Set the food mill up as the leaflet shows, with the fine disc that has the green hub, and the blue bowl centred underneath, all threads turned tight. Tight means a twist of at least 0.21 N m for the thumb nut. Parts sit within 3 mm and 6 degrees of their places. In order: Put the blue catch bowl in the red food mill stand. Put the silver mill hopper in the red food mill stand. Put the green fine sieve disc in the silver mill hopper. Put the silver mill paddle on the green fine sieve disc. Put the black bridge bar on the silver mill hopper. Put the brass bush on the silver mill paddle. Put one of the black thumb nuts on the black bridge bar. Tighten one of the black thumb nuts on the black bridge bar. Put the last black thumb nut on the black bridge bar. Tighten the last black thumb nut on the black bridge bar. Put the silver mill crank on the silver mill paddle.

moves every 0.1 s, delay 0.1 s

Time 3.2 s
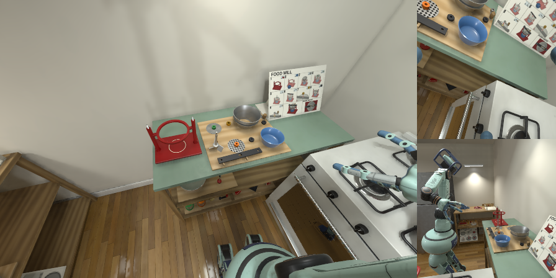C550 R611584300490556582598492518142t500418647i571541647m429541647e541507244

hold
B505500506
B517500520
B533501538
B545502552
B549503556
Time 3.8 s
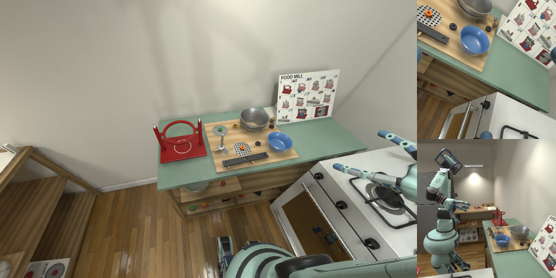C549 R611584300490556582598492517142t500418647i571541647m429541647e541507243

B544503552
B532502539
B516500520
hold
hold
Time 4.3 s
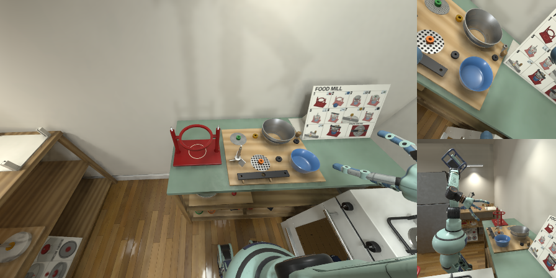C550 R611584300490557582598492518142t500418647i571541647m429541647e541507242

hold
hold
hold
hold
hold
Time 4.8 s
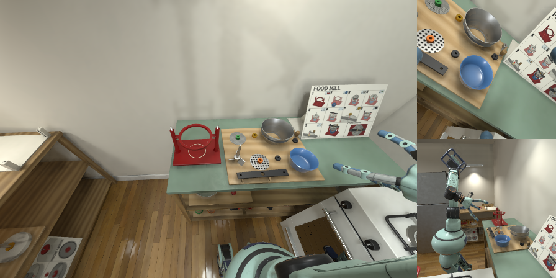C550 R611584300490557582598492518142t500418647i571541647m429541647e541507243

hold
hold
R508505504496499500500t500508500i493496500m507496500
R516510508492498500500t500512500i490494500m510494500
R524515513487498500500t500511500i490494500m510494500
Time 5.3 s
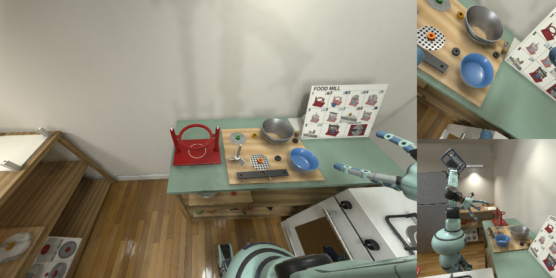C550 R613586301489560579598493519139t500423647i567539647m433539647e543507244

R528519517484498500500t500509499i491495499m509495499
R528522521483497500500t500506500i491495500m509495500
R526523524482497500500t500505500i490495500m510495500
R522523526482497500500t500505500i490494500m510494500
R517523527482496501500t500507500i490494500m510494500
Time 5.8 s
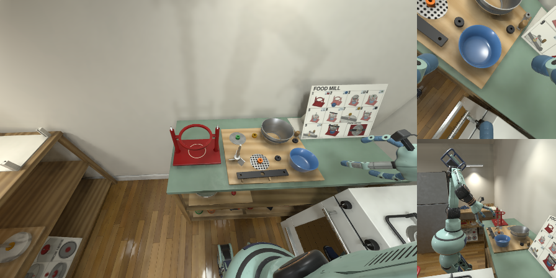C550 R627598311484581557597501526107t500436647i552530647m448530647e561507248

R512524528482496501500t500508500i490494500m510494500
R508524530482496501500t500508500i490494500m510494500
R502523530482496501500t500508500i490494500m510494500
R497523531482496501500t500508500i490494500m510494500
R491522531483496501500t500509500i489494500m511494500
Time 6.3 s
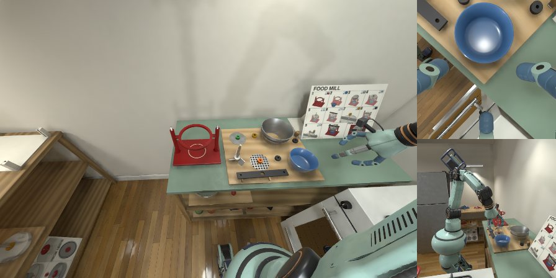C550 R631611326478595524594513532076t500447647i537521647m463521647e579514263

R486521531483496502500t500511500i489494500m511494500
R481520531483496502500t500512500i495497500m505497500
R479520528485497502500t500512500i495497500m505497500
R485522517491498502500t500512500
R493523506496499501500t500504499i494496498m506496498
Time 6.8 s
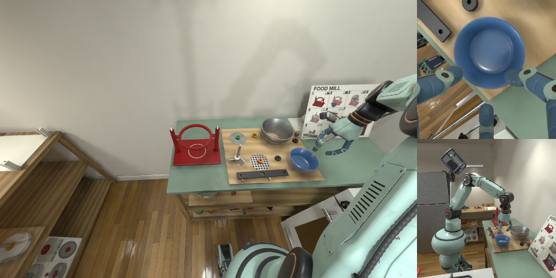C550 R622622340475596492591526532048t500464647i526515647m474515647e586526283

R498514500t500513495i481489491m519489491
Rt500505499i495497498m505497498
R500500500t500512497i488493495m512493495
Rt500497503i510506505m490506505
R502501501
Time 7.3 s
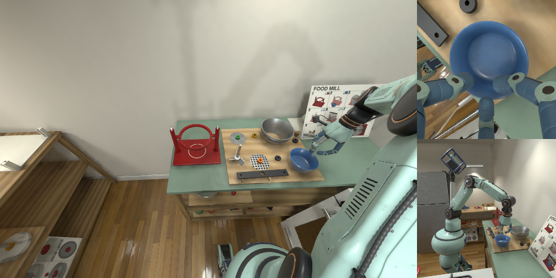C550 R621628341474596490591527532019t500477644i513508642m487508642e587529287

R512508505
R521516510i505503501m495503501
R524520512
R522518510
R513511505
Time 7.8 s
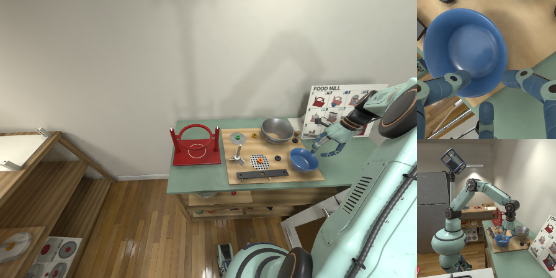C550 R630634345474596490591528532040t500472647i524514647m476514646e593536291

hold
R500500500
hold
R500502500t500506500i496498500m504498500
R499510500
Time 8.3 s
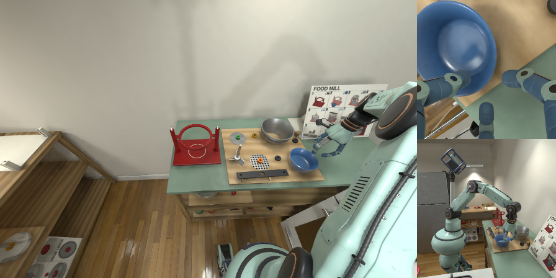C550 R632636346474596491591527532040t500472647i524514646m476514646e596539292

R497520500i496498500m504498500
R496523500t500503499i496498499m504498499
R496520499t500509497i490494496m510494496
R498512499t500501500i499499500m501499500
Rt500498501
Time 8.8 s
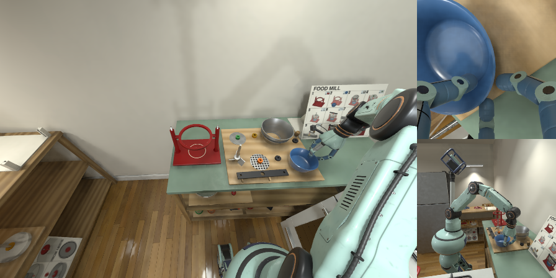C550 R630646346474596490591528532020t500482645i516509645m484509645e597542294

hold
Rt500504500i498499501m502499501
Rt500505500
Rt500505500i496498500m504498500
Rt500505500i496498500m504498500
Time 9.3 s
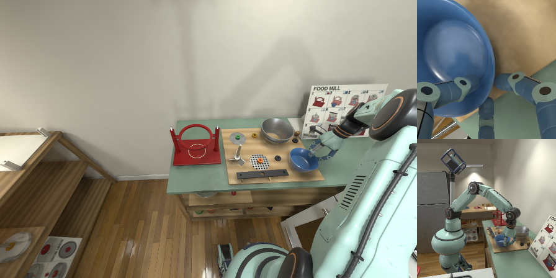C550 R630646346474596491591527532021t500482647i517509647m483509647e597542295

Rt500505500i496498500m504498500
Rt500505500i496498500m504498500
Rt500505500i496497500m504497500
Rt500505500i496497500m504497500
Rt500500499i496497500m504497500
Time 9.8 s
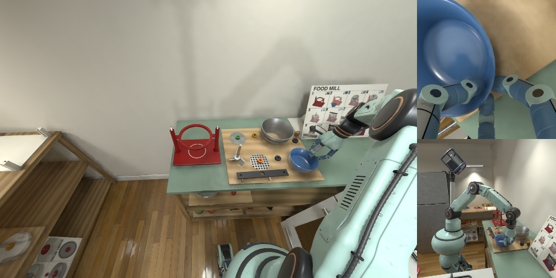C550 R630646346474596491591527532008t500489647i511506647m489506647e597542295

Rt500502499i499499499m501499499
R500501500t500514492i484491489m516491489
Rt500527483i471483475m529483475
Rt500533475i465479464m534479465
Rm531479468
Ri467478466
Ri468478466m531479466
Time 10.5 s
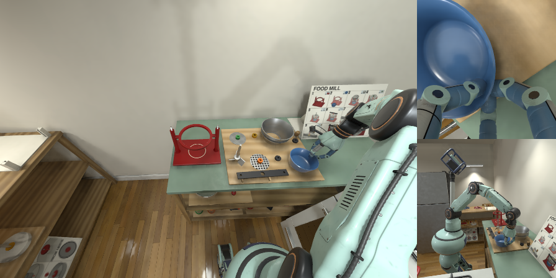C550 R630646346474596491591527532000t500492646i506505645m496505644e597542295

hold
R500498500
R500490500
R498482500500499500500
R486475502500495501500i467479465
R472471504500491501500i468480466m527479469
R457470506499487501500
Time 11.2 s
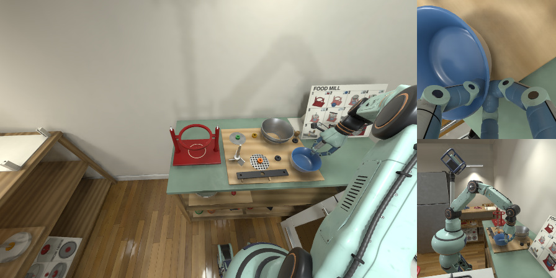C550 R628640346474596490590527535000t500492646i506504644m500506642e594539293

R446471508499484501500
R442472508499483501500
R442472508500482500500m527479470
R443472508500482500500
R443472508500483501500
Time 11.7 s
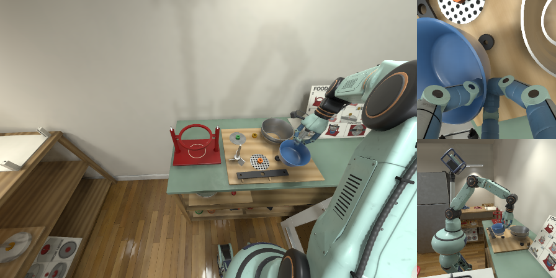C550 R600624350479596483576527560000t500492646i508503645m500506642e577528290

R442472508499483501500
R442472508499483501500
R443472508499483501500
R443472508499482501500t500531477
R445474508498483501500
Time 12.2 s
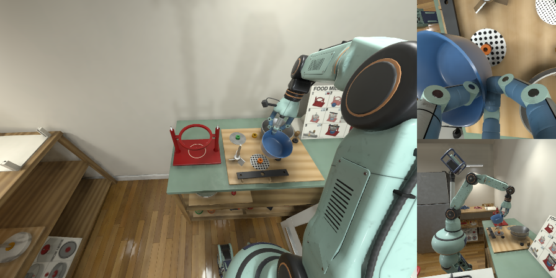C550 R570609354486596477553527581000t500492646i509501645m503506641e562522287

R448475507498484501500m523479472
R454478506499486501500m522479473
R460480505500488501500
R468484504500491501500
R474488503500493501500
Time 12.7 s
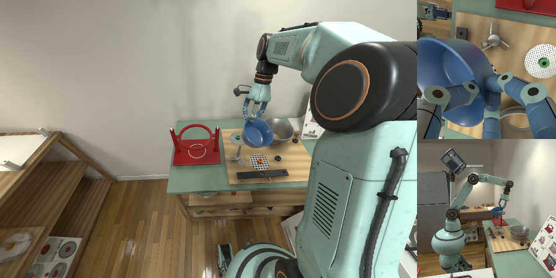C550 R543596357493596473528528592001t500492646i510500645m504505640e551523288

R486493502500496500500
R496497501500498500500
hold
hold
hold
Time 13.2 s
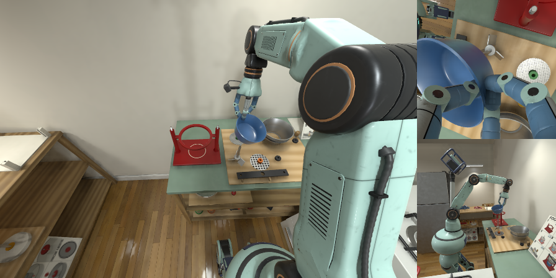C550 R536593358494596473520527594001t500492646i510500644m504505640e549523289

R500499500499500500500
B507505500
B517513500
B525519500
R496502504 B525519500
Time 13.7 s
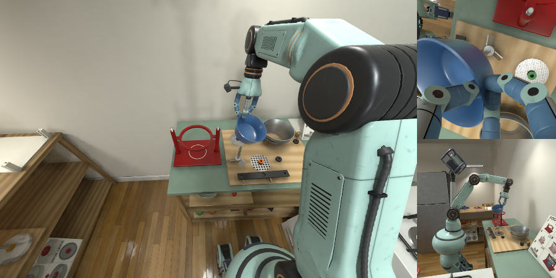C549 R536593358494596473520528594001t500492646i510500644m505505640e547524290

B517512500
hold
hold
Rt500530477i462485465
hold
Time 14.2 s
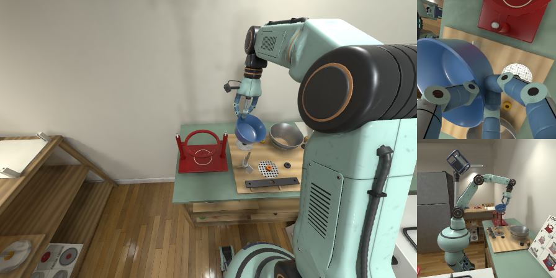C550 R536593358494596472520528594001t500492646i510500644m505505640e548524289

hold
hold
hold
hold
hold
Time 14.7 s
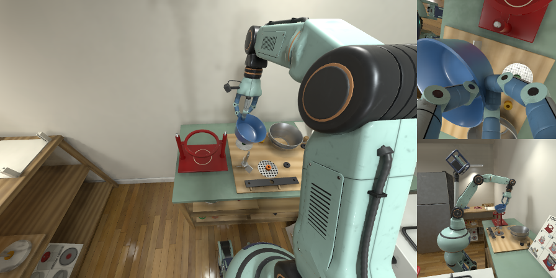C550 R536593358494596473520528594001t500492646i510499644m505505640e549524289

R492487500499497500500
R481476498499493500500
R465473497500488500500
R451478496500483499500
R442487496499480499500
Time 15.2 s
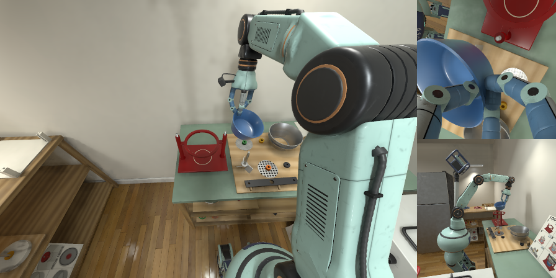C550 R528585358497596472511528595001t500492646i510499644m505505640e545524289

R439496496499479500500
R442503496499479500500
R447507496499481500500t501530478i461486464m521479472
R459511497499485500500
R473513498500490501500
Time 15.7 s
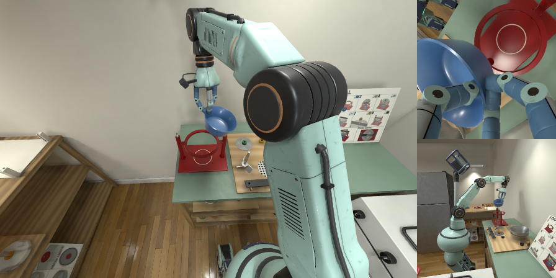C550 R501583356508596472478529593001t500492646i510499644m505505640e529531294

R488508499500495501500
hold
R500500500
hold
R500500500500501500500
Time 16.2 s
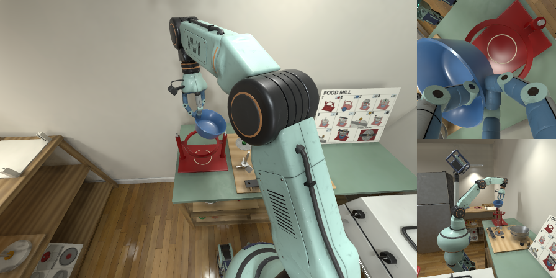C550 R491587355510596473466529590001t500492646i510499644m505505640e525534295

R500501501503504501500t501530478
R499503502506507502500t501530479
R497505502509511504500t501530479
R496507503511514506500t501530479
R495508504512515507500t501530478
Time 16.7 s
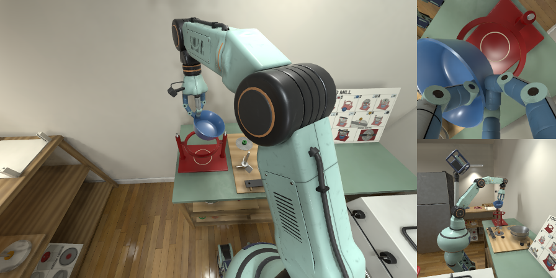C550 R490589356505598481475520595001t500492646i510499644m505505640e528529291

R495511504511514508500t501530478
R496517504510512508500t501530478
R497523503509510509500t501530478
R498528503507505508500t502530478
R499531502505502507500t502530478
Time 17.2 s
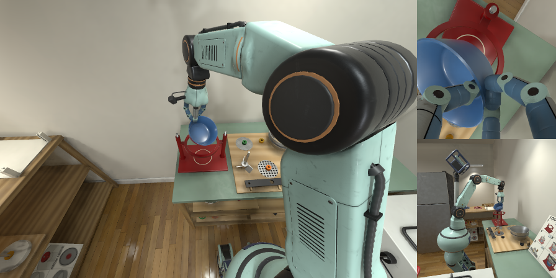C550 R487597358490599499496500600001t500492646i510499644m505505641e534521282

R499531503504500505500t502530478m521479471
R499526503503500503500t502530478
R499524502501500502500t502530478
R500523500t502530478
R501520499t502529478
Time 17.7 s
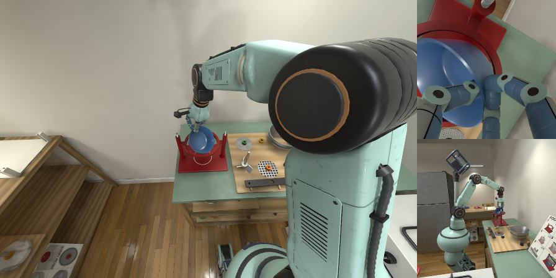C550 R486614360480598507499492600001t500492646i510499644m505505641e535521283

R503517498t502529478i461486463m521478471
R504515496498500499500t502529478
R505515493496500498500t502529478
R505514493495499496500t502529478
R506512492494499494500t502529478
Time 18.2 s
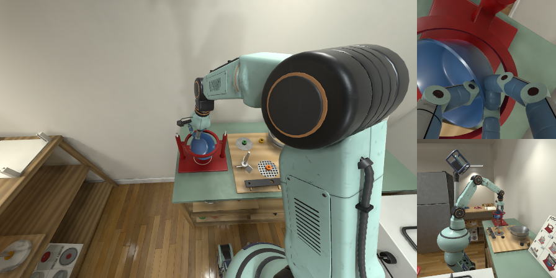C550 R488624358480598505499495600001t500492646i510499644m505505640e534523285

R507512492494500493500t502529478
R507512492493500492500t502529478
R507512492491499491500t502529479
R506512492490499490500t502529479
R505512492491499490500t502529478
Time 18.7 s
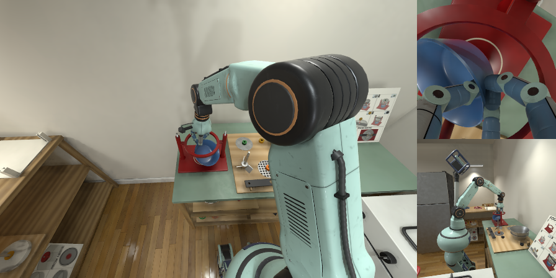C550 R492631354494599492498508600001t500492646i510499644m505505640e531528290

R505511493492500491500t502529479
R504509495493500494500t502529479
R502506497496500496500t502529479i460487463
R501502499498500498500t502529479
Rt502529479
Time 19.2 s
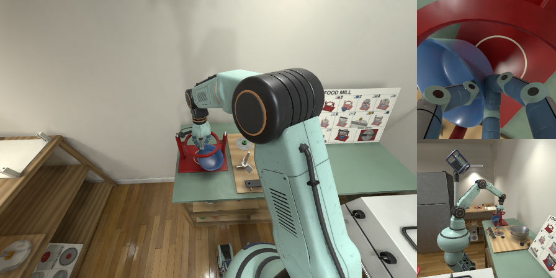C550 R494636350507598480499521598001t500492646i510499644m505505640e526534295

Rt502529479
Rt502529479
Rt502529479
R500502500t502529479
R500504500t502529479
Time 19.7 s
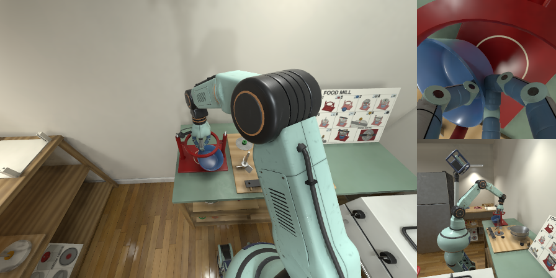C550 R494636350507597479499521598001t500492646i510499644m505505640e526534296

R500505500t503529479m521478470
R500505500t503529479
R500505500t503529479
R500505500t503529479
R500506500t503529479
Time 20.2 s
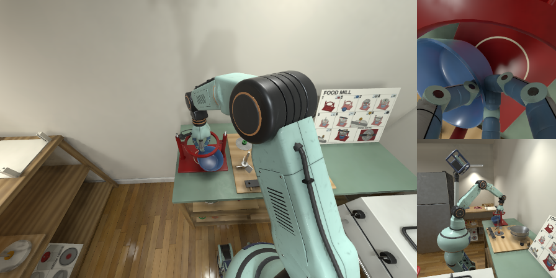C550 R494639350507597479499521598001t500492646i510499644m505505641e526535297

R500506500t503529479
R500506500t503529479
R501506499t503529479m521477469
R501506499t503529479
R500506500t503528480
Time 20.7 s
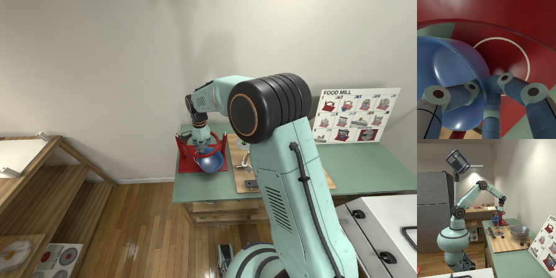C550 R494642350508597478499522598000t500492646i509500644m504505641e525536298

R500506500t503528480
R500506500t503528479m522477468
R500505500t503528480
Rt503528480
Rt503528480m522476467
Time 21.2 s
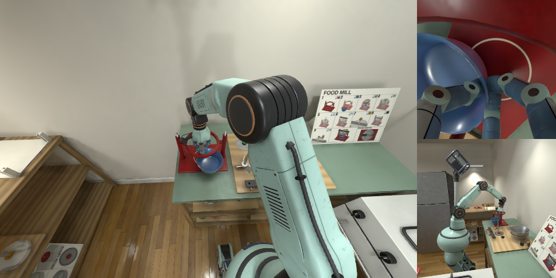C550 R494645350508597478499522598000t500492646i509501644m504506641e525538299

Rt503528480
Rt503528480
R500499500500500500500t503528481
Rt503528481
Rt503527481
Rt503528480
R500501500t502519489i472488479m518484479
R500502500501500501500t500505498i492497496m504495496
Rt500498500i502500500m498501500
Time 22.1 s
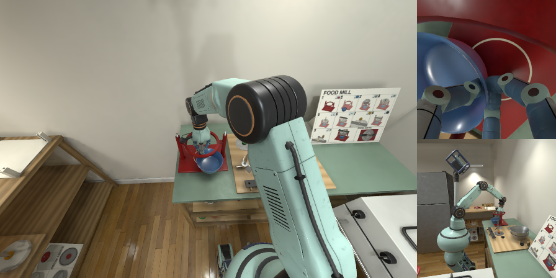C550 R494645350508597478499522597000t500492646i509501644m504506641e525538299

Rt500497500i503501500m495501500
Ri503500499
Ri500499499
R500500499501499500500i498499500
R499501499500494501500
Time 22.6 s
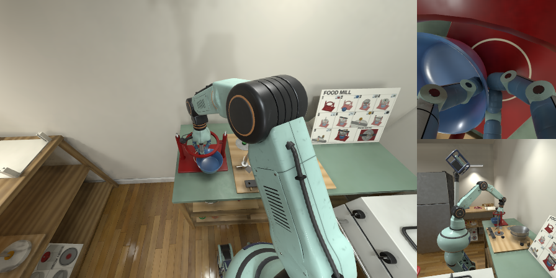C550 R494645350507597479499522598007t500488646i514501645m501509641e525538299

R499501500499489502500m499498501
R498501500499487502500t500500499i497500499
R498501500500486501500i497500499
R499501500500486501500i496500499m501498500
R499501500499487502500i495500499m502499500
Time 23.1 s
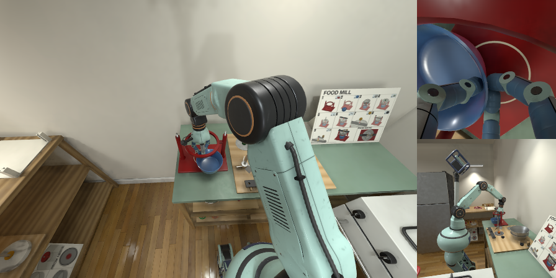C550 R494645350509597480480522596005t500488646i512501645m500508642e524538299

R499501500499487502500i496500498m502500499
R499501499499487501500t500501500i497499499
R499500499499487501500i498499499
R499500500499489501500i499499499
R499501500500494501500
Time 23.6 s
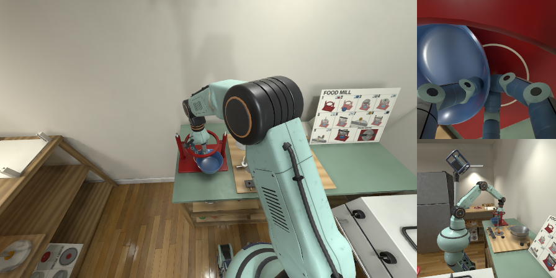C550 R494646350511597480456523587005t500488646i511502645m500508642e523538298

Rt500502500
R500500500
R500500500500500500500
R499500501501499501500t500503499i498499499
R498499504504495503500
R497499506507493504500
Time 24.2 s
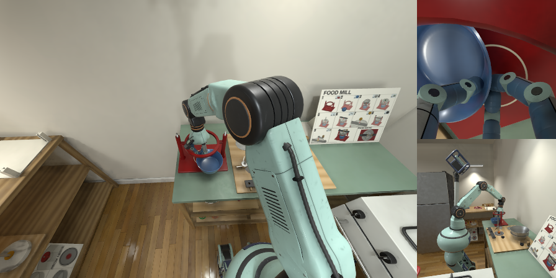C550 R493646350511598481451522584006t500488647i512502645m500508642e523538298

R496499506508495505500
R497498504508498505500t500502498m501499499
R499498502506500504500
R499496502505500503500t500498498i501501499m494501501
R499494502505500504500t500497499i502504500m491502503
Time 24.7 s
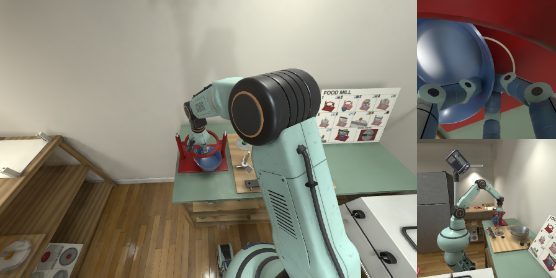C550 R492645353504600494444507583006t500488646i512502645m500508642e525533294

R499492501506500504500t500495500i503506501m489503504
R500490500507500505500t500496501i503505501m490500503
R499489500508500505500t500498501i502503501m493499502
R500489500505500503500t500499501
R500491499501500501500m499499500
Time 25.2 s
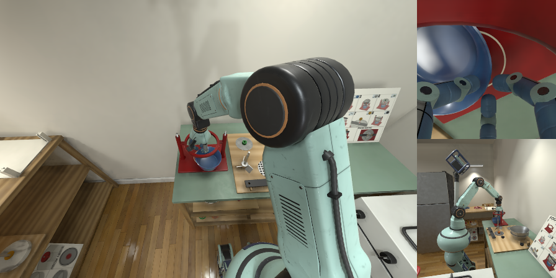C550 R491641354496600507444492583017t500483646i515508646m487509646e529527289

R502493498497500499500t500507497i490495495m510493495
R503495496494500496500t500504500i496498500m503497500
R504497495491500494500t500503501
R504499493489500493500t500501502i500500503m499501503
R504500493489500493500t500500501i501500500m500501500
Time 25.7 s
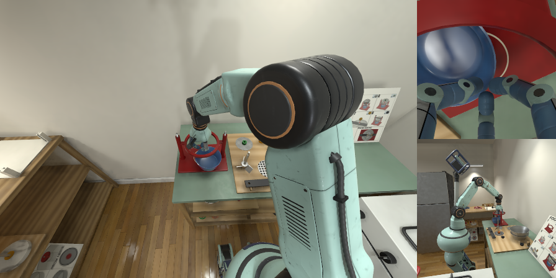C550 R492637352500600500444500583008t500487646i511506645m490505645e529527289

R504502494491500493500t500509496i489494494m511494494
R503502496494500496500t500503499i497498499m503498499
R502501497497500498500t500508496i490494495m510494495
Rt500505498i493497497m506496497
Rt500499501i501501501m499501501
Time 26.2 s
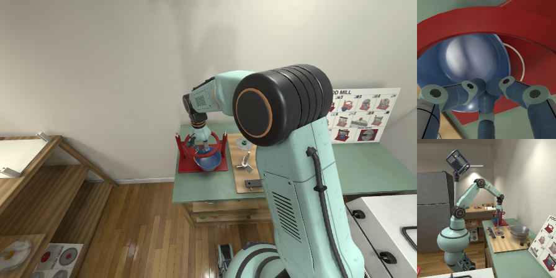C550 R494637349509599486445516582000t500491645i507504645m494503645e526531292

Rt500501500i499500500m501500500
Rt500498501i502502502m497502502
R501502500
R503504498498500499500
R504507496496501498500
R505510496497501498500
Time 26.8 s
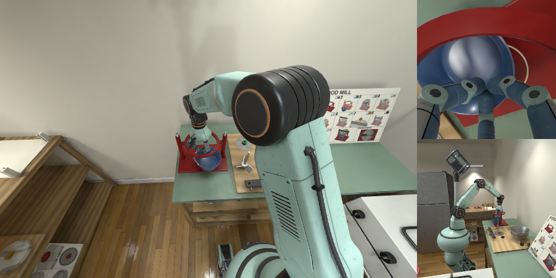C550 R495639348510598484445519581004t500489646i509505646m491505647e526532293

R505512496
R503510497
R501507499
R497503503503500502500
R495500506506500504500
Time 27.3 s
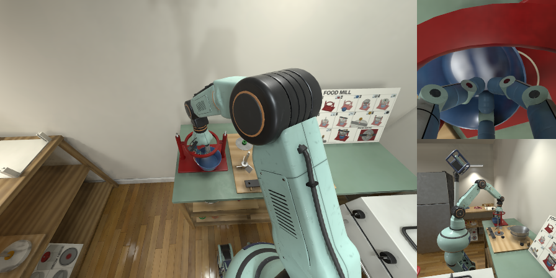C550 R497644347511598483446520582005t500489646i509505646m491505647e526533295

R494499507507500505500
R494499507507500505500
R494500508507500504500i501501500
R494500508506500504500
R494500507506500504500
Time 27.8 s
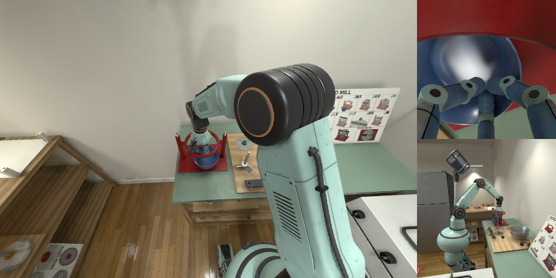C550 R494643351504600494445507583004t500489646i509505646m491505647e527531292

R494500507506500504500
R494500507505500503500
R495500507504500503500
R496500505503500502500m500501500
R499500502502500501500t500492500i509506501m492506500
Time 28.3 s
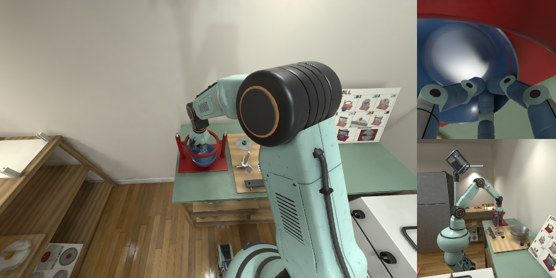C550 R490643355497600504445495583005t500489646i509505646m491505647e527530291

R501501498500500500500t500485500i517510500m483511499
R502502496498500499500i518511500m483510499
R503502495497500498500i516510500m484509500
R504502495497500498500i511507500m489506501
R504502495498500498500
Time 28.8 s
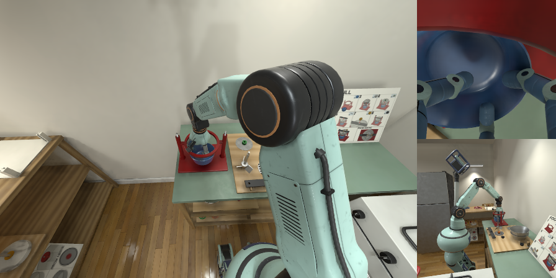C550 R491644353498600503445497583040t500475646i526515646m476515645e528529291

R504502495498500498500m495502501
R503502495497500499500i502500501m497501501
R503502496497500499500i500499501m498500501
Ri499498502m500499502
Ri497497501m501498502
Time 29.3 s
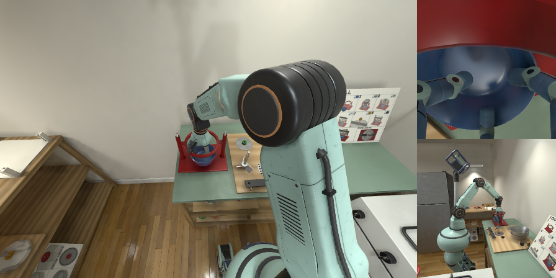C549 R493643351500600499444501583045t500474646i529517646m473516646e528529291

Ri496497501
R499504502500500500500i495497500m502498501
R498503504501500501500i496498500m503498500
R497501504502500501500m503499500
R497500504502500501500i498499500
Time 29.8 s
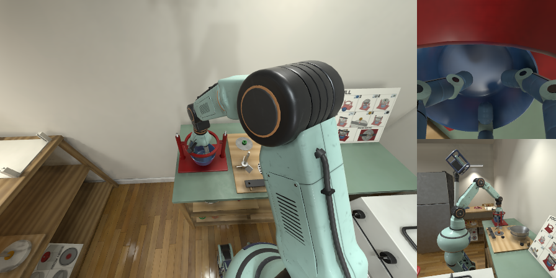C550 R492644352499600501445499583037t500474646i523513647m476513647e528529291

R497500504502500502500i499500500
R497500504502500502500m501500499
R498500504502500501500
Rm500501499
R499500501i501501500
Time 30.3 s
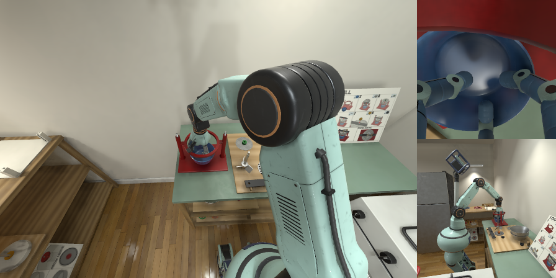C550 R491644354497600504445495583034t500474646i522512647m478512646e528529291

R499500501m499502500
hold
Ri501502500m499502501
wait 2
R500500501501500501500
R499500502i502501500
hold
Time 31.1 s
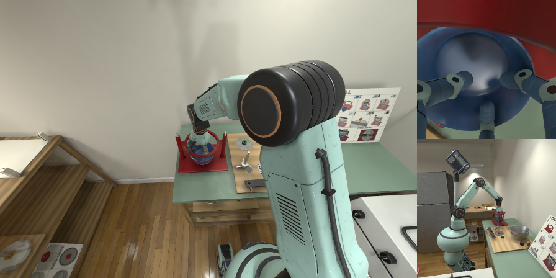C550 R491644354496600505445494583036t500474646i522514646m478514647e528529291

R499501502501500500500i501500500
R499501502m499500500
hold
hold
R501501498498493499500
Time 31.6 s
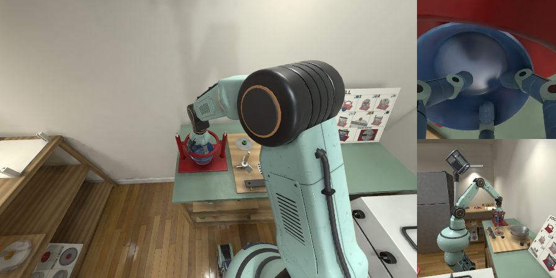C550 R490644355496600506445493583036t500474646i523513646m478513646e528529291

R503501494496485498500
R505501492496483496500
R506500493496483496500i499500500
R506500494496484496500
R507500494497485496500
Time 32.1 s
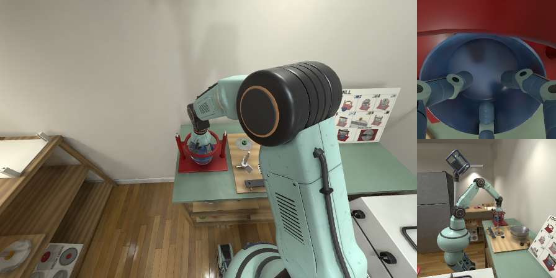C550 R493644352500600499424501566036t500474646i523513646m477513647e528530291

R506500495498490496500
R504500497498497497500
R503500498498500498500m501500500
hold
R502500499
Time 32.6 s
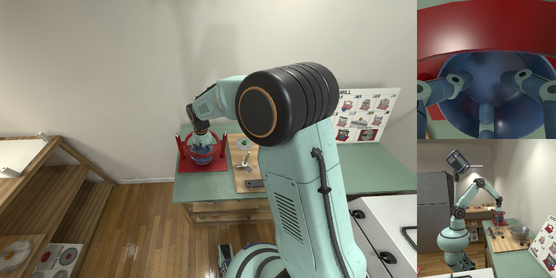C550 R495644349506600496418507556036t500474646i522513646m477513647e527530292

hold
R501500499
hold
hold
R501500499499500498500
R501500499497500497500
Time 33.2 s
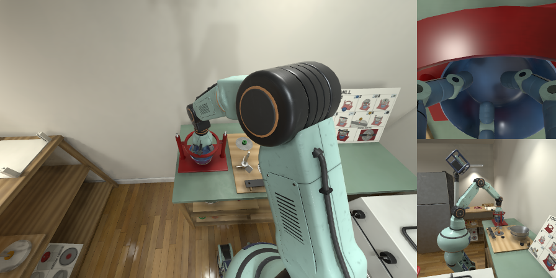C550 R496644349506600496418507556036t500474646i522513646m478513647e527530291

R501501498497500497500
R501502498498500497500
R501501499499500497500
R501501499499500498500
R501501499499500499500
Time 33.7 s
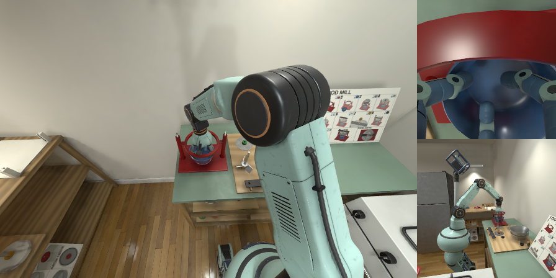C550 R497645348511599492418514556036t500474646i522513646m478513647e526531293

hold
hold
R501500499499500499500
R501500499498500498500
R501501499498500498500
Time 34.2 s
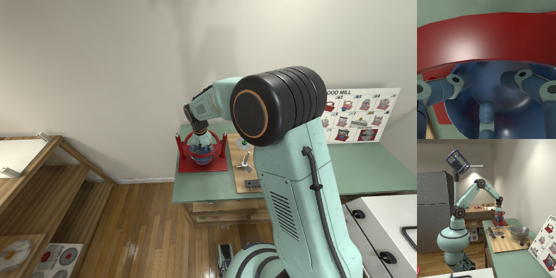C550 R497645348513599490419516556035t500475646i522513646m478513647e525532293

R501501499499500498500
R501501498499500498500
R501501498t500499501
Rt500498501
hold
hold
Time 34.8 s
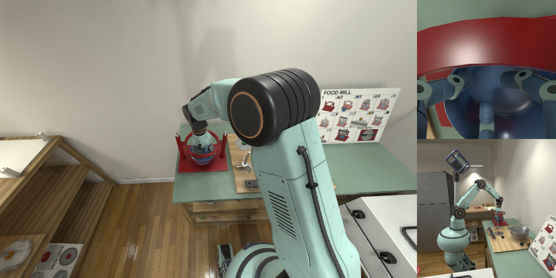C550 R498645347516598488419520555035t500475647i522513646m478513647e525533294

R498498502502500503500t500499500i499499500m500499500
R495495505504500506500
R493492507506500508500t500501500
R492489507507500509500
R494483505505500507500
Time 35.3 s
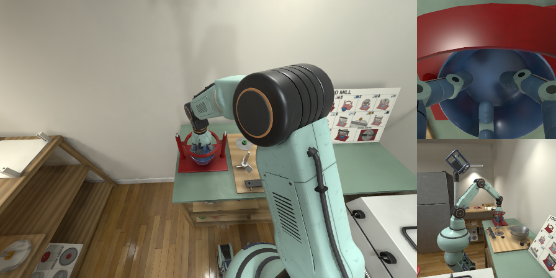C550 R495643349507600494418509556035t500474647i521512646m478513646e526531292

R497476502503500504500
R499473501501500502500
R499470500
R499465500500500501500
R499459500
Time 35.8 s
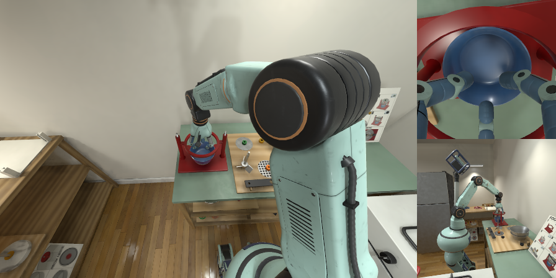C550 R493629350501600498418502556034t500475647i521512646m478513646e530525286

R500458499
R500459500
R500465500
R500473500
R500484500
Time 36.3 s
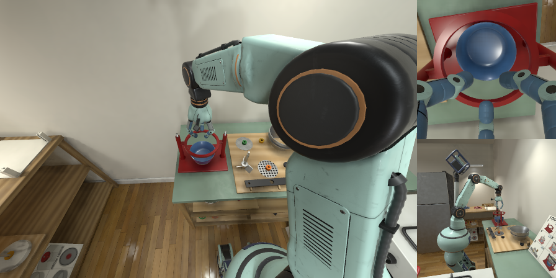C550 R493608350500600499418501557034t500475647i521512646m478513646e534520279

hold
R500500500
hold
R501499500t500494500i506503500m495503500
R505493501502502500500t500482500i516509500m485509500
R512486502504504501500t500471500i526515500m475515500
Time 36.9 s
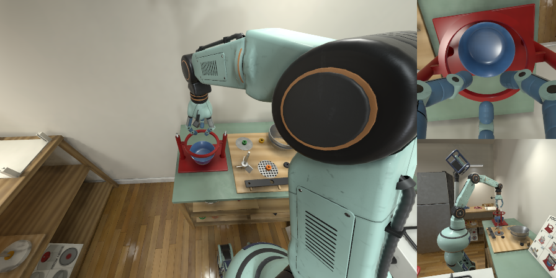C550 R494605350501600499418501557039t500472647i524514646m476514647e534519278

R527486505508509502500t500465500i532518500m469518500
R541490507511514503500t500465500i533519500m467519500
R550492509513517505500t500478499
R554492510514518506500t500486499
R557493511513519505500t500493499
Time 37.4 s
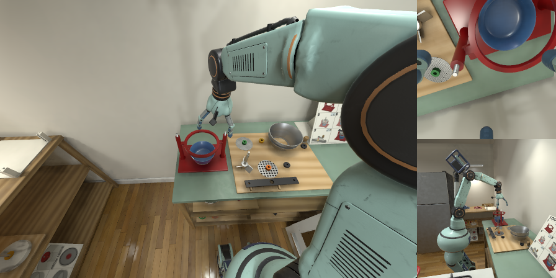C550 R513599355496598517433484573133t500426647i565537647m435538647e544512268

R559494511510520505500
R560496512507520504500t500499500
R559498513504520503500t500501500
R559500514501520502500
R561502514500521502500
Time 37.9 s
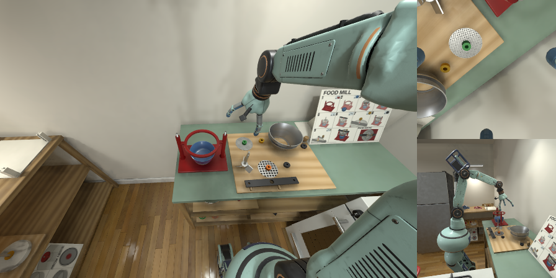C550 R545597362497595532466469589139t500421647i567538647m433539647e552509259

R560507513498520502500
R559512513496520503500
R557518514493519503500
R555524514491519503500
R553530514488518504500
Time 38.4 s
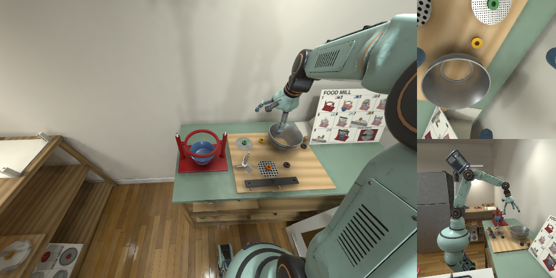C550 R577603369502597524502476597139t500422647i567538647m433539647e557513270

R550533513487517504500
R547534512487516503500
R541533510489514501500
R525529506493509500500
R510524502
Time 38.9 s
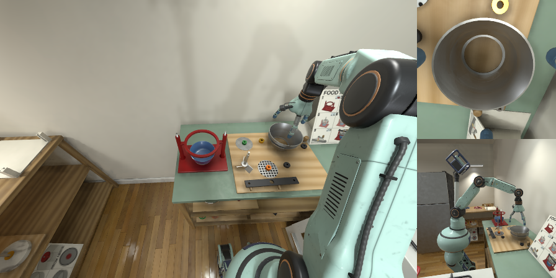C550 R601620374500600502532498595139t500422647i567538647m433539647e571529293

R502514500
hold
hold
R500499500500500500500
hold
R500500500i501501500
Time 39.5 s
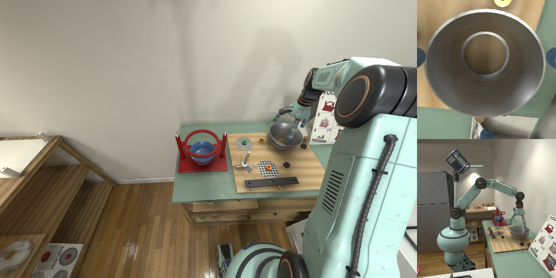C550 R602625374500600501533499594139t500422647i567538647m433539647e573533297

Rt500495498i505503498m495503498
Rt500484493i514508493m485508493
Rt500475485i522513486m477513486
Rt500475483i523514484m477514484
Ri517510487m484510487
hold
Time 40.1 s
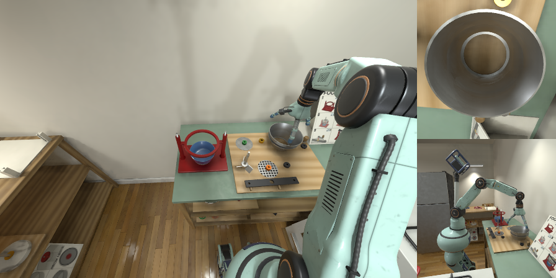C550 R602625374500600501533499594142t500395631i590552633m410552634e573533297

hold
Rt500499499
R500502500i499499500m500499500
R501510500t500504503i494496505m506496505
R502518500499501500500t500503502i497498502m503498502
R502523500t500507505i492496506m509495507
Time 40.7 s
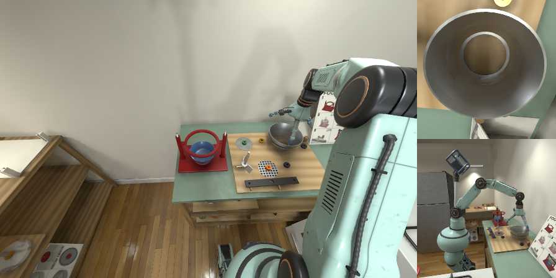C550 R603627374500600501533499594142t500392628i593554631m406554630e573533298

R501525500t500501500i501501499m499501499
R500522499
R500516500
R500509500
Rt500499500
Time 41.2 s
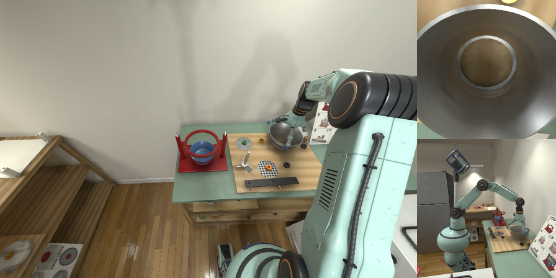C550 R603638374500600500534500594142t500395629i592553631m408553631e575537301

hold
Rt500506506i494496504m506497504
Rt500512509i489493508m511494508
Rt500513510i489493508m511494508
Rt500512509i490494508m509494507
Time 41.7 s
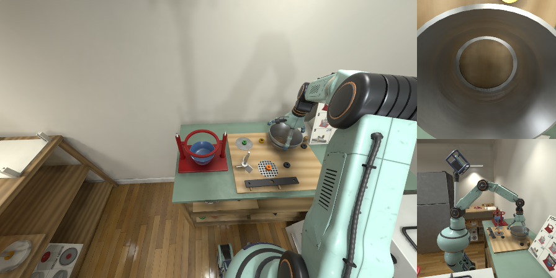C550 R603639374500600500534500594142t500402636i585549636m414550636e575537301

Rt500510507i490494508m511493509
Rt500504503i491495507m505497504
Rt500511504i485492506m516490507
R500501500500500501500t500525507i466481509m536479510
Rt500539508i450471507m552470508
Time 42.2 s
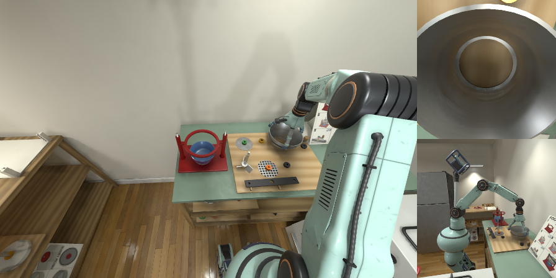C550 R603639374500600500534500594142t500409641i578545642m420546640e575537301

Rm552470508
R500501500
Rm550470508
hold
R500499500
R499488500
R497474499501499500500
R487460497503498500500
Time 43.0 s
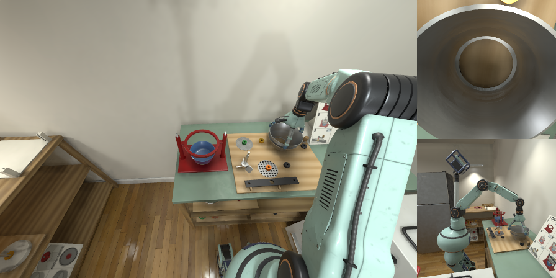C550 R603638374500600500534500594142t500411641i577544642m422546640e575537300

R476451494505498499500
R469445492507497499500
R468444491507497499500t500537508i453474507m549469508
R468445492507497499500
R468445492507497499500
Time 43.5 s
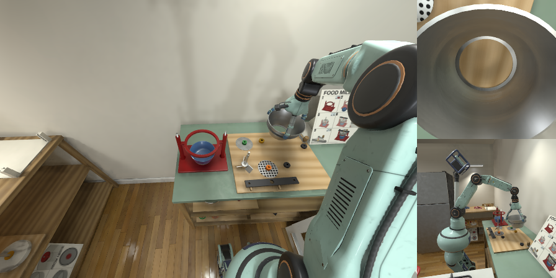C550 R591611371502599510529490595142t500411641i577544642m422546640e566522286

R466446492507496499500
R463448491507496499500
R457454490506496500500
R452463489504495501500
R445473488502494501500
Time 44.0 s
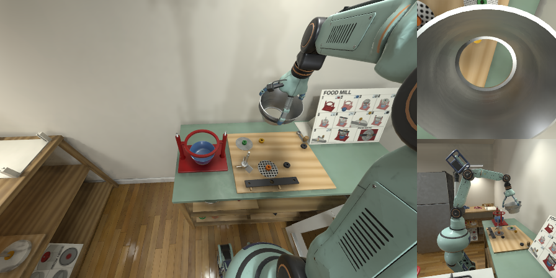C550 R571584367503597524522476595142t500411641i576544642m421546640e556512267

R441483487501493501500
R439493487500493502500
R438499487499493503500
R438506488497493502500
R438510488495494501500t499538508i454474507m549468508
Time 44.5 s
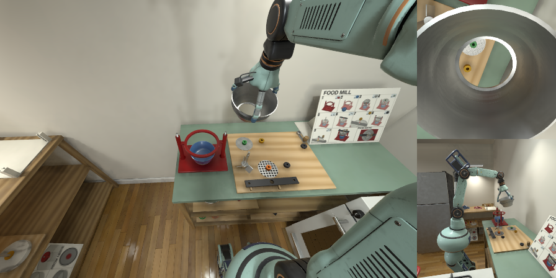C550 R540576360498597526512475596142t500411641i576544642m421546640e551509258

R439516488493494500500
R440521489491494499500
R442525490490494498500
R446529491489494497500
R457535493491495498500
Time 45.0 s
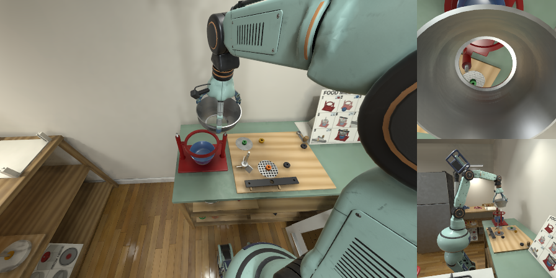C550 R507585353499599512500488599142t500411641i576544642m421545640e543512267

R469540495493497499500
R485540497t499538509i455474507
R495539499499499501500
R500534500
R500528500
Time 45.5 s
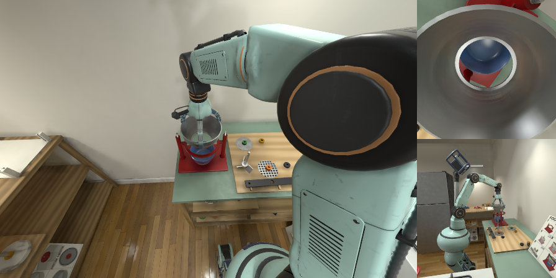C550 R493603350501600502495498600142t500411641i576544642m421545640e535518277

R500516500
hold
Rt499539509i456474507
hold
Rt500537508i451472506m551471508
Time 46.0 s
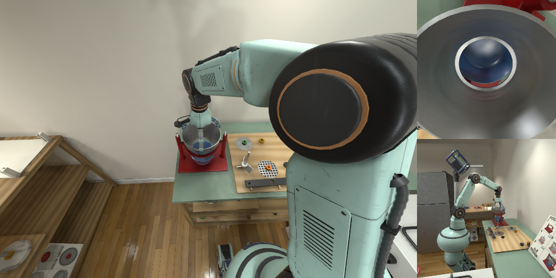C550 R493613350500600502495498600142t500411641i576544642m421545640e534519279

R500501500
R500503500499500499500
R501505500
R500504500499500500500
R500504500499500500500
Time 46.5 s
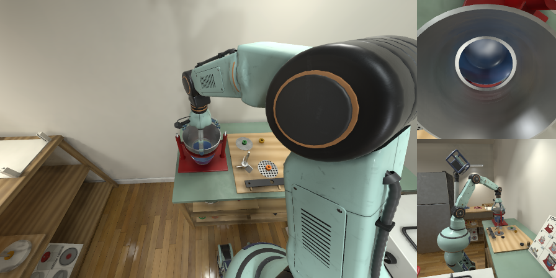C550 R493615350501600501495499600142t500411641i576544642m421546640e533520280

R500504500
R500504500
R500504500
R500504500
R501504500
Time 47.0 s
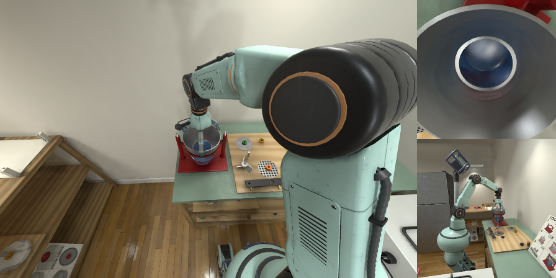C550 R493618350501600500495500600142t500411641i576544642m421546640e533521281

R501504500
R500504500
R500503500
R500504500
hold
R500499500500500500500
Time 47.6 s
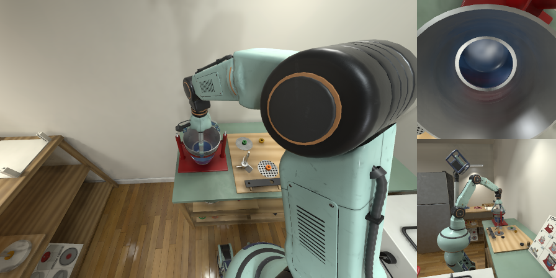C549 R493619351501600501495500600142t500411641i576544642m421546640e532521282

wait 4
R500501500t500526508i466480509m536479510
Rt500507503i490494504m510494505
Rt500499499i501501499m499501499
Rt500497498i502501498m497501498
R500500500t500494496i504502497m496502497
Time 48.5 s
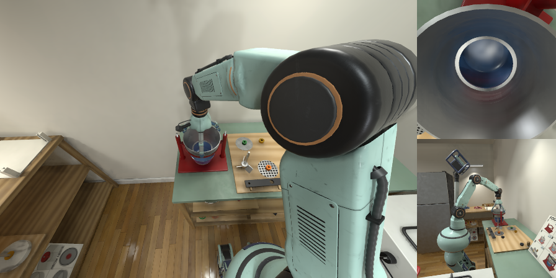C550 R493619351501600501495500600142t500409640i578545640m419547639e532521281

Rt500487491i512507493m490505493
Rt500490493i513508492m490505493
Rt500495497i506504496m496502497
Rt500500501i499500500m501499501
Rt500502501
Rt500501501m502499501
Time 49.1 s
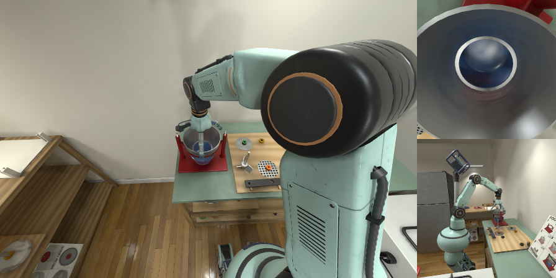C550 R493619351501600501495500600142t500398633i588551634m411551634e532521281

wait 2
R500487500t500499499i502501499m498501499
R501474500t500507505i496497503m505497504
R505466501501501501500t500513509i491494507m510494508
R511465504503502501500i491495507m510495508
R528470511508505503500t500511507i488493508m511494508
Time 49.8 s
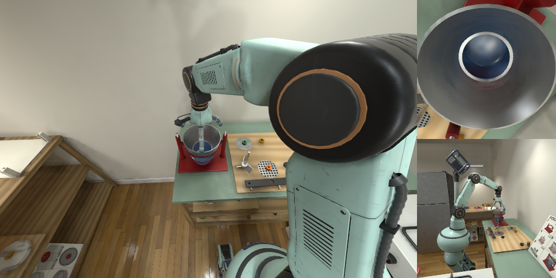C550 R494610351500600501495499600142t500404638i585549637m416548637e534519278

R546477518511508505500t500509505i489494507m511494506
R557485522510510505500t500508504i490494506m511493505
R558493524507511503500t500507502i492495503m510494502
R557502525503511500500t500506501i490495501m511493501
R555511524500511499500t500505500i489494500m511494500
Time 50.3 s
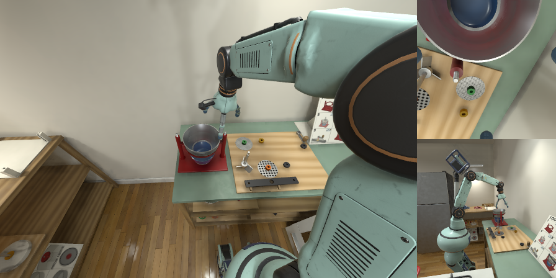C549 R517599361494598517511484598142t500419646i570540646m432539646e545513271

R548528522497510499500t500505500i490494500m511494500
R540543518494508499500t500509500i490494500m510494500
R533553516493506498500t500510500i490494500m511494500
R528556514492505498500t500509500i490494500m511494500
R524555512493505499500t500508500i490494500m511494500
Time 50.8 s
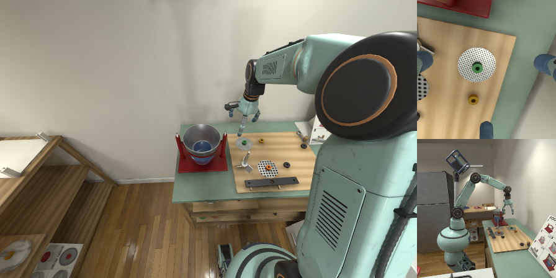C550 R540613371497599511526490596115t500429647i556532647m447531647e550521285

R521551510494505499500t500508500i490494500m511494500
R514540506496503499500t500509500i490494500m510494500
R506530502t500510500i490494500m510494500
R501515500t500510500i490494500m510494500
Rt500510500i490494500m510494500
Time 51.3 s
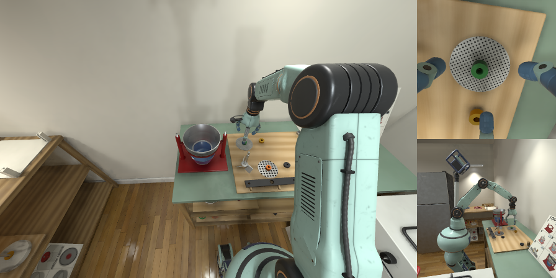C550 R551639375499600500533500594082t500443647i541523647m462522647e552533300

Rt500511500i489494500m504497500
Rt500512500i495498500m504497500
Rt500512500i495498500m503498500
Rt500513500i497498500
Rt500505499i492495498m507496498
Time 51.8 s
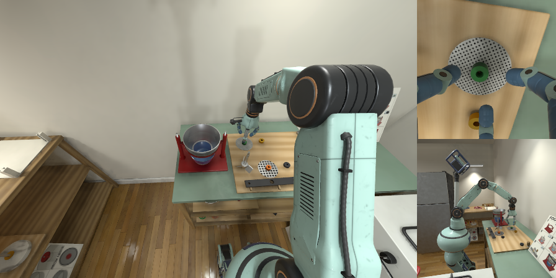C550 R551641375500600500533500594054t500460647i528516647m472516647e552533301

Rt500515495i479487491m521488491
R500502499t500505498i495497498m506497498
R502512496t500501501i506503502m495503502
R503523493m488507505
R502526495500500499500
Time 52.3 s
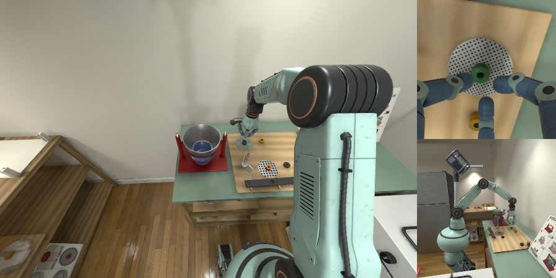C550 R551644375500600500533500594027t500474645i517510644m483510644e553534301

R501523498i503502501
R500514499500500500500
hold
R500500500
Rt500506500i495497500m505497500
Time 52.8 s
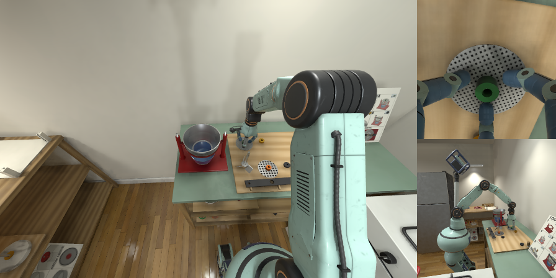C550 R552653373500600500533500594041t500471647i525514647m475514647e553537304

Rt500512500i490494500m511494500
Rt500512500i490494500
Rt500503499i496498498m505498498
Rt500513493i483490490m517490490
Rt500523486i471484479m529483479
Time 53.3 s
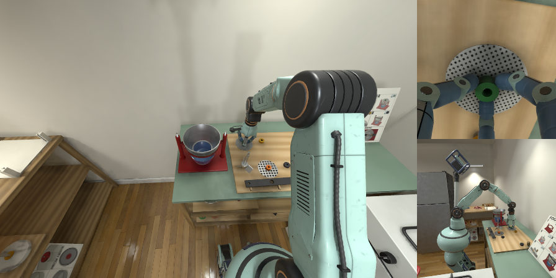C550 R552653373500600500533500594023t500481647i517510647m483510647e553537304

Rt500531480i464480470m536479469
Ri464480470m536480469
hold
Ri464480469
Rm537480468
R500497500
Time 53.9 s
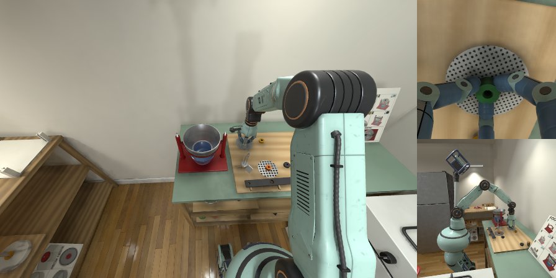C550 R552653373500600500533500594018t500484645i516509645m485508645e553537304

R499487500
R497474501
R488459503503498500500
R479449505505497501500
R475444506506496501500
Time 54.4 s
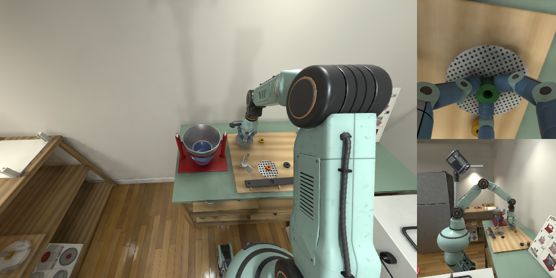C550 R550642374500600502532498595018t500484645i516509645m485508645e552532299

R473442507507496501500
R473442508507496501500
R471443507506496501500
R465447503506495501500
R458456498505493501500
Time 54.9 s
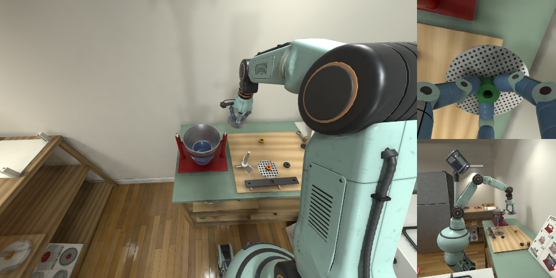C550 R535611378498599515525486596018t500484645i516508645m485509645e547522287

R450472489503491501500
R445488480500489500500
R445500469496489499500
R451506462493490498500
R460512457490491497500
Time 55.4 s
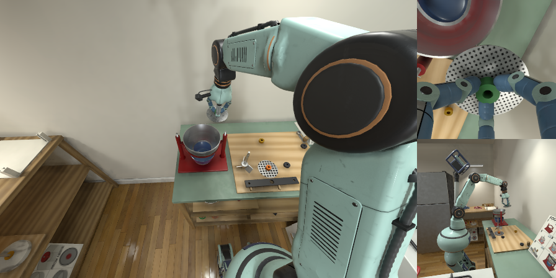C550 R511598372495598518510483598018t500484645i516508645m485509645e540518280

R468520456489492496500
R479530467491494497500
R489538481494496499500
R496540493497499500500
R499539498
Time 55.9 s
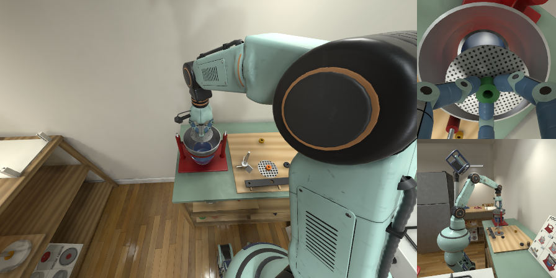C550 R494611351500600502495498600018t500484645i516508645m485509645e534519279

R500535500i463481469
R500529500
R500517500
hold
hold
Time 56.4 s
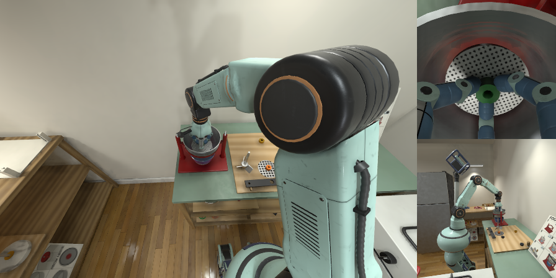C550 R493628350500600500495500600018t500485644i515509645m485509645e531523284

hold
R501500500i464479469
R501502500499500500500
R501504500
R501504500499500500500
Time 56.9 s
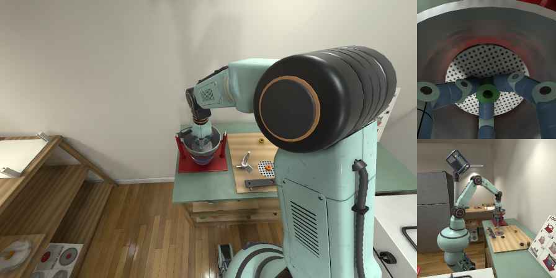C550 R493629350500600500495500600018t500485644i516508645m485509645e531523284

R501504500
R501505500
R500505500
R500505500
R500505500
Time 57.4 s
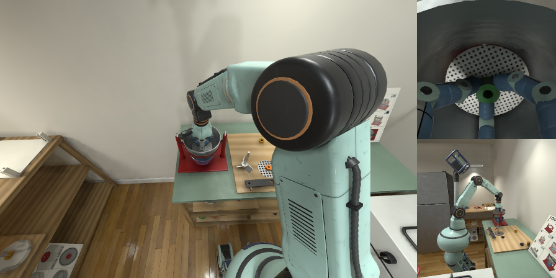C550 R494631350500600499495501600018t500485644i516508645m485509645e531524285

R500505500
R500505500
R500505500
R500504500
R500500500
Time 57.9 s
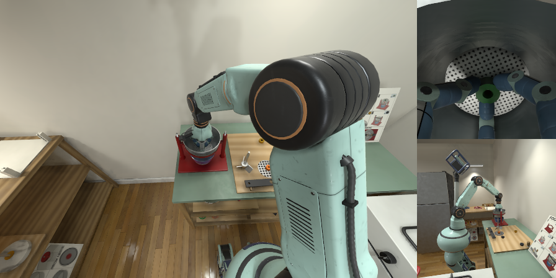C549 R494633351500600500495500600018t500485644i516508645m485509645e530525287

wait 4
Rt500517491i477488486m522487486
Rt500502499i497499499m503498499
Rt500498500i501501500m499501500
Rt500496500i503502500m497502500
hold
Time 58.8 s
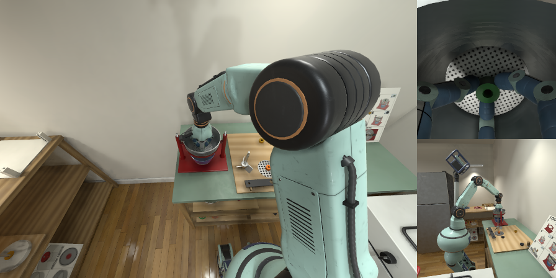C550 R494633350500600499495501600022t500482645i518509645m484510645e530525286

Rm498501500
Ri501501500
Ri502501500m498501500
hold
Ri501500500
hold
Rt500499500
Rm499500501
R500494500t500496501i502502501m496502502
R500482500t500495501i503503501m494503502
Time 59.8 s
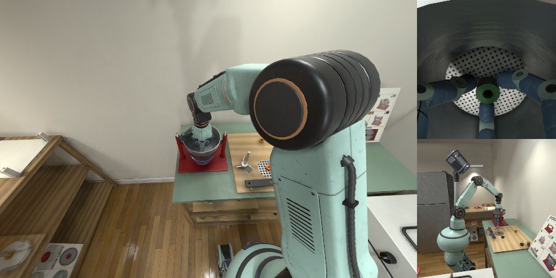C550 R494633350500600499495501600027t500479645i521510645m481511645e530525286

R500472500t500495501i502503501m496502501
R500468499t500497501
R500465500t500498501
R500466500
R503465499501501500500t500501500i498499500m503498499
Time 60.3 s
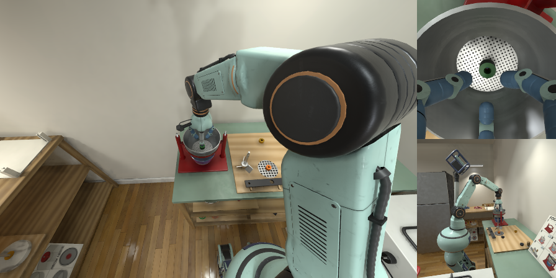C550 R494617350500600500495500600037t500473646i523513646m476514647e533521281

R510463497502502501500t500507497i492496497m510494496
R524465493505504502500t500503499i497499499m504498499
R542473488509507503500t500508497i491495496m509495496
R555483485510510503500t500497502i504502502m496502502
R562492484506511502500
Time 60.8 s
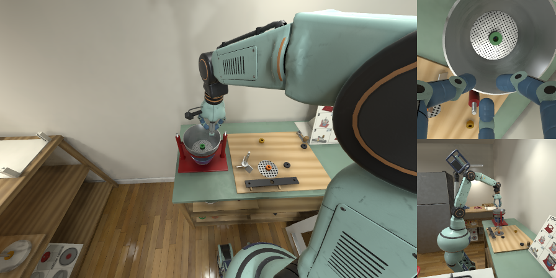C550 R507600347496599510503490599022t500480644i516509644m484509644e542513268

R561504486500511500500
R557518488496510498500
R551530489493509498500
R545538491491508497500
R534539494491506497500
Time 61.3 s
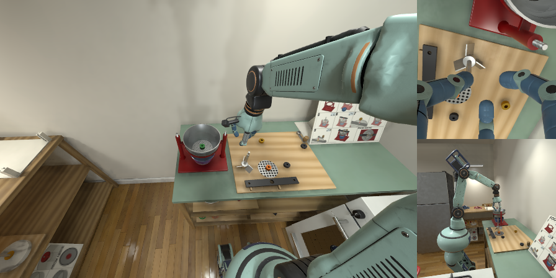C550 R537608340498600507522494597033t500475647i522512646m479512646e551508256

R517534497495503498500
R505523498498501499500
R501511499
hold
hold
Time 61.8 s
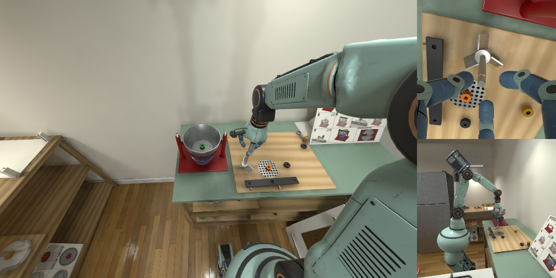C550 R544620338500600500526500597033t500475647i522512646m479512646e551511265

hold
R502508498
R504517495500501500500
R503523496
R501525499
R500523500
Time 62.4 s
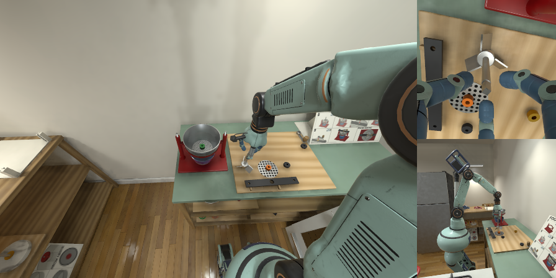C550 R545627337500600500527500596033t500475647i522512646m479512646e551512267

R500520500
R500512500
hold
hold
Rt500505500i496498500m504498500
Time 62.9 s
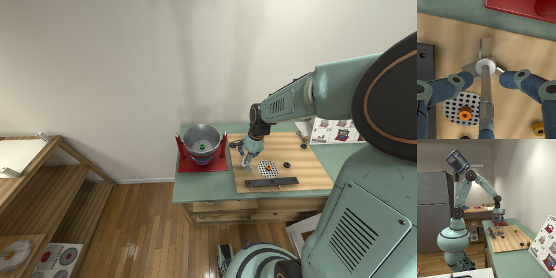C550 R546635337500600500527500596033t500475647i522512646m479512646e551514272

hold
Rt500505500i496498500
Rt500505500i496498500m504498500
Rt500505500i496498500m504498500
Rt500505500i496498500m504498500
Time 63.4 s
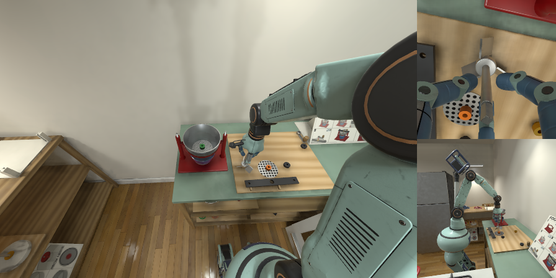C550 R545635337500600500527500596023t500481647i518510646m483510646e551514272

Rt500505500i496498500m504498500
Rt500505500i496498500m504498500
Rt500505500i496497500m504498500
Rt500501500i496497500m504497500
Ri496497500m500499500
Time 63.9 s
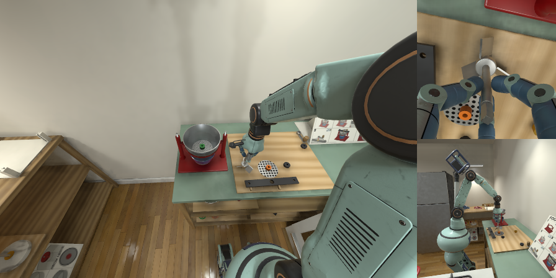C550 R545635337500600500527500596012t500488647i513507647m488507647e551514272

Rt500502499i499499499m502499499
Rt500516492i484491490m517490489
Rt500525485i473485479m528484478
Rt500525484i472484477m529483476
R500500500
hold
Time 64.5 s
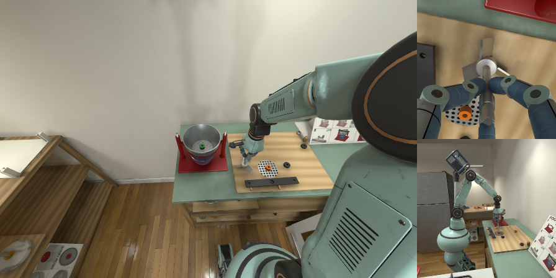C550 R545635337500600500527500596005t500491646i509505646m490507646e551514272

hold
R500489500
R499477500
R497466500501502500500
R494457500501504500500t500524484i471484476m530482475
R489449502502507501500t500527481i468483471m533480470
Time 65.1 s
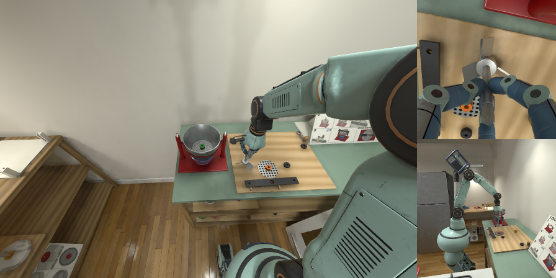C550 R545626337500600501528499596005t500491646i509505646m490507646e551512266

R485444503503509502500t500530478i465481466m536478465
R484441503504510502500t500531477i464480464m537478463
R484440504504511502500
R483439504504511502500
R482441504504511502500
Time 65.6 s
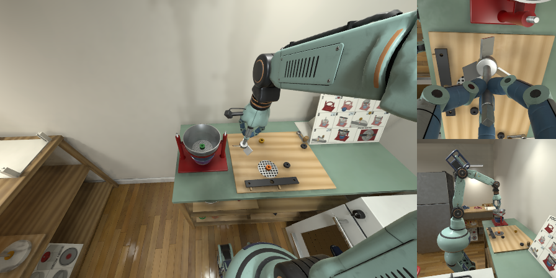C550 R537596339498600508544494590005t500491646i509505645m490506646e552507252

R476446505503515503500
R469453508503520504500
R460471511501525506500
R452488514499530507500
R450507515496531505500
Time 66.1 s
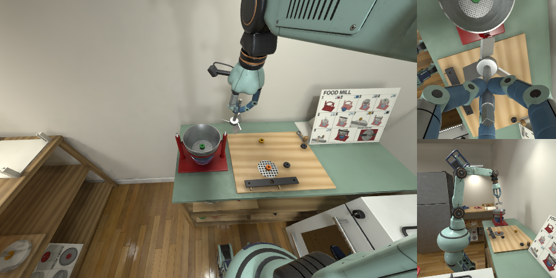C550 R522570343496599514571492570005t500491646i509505645m490507646e551507251

R451519514494530504500
R455531514492528502500t500530478i464481465
R463539512490524501500
R473543509492517500500
R483544505495511500500
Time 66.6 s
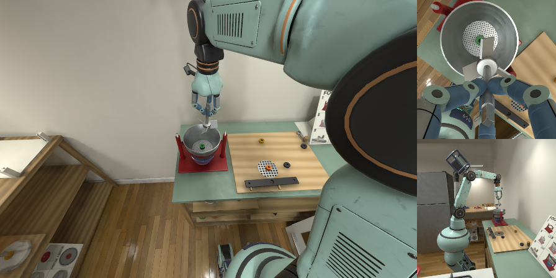C550 R498581349498600503597501524005t500491646i509505645m490507646e540514270

R493541502498506500500
R498538500
R500532500
R501527500
R501515500
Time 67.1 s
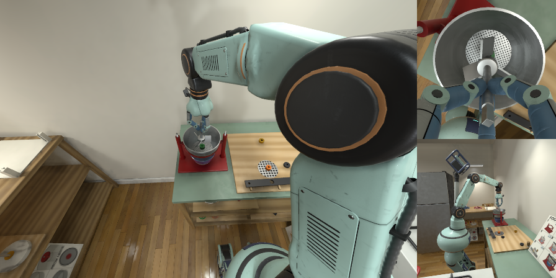C550 R493603351499600499599501513005t500491646i509505645m490507646e535519278

hold
R500499500
Ri463482465m537477462
R500500500t500530477i464480465m537478464
R500501500
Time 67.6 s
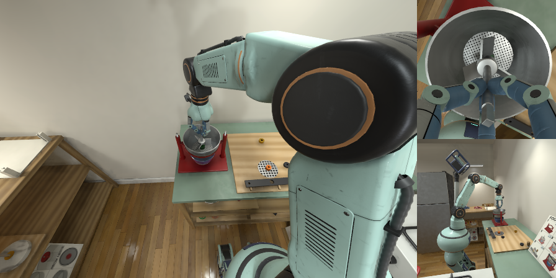C550 R493607351499600499599501514005t500492646i509505645m490507646e534519279

R501503500499501500500
R502504501498501501500
R501504501498501501500
R501505500
R500505500
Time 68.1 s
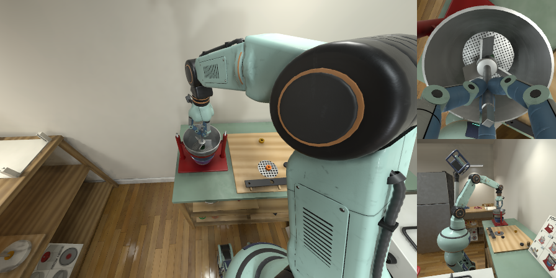C550 R494609351498600497599503512005t500492646i509505645m490507646e534520280

R500504500
R500504500
R500505500
R500505500
R500505500
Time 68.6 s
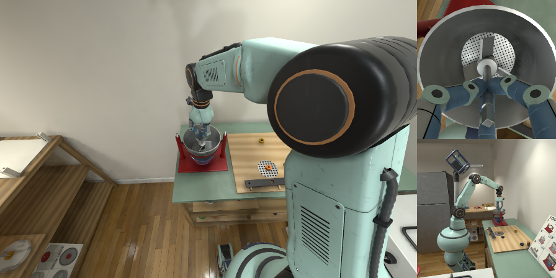C550 R494612351498600497599502512004t500492645i509505645m490507646e534520281

R500505500
R500505500
R500505500
hold
R500499500
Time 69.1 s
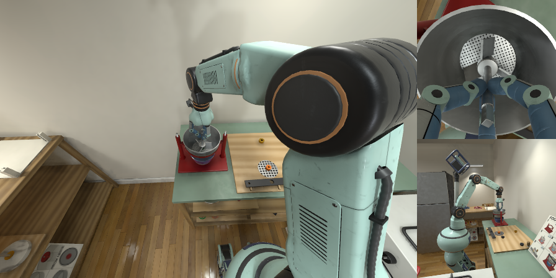C550 R494614351498600497599503512004t500492645i509505645m490507646e534521282

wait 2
R500500500
hold
Rt500524484i471484476m530482475
Rt500509496i489494494m512493494
Rt500499500i501500500m499500500
R500501500t500497500i502501500m497501500
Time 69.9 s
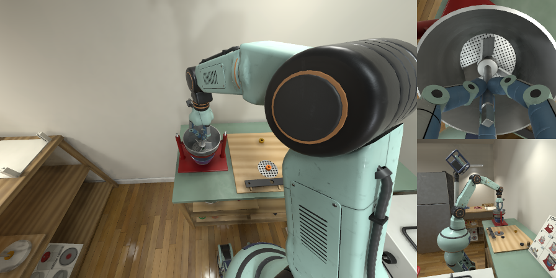C550 R494614351498600497599502512005t500492646i509505645m490507646e534521281

Rt500496499i504502499m496502499
Rt500490500i508505500m492504500
Rt500489500i508506501
Rt500492500i505504501m496502500
Rt500498500
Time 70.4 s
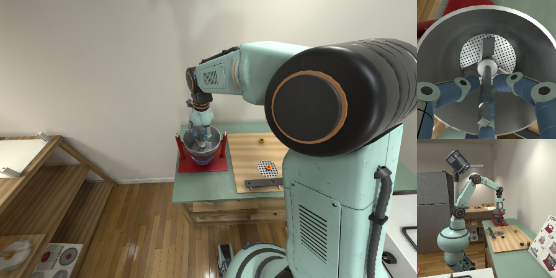C550 R494614351498600497599502512023t500481646i517509646m482511646e534521281

Rm501499500
hold
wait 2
R500487500t500499500i501501500m499501500
R501474499t500493500i506503500m494504500
R506467497502497500500t500481500i516509500m484509500
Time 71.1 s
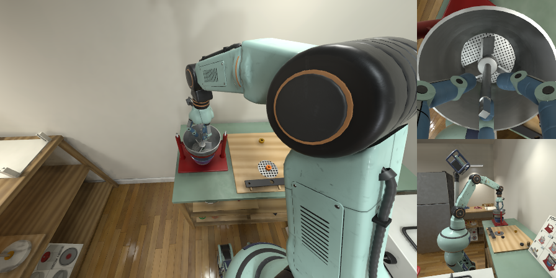C550 R494610351498600497599503512027t500478646i519511646m481511646e534520281

R512466494504493501500t500481500i517510500m483510500
R524473488508487501500
R536482483512481501500
R544488480513477500500
R548491479512475498500
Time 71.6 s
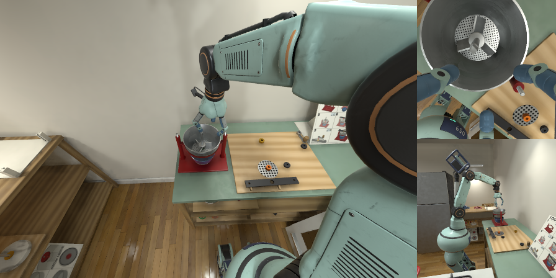C550 R504597347496600508595502531067t500458646i536521646m465521646e543512266

R551494478510472495500
R555496477508470492500
R556500477504470491500
R557505476501470489500
R555515478498471489500
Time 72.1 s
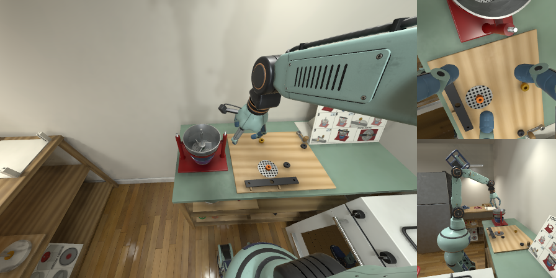C549 R535595334495597522561485578068t500458646i537521646m464521646e554506241

R551525480496473491500
R544537483494476493500
R538547486492479494500
R535552488491482495500
R533554489491483496500
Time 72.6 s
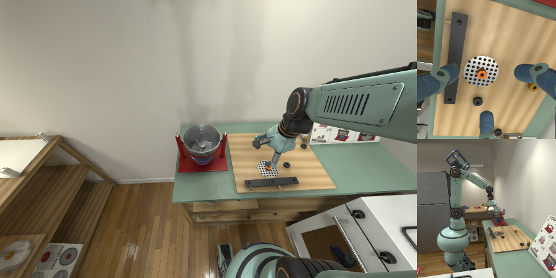C550 R560613323499599512518488598068t500458646i537521646m464521646e552506240

R530552490492484497500
R526549490493486498500
R516540494496491499500
R506529498
R501515500
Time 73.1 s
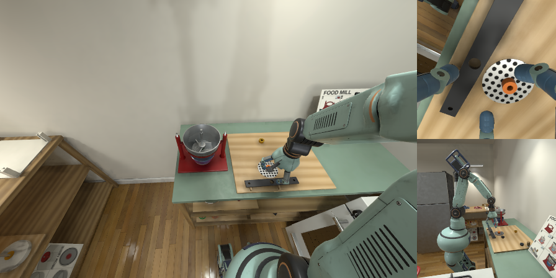C550 R572638318499600501494499600068t500458646i537521646m464521646e556510260

R500505500
hold
hold
R501508497499499500500
R501516495
R501521495499499500500
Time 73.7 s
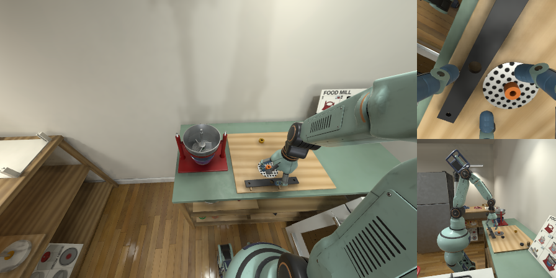C550 R572641318500600501494499600068t500458646i537521646m464521646e558511265

R501521497
R500518498
R500514499
R500508500
hold
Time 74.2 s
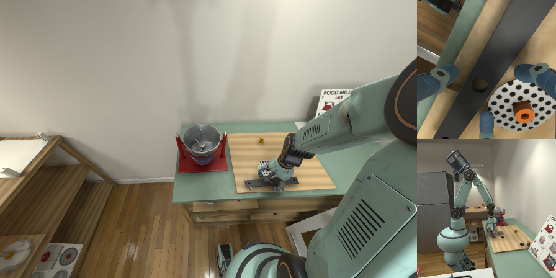C550 R573651316500600500493500600068t500458646i537521646m464521646e560514272

hold
Rt500505500i495497500m505497500
Rt500511500i490494500m510494500
Rt500511500i490494500m510494500
Rt500511500i490494500m510494500
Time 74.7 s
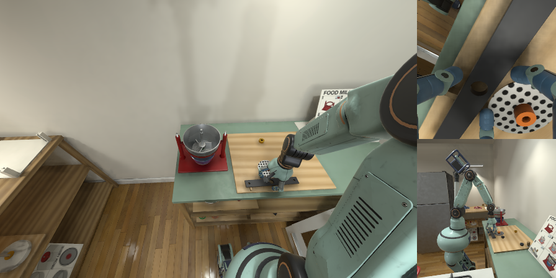C550 R573652316500600500493500600055t500465646i531518646m469518647e560515273

Rt500501500i498499500m502498500
Rt500505498i493496497m507496497
Rt500510496i488493494m512492494
Rt500513495i485491493m515491493
Ri490492496m510492496
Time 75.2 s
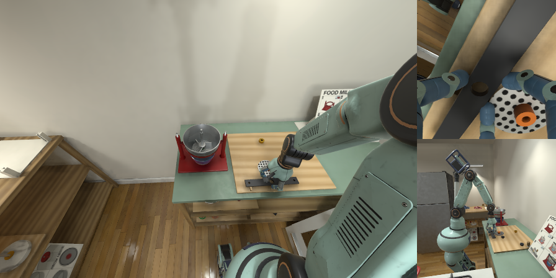C550 R573652316500600500493500600037t500470646i520514644m480514644e560515273

Rt500515495i495492498m506492498
Ri499492499m502492499
Ri499491499m501491499
hold
R500498500t500514496i499490498m501489498
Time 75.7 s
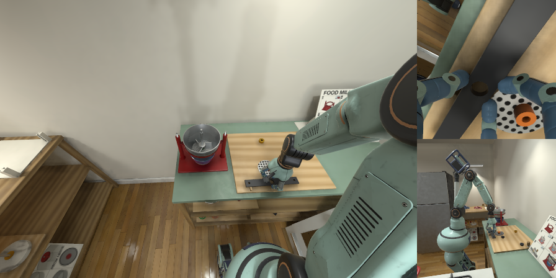C550 R573652316500600500493500600031t500470646i516513644m484513644e560515273

R499488500
R497474501t500514495i500490498m500490498
R490460504503500500500
R482451508505500500500
R477445510506500500500i493494496m507494496
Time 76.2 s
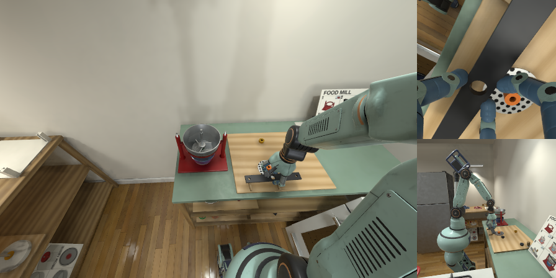C550 R570639318500600503493497600031t500469647i516512644m484512644e557511264

R476444511506500500500
R476444512506500501500
R475442512506500501500
R474444512506500501500i496492497m505492496
R471446514506500502500
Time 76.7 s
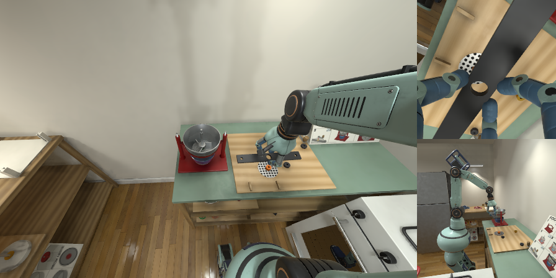C550 R558611323500599513493487599030t500470646i515513643m485513643e552506240

R464455519505500502500
R457464523505500503500m503492497
R450478527503500503500
R446489529502500504500
R444499530499500504500
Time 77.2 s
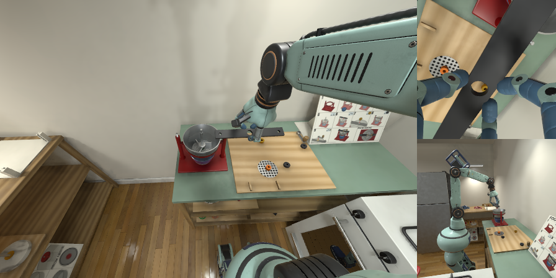C549 R534589336498597523494477597030t500470646i515513643m485513643e554506238

R443503531497500503500
R443507531493500500500
R443509531489500499500i496491497m503491497
R444512531486500497500
R451515528486500497500
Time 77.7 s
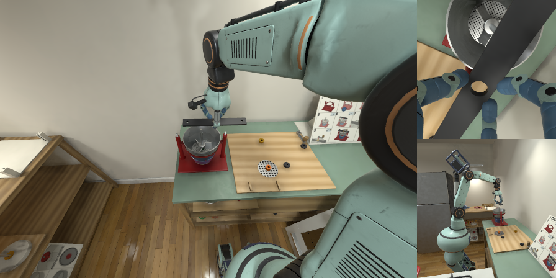C550 R504591352498599510495490599030t500470646i515513643m485513643e544511264

R468521518490500498500i495493497m505493497
R486523508
R497515501
hold
hold
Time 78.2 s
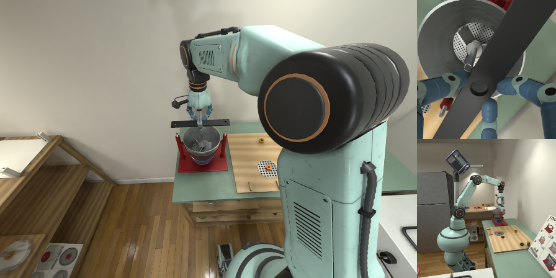C550 R492599358501600498495502600030t500470646i515513643m485513643e532522283

hold
hold
R501500498499500500500
R501501497
R501502496499500500500
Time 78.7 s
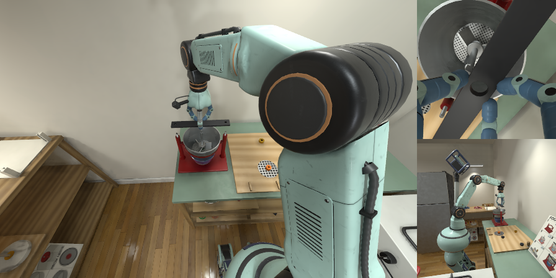C550 R493600357501600497495503600030t500470646i515513643m485513643e533522283

R501502496
R501502496499500499500
R500502496498500499500
R500502496
R501501496499500500500
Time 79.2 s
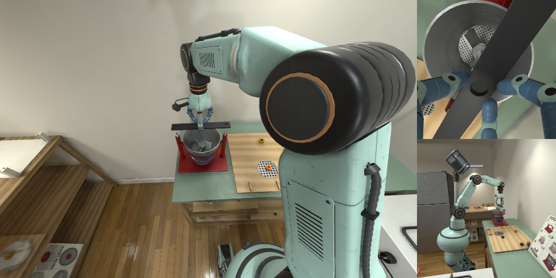C550 R493601355501600495495505600030t500470646i515513643m485513643e533522283

R501501496499500500500
R501502496
R500503497499500500500
R500504499
R500505500
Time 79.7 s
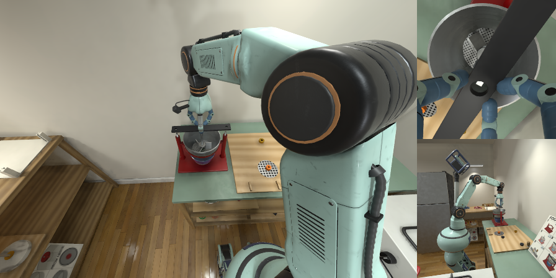C550 R493602353502600494495506600030t500470646i515513643m485513643e533521282

R500505500
R500505500
R500505501
R500505501
R500505500
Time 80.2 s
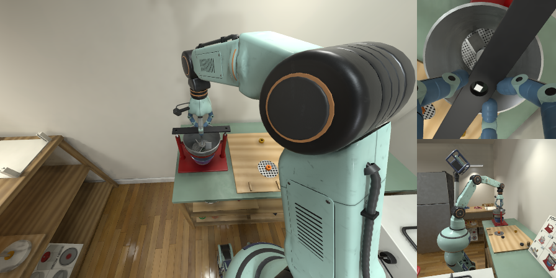C550 R493605353501600494495506600030t500470646i515513643m485513643e533522283

R500505499
R500505499
R500506500
R500505501
R500505500
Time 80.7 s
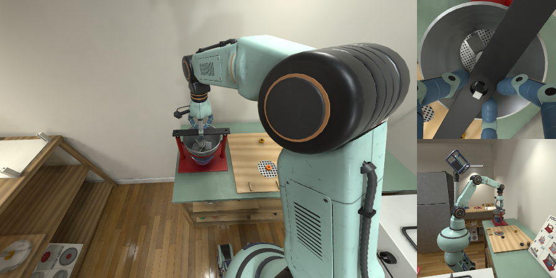C550 R493608353502600494495507600030t500470646i515513643m486513643e532522283

R500505500
R500505500
R500505500
R500505501
R500505501
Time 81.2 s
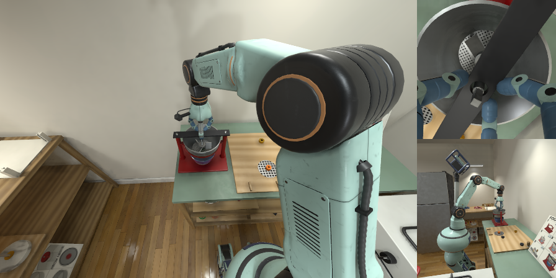C550 R493611353502600494495507600030t500470646i515513643m486513643e532523284

R500505500
R500505500
R500505501
R500506500
hold
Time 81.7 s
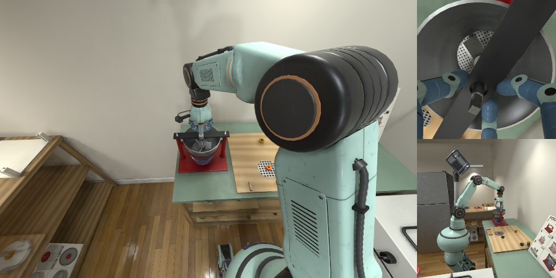C549 R493613353501600494495506600029t500470646i514513643m486513643e532523285

R500500501
R500499501
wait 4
Rt500509498i498495499m502495499
Rt500502500i500499500m500499500
Rt500499500i501501500m499501500
Rt500497499i503502500m497502500
R500501500t500494499i509504501m491504501
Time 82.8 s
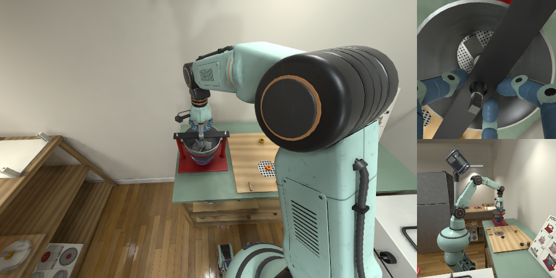C550 R493613353501600494495507600030t500469647i514513643m486513643e532523285

Rt500491500i515505503m485505503
Rt500494501i514504503m486504503
Rt500499500i510503502m489503502
Rt500502500i506501501m494501501
hold
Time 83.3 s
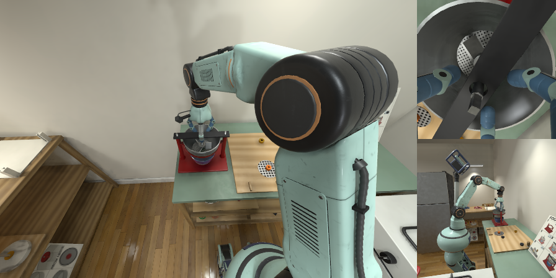C550 R493613353501600494495506600056t500460647i529518646m471519646e532523285

hold
R500488500t500498500i503501500m497501500
R501475500501500500500t500505500i496498500m503498500
R508468501503501501500t500505500i496498500
R517468503505503502500i496498500
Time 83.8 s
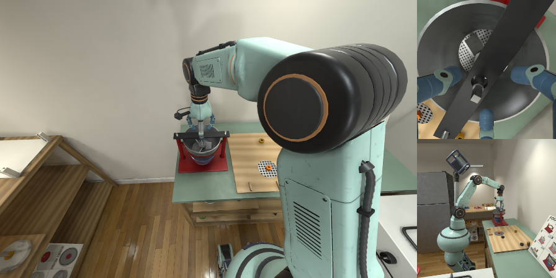C550 R494608353501600494495506600060t500462646i533519646m467519646e533522283

R530475506510506503500t500504500i497498500m504498500
R542485509514508504500t500503499i497498499m504498499
R551490511515510504500t500502500i498499500m502499500
R556491513515511504500t500504499i495497499m505497499
R558494514511511502500t500499501i501500501m499500501
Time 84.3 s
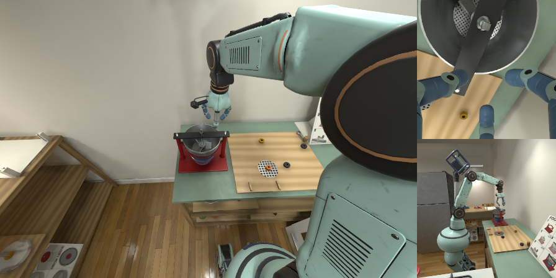C550 R511596358495599514507486599046t500469646i527516646m473516646e544513270

R559497515506512501500t500504499i495497499m505497499
R559502516502512500500t500498501i502501501m498501501
R558508516500512499500
R554518515497511499500
R550529514495510500500
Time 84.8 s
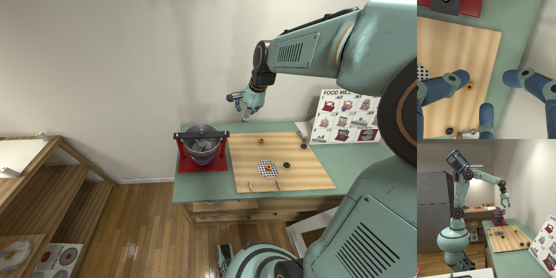C550 R543596366497597525528477593043t500470646i526515646m475515646e551512267

R543539513493508500500
R538547512492507500500
R534551511491507500500
R532552510491507500500
R530551509491506500500
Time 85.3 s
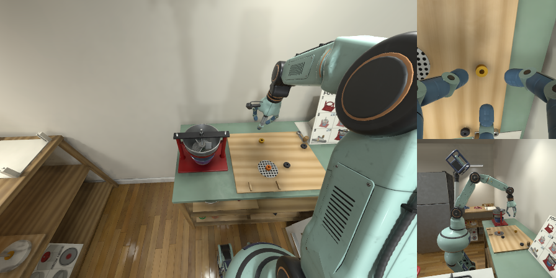C550 R564615372499599514541488590046t500469647i527515647m473516647e557521285

R526547508492505499500
R515537505496503499500
R505526501
R501514499
R500504500500500500500
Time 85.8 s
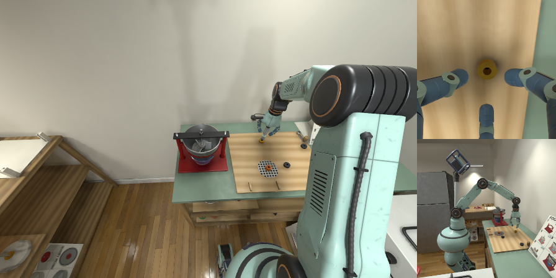C550 R576640375500600501549500587046t500469647i527515647m473516647e563534300

hold
hold
R500512501
R501524502499500499500
R501527502
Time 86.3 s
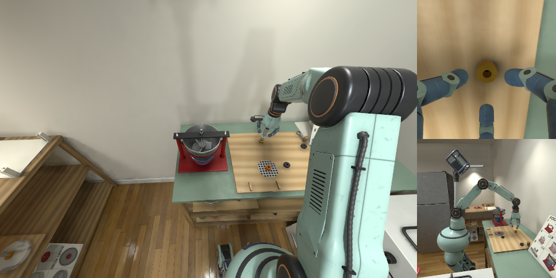C549 R576642376500600501549500587046t500469647i527515647m473516647e563535302

R500522501500500500500
R500512500
hold
R500500500
Rt500506500i495497500m505497500
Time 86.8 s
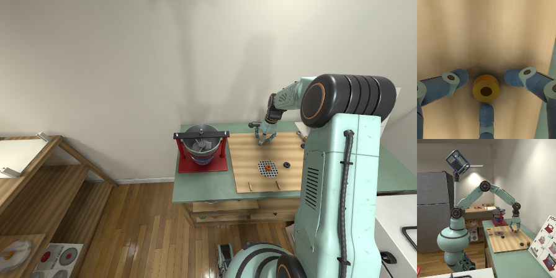C550 R577652376500600500549500587046t500469647i527515647m473516647e564539306

Rt500512500i490494500m510494500
Rt500513500i489494500m511494500
Rt500504498i495497498m505497498
Rt500513494i483490491m517490491
Rt500522488i473485482m527484482
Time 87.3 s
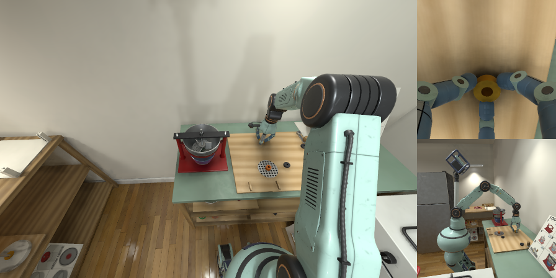C550 R577652376500600500549500587027t500479646i519511646m481511647e564539306

Rt500529483i466481474m534480474
Rt500530481i465479471m535480471
Rt500530480i464478470m535480470
hold
Ri464478469
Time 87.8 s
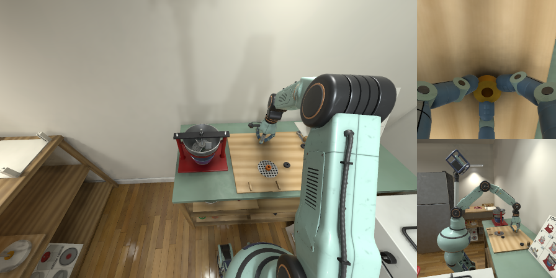C550 R577652376500600500549500587022t500482645i517511645m484510645e564539306

R500498500t500529481
R498488500
R494477501502499500500
R478471504507496500500
R461469507511493500500
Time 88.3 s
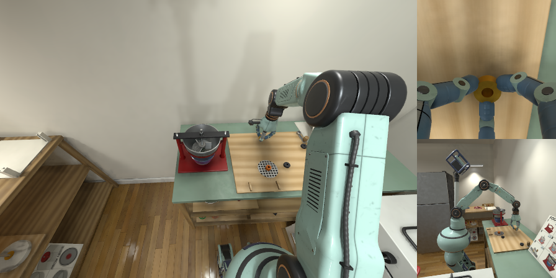C550 R575645376500600503548498588022t500482645i517511645m484510645e563537303

R450467509513492500500i465476469
R447467508513491500500
R447467504511491500500
R448467500508491500500
R448466495505490500500
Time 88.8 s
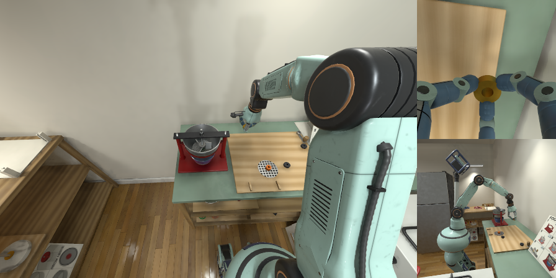C550 R548628380499597524534478591022t500482645i517510645m484510645e552525291

R449466490502490500500
R451466486500490500500
R451465482499490500500
R453465478496491500500
R455466475493491499500
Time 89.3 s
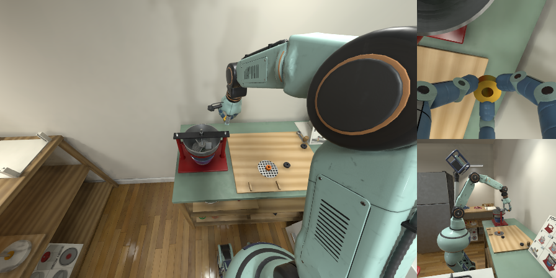C550 R520609373495596526516475596022t500482645i517510645m484510645e545518280

R457468470491490497500
R460469466489491496500
R462470464487491496500
R466475466487492496500
R478494477491495498500
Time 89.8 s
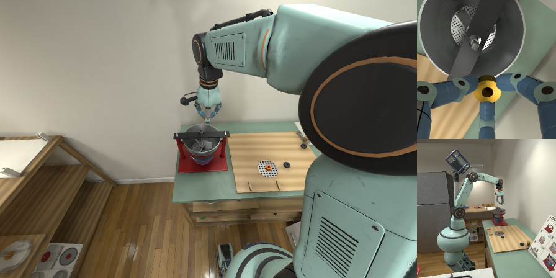C550 R498592356499600508498492600022t500482645i517510645m484510645e539516274

R490512490495498499500
R497513497497499500500
hold
hold
hold
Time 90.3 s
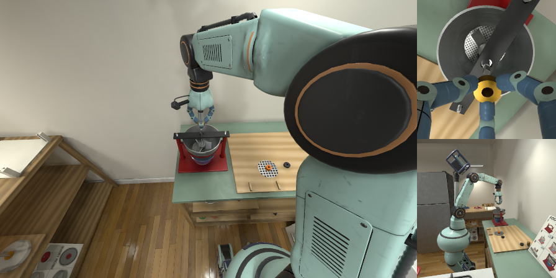C550 R494594351500600501495499600022t500482645i517510645m484510645e536517275

R500501500i463479469m535479470
R500503500499500500500
R500504500
R499504500
R499504499499500500500
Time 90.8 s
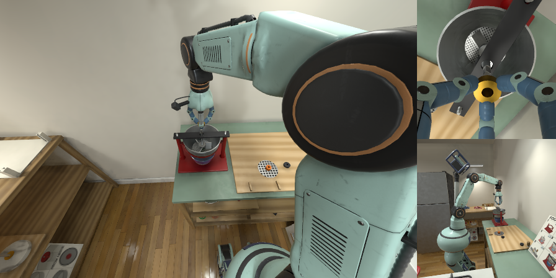C550 R494595351500600500495500600022t500482645i517511645m484510645e536517276

R499505499
R500505500
R500505500
R500504500
R500504501
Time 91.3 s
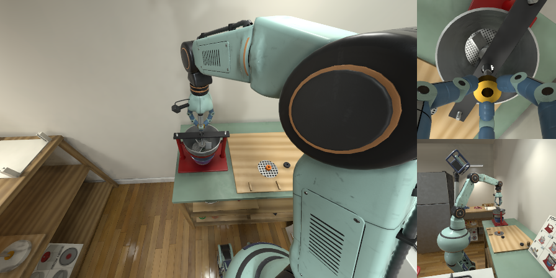C550 R494598350500600499495501600022t500482645i516511645m484509645e535518277

R500505501
R500505500
R500505499
R500504500
R500504500
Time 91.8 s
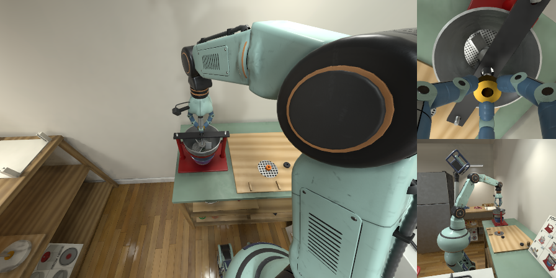C550 R494601351500600499495501600022t500482645i516512645m484509645e535518277

R500505500
R500505500
R500504500
R500504500
R500505500
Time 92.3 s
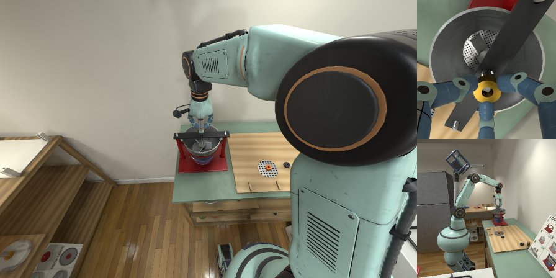C550 R494603351500600499495501600022t500482645i516512645m484509645e535518278

R500505501
R501505501
R501505500
R500505500
R500505500
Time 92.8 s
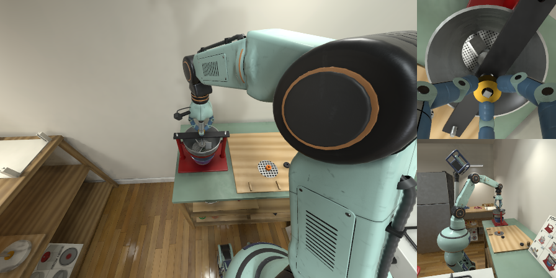C550 R494606351500600499495501600022t500482645i516512645m484509645e535519278

R500505500
R500504500
R500504500
R500505500
R500505500
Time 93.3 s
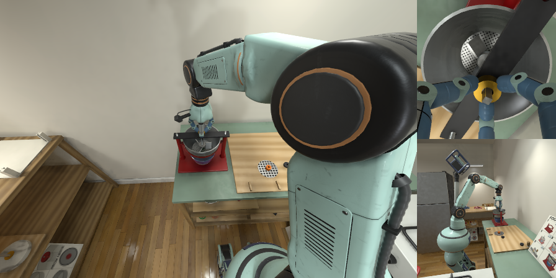C550 R494609351500600499495501600022t500482645i516512645m484509645e534519279

R500505500
R500505500
R500500500
hold
hold
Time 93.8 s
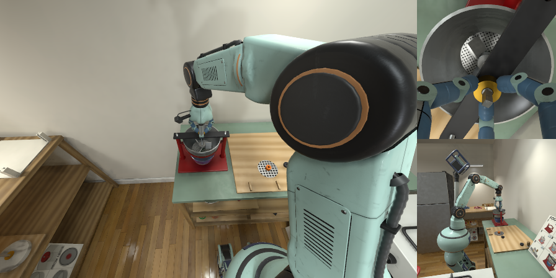C550 R494609351500600499495501600022t500482645i516512645m484509645e534519279

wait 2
Rt500528482i466478472m534481472
Rt500514493i482488489m518489489
Rt500499500i500500501m500500501
Rt500498500i502501500m498501500
Rt500497500i503502500m497502500
Rt500495500i505503500m495504500
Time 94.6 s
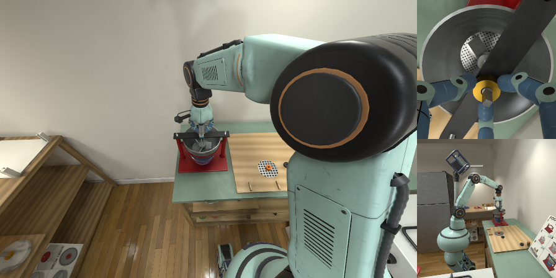C550 R494609351500600499495501600027t500479645i518513646m482510645e534519279

Rt500493501i507502501m494505501
Ri508502502m493505502
Rt500497501i508502502m493505502
hold
Ri505501501m495503501
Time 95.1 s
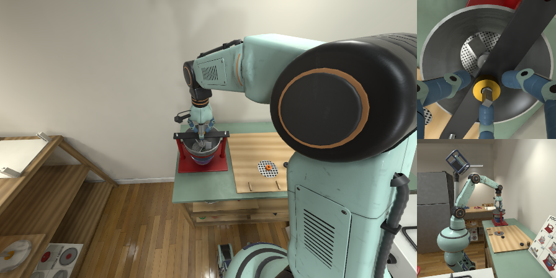C550 R494609351500600499495501600040t500472646i524514646m476514646e534519279

Ri504501501m496503502
hold
Rt500498500i504502501m496503502
R500494501
R500482501m495503501
R511474503503500501500t500499500i499500500m499500500
R527473507508501502500m502498499
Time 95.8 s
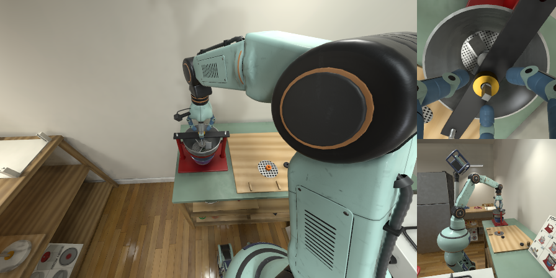C550 R494606351500600499495501600049t500470647i529516647m471517648e535519278

R543479511511502502500i498499499
R554486514514502502500
R560491514514502502500
R561493511513502501500i499500500
R561495506510502500500
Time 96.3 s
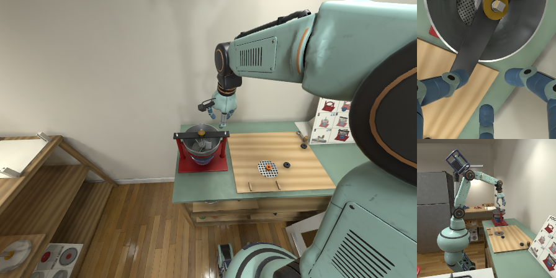C550 R517596358496598520498480598046t500469647i527515646m473516647e546512266

R562497501507502499500
R562499497504503497500
R562501494501503496500
R560506491499503496500
R559514488497503496500
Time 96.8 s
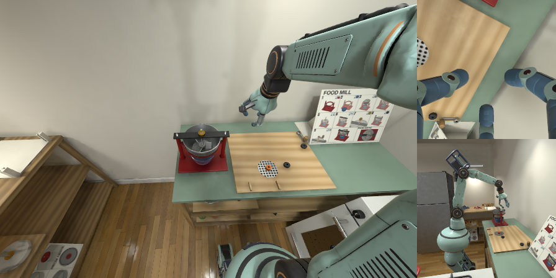C550 R550594358498595531502469595046t500469647i527515647m473516647e553508256

R555523485495502497500
R549531484493502498500
R544540482491502499500
R539545481490502500500
R535548480490502501500
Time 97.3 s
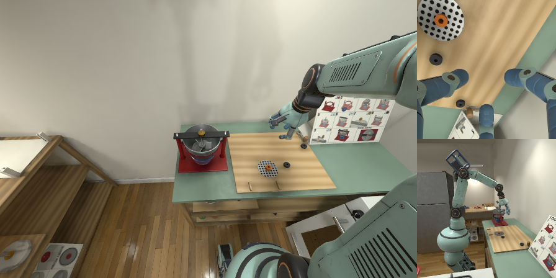C550 R579608350502598521505479598046t500469647i527515647m473516647e557510261

R533549480490501501500
R532548481490501500500
R530546482491501500500
R522539487494501500500
R511531493497501500500
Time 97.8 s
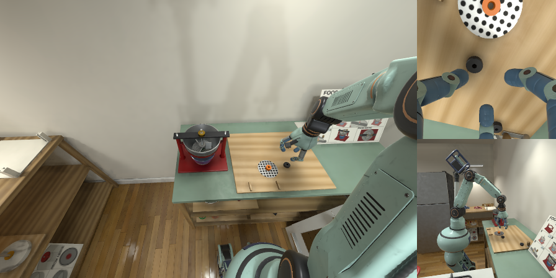C550 R596634339500600503507497600046t500469647i527515647m473516647e567516275

R502519498
hold
hold
hold
R500502500
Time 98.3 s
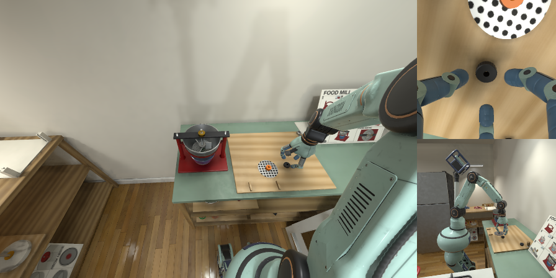C550 R599643337500600501508499600046t500469647i527515647m473516647e570520281

R500511500
R500520501499499500500
R500523501
R500521500
R500513500
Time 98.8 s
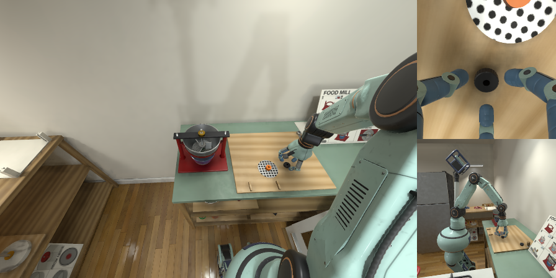C550 R599650337500600500507500600046t500469647i527515647m473516647e572523285

hold
R500500500
Rt500506500i495497500m506497500
Rt500512500i490494500m511494500
Rt500512500i490494500m511494500
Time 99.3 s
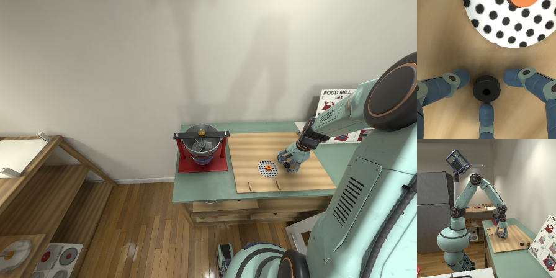C550 R599653337500600500507500600041t500472647i525514647m475514647e573524287

Rt500504499i495497498m505497498
Rt500514493i482490490m518489490
Rt500523487i472484481m528484480
Rt500529482i466480474m535480473
Rt500531481i464479471m537479470
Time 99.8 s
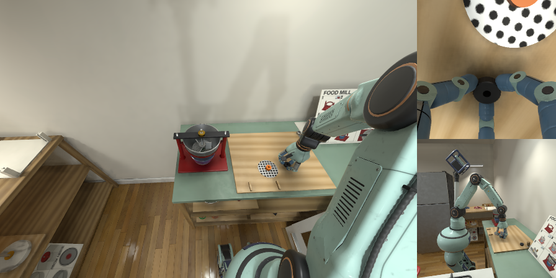C550 R599653337500600500507500600023t500481646i517510645m483510645e573524287

Rt500531480i464480471m537478469
Rm536477469
Rt500526485i468483477m531479476
R500498500t500522488i473486482m526481481
R499489501500499500500
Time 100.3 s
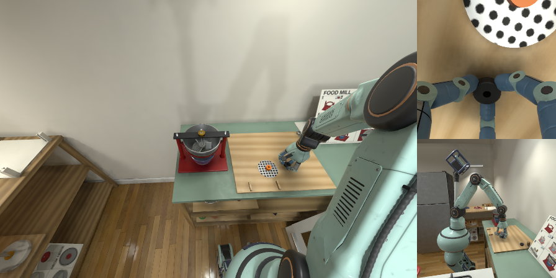C550 R599653337500600500507500600022t500481645i517509645m484511645e573524287

R496479503501496499500i473486483
R489476509503487498500
R482479515505478498500
R478481519507473497500
R476482521507471496500t500524487i471484481m529481479
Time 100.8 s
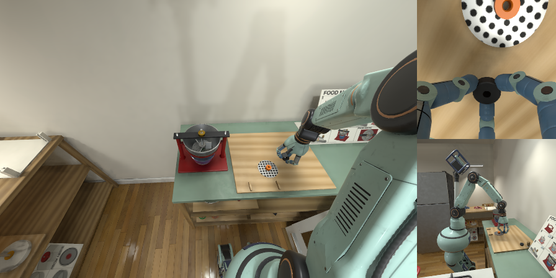C550 R594643342502600506483495598022t500481645i517509645m483510646e568520282

R475482520506470496500t500527484i468483476m532479475
R475482519506470495500t500529481i465481472m535477470
R474482518506470494500t500531480i464480470m536476468
R473481516504469494500
R472481514503469494500
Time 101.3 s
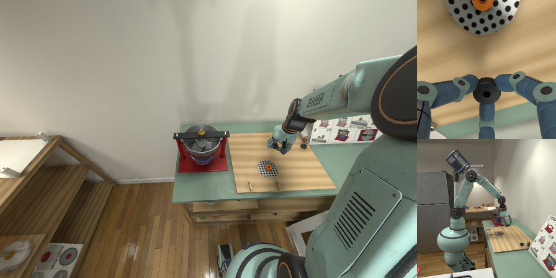C550 R580633353504598519432489573022t500482645i516509645m483510645e561516276

R472481513503469494500
R471481510501468494500
R471481508500469494500
R471481507500468494500
R471481505500468494500
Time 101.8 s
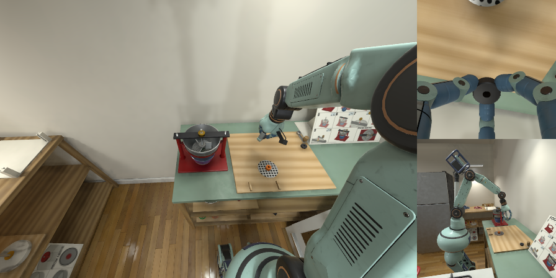C550 R564622359503597523402497522022t500482645i516509645m483510645e556514272

R470480505500468494500
R470481504499469494500
R469481501498468494500
R470481499497469494500
R469481498496469494500
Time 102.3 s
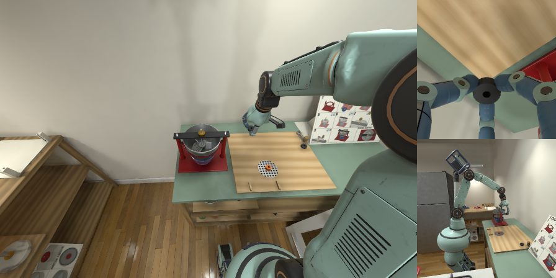C550 R548612360500598522408509462022t500482645i516509645m483510645e552512268

R469482496495469494500
R469483494495470495500
R470483492494470496500
R470482490493470496500
R470483490492471497500
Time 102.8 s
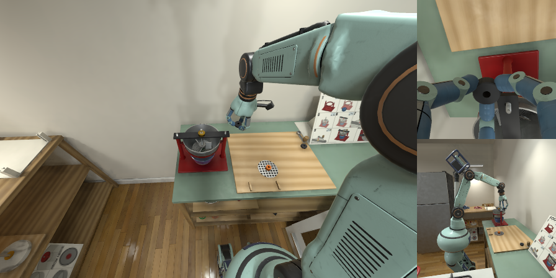C550 R531602357500599513445510417022t500482645i516509645m483510645e549512268

R471485490492472498500
R474489491493474498500
R482502494495482499500i465480471m535475468
R492514497497492500500
R498513499
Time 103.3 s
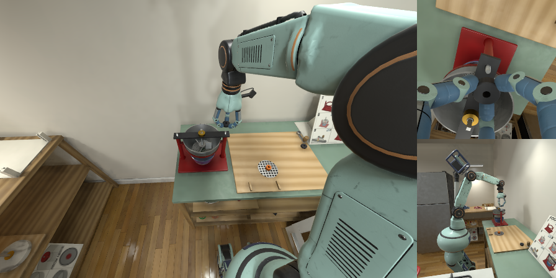C550 R519598352501600501485501401022t500481645i516509645m483510645e545514271

hold
R500500500
hold
Ri465479469m538479468
R501502501
R502503501
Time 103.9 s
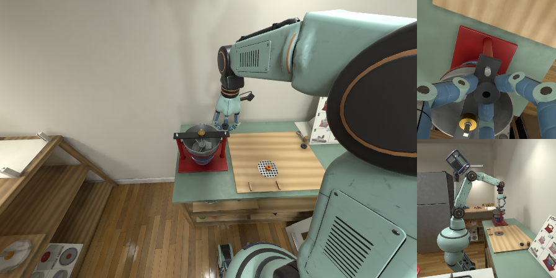C550 R519601352501600500485500401022t500481645i516509645m483510645e544514272

R502504500
R502504500t500526485i468483477m532480476
R502504500499500501500t500522488i473485482m527482481
R502504500
R501504501
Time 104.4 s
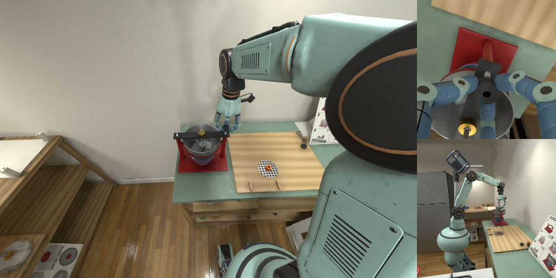C550 R520603352500600500485500401022t500481645i517509645m484511645e544514273

R501504501
R501505500
R500505500
R500505500
R500505500
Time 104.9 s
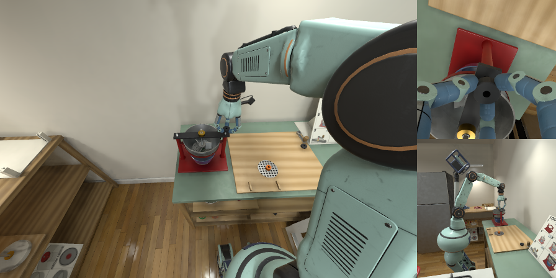C550 R520605352500600499485499401022t500481645i517509645m483511646e544515274

R500505500
R500506500t500525486i469483478m531481477
R501507500t500528483i466481474m534479473
R501508501t500531480i464480469m537477468
R501506501
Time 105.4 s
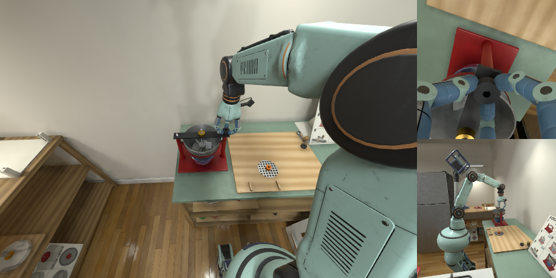C550 R520607352499600499485499401022t500481645i516509645m483511645e544515274

R501506501m537477468
R500506501
R500500501
hold
hold
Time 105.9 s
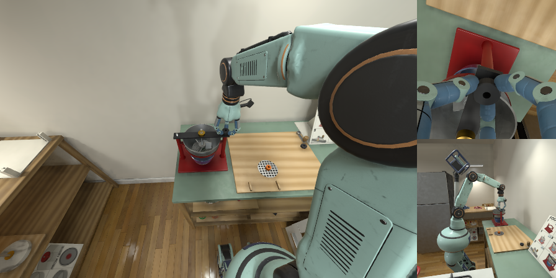C549 R520608352499600499485499401022t500482645i516509645m483511645e544515275

hold
hold
R501501501500522500500
R501501500500544500500
R500501500500553500500
R500501501499553501500
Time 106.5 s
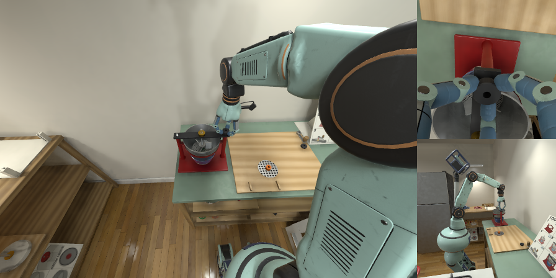C550 R520608352499600499464499407022t500482645i516509645m484512645e544515274

R500501501499553501500
R500501500499554500500
R500501500499554500500
R500501501499554500500
R500501501499554500500t500530481i462482470m535475469
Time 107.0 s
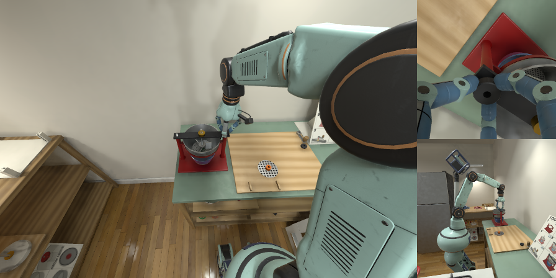C550 R520608352499600499401499488022t500482645i517508645m485512645e544515274

R500501501500554500500
R499501501500553500500
R499501501499553501500
R499501501499553501500
R499501501500553500500i461483468m534475469
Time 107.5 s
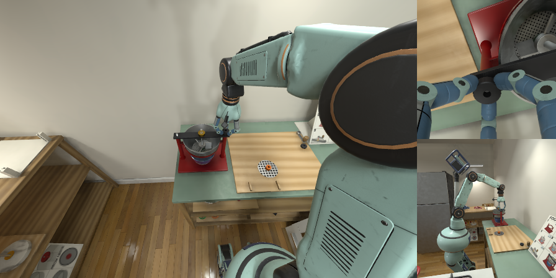C549 R520608352499600499436500577022t500482645i517508645m485512645e544515274

R499501502500553500500
R500501502499553501500
R500501502499553501500
R500501502500553500500
R500501502500553500500
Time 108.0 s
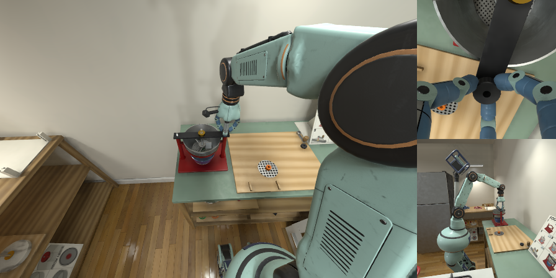C549 R519608352499600499529501596022t500482645i517508645m484512645e544515275

R500501502500552501500
R501501502500553501500
R501501502500553500500
R501501502499553500500
R501501502499553501500
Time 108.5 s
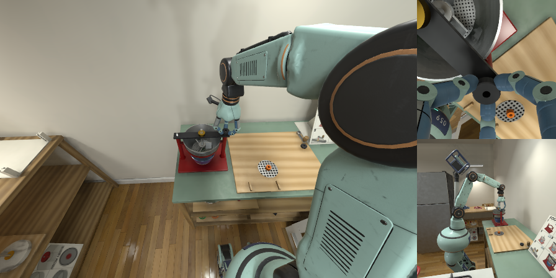C549 R520608352499600500596501528022t500482645i516508645m484511645e544515275

R501501502500554500500
R501501501500554500500i463483470m535475469
R501501501500553500500
R501501501500549500500
R501501501500531500500
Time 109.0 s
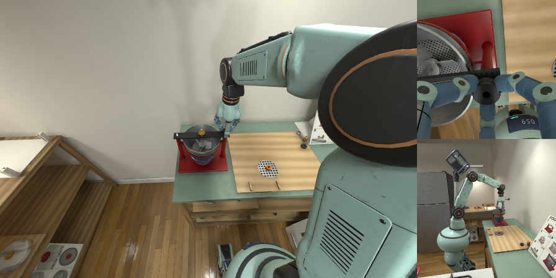C550 R520608352499600499576500435022t500482645i516509645m483511645e544515275

R501501501500512500500
hold
hold
R500500500500500500500i464480470
hold
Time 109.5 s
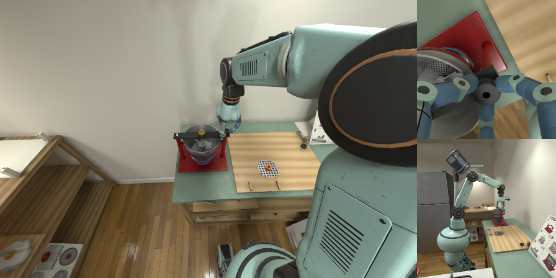C550 R520608352499600499555500417022t500482645i515510645m482510646e544515275

hold
hold
R500501501500497500500t500527484i469483476m533479475
R500501501500493500500t500512494i485492492m515490492
R500500501501481500500t500499500i501500500m500500501
R500500500501467499500t500497500i502501500m498501500
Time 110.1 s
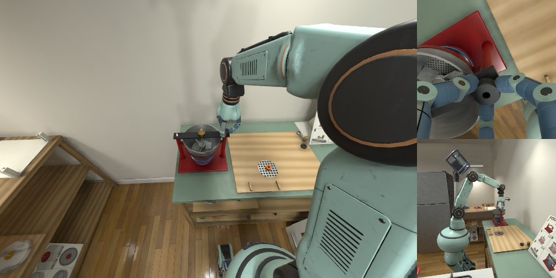C550 R520608352499600499557500418022t500482645i515510645m482510646e544515275

R499500500501455499500t500496500i504501500m498502500
R499500500500448500500
R500499500500446500500
R500499499501445500500
R500499499501445500500t500499501i502501501m499501500
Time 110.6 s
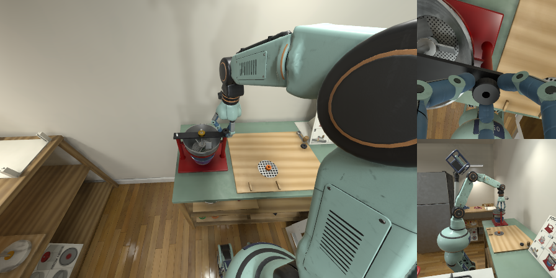C550 R520608352499600499598500479030t500477645i519512645m479512646e544515275

R500499500501445500500t500498501i503501501
R500500501500445500500t500497501i503501501m498501500
R500500500500444500500i503501501
R500500500501445500500
R500500500501445499500t500499500
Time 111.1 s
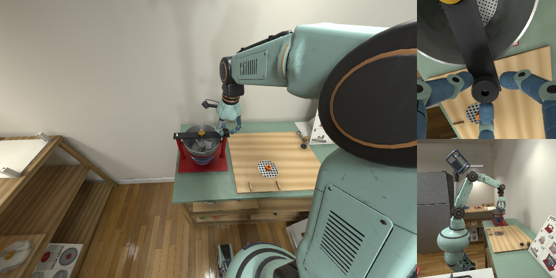C550 R519607352499600499568501573035t500475646i521513646m477513646e544515274

R500500500500445499500
R500500500500445500500
R500500500500446500500
R500500500501445500500
R500501500501445500500
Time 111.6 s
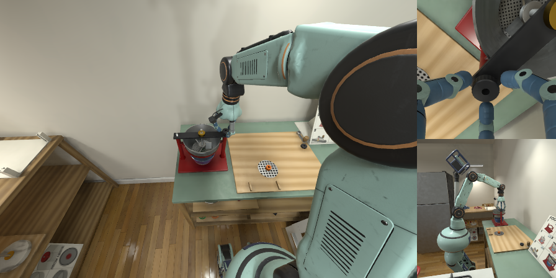C550 R520607352499600499463500593037t500473646i523513647m477513646e544515274

R500500500501445499500
R500500500500445499500
R500500500500445500500
R500500500501445500500
R500500500501445500500
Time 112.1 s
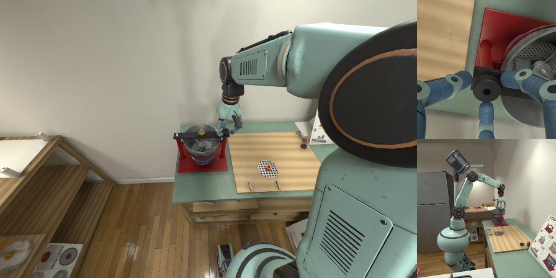C550 R520608352499600499401499516037t500473646i523513647m477513646e544515274

R500500500501445499500
R500500500501445499500
R500500500500445500500
R500500500500446500500t500505500i496498500m505497500
R500500500501446500500t500510500m509495500
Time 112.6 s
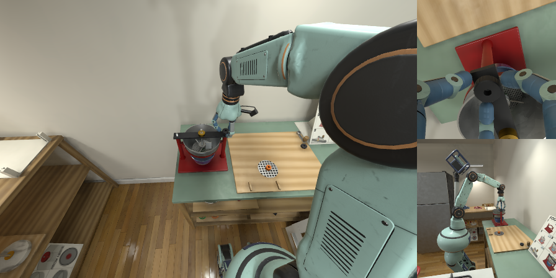C550 R520607352499600500429499430037t500473646i523513647m477513646e544515274

R500500500501449500500t500504500i496497500m504498500
R500500500500467499500t500504500i496497500m504498500
Rt500505498i493496497m508497497
Rt500517492i480488488m522488487
Rt500524486i470482478m532483477
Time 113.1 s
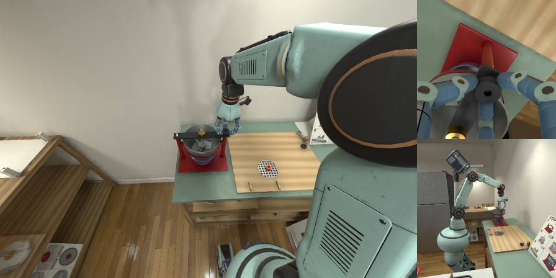C550 R520607352500600499501499400026t500481646i519511647m481510647e544515275

R500500500500504501500t500518490i477486485m525487484
R501499499500522501500t500517491i477487486m525488485
R501499499500543500500t500517491i476487485m526487484
R501499499500553500500t500520489i473487483m528485482
R501499499500554500500t500522487i470485479m531483478
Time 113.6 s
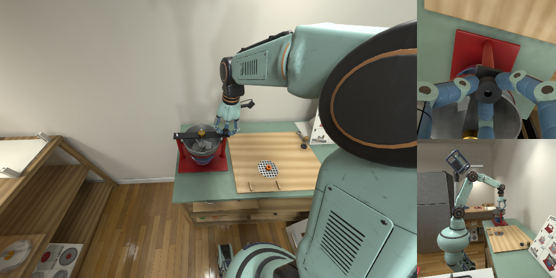C550 R520608352499600499468499405022t500483645i518509646m483509646e544515274

R501499499499554500500t500525485i467483476m533482475
R501499498499554500500t500526484i466482474m535481473
R500499498499555501500
R500499498500554501500i466483475
R500499498500554500500
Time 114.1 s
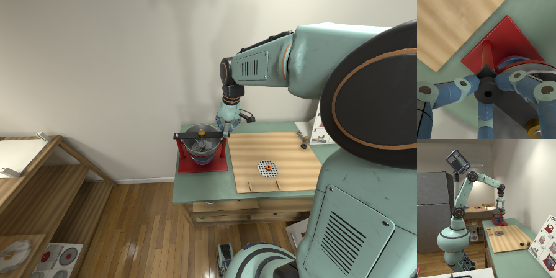C550 R520608352499600499403499477022t500483645i518509645m483509646e544515274

R499499498499554500500
R499499498499555501500
R499499498499555501500
R499499499499554500500
R498499499499554500500
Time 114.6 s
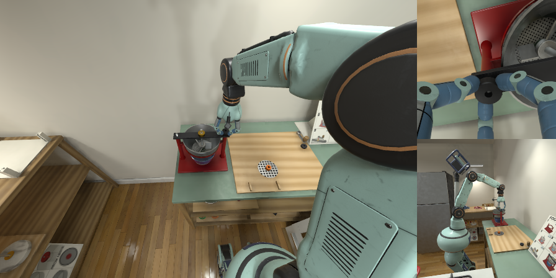C550 R520608351499600500429500571021t500484645i517510646m482509646e544515273

R498499499500554500500
R498499499500554501500
R498499500500555501500
R499499500499554501500
R499499500499554501500
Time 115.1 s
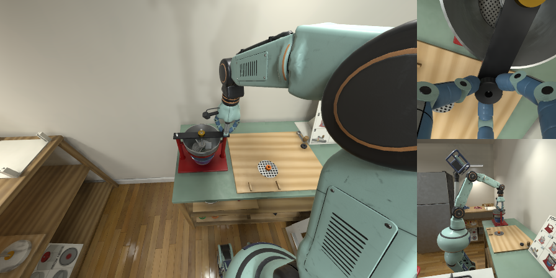C550 R519608351500600500523500597021t500484645i517510646m482509646e544515273

R499499501500555500500
R499499501500554500500
R499499501500554501500
R500499501499555501500
R500499501499554500500
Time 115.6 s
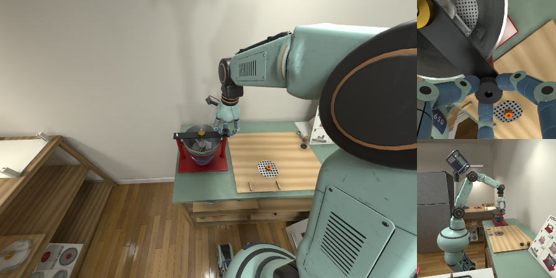C550 R519608352499600500595501531021t500484645i518510646m483509646e544515274

R500499501500554500500t500525485i465483475m535482473
R500499500500554500500
R501499500500555501500
R501499500500551500500
R501499500500532500500
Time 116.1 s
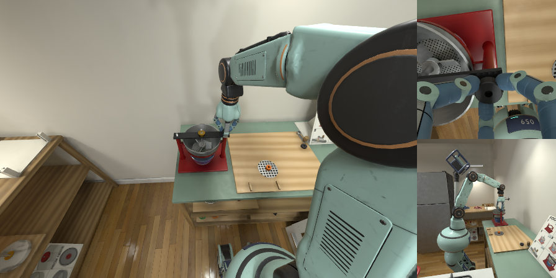C550 R519608352499600499577500436022t500483645i518510646m483509646e544515274

hold
Rt500522487i467485477m533484476
Rt500517491i474490484m527488483
Rt500514493i478491488m522490487
R500499499500498500500t500505498i492497497m508496497
R500499499500494500500t500499500i501500500m499500500
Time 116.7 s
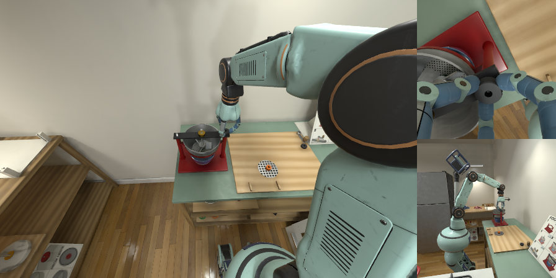C550 R519608352499600500556500417022t500483645i518510646m483509646e544515274

R501499499500481500500t500497500i502501500m498501500
R501499499500467500500t500496500i504502500m496503500
R500499499500456500500t500494500i505503500m496504500
R500499500501448500500t500493500i503502500m497504500
R500499500501445500500t500495500m498502500
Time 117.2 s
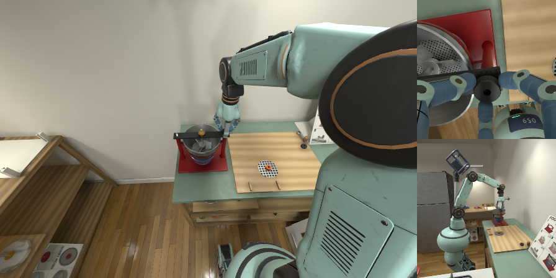C550 R519608352499600499587500450032t500477646i522512646m478511646e544515274

R501499500500446500500t500498500
R500499500500445500500
R500500500501445500500
R500500500501445500500
R500500500501445499500t500500501
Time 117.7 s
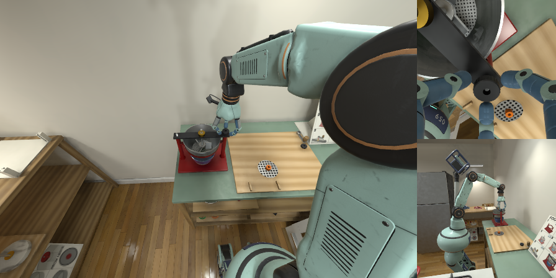C550 R519607352499600500587501549038t500473646i523513646m476513646e544515274

R500500500501445499500
R500500500500445500500
R500500500500445500500
R500500500500445500500
R500500500500445499500
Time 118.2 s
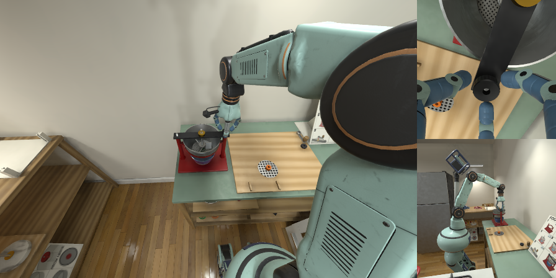C550 R519607352499600500513501599038t500473647i523513646m476513646e544515274

R500500500501445499500
R500500500501446500500
R500500500500445500500
R500500500500444500500
R500500500501445500500
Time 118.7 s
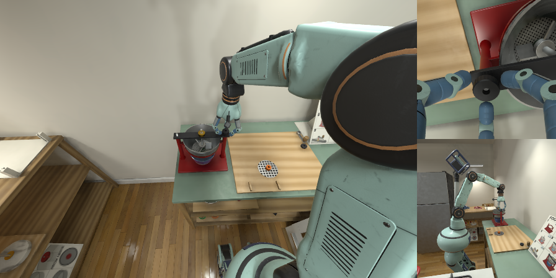C550 R519607352499600500416500554038t500473647i523513646m476513646e544515274

R500500500501446500500
R500500500501444499500
R500500500501445499500
R500500500500445499500
R500500500500445500500
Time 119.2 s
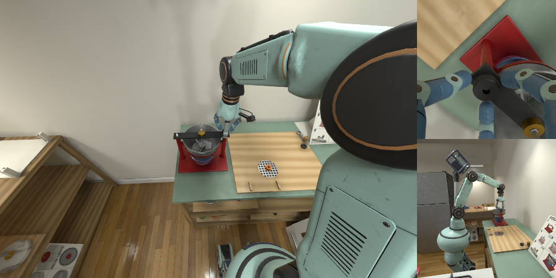C550 R519607352499600500411499455038t500473647i523513646m476513646e544515274

R500500500501445500500t500505500i496498500m505497500
R500500500501446500500i492495500m509495500
R500500500501449500500t500506500m504498500
R500500500500468500500t500506500i496498500m504498500
Rt500505500i501500500m501500500
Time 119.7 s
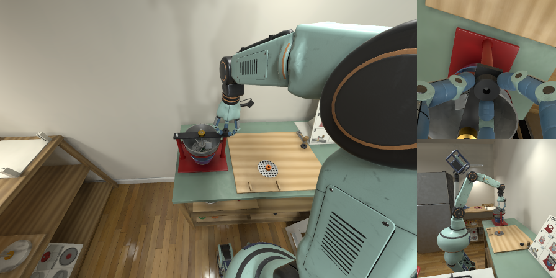C550 R519607352499600499482499402028t500477647i519511646m481511647e544515274

R500500500500498500500t500511494i486491492m515492492
Rt500520488i473483482m527485482
Rt500517490i476485485m524486485
Rm524487486
Rt500519490i474486483m527487483
Rt500520490i473486483m528486483
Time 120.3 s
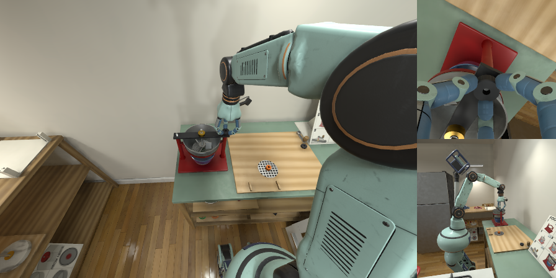C550 R519607352499600499501499400023t500481646i517510646m483509646e544515274

Rt500520489
R500498500
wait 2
R500498499500523500500t500520490m528487482
R500499499500545500500t500522488i471484480m530485479
R500499500500554500500t500524486i467483477m533483476
R500498500499555500500t500527484i465482473m535482472
R500498499499554500500
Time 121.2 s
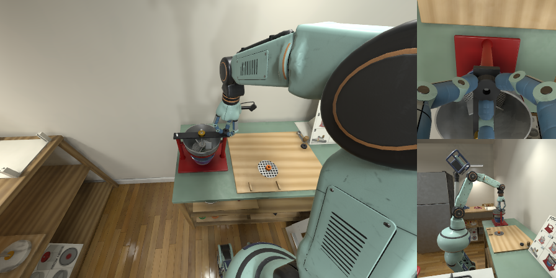C550 R519607352499600500450499413022t500481646i517509646m483509646e544515274

R500498499500554500500m535482473
R500498499500554500500i465483474
R500498499499555501500
R500498499499555501500
R500498499499554500500
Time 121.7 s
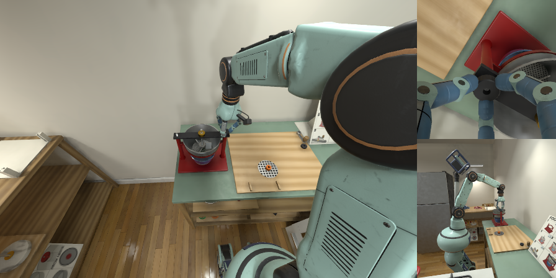C550 R520607352499600500400499497022t500481645i517510646m483509646e544515274

R500498499499554500500t500525485
R499498499500555500500
R500498499500555500500
R500498499499555501500
R499498500499555501500
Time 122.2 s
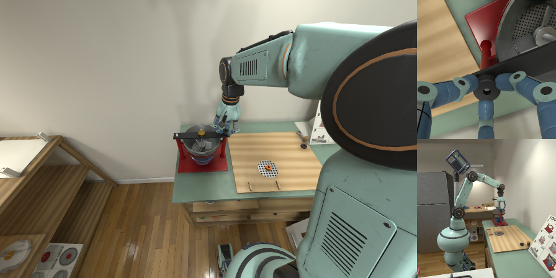C550 R520607352500600500445500583022t500482645i517510646m483509646e544515273

R499498500499555500500
R500498499500555500500
R500498499500554501500i464483474
R500498500500554501500
R500498500499554500500
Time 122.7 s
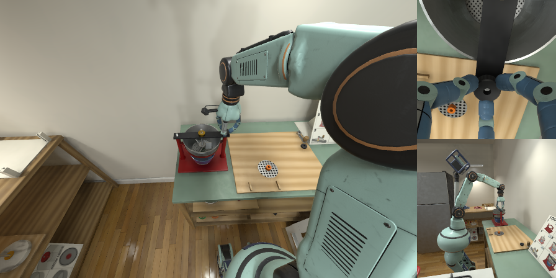C550 R520607352499600500542501591022t500482645i517510646m483509646e544515274

R500498500499554500500
R500499500500555501500
R500498500500554501500
R500498500500554500500
R500499500499555500500i464484474m535483473
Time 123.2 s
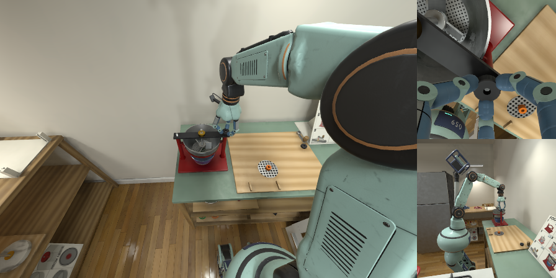C550 R519607352499600499599501512022t500481645i517510646m483509646e544515274

R500498499500555501500
R500498499500555501500
R500498499500550500500
R500498499499532500500
R500498499500511500500
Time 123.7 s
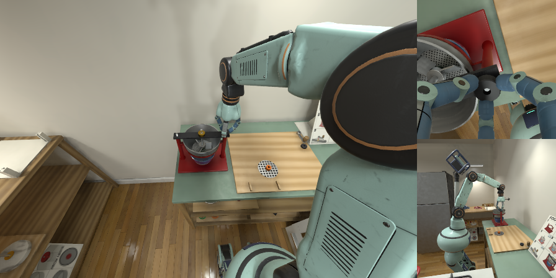C550 R519608352500600500563500422022t500481645i517510646m483509646e544515274

hold
Rt500522488i466486477m533484476
Rt500517492i474488485m526488484
R500498499500498500500t500506498i490496496m510496496
R500498499500493500500t500499500i501500500m499500500
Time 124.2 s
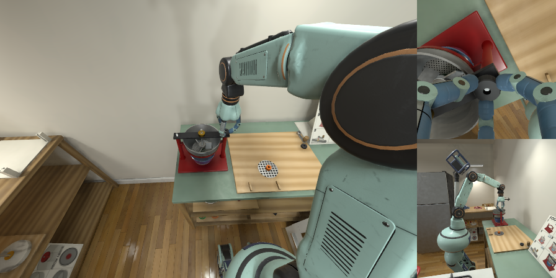C550 R519607352500600500556500417023t500481646i517510646m483509646e544515274

R500499499500481500500t500497500i502502500m498502500
R500500500500467500500t500496499i504502499m496503499
R500500500500455500500t500494500i505502500m495504500
R501500500501449500500t500495500
R501500500501446500500t500497501
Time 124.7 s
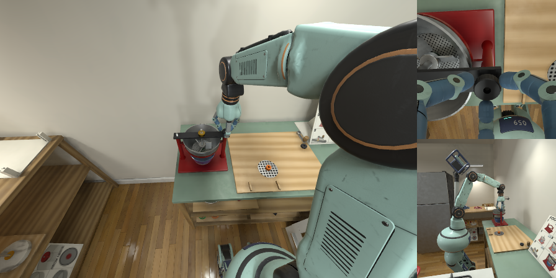C550 R519607352500600499587500451032t500476646i521513646m479512646e544515274

R501500500500445500500i501500500m499501500
R500500500500445500500
R500501500501445500500
R500500500501445500500
R500500500500445500500
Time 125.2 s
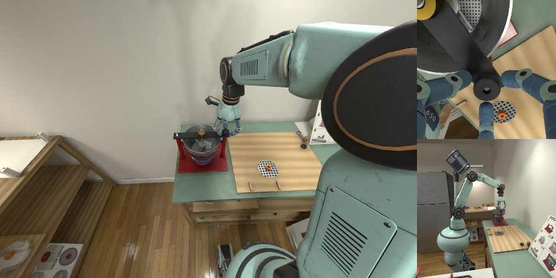C550 R520607352499600500582501557038t500473647i523513647m477513646e544515274

R500500500500445499500
R500500500501445499500
R500500500501445500500
R500500500500446500500
R500500500500445500500
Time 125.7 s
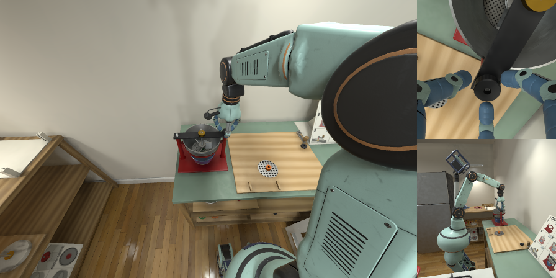C550 R520607352499600500492500600038t500473647i523513647m476513646e544515274

R500500500500445500500
R500500500501445500500
R500500500501445499500
R500500500501445499500
R500500500500445500500
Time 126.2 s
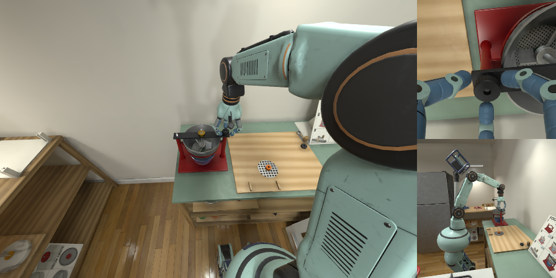C550 R520607352499600500410500544038t500473647i523513647m476513646e544515274

R500500500500446500500
R500500500501445500500
R500500500501445499500
R500500500501444499500
R499500500501445500500
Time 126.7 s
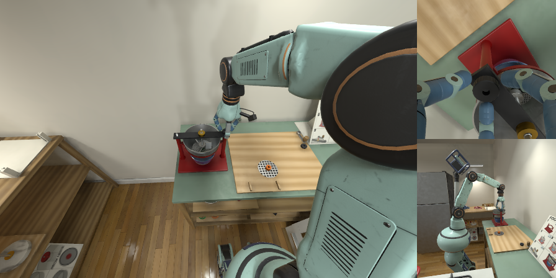C550 R520607352500600500416499445038t500473647i523513647m476513646e544515274

R500500500500446500500t500505500i496498500m505497500
R500499500500445500500m509495500
R500500500501448500500t500505500i496498500m506497500
R500500500501468500500t500505500i496498500m504498500
Rt500505500i496498500m500501500
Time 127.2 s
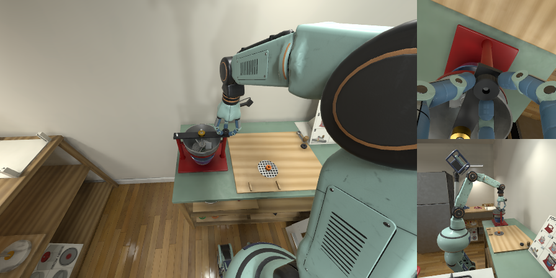C550 R519607352499600500497500400028t500478647i520511647m482510647e544515274

R501500500500498500500t500500499i496497500m500501500
Rt500512494i486491492m516491491
Rt500521489i476486484m528485483
Ri477487485
hold
R500499500500513500500
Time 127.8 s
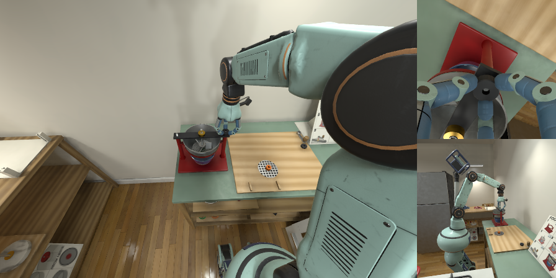C550 R520607352499600500502500400023t500480646i517509646m482509646e544515274

R500499500500534500500m526487484
R500499499499549500500t500519491i477489486m525486485
R500499499499554500500t500520490i476488485m526485483
R500499500499554500500t500522488i473487482m529484480
R500499499499554500500t500524486i471485479m531483477
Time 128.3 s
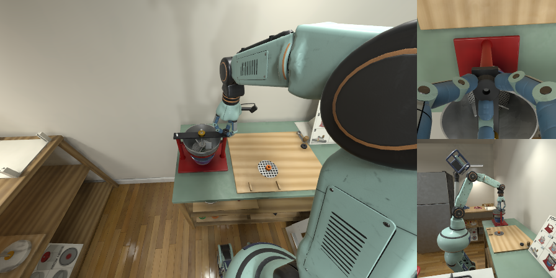C550 R520607352499600499442499419023t500481646i517509646m483509646e544515274

R500499499500555500500t500525486i470484478m532482476
R500499499500555500500
R500499500499554501500i469484478m533481476
R500499500499555501500
R499499500500554500500
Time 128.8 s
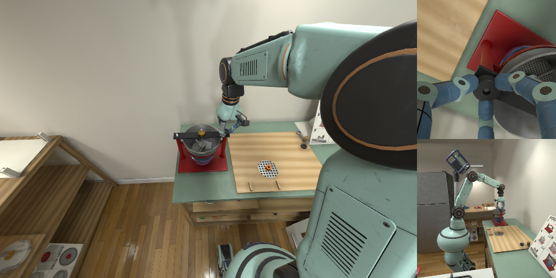C550 R520608352499600499400499507022t500481646i517509646m483509646e544515274

R499499500500555500500
R500499500499555501500
R500499500499554501500
R500499500500554500500
R500499500500555500500
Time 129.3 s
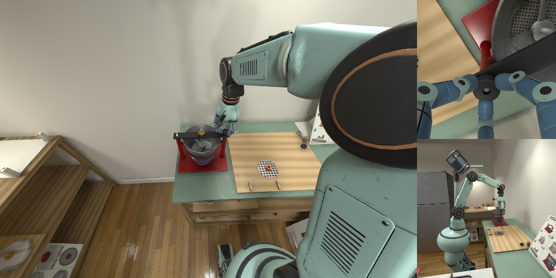C550 R520608352499600499454500589022t500481646i517509646m483509646e544515274

R500499500499554501500
R500499500499554501500
R500499500500555500500
R500499500500554500500i469485478m532482477
R500499500500555501500
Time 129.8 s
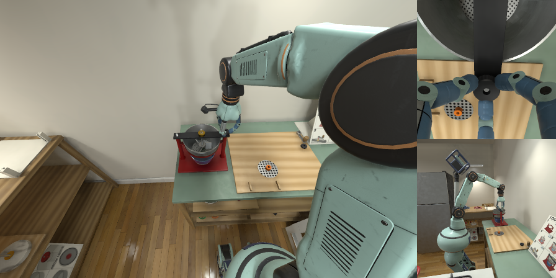C550 R519608352500600499551501586022t500481646i517509646m483509646e544515274

R501499500500554501500
R501499500500555500500
R500499500499554500500
R500499500499554501500
R501499499500554500500
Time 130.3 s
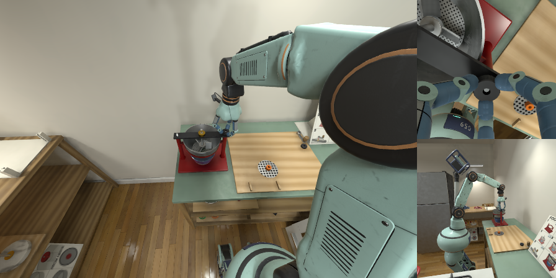C550 R520608352500600499600500501022t500481646i517510646m483509646e544515274

R501499499500555500500
R500499499500555500500
R500499499500542500500i468486477
R500499499500520500500
hold
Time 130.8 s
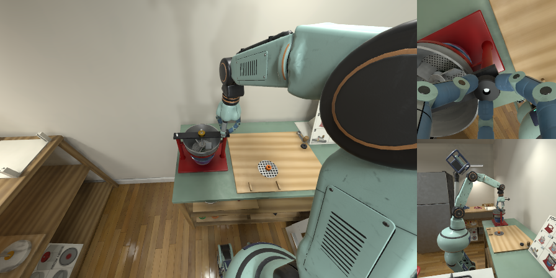C550 R520608352499600500559500419022t500481646i517510646m483509646e544515274

hold
R500499499500498500500t500518491i475488485m526486484
R500499499500493500500t500506497i491496496m510495496
R500499499500480500500t500499500i501500500m499501500
R500499499500467500500t500497500i503501500m498502500
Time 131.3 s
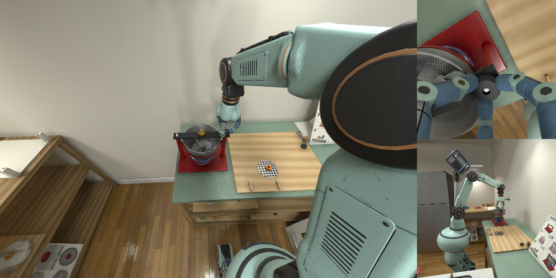C550 R520608352499600500558500419023t500481646i517510646m482509646e544515274

R500500500500456500500t500496500i504502500m496503500
R500500500501448500500t500495500i505503500m495504500
R500500500501445500500t500495500m496503500
R500500500501445500500t500497500m498502500
R500501500500445499500t500499500
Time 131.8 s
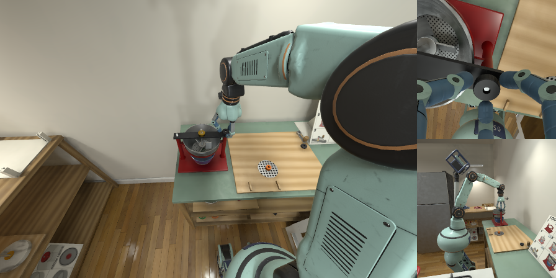C550 R520608352499600500599501488036t500474646i522513646m477512647e544515274

R500500500500446499500
R500500500500445500500
R500500500501445500500
R500500500501445500500
R500500500500444500500
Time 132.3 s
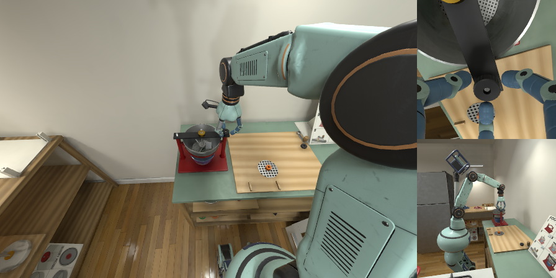C550 R520608352500600500561501579038t500473646i523514647m477513647e544515274

R500500500500444500500
R500500500501446500500
R500500500501445500500
R500500500500444499500
R500500500500445499500
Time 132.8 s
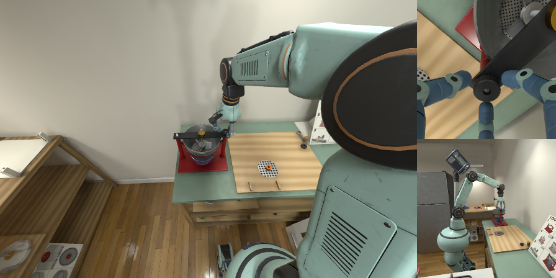C550 R520608352499600500473500596038t500473646i523514647m477513647e544515274

R500500500501445500500
R500500500501445500500
R500500500501445499500
R500500500500445499500
R500500500500445500500
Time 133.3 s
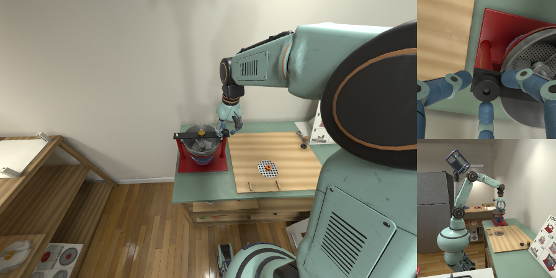C550 R520608352499600500403499526038t500473646i523514647m477513647e544515274

R500500501500445500500
R500500500501445500500
R500500500501445500500
R500500500501444500500t500505500i495497500m504498500
R500500500501444499500t500510500i491495500
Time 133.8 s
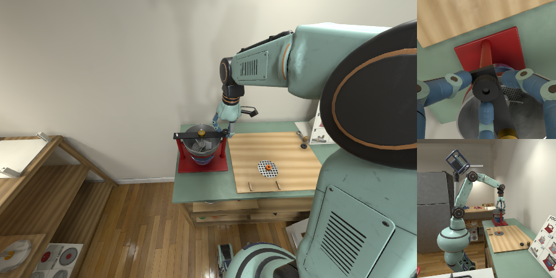C550 R520608352499600499436499423038t500473646i523514647m477513647e544515274

R500500500501448499500t500507500i496497500m504498500
R500500500500468500500t500504500i495497500m505498500
R500500499500489500500t500499500i500499500m504498500
Rm505497500
Rt500513495i486491492m514492493
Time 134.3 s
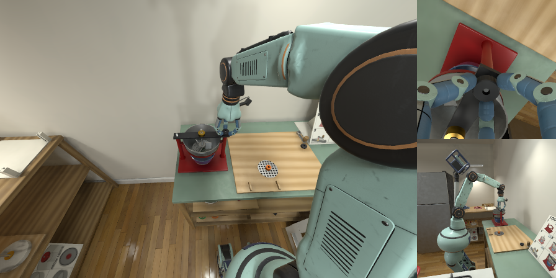C550 R520608352499600499501499400027t500479647i518511647m481511647e544515274

Rt500523489i475485484m523487485
R500500501m523488485
R500500500500512500500t500519490i478486486m520489487
R500499500500533500500t500518491i480486487m519489488
R500499500499548501500i480486488m518489489
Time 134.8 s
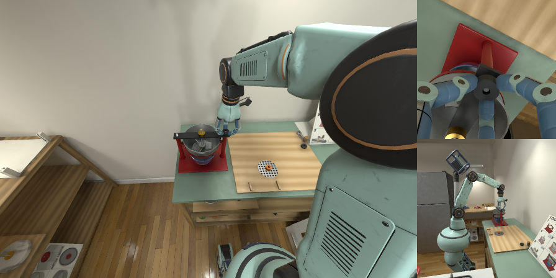C550 R520608352500600500494500400023t500480646i516511646m484510646e544515274

R500500500499553501500i478486487m520488488
R500500500499554500500t500521489i476484484m522487485
R499499500500554500500t500523488i473483482m525485483
R499499500500553500500t500524487i472482480m526484482
R500499500499554501500m525484482
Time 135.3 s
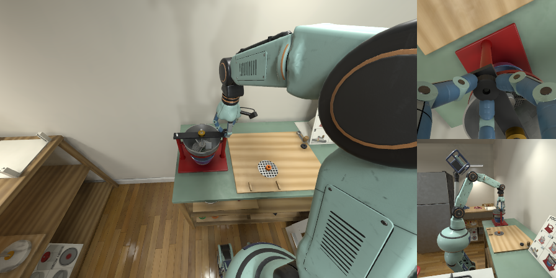C550 R519608352500600500415499447023t500480646i517510646m484510646e544515274

R500499501499553501500
R500499501500554500500
R500499500500554500500
R500499501500554501500
R500499501499554501500
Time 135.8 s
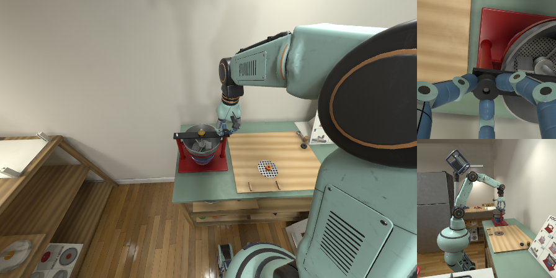C550 R519608352500600500410500544022t500480646i517510646m484510646e544515274

R500499501499553501500
R500500501500554500500
R500499501500553500500
R500499501500547500500
R500499501500536500500
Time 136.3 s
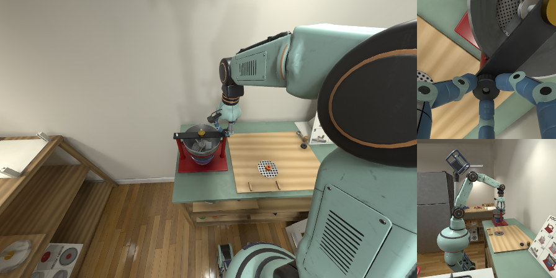C550 R520608352500600499489501599022t500480646i517510646m484509646e544515275

R500499501500528500500
R500499501500525501500
R500499501500525500500
R500499501500526500500
R500499501500526500500m524483483
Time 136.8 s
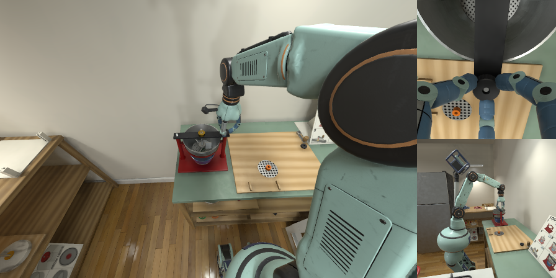C550 R520608352499600499544501590022t500480646i517510646m485510646e544515275

R500499501500525500500
R500499501500525500500
R500499501501526500500
R500499501501526500500t501524487m522482483
R500499502500525500500
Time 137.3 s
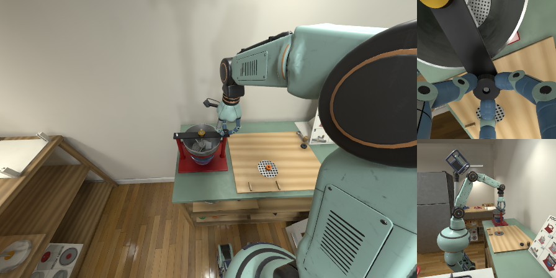C550 R520608352499600499581501559022t500480647i518508646m486511646e544515274

R500499502500522500500t501524487i470485481m520481484
R500499502500515500500
R500499501500511500500t501524487i470489481m519478483
R501499500500509500500t501524487i472491482m520476483
R501499500500508500500
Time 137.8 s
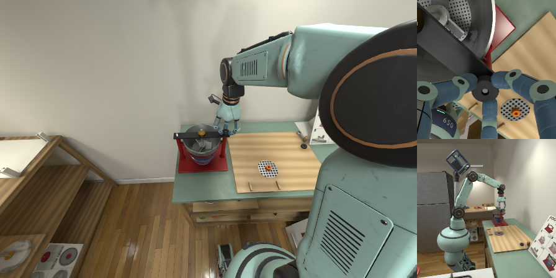C550 R520608352499600499596501528022t500480646i517505646m486513646e544515274

R500499500500509500500t501523487i472493483m518475483
R500499499500513500500
R501499499500519500500t501523487i471495484m517472483
R501499499500520500500t501524487i470496483m516471482
R500499499500516500500t501524487i469497483m516469482
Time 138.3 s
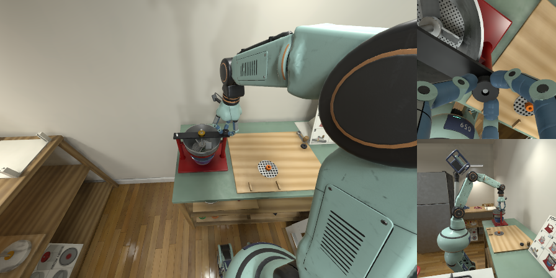C550 R520608352499600499600501507022t500480646i518503645m487514645e544515274

R500499499500511500500t501524486
R500499499500510500500t501524486i468498482m515468481
R500500500500497500500t501524487i468499483m515467481
Rt501524487i468500483m515466481
Rt502524487
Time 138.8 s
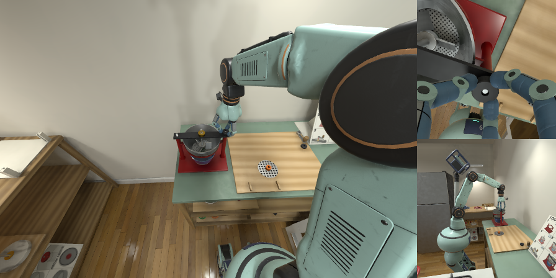C550 R520608352499600499600501492022t500480646i517504645m486514645e544515274

Rt502524487m517467480
Rt502524487
Rt501513495i484497493m513484491
Rt500501500i500499500m501500500
Rt500498500i502501500m498501500
R500500499t500496499i503503499m496501500
Rt500493499i507507499m491501500
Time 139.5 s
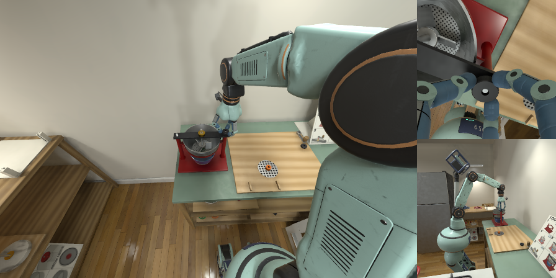C550 R520608352499600499600501495026t500478647i519506646m485516646e544515274

Rt500492499i507509500m490500500
Rt500496500i505507501m493500500
Ri502503501
Rt500501501m500499501
Rm500499501
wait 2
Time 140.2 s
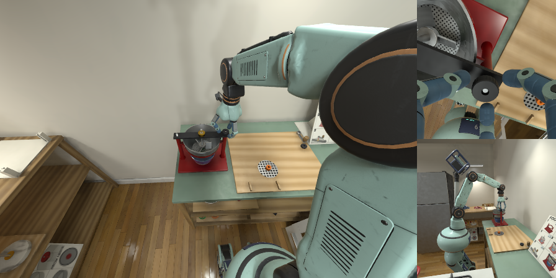C550 R520608352499600499600501494041t500472647i525514646m475514647e544515274

hold
hold
hold
R500501500
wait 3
R502487500501499500500t500497500i502501500m498501500
R509477501503497500500
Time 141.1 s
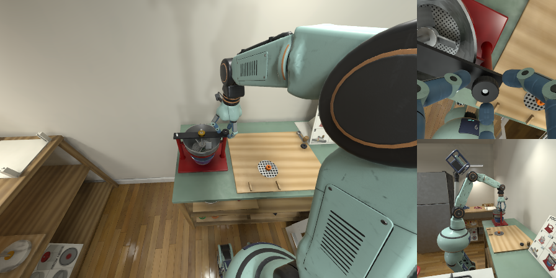C550 R520608352499600499600501494041t500472647i525514646m475514647e544515274

R528485502508493499500
R547500504512488498500i501501500
R557507506515485497500
R561509506515484495500
R563508506513483493500
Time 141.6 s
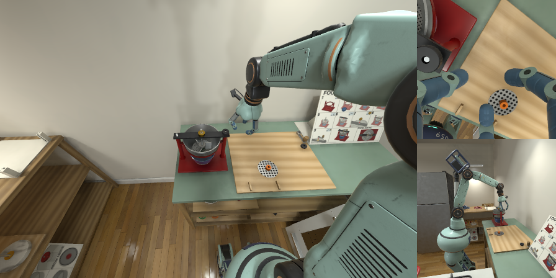C550 R537604355499599516599499511046t500469647i527515646m473515647e550511264

R563506507510483492500
R563504507506484491500
R564502508503484490500
R564502508500484490500
R564505508498485490500
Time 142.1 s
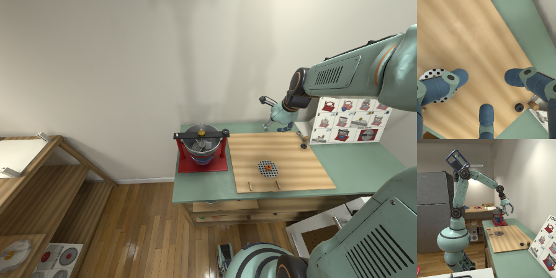C550 R575607359505595532589481543046t500469647i527516646m473515647e556510261

R563511509496485491500
R561517509494485493500
R559524508491485495500
R556530508489486497500
R553536508488486499500
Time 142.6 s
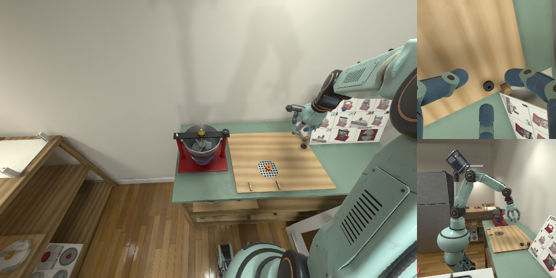C550 R607616363507597522570479568046t500469647i527516646m473515647e567517276

R550540508487487501500
R547540507487488502500
R541539506489489503500
R525533504494493502500
R510526501
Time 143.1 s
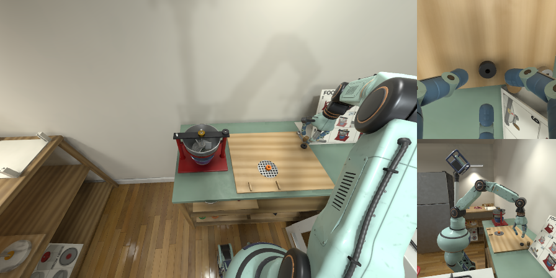C550 R632637366500600501553499585046t500469647i527516646m473515647e587538296

R501513500500500499500
R500505500
hold
hold
R500512501
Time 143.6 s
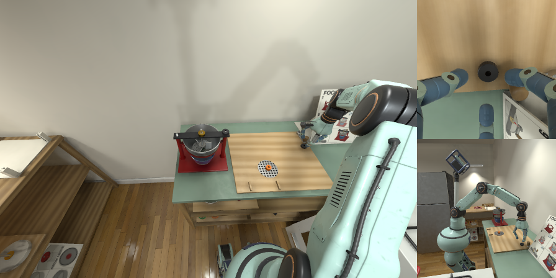C550 R633642366500600500552500585046t500469647i527516646m473515647e590543300

R500524502499499500500
R501527503
R501522502
R500513500
hold
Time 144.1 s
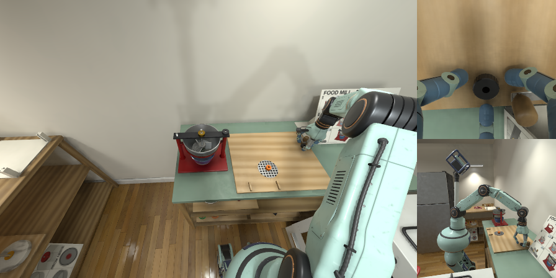C550 R633653367500600499551501586046t500469647i527516646m473515647e591548303

hold
Rt500506500i495497500m506497500
Rt500512500i490494500m511494500
Rt500513500i490494500m511494500
Rt500506500i491495500m505497500
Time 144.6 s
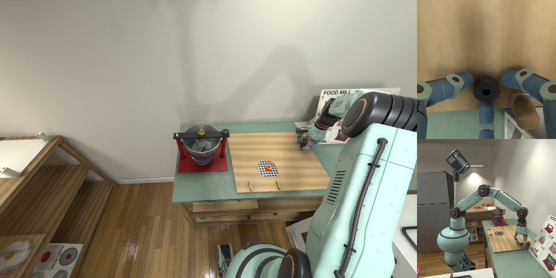C550 R633653367500600500551500586032t500477647i521512647m480512647e592548303

Rt500502500i498499500
Rt500512494i485492492m516490491
Rt500522488i475485483m528484481
Rt500518491i479488487m523487486
Rt500516492i481488489m521489488
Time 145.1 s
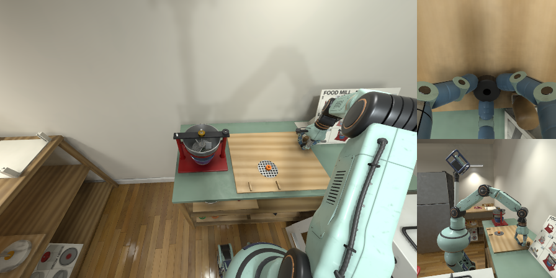C550 R633653367500600500551500586023t500481646i517511646m484509646e592548303

Rt500517492i480487488m521488488
Rt500517491i479487487m521488487
Rt500518491m522487487
Ri478486486m522487486
Rt500519490i477486485m523486485
Ri477485485m524486485
Rt500520489i476485484
Rm525486484
Rt500521489i475484483
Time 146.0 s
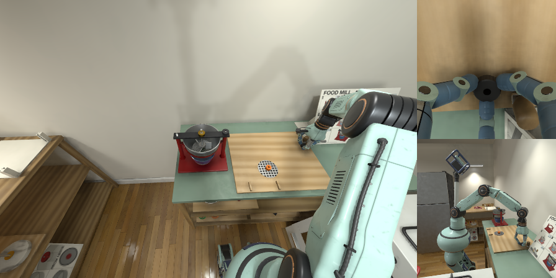C550 R633653367500600500551500586023t500481646i517511646m484510646e592548303

R500498500t500521488i474483482m526484482
R498488500t500522488i474483481m527484482
R494475501501497500500i473483481
R480466503504487499500t500523487i473482480m528484481
R465462505507477497500i472482480
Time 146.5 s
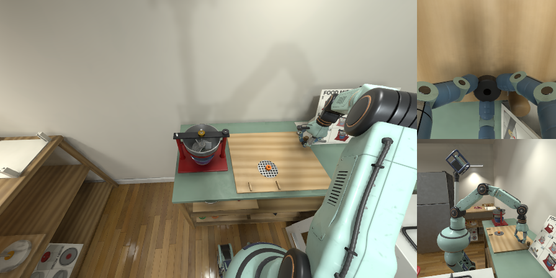C550 R631646367500600501548499588022t500481646i517511646m484510646e590545301

R456459507508472496500
R454458507508471496500
R453458507507470495500
R453459507507470493500
R453462507507470493500
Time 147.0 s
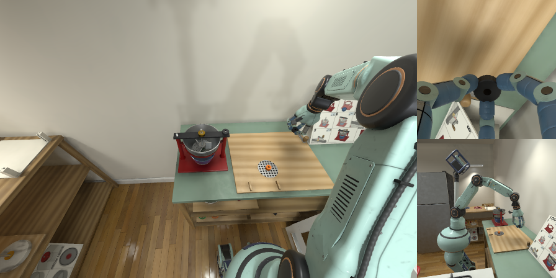C550 R607623371504598517495483598022t500481646i517510646m484510646e574527290

R452465505506470493500
R450469504505469492500
R450474503504468492500
R450478502502468492500
R450482500502468491500
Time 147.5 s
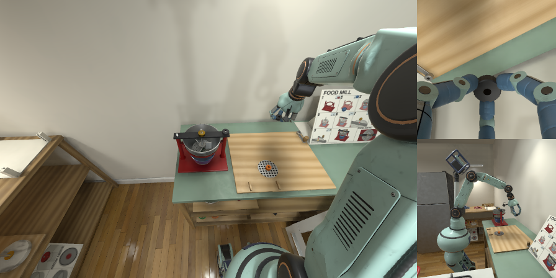C550 R581606374505595530439479576022t500481646i517510646m484510646e561516277

R449486499502468491500
R449489498501468492500
R449494497500468492500
R450496496500467492500
R449498495500467492500
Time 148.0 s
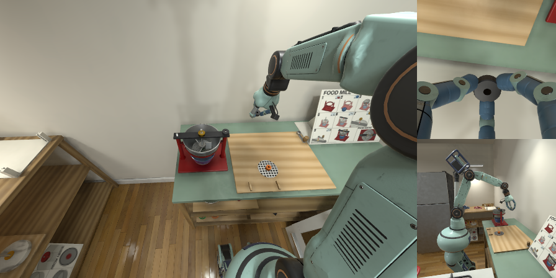C550 R553600373501594534404491527022t500481646i517510646m484510646e553513270

R450499494500468493500
R450500493500468493500
R450500493500467492500i473481479m527483481
R450499492499468491500
R450498490498468491500
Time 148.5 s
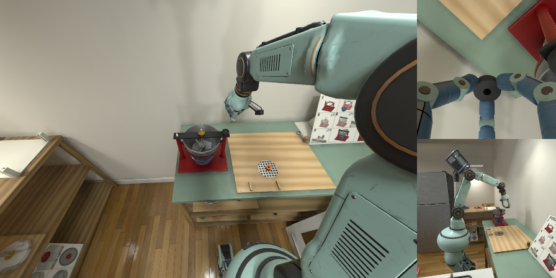C550 R526600370495595532406507466022t500481646i518510646m484510646e548513269

R451497488497468492500
R452497487496468492500
R452496486496468492500
R454496485495469492500t500524486i472481478m528483480
R454495484494470492500
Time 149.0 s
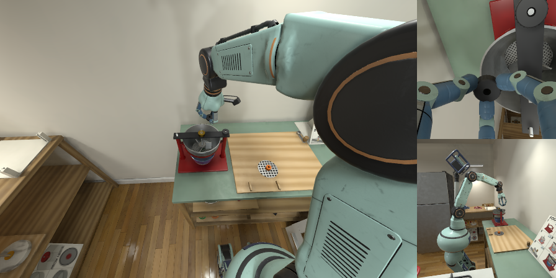C550 R499598362494597523444516418022t500481646i518510646m484509646e541515272

R455495483493470493500
R457495483492470494500
R457495483492470494500
R457496484492471495500t500525486i471481478
R460499484493473497500m528482479
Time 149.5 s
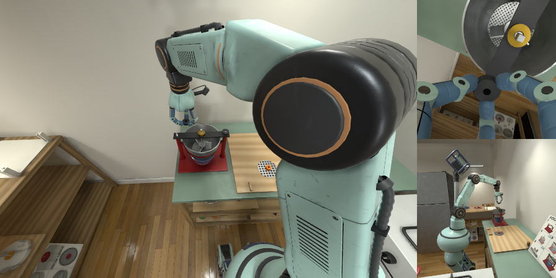C550 R475595353499600507499507400022t500481646i518510646m484509646e529520278

R474509490495482499500
R487518495497491500500
R497514499
R500505500
hold
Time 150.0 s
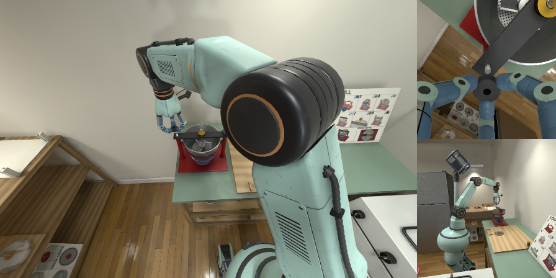C550 R466600349500600500522500403022t500481646i518510646m484509646e521526282

hold
Ri470483479m530483478
R501502500
R501504501
R501504501
R501504501499500499500
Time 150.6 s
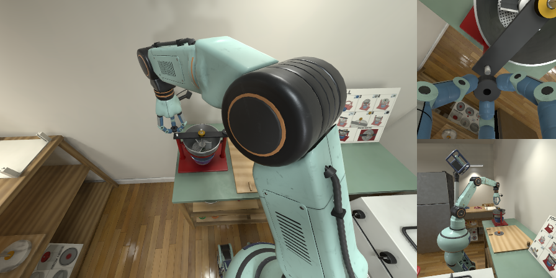C550 R466601349500600500522500402022t500481646i517510646m484509646e521526282

R502504501
R501505501
R501504501
R501504501
R501505501
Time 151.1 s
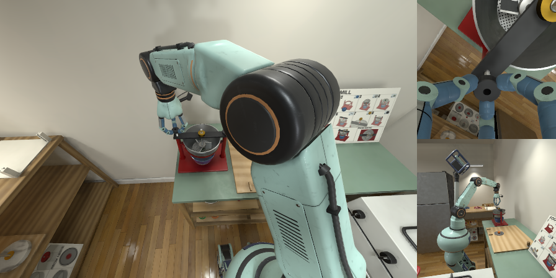C550 R467603349501600499522499402022t500481646i517510646m484509646e521526283

R501505500
R500505500
R500504500
R500505500
R500505500
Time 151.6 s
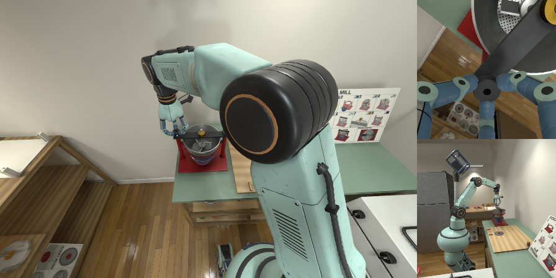C550 R467606350501600500522499402022t500481646i517510646m484509646e521527284

R500505500
R500505500
R500505500
R500506500499500500500
R500506500
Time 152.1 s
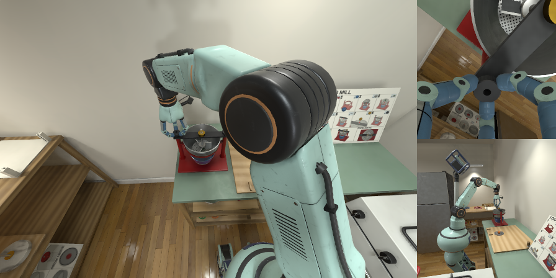C549 R467607350500600500522500402022t500481646i517510646m484509646e521527284

R500500501500500500500
hold
hold
hold
hold
R500501501500522500500
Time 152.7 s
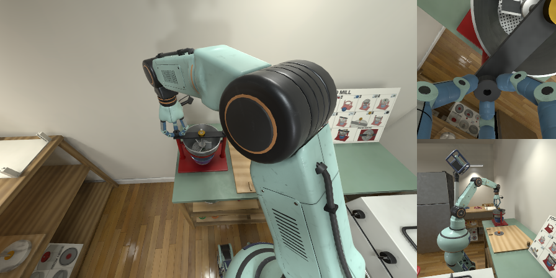C550 R467607350500600500522499402022t500481646i517511646m484510646e521527284

R500501501500544500500
R500501501500552500500
R501501501500553500500
R501501501500553501500
R501501500500552501500
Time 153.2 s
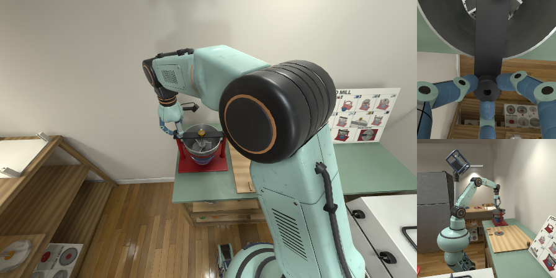C550 R467607350501600500452500412022t500481646i518510646m485510646e521527284

R501501500500552500500
R501501500500553500500
R501501500500553500500
R501501500499552501500
R501501499499552501500m530481477
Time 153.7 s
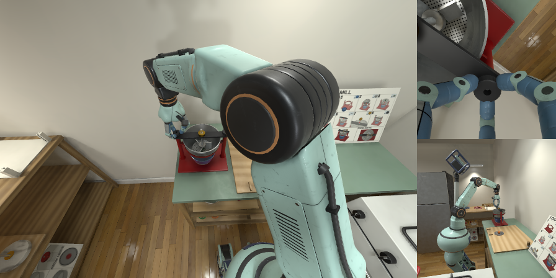C550 R467607350501600500400501491022t500481646i518510646m485510646e521527284

R501501499500553500500
R500501499500552500500
R500501499500553500500
R500501499500552500500
R500501499500552500500
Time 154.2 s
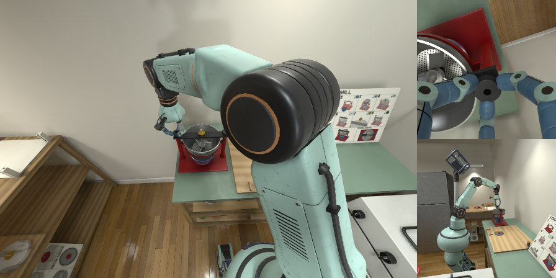C550 R467607350501600500438500578022t500481646i518510646m485510646e521527284

R500501499500553501500
R500501499500553501500i469483478
R499501499500552500500
R499501499500553500500
R499501499500553501500
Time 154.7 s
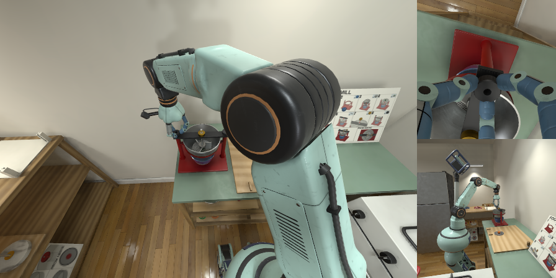C550 R467607349501600500530500595022t500481646i517511646m484510646e521527284

R499501499500553501500
R499501500499552500500
R499501500499552500500
R499501500500552500500
R499501500500552500500
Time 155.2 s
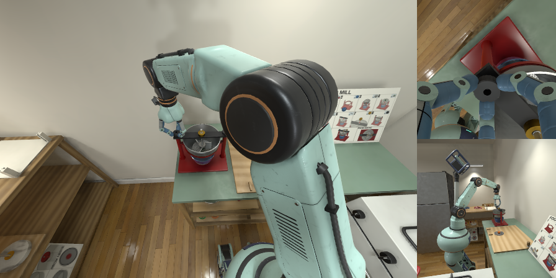C550 R467607349501600499593500537022t500481646i517511646m484510646e521527284

R499501500500552500500
R499501500500549500500
R499501500500531500500
R499501500500511500500
hold
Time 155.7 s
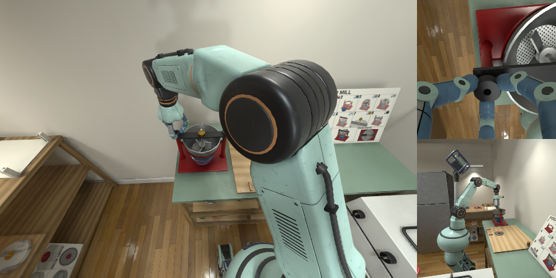C550 R467607349501600500584499446022t500481646i517511646m484510646e521527284

hold
R500501500500497500500t500519490i476486485m524485484
R500501500500493500500t500507497i491495496m509495496
R500501500500480500500t500499500i501500500m499501500
R500500500500466500500t500497500i503501500m498502500
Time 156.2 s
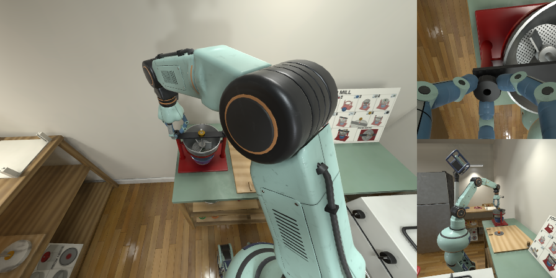C550 R467607349501600500585499448023t500481646i517511646m484509646e521527284

R500500501500455500500t500495500i504502500m497503500
R500500501500448500500t500494500i505502500m495504500
R500499500500444500500m494504500
R500499500500444500500i502500500m496502500
R500500500500445500500m498500500
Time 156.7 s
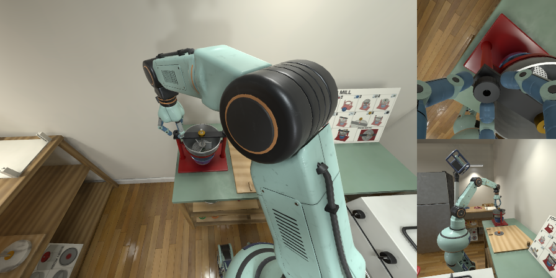C550 R467607350500600500596500528036t500474646i523514646m478513646e521527284

R500500500500446499500m500499500
R500500500500445499500
R500500500500445500500
R500500500500445500500
R500500500500445500500
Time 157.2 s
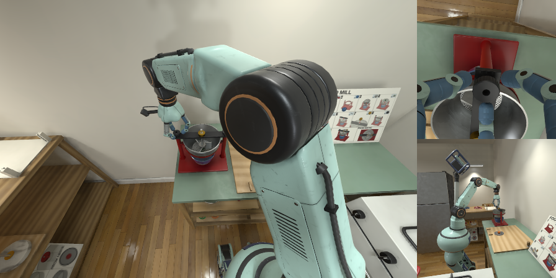C550 R467607350501600500525500597038t500473646i524513646m476513646e521527284

R500500500500445500500
R500500500500446500500
R500500500500445499500
R500500500500444499500
R500500500500445500500
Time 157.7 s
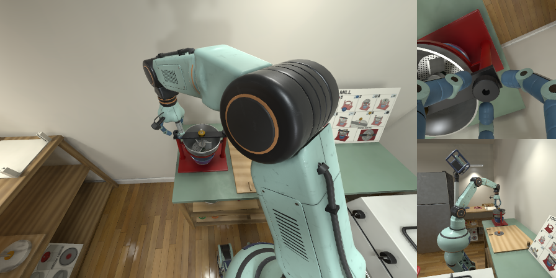C550 R467607350501600500430501571038t500473646i524513646m476513646e521527284

R500500500500445500500
R500500500500445500500
R500500500500445499500
R500500500500445499500
R500500500500445500500
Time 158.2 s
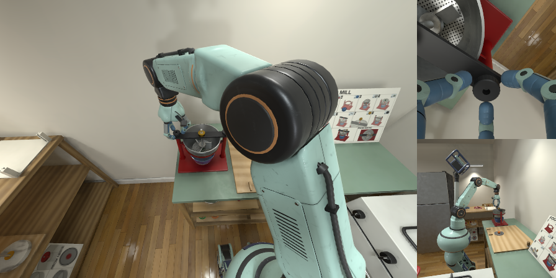C550 R467607350501600500403500475038t500473646i524513646m476513646e521527284

R500500500500445500500
R500500500501446500500
R499500500500445500500
R500500500500445500500t500505500i496498500m505498500
R500501500500445500500t500503499i497499499m504498499
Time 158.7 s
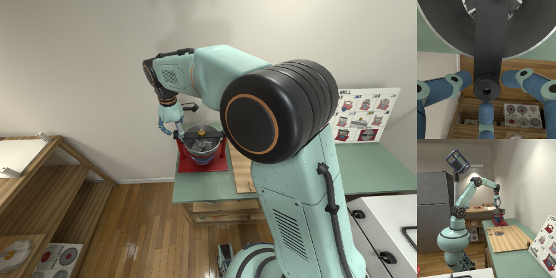C550 R467607350500600500471500404038t500473646i524513646m476513646e521527284

R500500500501448500500t500513495i483491493m517490492
R500500500501468500500t500504500i497498500m504498500
R500500500500488500500t500499502i503502502m497502502
Rt500508497i488492494m513494494
Rt500522488i472483481m529484480
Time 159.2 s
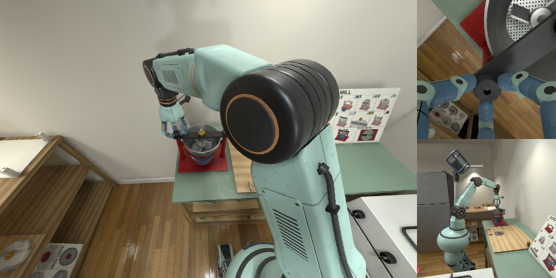C550 R467607350500600500540500408028t500479646i519512646m481510646e521527284

Rt500530481i464478470m536479469
Rt500528482i465479471m534480471
hold
Rm533481473
hold
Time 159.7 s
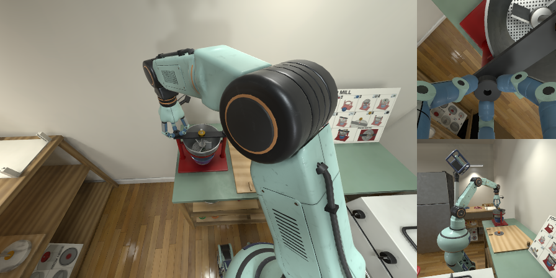C550 R467608350500600500540500408022t500481644i517511645m484509644e521527284

hold
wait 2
R501498500
hold
hold
R501498501500523500500i467477471
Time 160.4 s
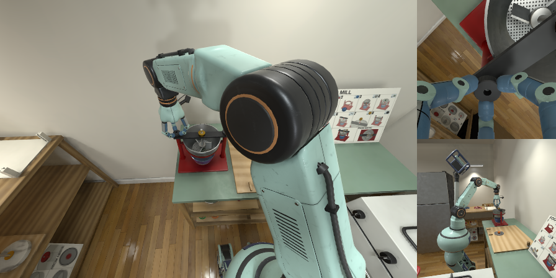C550 R467607349500600500540500408022t500481644i516511645m484509644e521527284

R501498501500545500500
R501498501500553500500t500524486i470479476m531483477
R501498501500554500500t500527483i467477471m534482472
R501498501500555500500
R501498501500555500500
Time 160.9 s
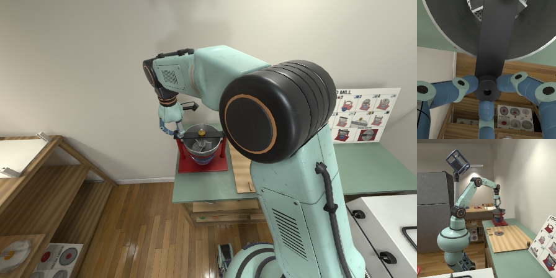C550 R467607350501600500459500409022t500481644i517511645m484509644e521527284

R501498501500555501500
R502498501500556501500
R502498501500555500500
R502498501500555500500
R502498500500554500500
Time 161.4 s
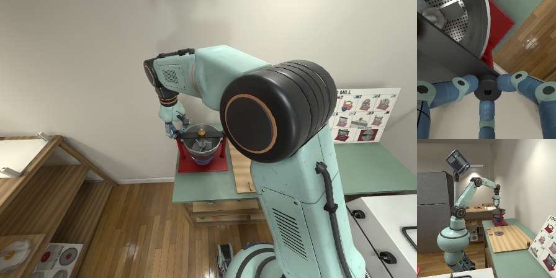C550 R468608350501600499401501488022t500481644i517511645m485509644e521527284

R502498500500554500500m532481473
R501498500500555500500
R501498500501555500500
R501498500501554500500
R501498500500554501500
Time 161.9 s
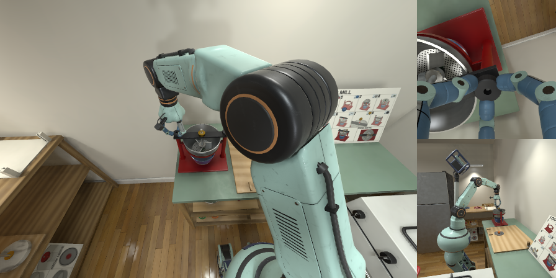C550 R468608350501600500437501578022t500481644i518510645m485509644e521527284

R501498500500555501500
R501498500500555500500
R501498500500554500500
R500498500500555500500
R500498500500555500500
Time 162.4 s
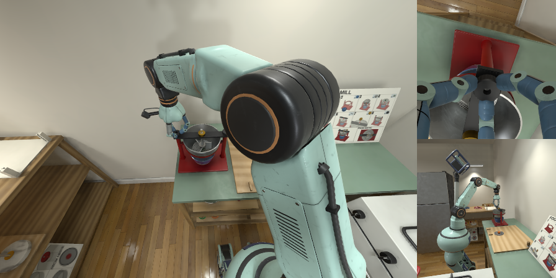C550 R468608349501600499534500594022t500481645i518510645m485509644e521527284

R500498500501555500500
R500498500501555500500
R500498500500555501500
R500498501500554501500
R500498501500554500500
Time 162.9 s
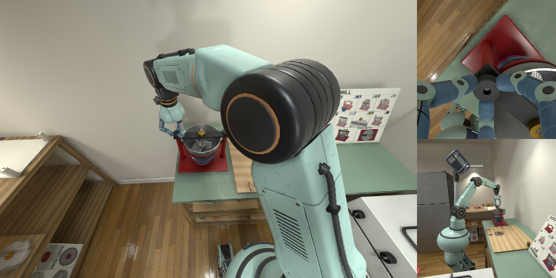C550 R468608349500600499598500521022t500481645i517510645m485509644e521526284

R500498501500555500500
R500498501500552500500
R500498501500532500500
R500498501500512500500
hold
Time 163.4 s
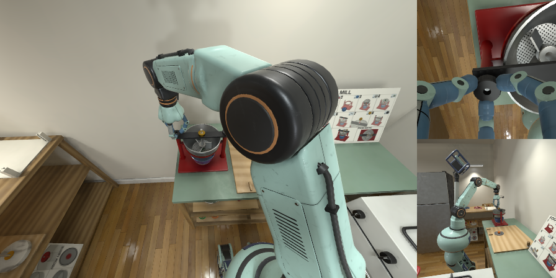C550 R467608349501600500583499445022t500481645i517510645m484509644e521527284

hold
R501498501500497500500t500521488i473482480m526485482
R501498501500492500500t500508497i490493495m510494496
R501498501500480500500t500499500i501500500m500501500
R501498501500467500500t500497500i503501500m498502500
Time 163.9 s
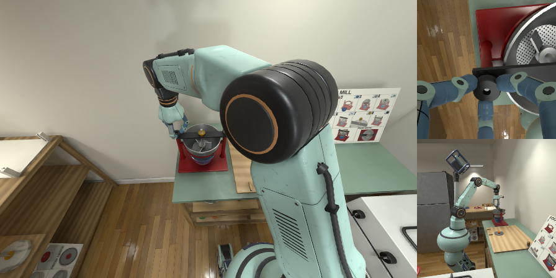C550 R467608349501600499587499451024t500480645i517511645m483508645e521527284

R500498501500455500500
R500499500500447500500
R500500500500446500500
R500500500501446500500m502500499
R500500500500445500500t500501500m501500499
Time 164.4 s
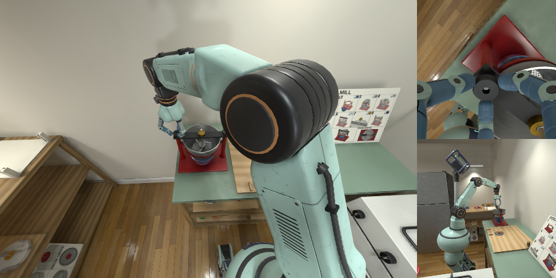C550 R467607350500600500593500537029t500477645i520512645m481510645e521527284

R500500500500445499500
R500500501500445499500m501500499
R500500500500445500500
R500500500500445500500m501500500
R500500500500444500500
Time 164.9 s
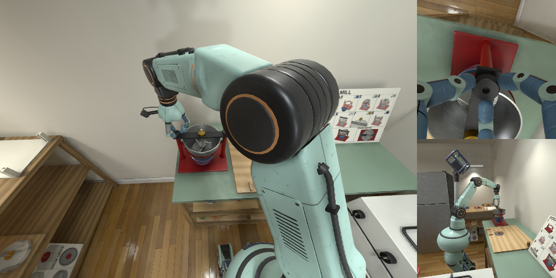C550 R467607350500600500515500599029t500478645i520512645m481510644e521527284

R500500500500445500500
R500500500500445500500
R500500500500445499500
R500500501500444499500
R500500500500445500500
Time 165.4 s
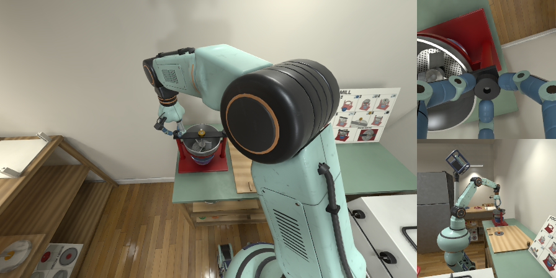C550 R467607350501600500422501563028t500478645i520512645m481510645e521527284

R500500500500445500500
R500500500500446499500
R500500500500445499500
R500500500500444500500
R500500500500444500500
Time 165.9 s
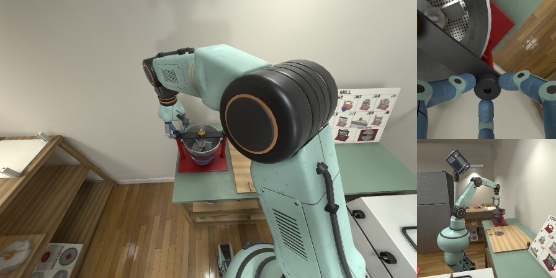C550 R467607350501600500406500466028t500478645i520512645m481510645e521527284

R500500500500445500500
R500500499500445500500
R500500499501445500500
R500500500501445500500t500501502i499499502m497503502
R500500500500444499500m497503502
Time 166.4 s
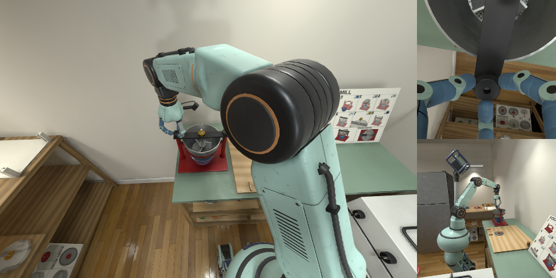C550 R467607350500600500481500402029t500478645i520512645m481510645e521527284

R500500500500449499500t500502501i498499501
R500500500500468500500t500505500i496497500
Rt500501500i499499500m501499500
R500500500500498500500t500512494i485491492m516491492
Rt500521488i475485483m526485484
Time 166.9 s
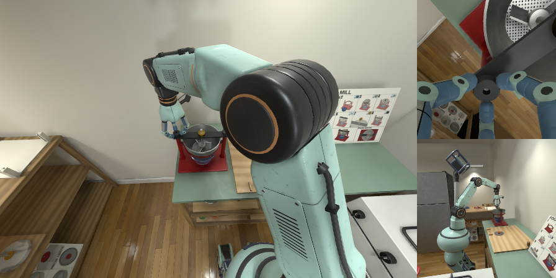C550 R467607350501600500540499408028t500479647i518511647m479512647e521527284

Rt500523487i473484481m527485483
R500499499500504500500t500525485i471482478m528483480
R500499499500523500500t500528482i467480473m532480476
R500499499500543501500t500531480i464479469m534478472
R500499499500553501500i464480469
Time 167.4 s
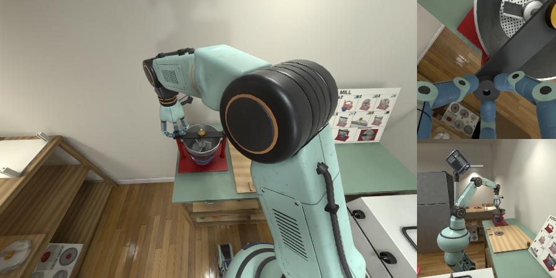C550 R467607350501600500518500402022t500482645i517508645m484512644e521527284

R501499499500555500500i463481469
R500499499500555500500m532476473
R500499499500554500500
R500499499500555500500
R500499499500554501500
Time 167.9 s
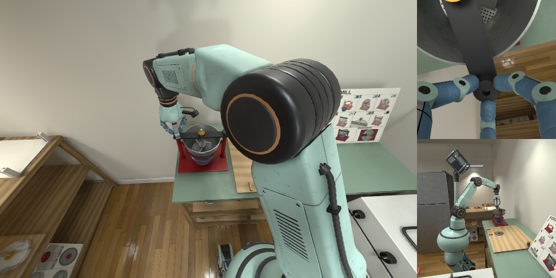C550 R468607349501600500426501433022t500482645i516508645m483512645e521526283

R500499499500555501500
R500499499500554501500
R500499499500555500500m533475472
R500499499499555500500
R500499499499555501500
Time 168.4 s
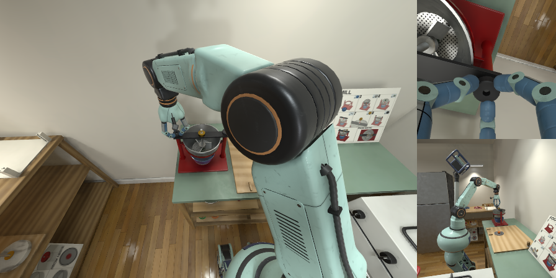C550 R467607349501600500404501528022t500482645i515509645m483511645e521526283

R500499499500554501500i465481470
R500499499500554500500
R500499500500554500500
R500499500500554500500
R500499500500554501500
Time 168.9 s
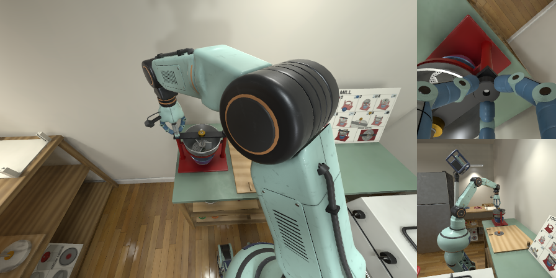C550 R467607349501600500474500597022t500482645i515509645m482511645e521527283

R500499500500554501500t500529481i465480471m532475472
R500499499500555500500
R500499499500555500500
R500499499500554501500
R500499499500554501500
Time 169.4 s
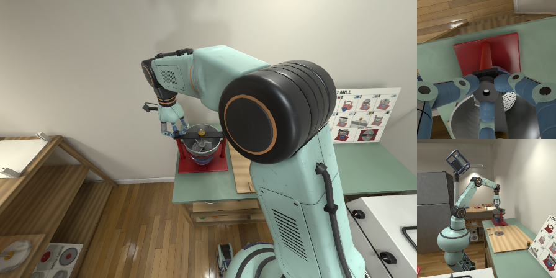C550 R467607349501600500569500573022t500482645i515509645m482511645e521527283

R500499499500555500500
R500499499500555500500
R500499499500554500500
R500499499500554500500
R500499499500551500500
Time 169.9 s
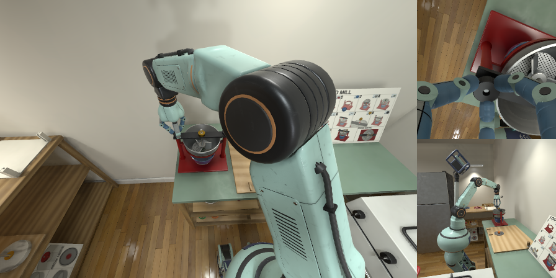C550 R467607350501600499598499479022t500482645i515509645m482511645e521527284

R500499499500532500500
Rt500530480i465480470m532475471
hold
hold
R499499499501497500500t500517492i480489488m519486489
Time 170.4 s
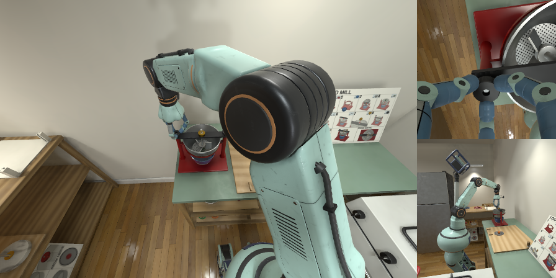C550 R467607350501600499583499444022t500482645i515509645m482511645e521527284

R499499499501493500500t500501500i499500500m501500500
R499499499500481500500t500498500i502501500m499501500
R499500499500467500500t500496500i503501500m497502500
R500500499500455500500t500497499i502501499
R500500499500448500500m498501500
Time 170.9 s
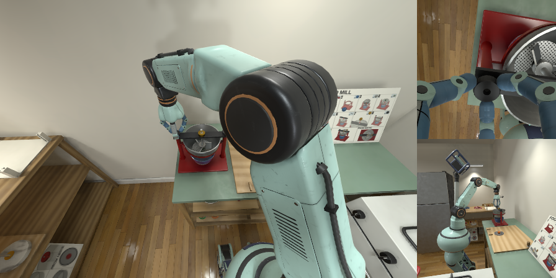C550 R467607350501600500595499469028t500479646i518511646m480512646e521527284

R500501499500445500500i501500499m500499500
R500501500500445500500m501499500
R500500500500445499500
R500500500500445499500
R500500500500445500500t500498501i502501501m499501501
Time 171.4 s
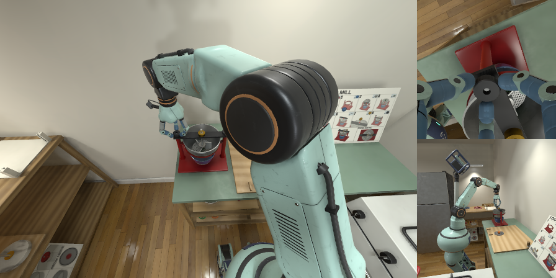C550 R467607349501600500570499571030t500477645i520512645m480512645e521527284

R500500500500445500500t500497501i503501501m498501501
R500500500500444500500t500497501m498501501
R500500500500444500500i502501501
R500500500500445499500m498501500
R500500500500446499500t500499500
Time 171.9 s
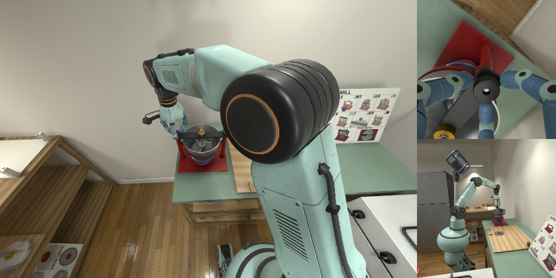C550 R467607349500600500474500597036t500474646i522513646m478513646e521527284

R500500500500445500500
R500500500500445500500
R500500500500445499500
R500500500500446499500
R500500500500445500500
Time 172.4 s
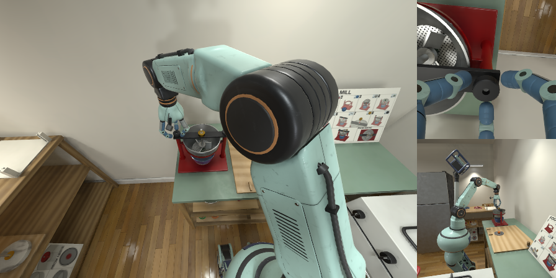C550 R467607349501600500404501528038t500473646i523513647m476514646e521527284

R500500500500445500500
R500500500500444500500
R500500500500444499500
R500500500500445499500
R500500500500446500500
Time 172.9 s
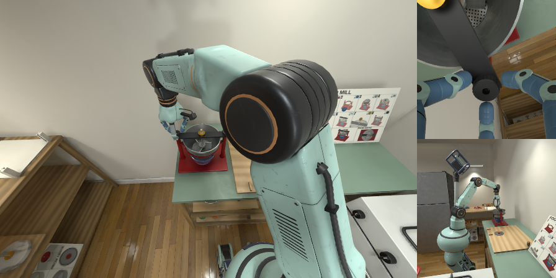C550 R467607349501600500421500439038t500473646i523513647m476514646e521527284

R500500500500445500500
R500500500501445500500t500505500i496497500m505497500
R500500500500445500500t500510500m509495500
R500500500500449500500t500504500i496497500
R500500500500468500500t500505500i495498500m504498500
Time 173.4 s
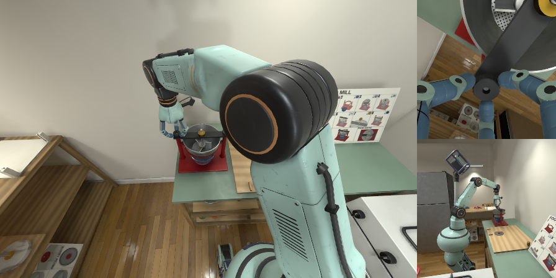C550 R467607349501600499521499402028t500479647i520511647m481511647e521527284

R500500500500488500500t500499500i498499500m500501500
R500500500t500512495i486492493m515493492
Rt500521490i477486485m526487484
Rt500520490i477486485
hold
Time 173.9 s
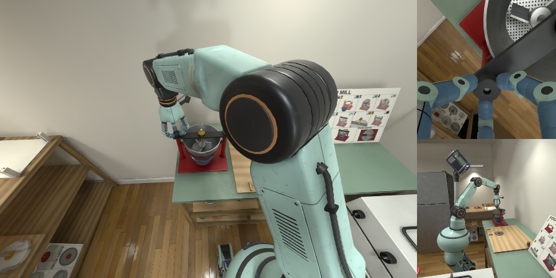C550 R467608349500600500539499408023t500481646i518510646m483509646e521527284

Rt500518491i478487487m524488486
R500500499t500517491m523488486
hold
Ri479488487m523489487
Rt500519490i476487485m525487484
Rt500522488i473485482m528486481
R500500499500512500500t500524486i470483478m531484478
R500500499500534500500
R500500499500549500500t500524486
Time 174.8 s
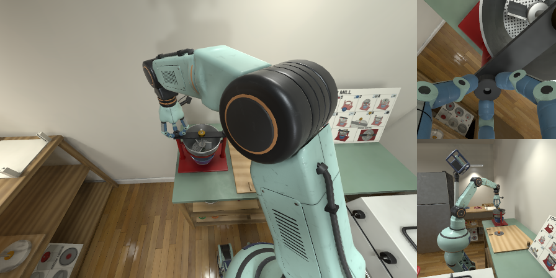C550 R467608349500600500533500405022t500481646i518509646m484509646e521527284

R501500500500554500500i468485478
R501499499500554500500
R501499499500554500500
R501500499500555501500
R501499499500556501500
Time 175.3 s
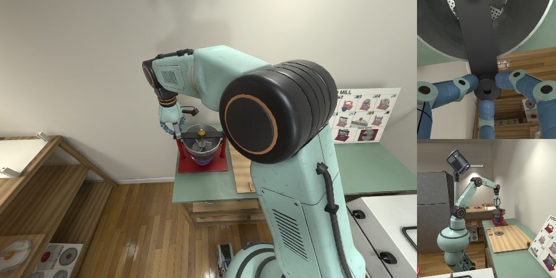C550 R467608350501600500433501426022t500481646i519508646m484509646e521527283

R501499499499555500500t500525486i467486478m530482478
R500500499499554500500
R500500498500554500500
R500499498500554500500
R500500499500555501500
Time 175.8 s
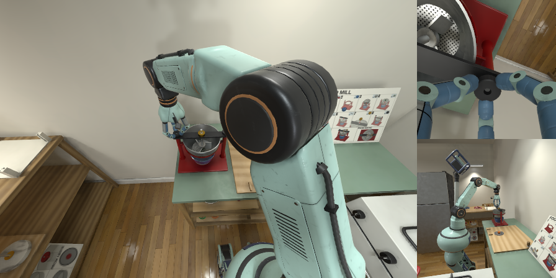C550 R467608350501600500402501518022t500482646i518510646m483509646e521527284

R500500499500555501500t500523487i469485478m531483478
R500499499500554500500
R499500499500554500500i469485479m530484479
R499500499500554500500
R500499499500555501500
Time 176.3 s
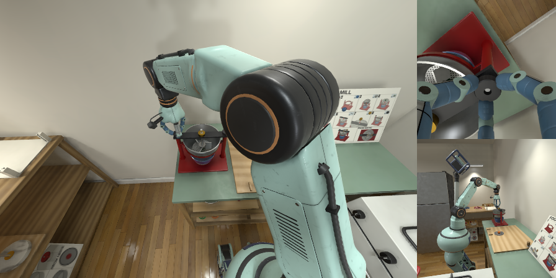C550 R467608349501600500464500593022t500482646i518510646m483509646e521527284

R499500499500554501500
R499500499500554500500
R499499499500554500500
R500500500500554501500
R500500500500554501500
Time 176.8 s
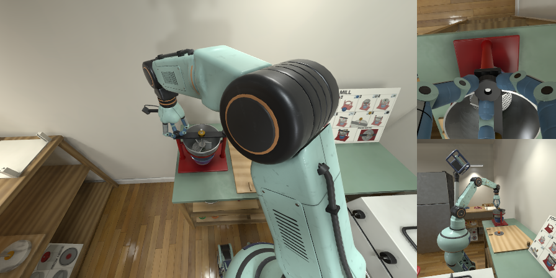C550 R467608349501600500560500580022t500482646i518510646m484509646e521527283

R500499500500554500500
R500500500500554500500
R500500500500555500500
R500499500500555500500
R500500500500555500500
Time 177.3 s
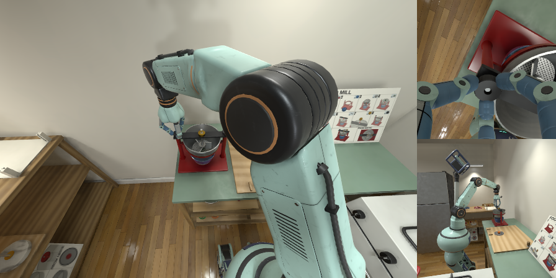C550 R467608349501600500600499491022t500482646i518510646m484509646e521527284

R500500499500543501500
R501499499500521501500
hold
hold
R500499499500497499500t500517491i475489485m523487485
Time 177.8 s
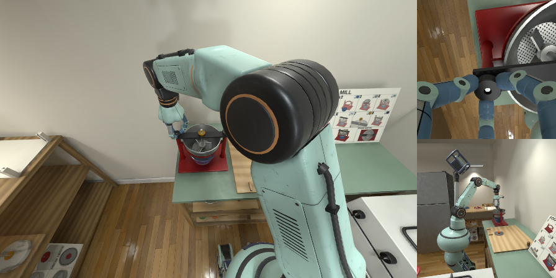C550 R467608349500600500583500444022t500482646i518510646m484509646e521527284

R500500499500493499500t500506497i491496496m509495496
R501500499500480500500t500499500i501500500m499501500
R501500499500467500500t500497500i503501500m498502500
R500500500500455500500t500496500i504502500m496503500
R500500500500448500500t500494500i504503500m494504500
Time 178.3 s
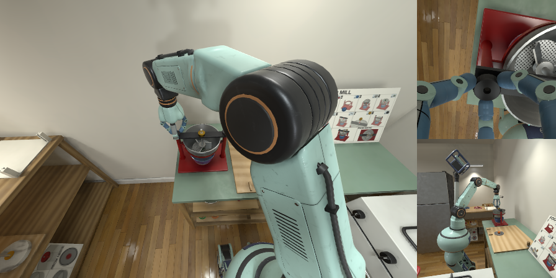C550 R467608349501600500595499470027t500479646i520510646m482510646e521527284

R501500500500446500500
R501500500500445500500i501502500m497502500
R500500500500445500500
R500500500500445500500
R500500500500444500500
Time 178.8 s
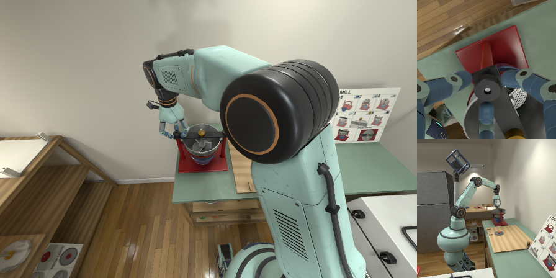C550 R467608349501600500570500572038t500473646i523514646m477513646e521527284

R500500500500445500500
R500500500500445500500
R500500500500444500500
R500500500500445499500
R500500500500446499500
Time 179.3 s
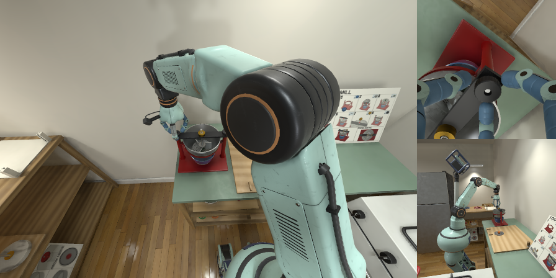C550 R467608349500600500473500596038t500473646i523514646m477513646e521526284

R500500500500446500500
R500500500500445500500
R500500500500445500500
R500500500500445500500
R500500500500445500500
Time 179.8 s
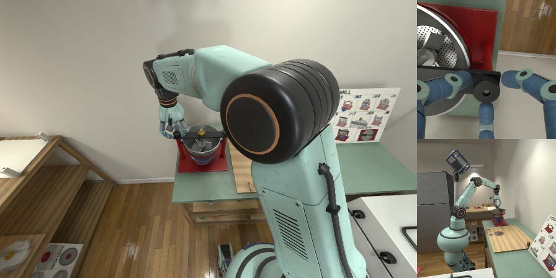C550 R467608349500600500404500527038t500473646i523514646m477513646e521527284

R500500500500445499500
R500500500501445499500
R499500500501446500500
R500500500500445500500
R500500500500445499500
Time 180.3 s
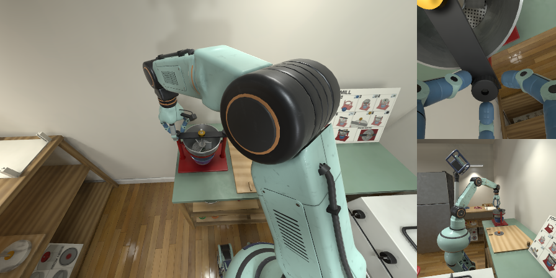C550 R467608349500600500427500431038t500473646i523514646m477513646e521526283

R500500500500445499500
R500500500500444500500t500505500i495497500m505497500
R500500500500445500500t500503500i497498499m504498499
R500500500500449500500t500513495i483490492m517490492
R500500500500468500500t500504500i496498500m504498500
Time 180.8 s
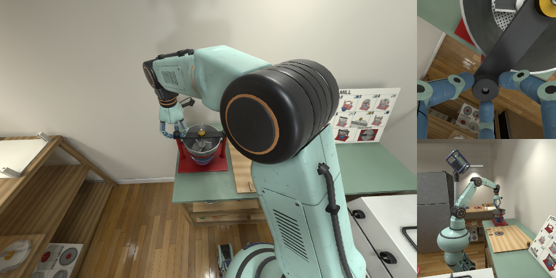C550 R467608349501600500521500402031t500476646i520512646m480511646e521527284

Rt500498501i503501502m498501502
Rt500510496i488492494m512494494
Rt500524487i472482480m528484480
Rt500532480i464479469m536480469
Rt500530481m534481471
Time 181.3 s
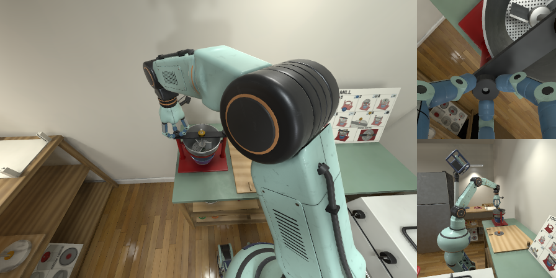C550 R467608349500600500539499408022t500479645i516510645m485509644e521527284

R500499500500512500500i466479471m533481472
R500499500500533500500t500527484i468480475m531482476
R500499500500549500500t500521489i474483482m525485483
R500499500500553500500i474483481
R499499500500554500500t500525485i471481477m528483478
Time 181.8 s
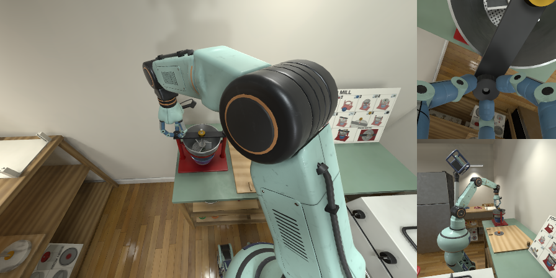C550 R467608349501600500487500401022t500480645i516511645m485509644e521527284

R499499501500554501500t500528483i468479473m532482474
R499499501500554501500t500529481i466479471m533481472
R500499501500554500500t500529482
R500499501500554500500m532481473
R500499501500554500500
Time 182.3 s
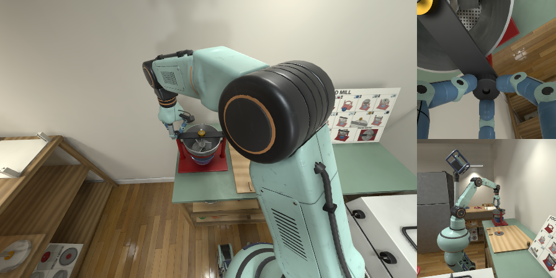C550 R467608350501600500409501458021t500480645i516511645m485509644e520527284

R500499501500554501500
R500499501500555501500
R500499501500554500500
R500499501500554500500
R500499501500554501500
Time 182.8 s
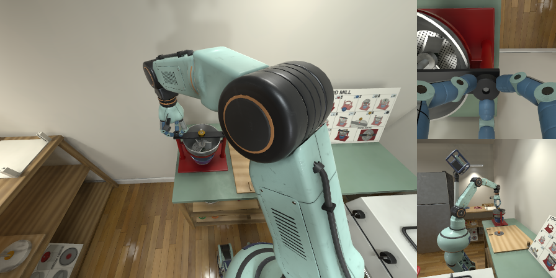C550 R467608350501600500416501555021t500480645i516510645m485509644e520527284

R500499501500554501500
R500499501500548500500
R499499501500536500500
R499499501501528500500
R500499501501526500500
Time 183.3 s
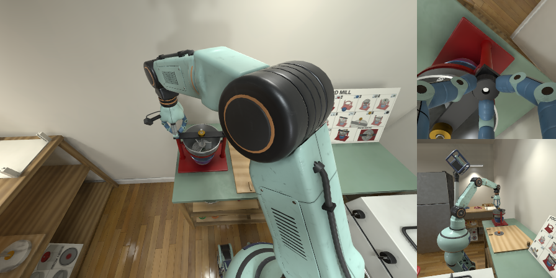C550 R467608350501600499485501599021t500480645i516510645m485508644e520527285

R500499501500525501500t500530481i467478471
R500499501500525501500
R500499501500525500500
R499499501500525500500
R499499501500525500500
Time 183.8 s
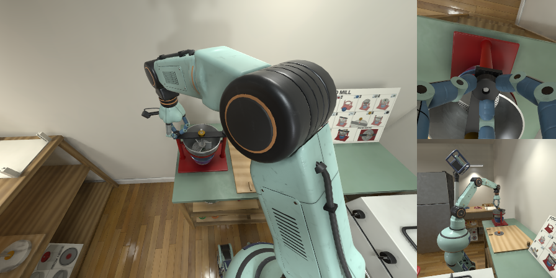C550 R468608350501600499532501595022t500480645i516510645m486509644e521527284

R500499501501525500500
R500499501501525500500
R500499501500525500500m531480474
R500499502500525500500
R499499502500526500500i464480471m529478474
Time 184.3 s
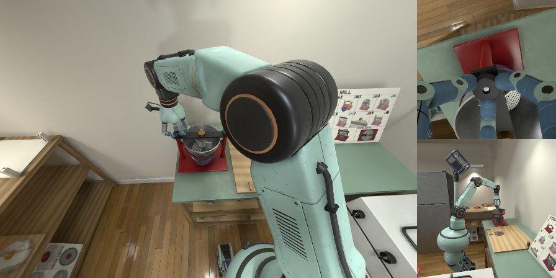C549 R468608350501600499571500570022t500480645i518508645m487510644e521527284

R499499502501522500500
R499499502501515500500
R499499502500511501500i463482471m528477475
R500499502500509501500
R500499502500509500500
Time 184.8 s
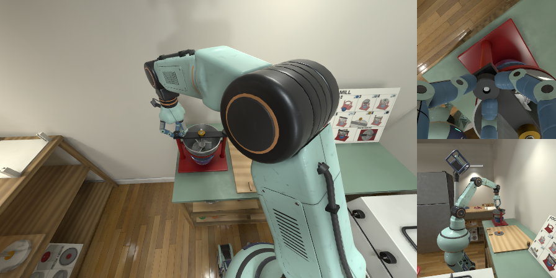C549 R468608349500600499589500545022t500480645i519507645m488511644e521527284

R500499502500509500500t501530481i462484470m526475475
R500499501500509500500t501530481i463485471m527473474
R500499500500508500500
R500499500500508500500t501530481i463487472m527472473
R501499500500509500500
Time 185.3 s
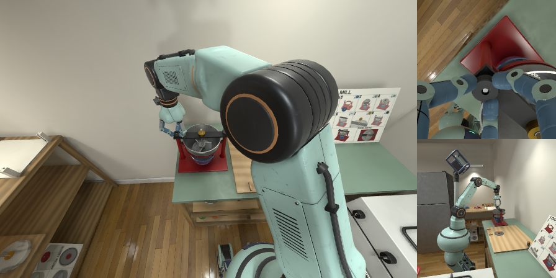C550 R468608350500600499595500531021t500480645i518505644m488513644e521527284

R501499500501509500500t501530481i462489472m525470473
R500499500501509500500
R500499500500513500500t501530480i461491472m524468472
R501499500500519500500
R501499500500520500500t501530480i461493472m523466472
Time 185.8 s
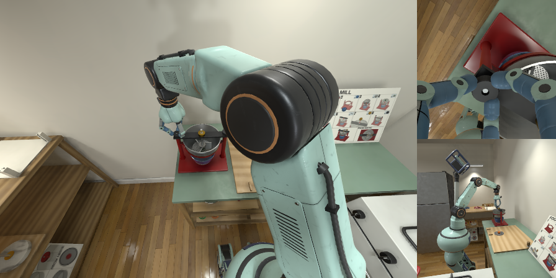C550 R468608350500600500599500511021t500480644i518504644m488514644e521527284

R500499499500516500500t501530481i461494472m523465472
R500500500500496500500
Rt501530481i460495473m522463472
Rt501530480m522463471
Rt501530480i461495473
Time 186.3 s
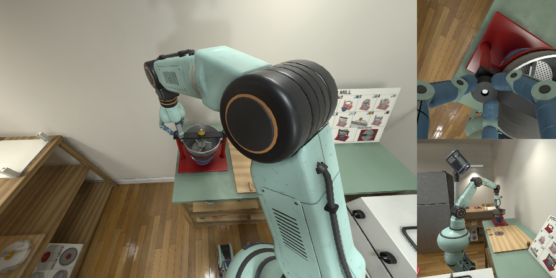C550 R468608350500600500600500505021t500480644i516506644m487513645e521527284

Rt501530480
Rt501522488i471492481m522472479
Rt500507497i491498496m507492496
Rt500499500i501500500m499500500
R500500499t500497500i502502500m497501500
Rt500496500i503502500m496501500
hold
Ri501502500m498501500
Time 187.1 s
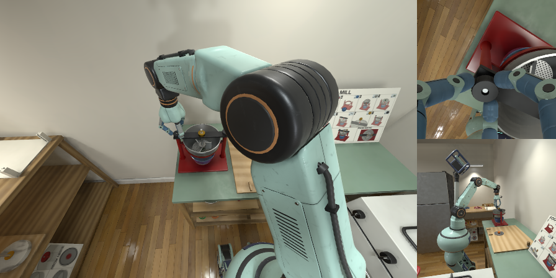C550 R468608350500600500600500504028t500476645i520507645m484515645e521527284

Rt500501500i502503500m497501500
Rt500499501i503504501m495500501
Rt500498501i503504501m494499501
Rt500497501i503504501
Ri502503501m497499501
Rm498500501
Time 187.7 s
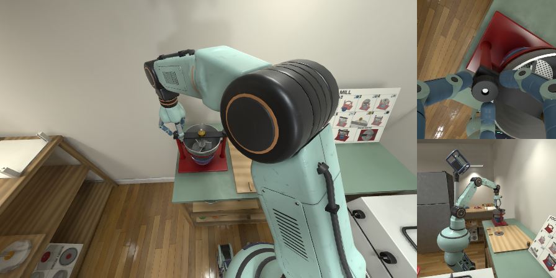C550 R468608350500600500600500504037t500473646i523512646m478515646e521527284

R501497500i499500500m500499500
R502485500t500504499i495497498m505497498
R508472501502500501500t500499500i499500500m500499500
R526466503507499504500t500503499i496498499m504497499
R544466505511498505500t500498501i502502501m498501501
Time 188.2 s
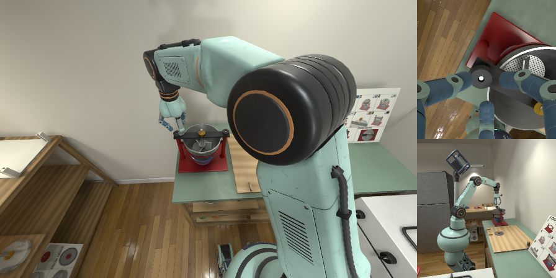C550 R470600350499600502600501504035t500474646i522512645m478513646e523525282

R555467507513497505500
R558472508513497504500
R560479509510497502500
R561486509507497500500
R563493510504497497500
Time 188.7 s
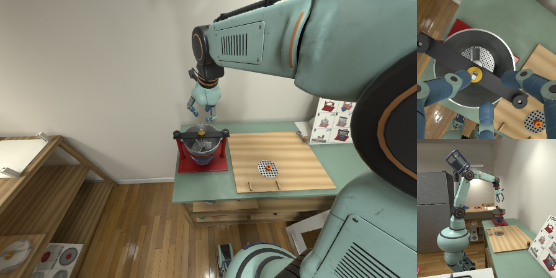C550 R500586355490597523599507511038t500473646i523514646m477513646e543512265

R563497510502498496500
R564500510501498495500
R564500511500497494500
R563500511500497494500
R563501510500498494500
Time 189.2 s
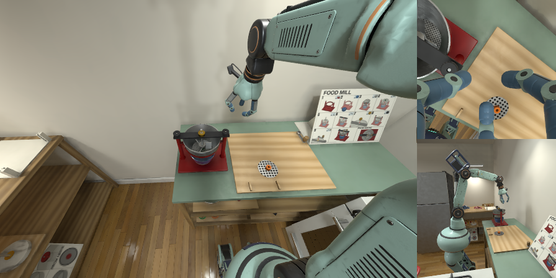C550 R535584360495597525599501517038t500472646i523514646m477513646e550509259

R564501510500498494500
R563500511500498494500
R564500511501498494500
R564501511501497495500
R564501511500497495500
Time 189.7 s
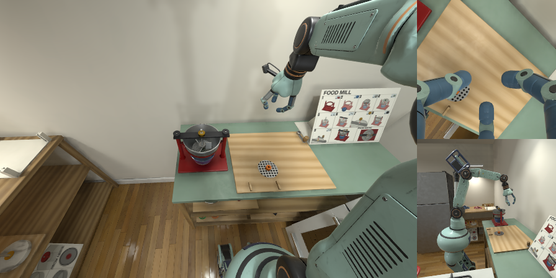C550 R569584366502596526597492521038t500472647i523514646m477513646e555510263

R563504511499498494500
R561510511499498494500
R560518511498498494500
R556527511496498494500
R553536510494498493500
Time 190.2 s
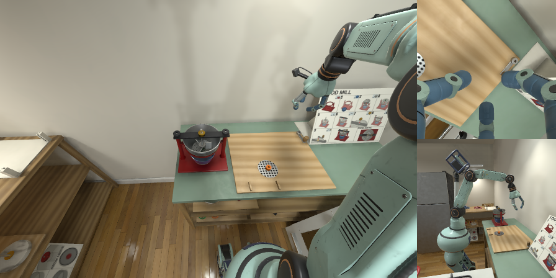C550 R603590371509597524595484526038t500472647i523514646m477513646e564515274

R545544509493499493500
R539551509492500494500
R535555508492500494500
R531556507491499494500
R528555507492499495500
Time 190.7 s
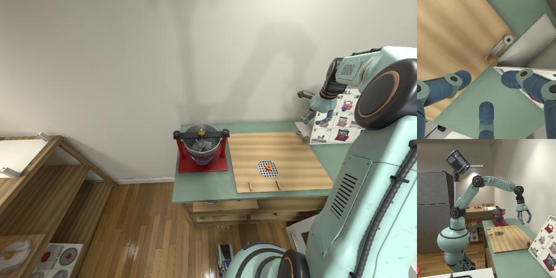C550 R626615375519598510593479531038t500472647i523514646m477513646e576529291

R525551506493500496500
R515542504496500497500
R505530502498500498500
R500514500
hold
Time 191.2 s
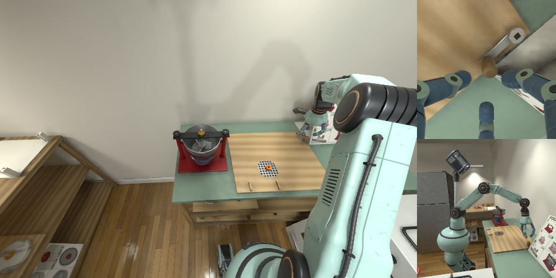C550 R635637376524597501591477533038t500472647i523514646m477513646e583543303

hold
R503510502
R506520503
R508523502
R507520502
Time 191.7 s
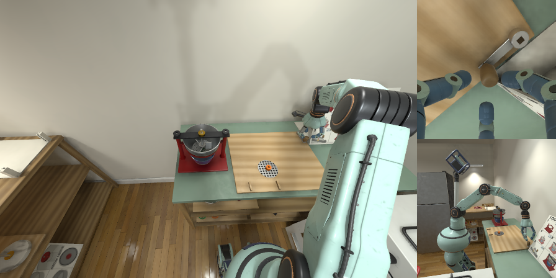C550 R637642377524597501591477533038t500472647i523514646m477513646e585546305

R504518500
R503515500
R502509500
hold
hold
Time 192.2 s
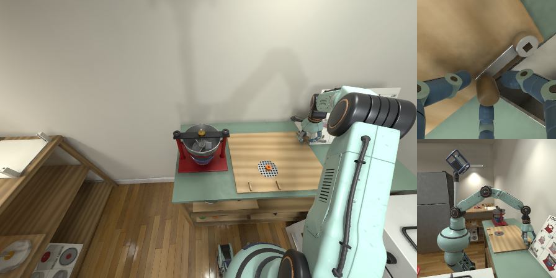C550 R639650377524597501591477533038t500472647i523514646m477513646e587551307

Rt500506500i496497500m504497500
Rt500512500i491494500m510494500
Rt500512500i491494500
Rt500501500i498499500m502499500
Rt500504498i495497497m506497497
Rt500509495i489494494m512493493
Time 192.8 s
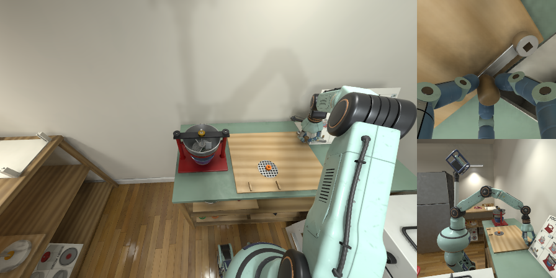C550 R639650377524597501591477533023t500481647i517510647m483510647e587551307

Rt500514493i484491491m517491490
Rm515491491
Ri484492492
Rm515491492
Ri484491491m516491491
R499499500t500513494
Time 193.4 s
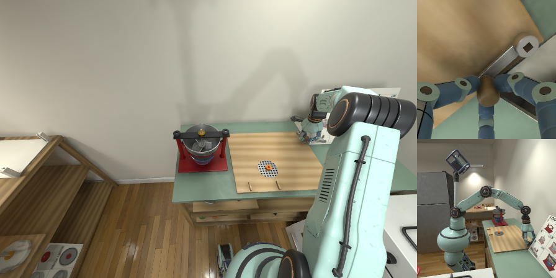C550 R639650377524597501591477533018t500483645i516509645m485508645e587551307

R494498497i483491491
R487497494
R481497492
R478499490
R478500489
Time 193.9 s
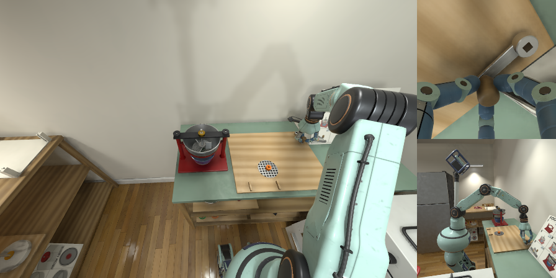C550 R634649375524597501591477533018t500483646i515508645m485509645e584547306

R479500490
R484501493
R490503496
R496502499
hold
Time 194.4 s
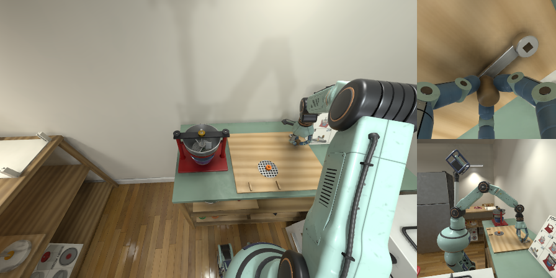C550 R624650371524597501591477533018t500483646i515509645m485508645e579541303

R500500499
hold
R500500500t500510495i487493493m513493493
Rt500503499i495498498m504498498
Rt500499500i501500500m499500500
Rt500497500i503502500m497501500
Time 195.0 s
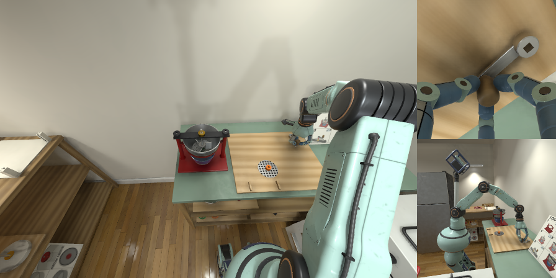C550 R624650370524597501591477533019t500483646i516509645m485509645e579541303

Rt500496500i504502500m497502500
hold
Rt500497500
Rt500497500m498501500
Ri501501501m498501501
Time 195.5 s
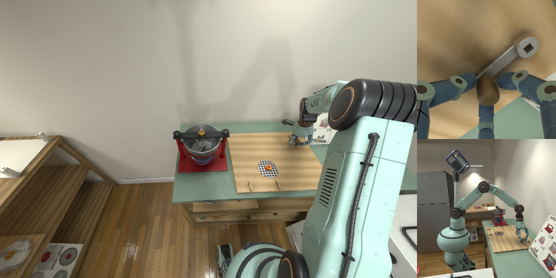C550 R624650370524597501591477533029t500477646i520511646m481511646e579541303

Rt500498501i502501501m498501501
hold
Rm499501500
hold
R500498500t500497500i503502500m497502500
R500488500
R500478500500499501500t500496500i503502500m497502500
R500477502501498504500
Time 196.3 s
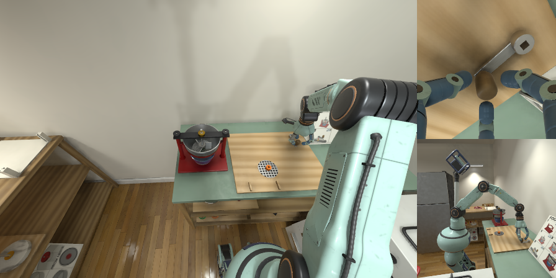C550 R624646371524597501591477534038t500473647i524513647m477513647e579540302

R501481506501496508500
R501488511501494513500
R501493516500492515500
R499492528498486512500
R498493536497482507500
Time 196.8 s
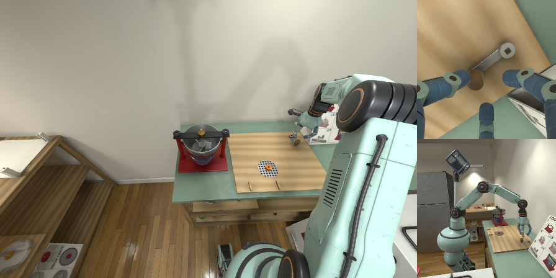C550 R623639375507600504591492541041t500471647i525514647m475514646e583541302

R498505527497487503500
R499516512498494501500
R499513503
hold
R500500500
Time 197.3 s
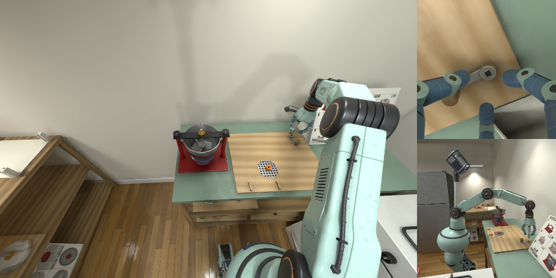C550 R622641386500600500582500558041t500471647i525514647m475514646e586555310

hold
hold
hold
R501507500500502500500
R502515501500503500500
R502520501500502500500
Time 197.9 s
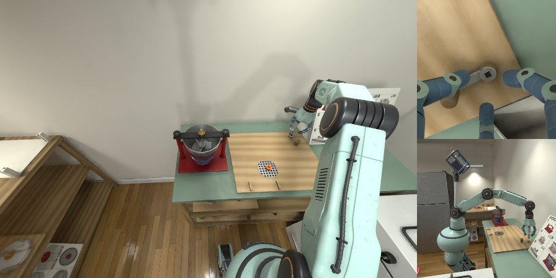C550 R623642386500600500582500557041t500471647i525514647m475514646e587556310

R501521501
R500519500500501500500
R500515500
R500509500
hold
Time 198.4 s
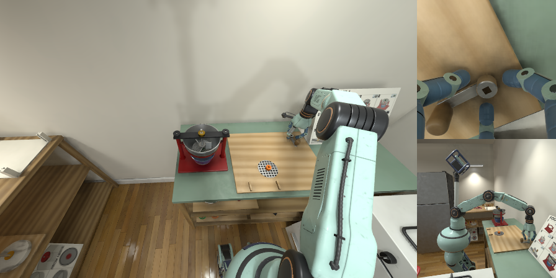C550 R623653386500600500584500555041t500471647i525514647m475514646e588560312

R500500500
Rt500507500i495497500m505497500
Rt500513500i490494500m510494500
Rt500513500i489494500m510494500
Rt500502499i497499499m503498499
Rt500510495i487493494m512493494
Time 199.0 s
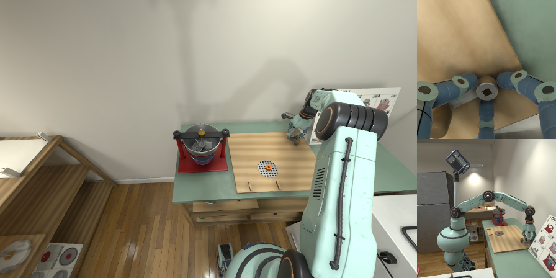C550 R623653386500600500584500555027t500480647i519511647m481511647e588561312

Rt500520489i476486485m524486485
Rt500529483i467481474m534481474
Rt500531479i464479468m537479468
hold
Ri464479468
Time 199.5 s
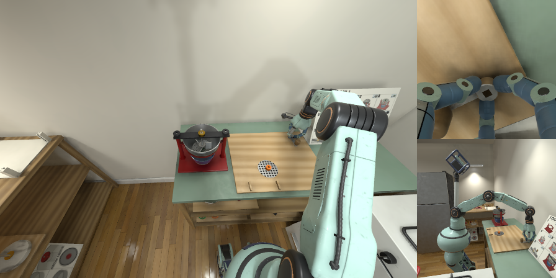C550 R623653386500600500584500555016t500485645i514509645m486509645e588561312

hold
Ri464479467
hold
R500498500
R498487500500499500500
R494475500501498500500
R480465501505494499500
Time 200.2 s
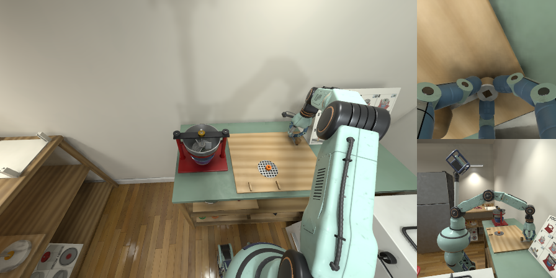C550 R623650386500600501583500556016t500485645i514509645m486509645e587559312

R465459502509489498500
R455456502510486496500
R453455503511486496500
R452456503511485496500
R451458502510484495500
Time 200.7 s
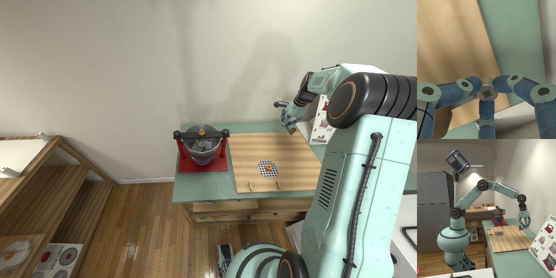C550 R602627388504598519569484571016t500485645i514509645m486509645e575537301

R449462499508484495500
R445466497507483495500
R442473494506481496500
R440480491504480496500
R439487488502480496500
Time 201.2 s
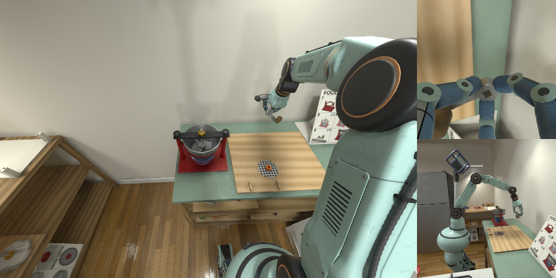C550 R573609387504594534540467586016t500485645i514509645m486509645e560521286

R437492486500479496500
R439496484499479497500
R439496482498479497500
R440494480496479496500
R441490477494479495500
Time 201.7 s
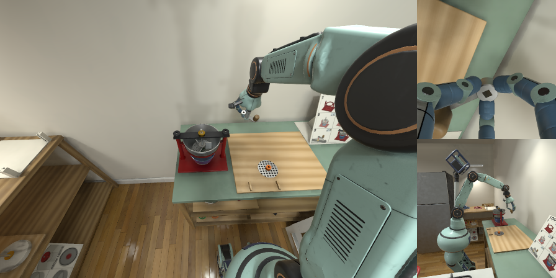C550 R539605378498594534502466594016t500485645i514509645m486509645e550516276

R443487474492480496500
R446483471490481496500
R448480469488481495500
R450478468487481495500
R452478469486482496500
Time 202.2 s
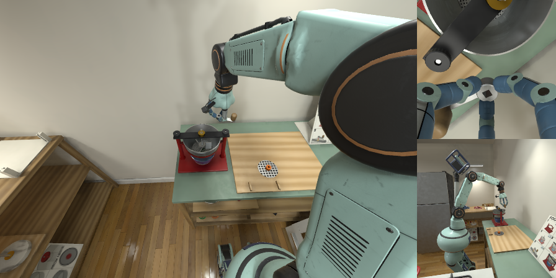C550 R510597362497599517464483592016t500485645i514509645m485509645e543515273

R457481471487483497500
R472498481491489498500
R487513491495495500500
R496513497
hold
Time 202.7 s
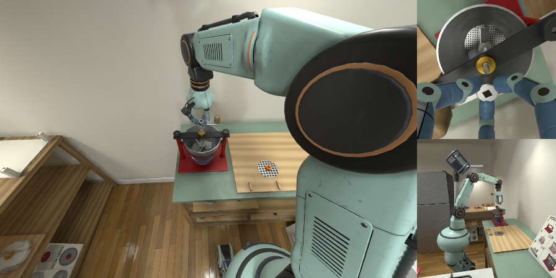C550 R494595351499600501445499584016t500485645i514509645m486509645e536517275

hold
R500500500t500530480i464479468m537479467
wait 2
R500500501
R500501501
hold
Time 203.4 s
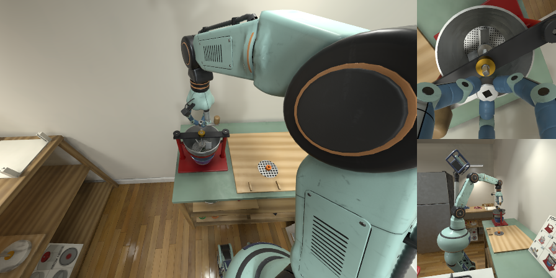C550 R494595351499600501445499584016t500485645i514509645m486509645e536517276

hold
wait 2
R500502499500499499500
R500504499
R500505499
R500504499500499500500
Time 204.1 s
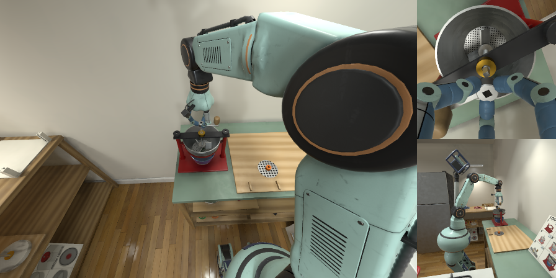C550 R494596351500600501445499583016t500485645i514509645m486509645e536517276

R500504499
R500504498501499500500
R499504498
R499504499500499500500
R500504500
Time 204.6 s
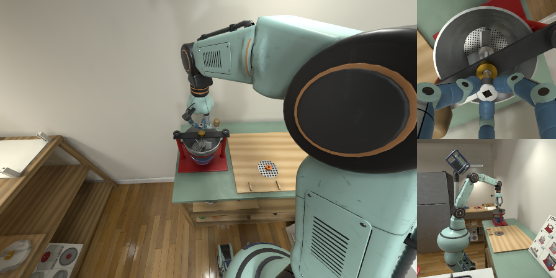C550 R494599350500600502443498582016t500485645i514509645m486509645e536517275

R500504500
R500504500
R500504500
R500504500
R500504500
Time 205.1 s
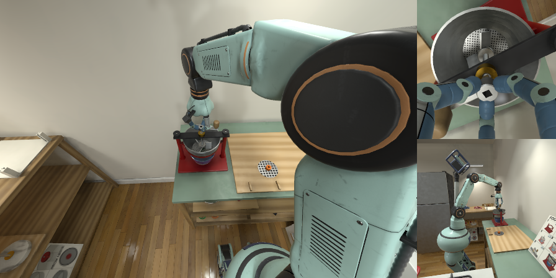C550 R494601350499600501443499582016t500485645i514509645m486509645e536517276

R500505500
R500505500
R500504500
R500503500
R499503500
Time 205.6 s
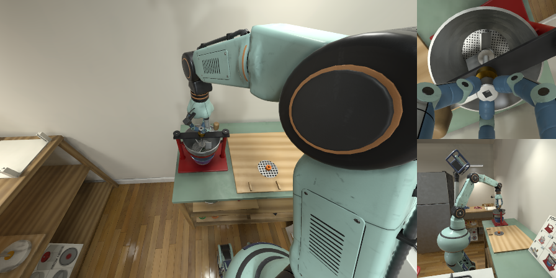C550 R494603350499600501443499582016t500485645i514509645m486509645e535518277

R499503500
R500504500
R500505500
R500505500
R500504499
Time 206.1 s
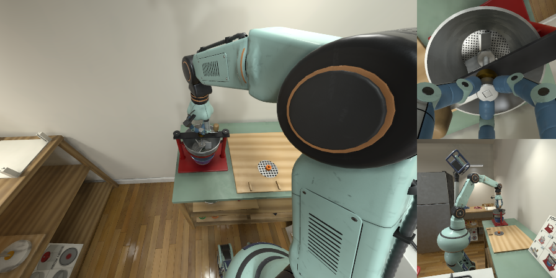C550 R493605351499600501443499582016t500485645i514509645m486509645e535518277

hold
R500500501
hold
hold
hold
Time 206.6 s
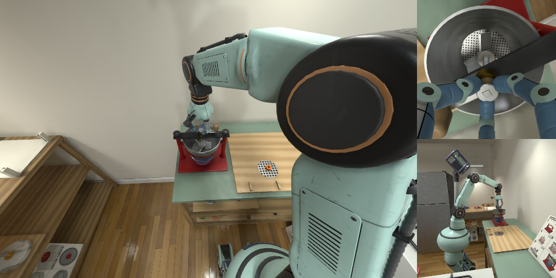C550 R494605351500600501443499582016t500485645i514509645m486509645e535518277

hold
Rt500519490i476486484m525486483
Rt500503499i495497498m505497498
Rt500498500i501501500m499501500
Rt500497500i503502500m497502500
Rt500493500i505503500m495503500
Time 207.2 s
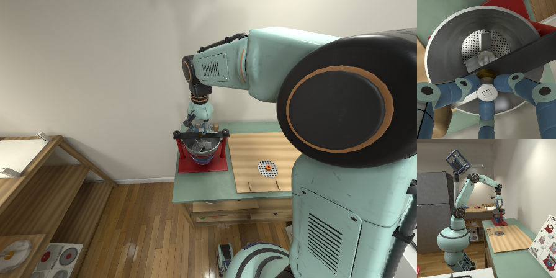C550 R494605351499600501443499582020t500483646i516510646m484510646e535518277

Rt500492500i507503500m494504500
Rt500493501i505502501m495502501
hold
hold
hold
R500489500t500498500i502501500m499501500
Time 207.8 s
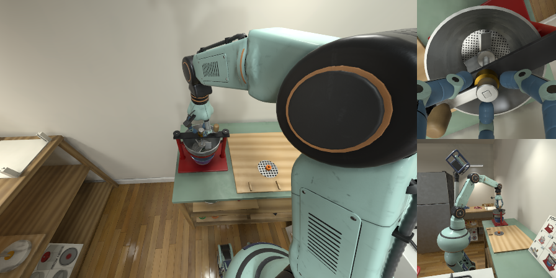C550 R494606351500600501443499582036t500474647i522513646m477513646e535518277

R501477500t500494500i505503500m495503500
R505469499502500501500t500482500i516509500m485509500
R512467499503500501500t500480500i518510500m482510500
R527467499507500502500
R541470500511500503500
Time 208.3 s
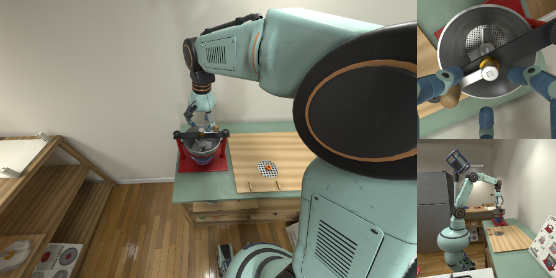C550 R496594350499600504443496582064t500459647i534520647m466519647e538516273

R547473499512500503500i503502500m497502500
R546475499512500503500
R536481499510500502500
R525486500507500501500
R513493501
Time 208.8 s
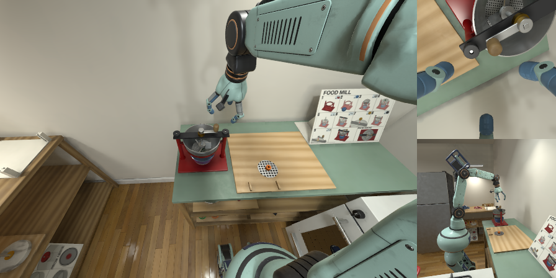C550 R518580351492597524444476579079t500452647i541524647m459524647e550508254

R504498500501501500500
hold
hold
hold
hold
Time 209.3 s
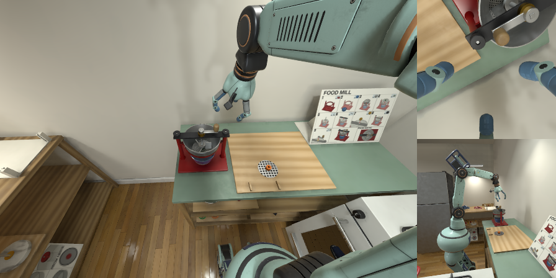C550 R521578351492596527444473579079t500452647i541524647m459524647e551507251

hold
hold
hold
hold
hold
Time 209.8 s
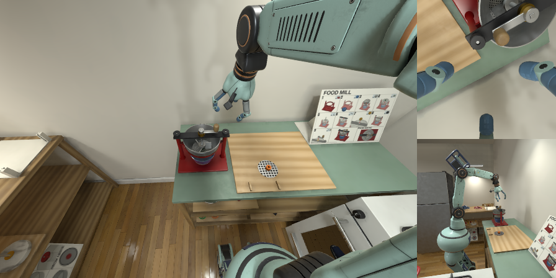C550 R521578351492596527444473579079t500452647i541524647m459524647e551507251

hold
hold
hold
hold
hold
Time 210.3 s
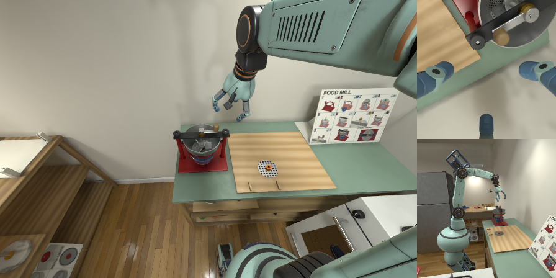C550 R521578351492596527444473579079t500452647i541524647m459524647e551507251

done
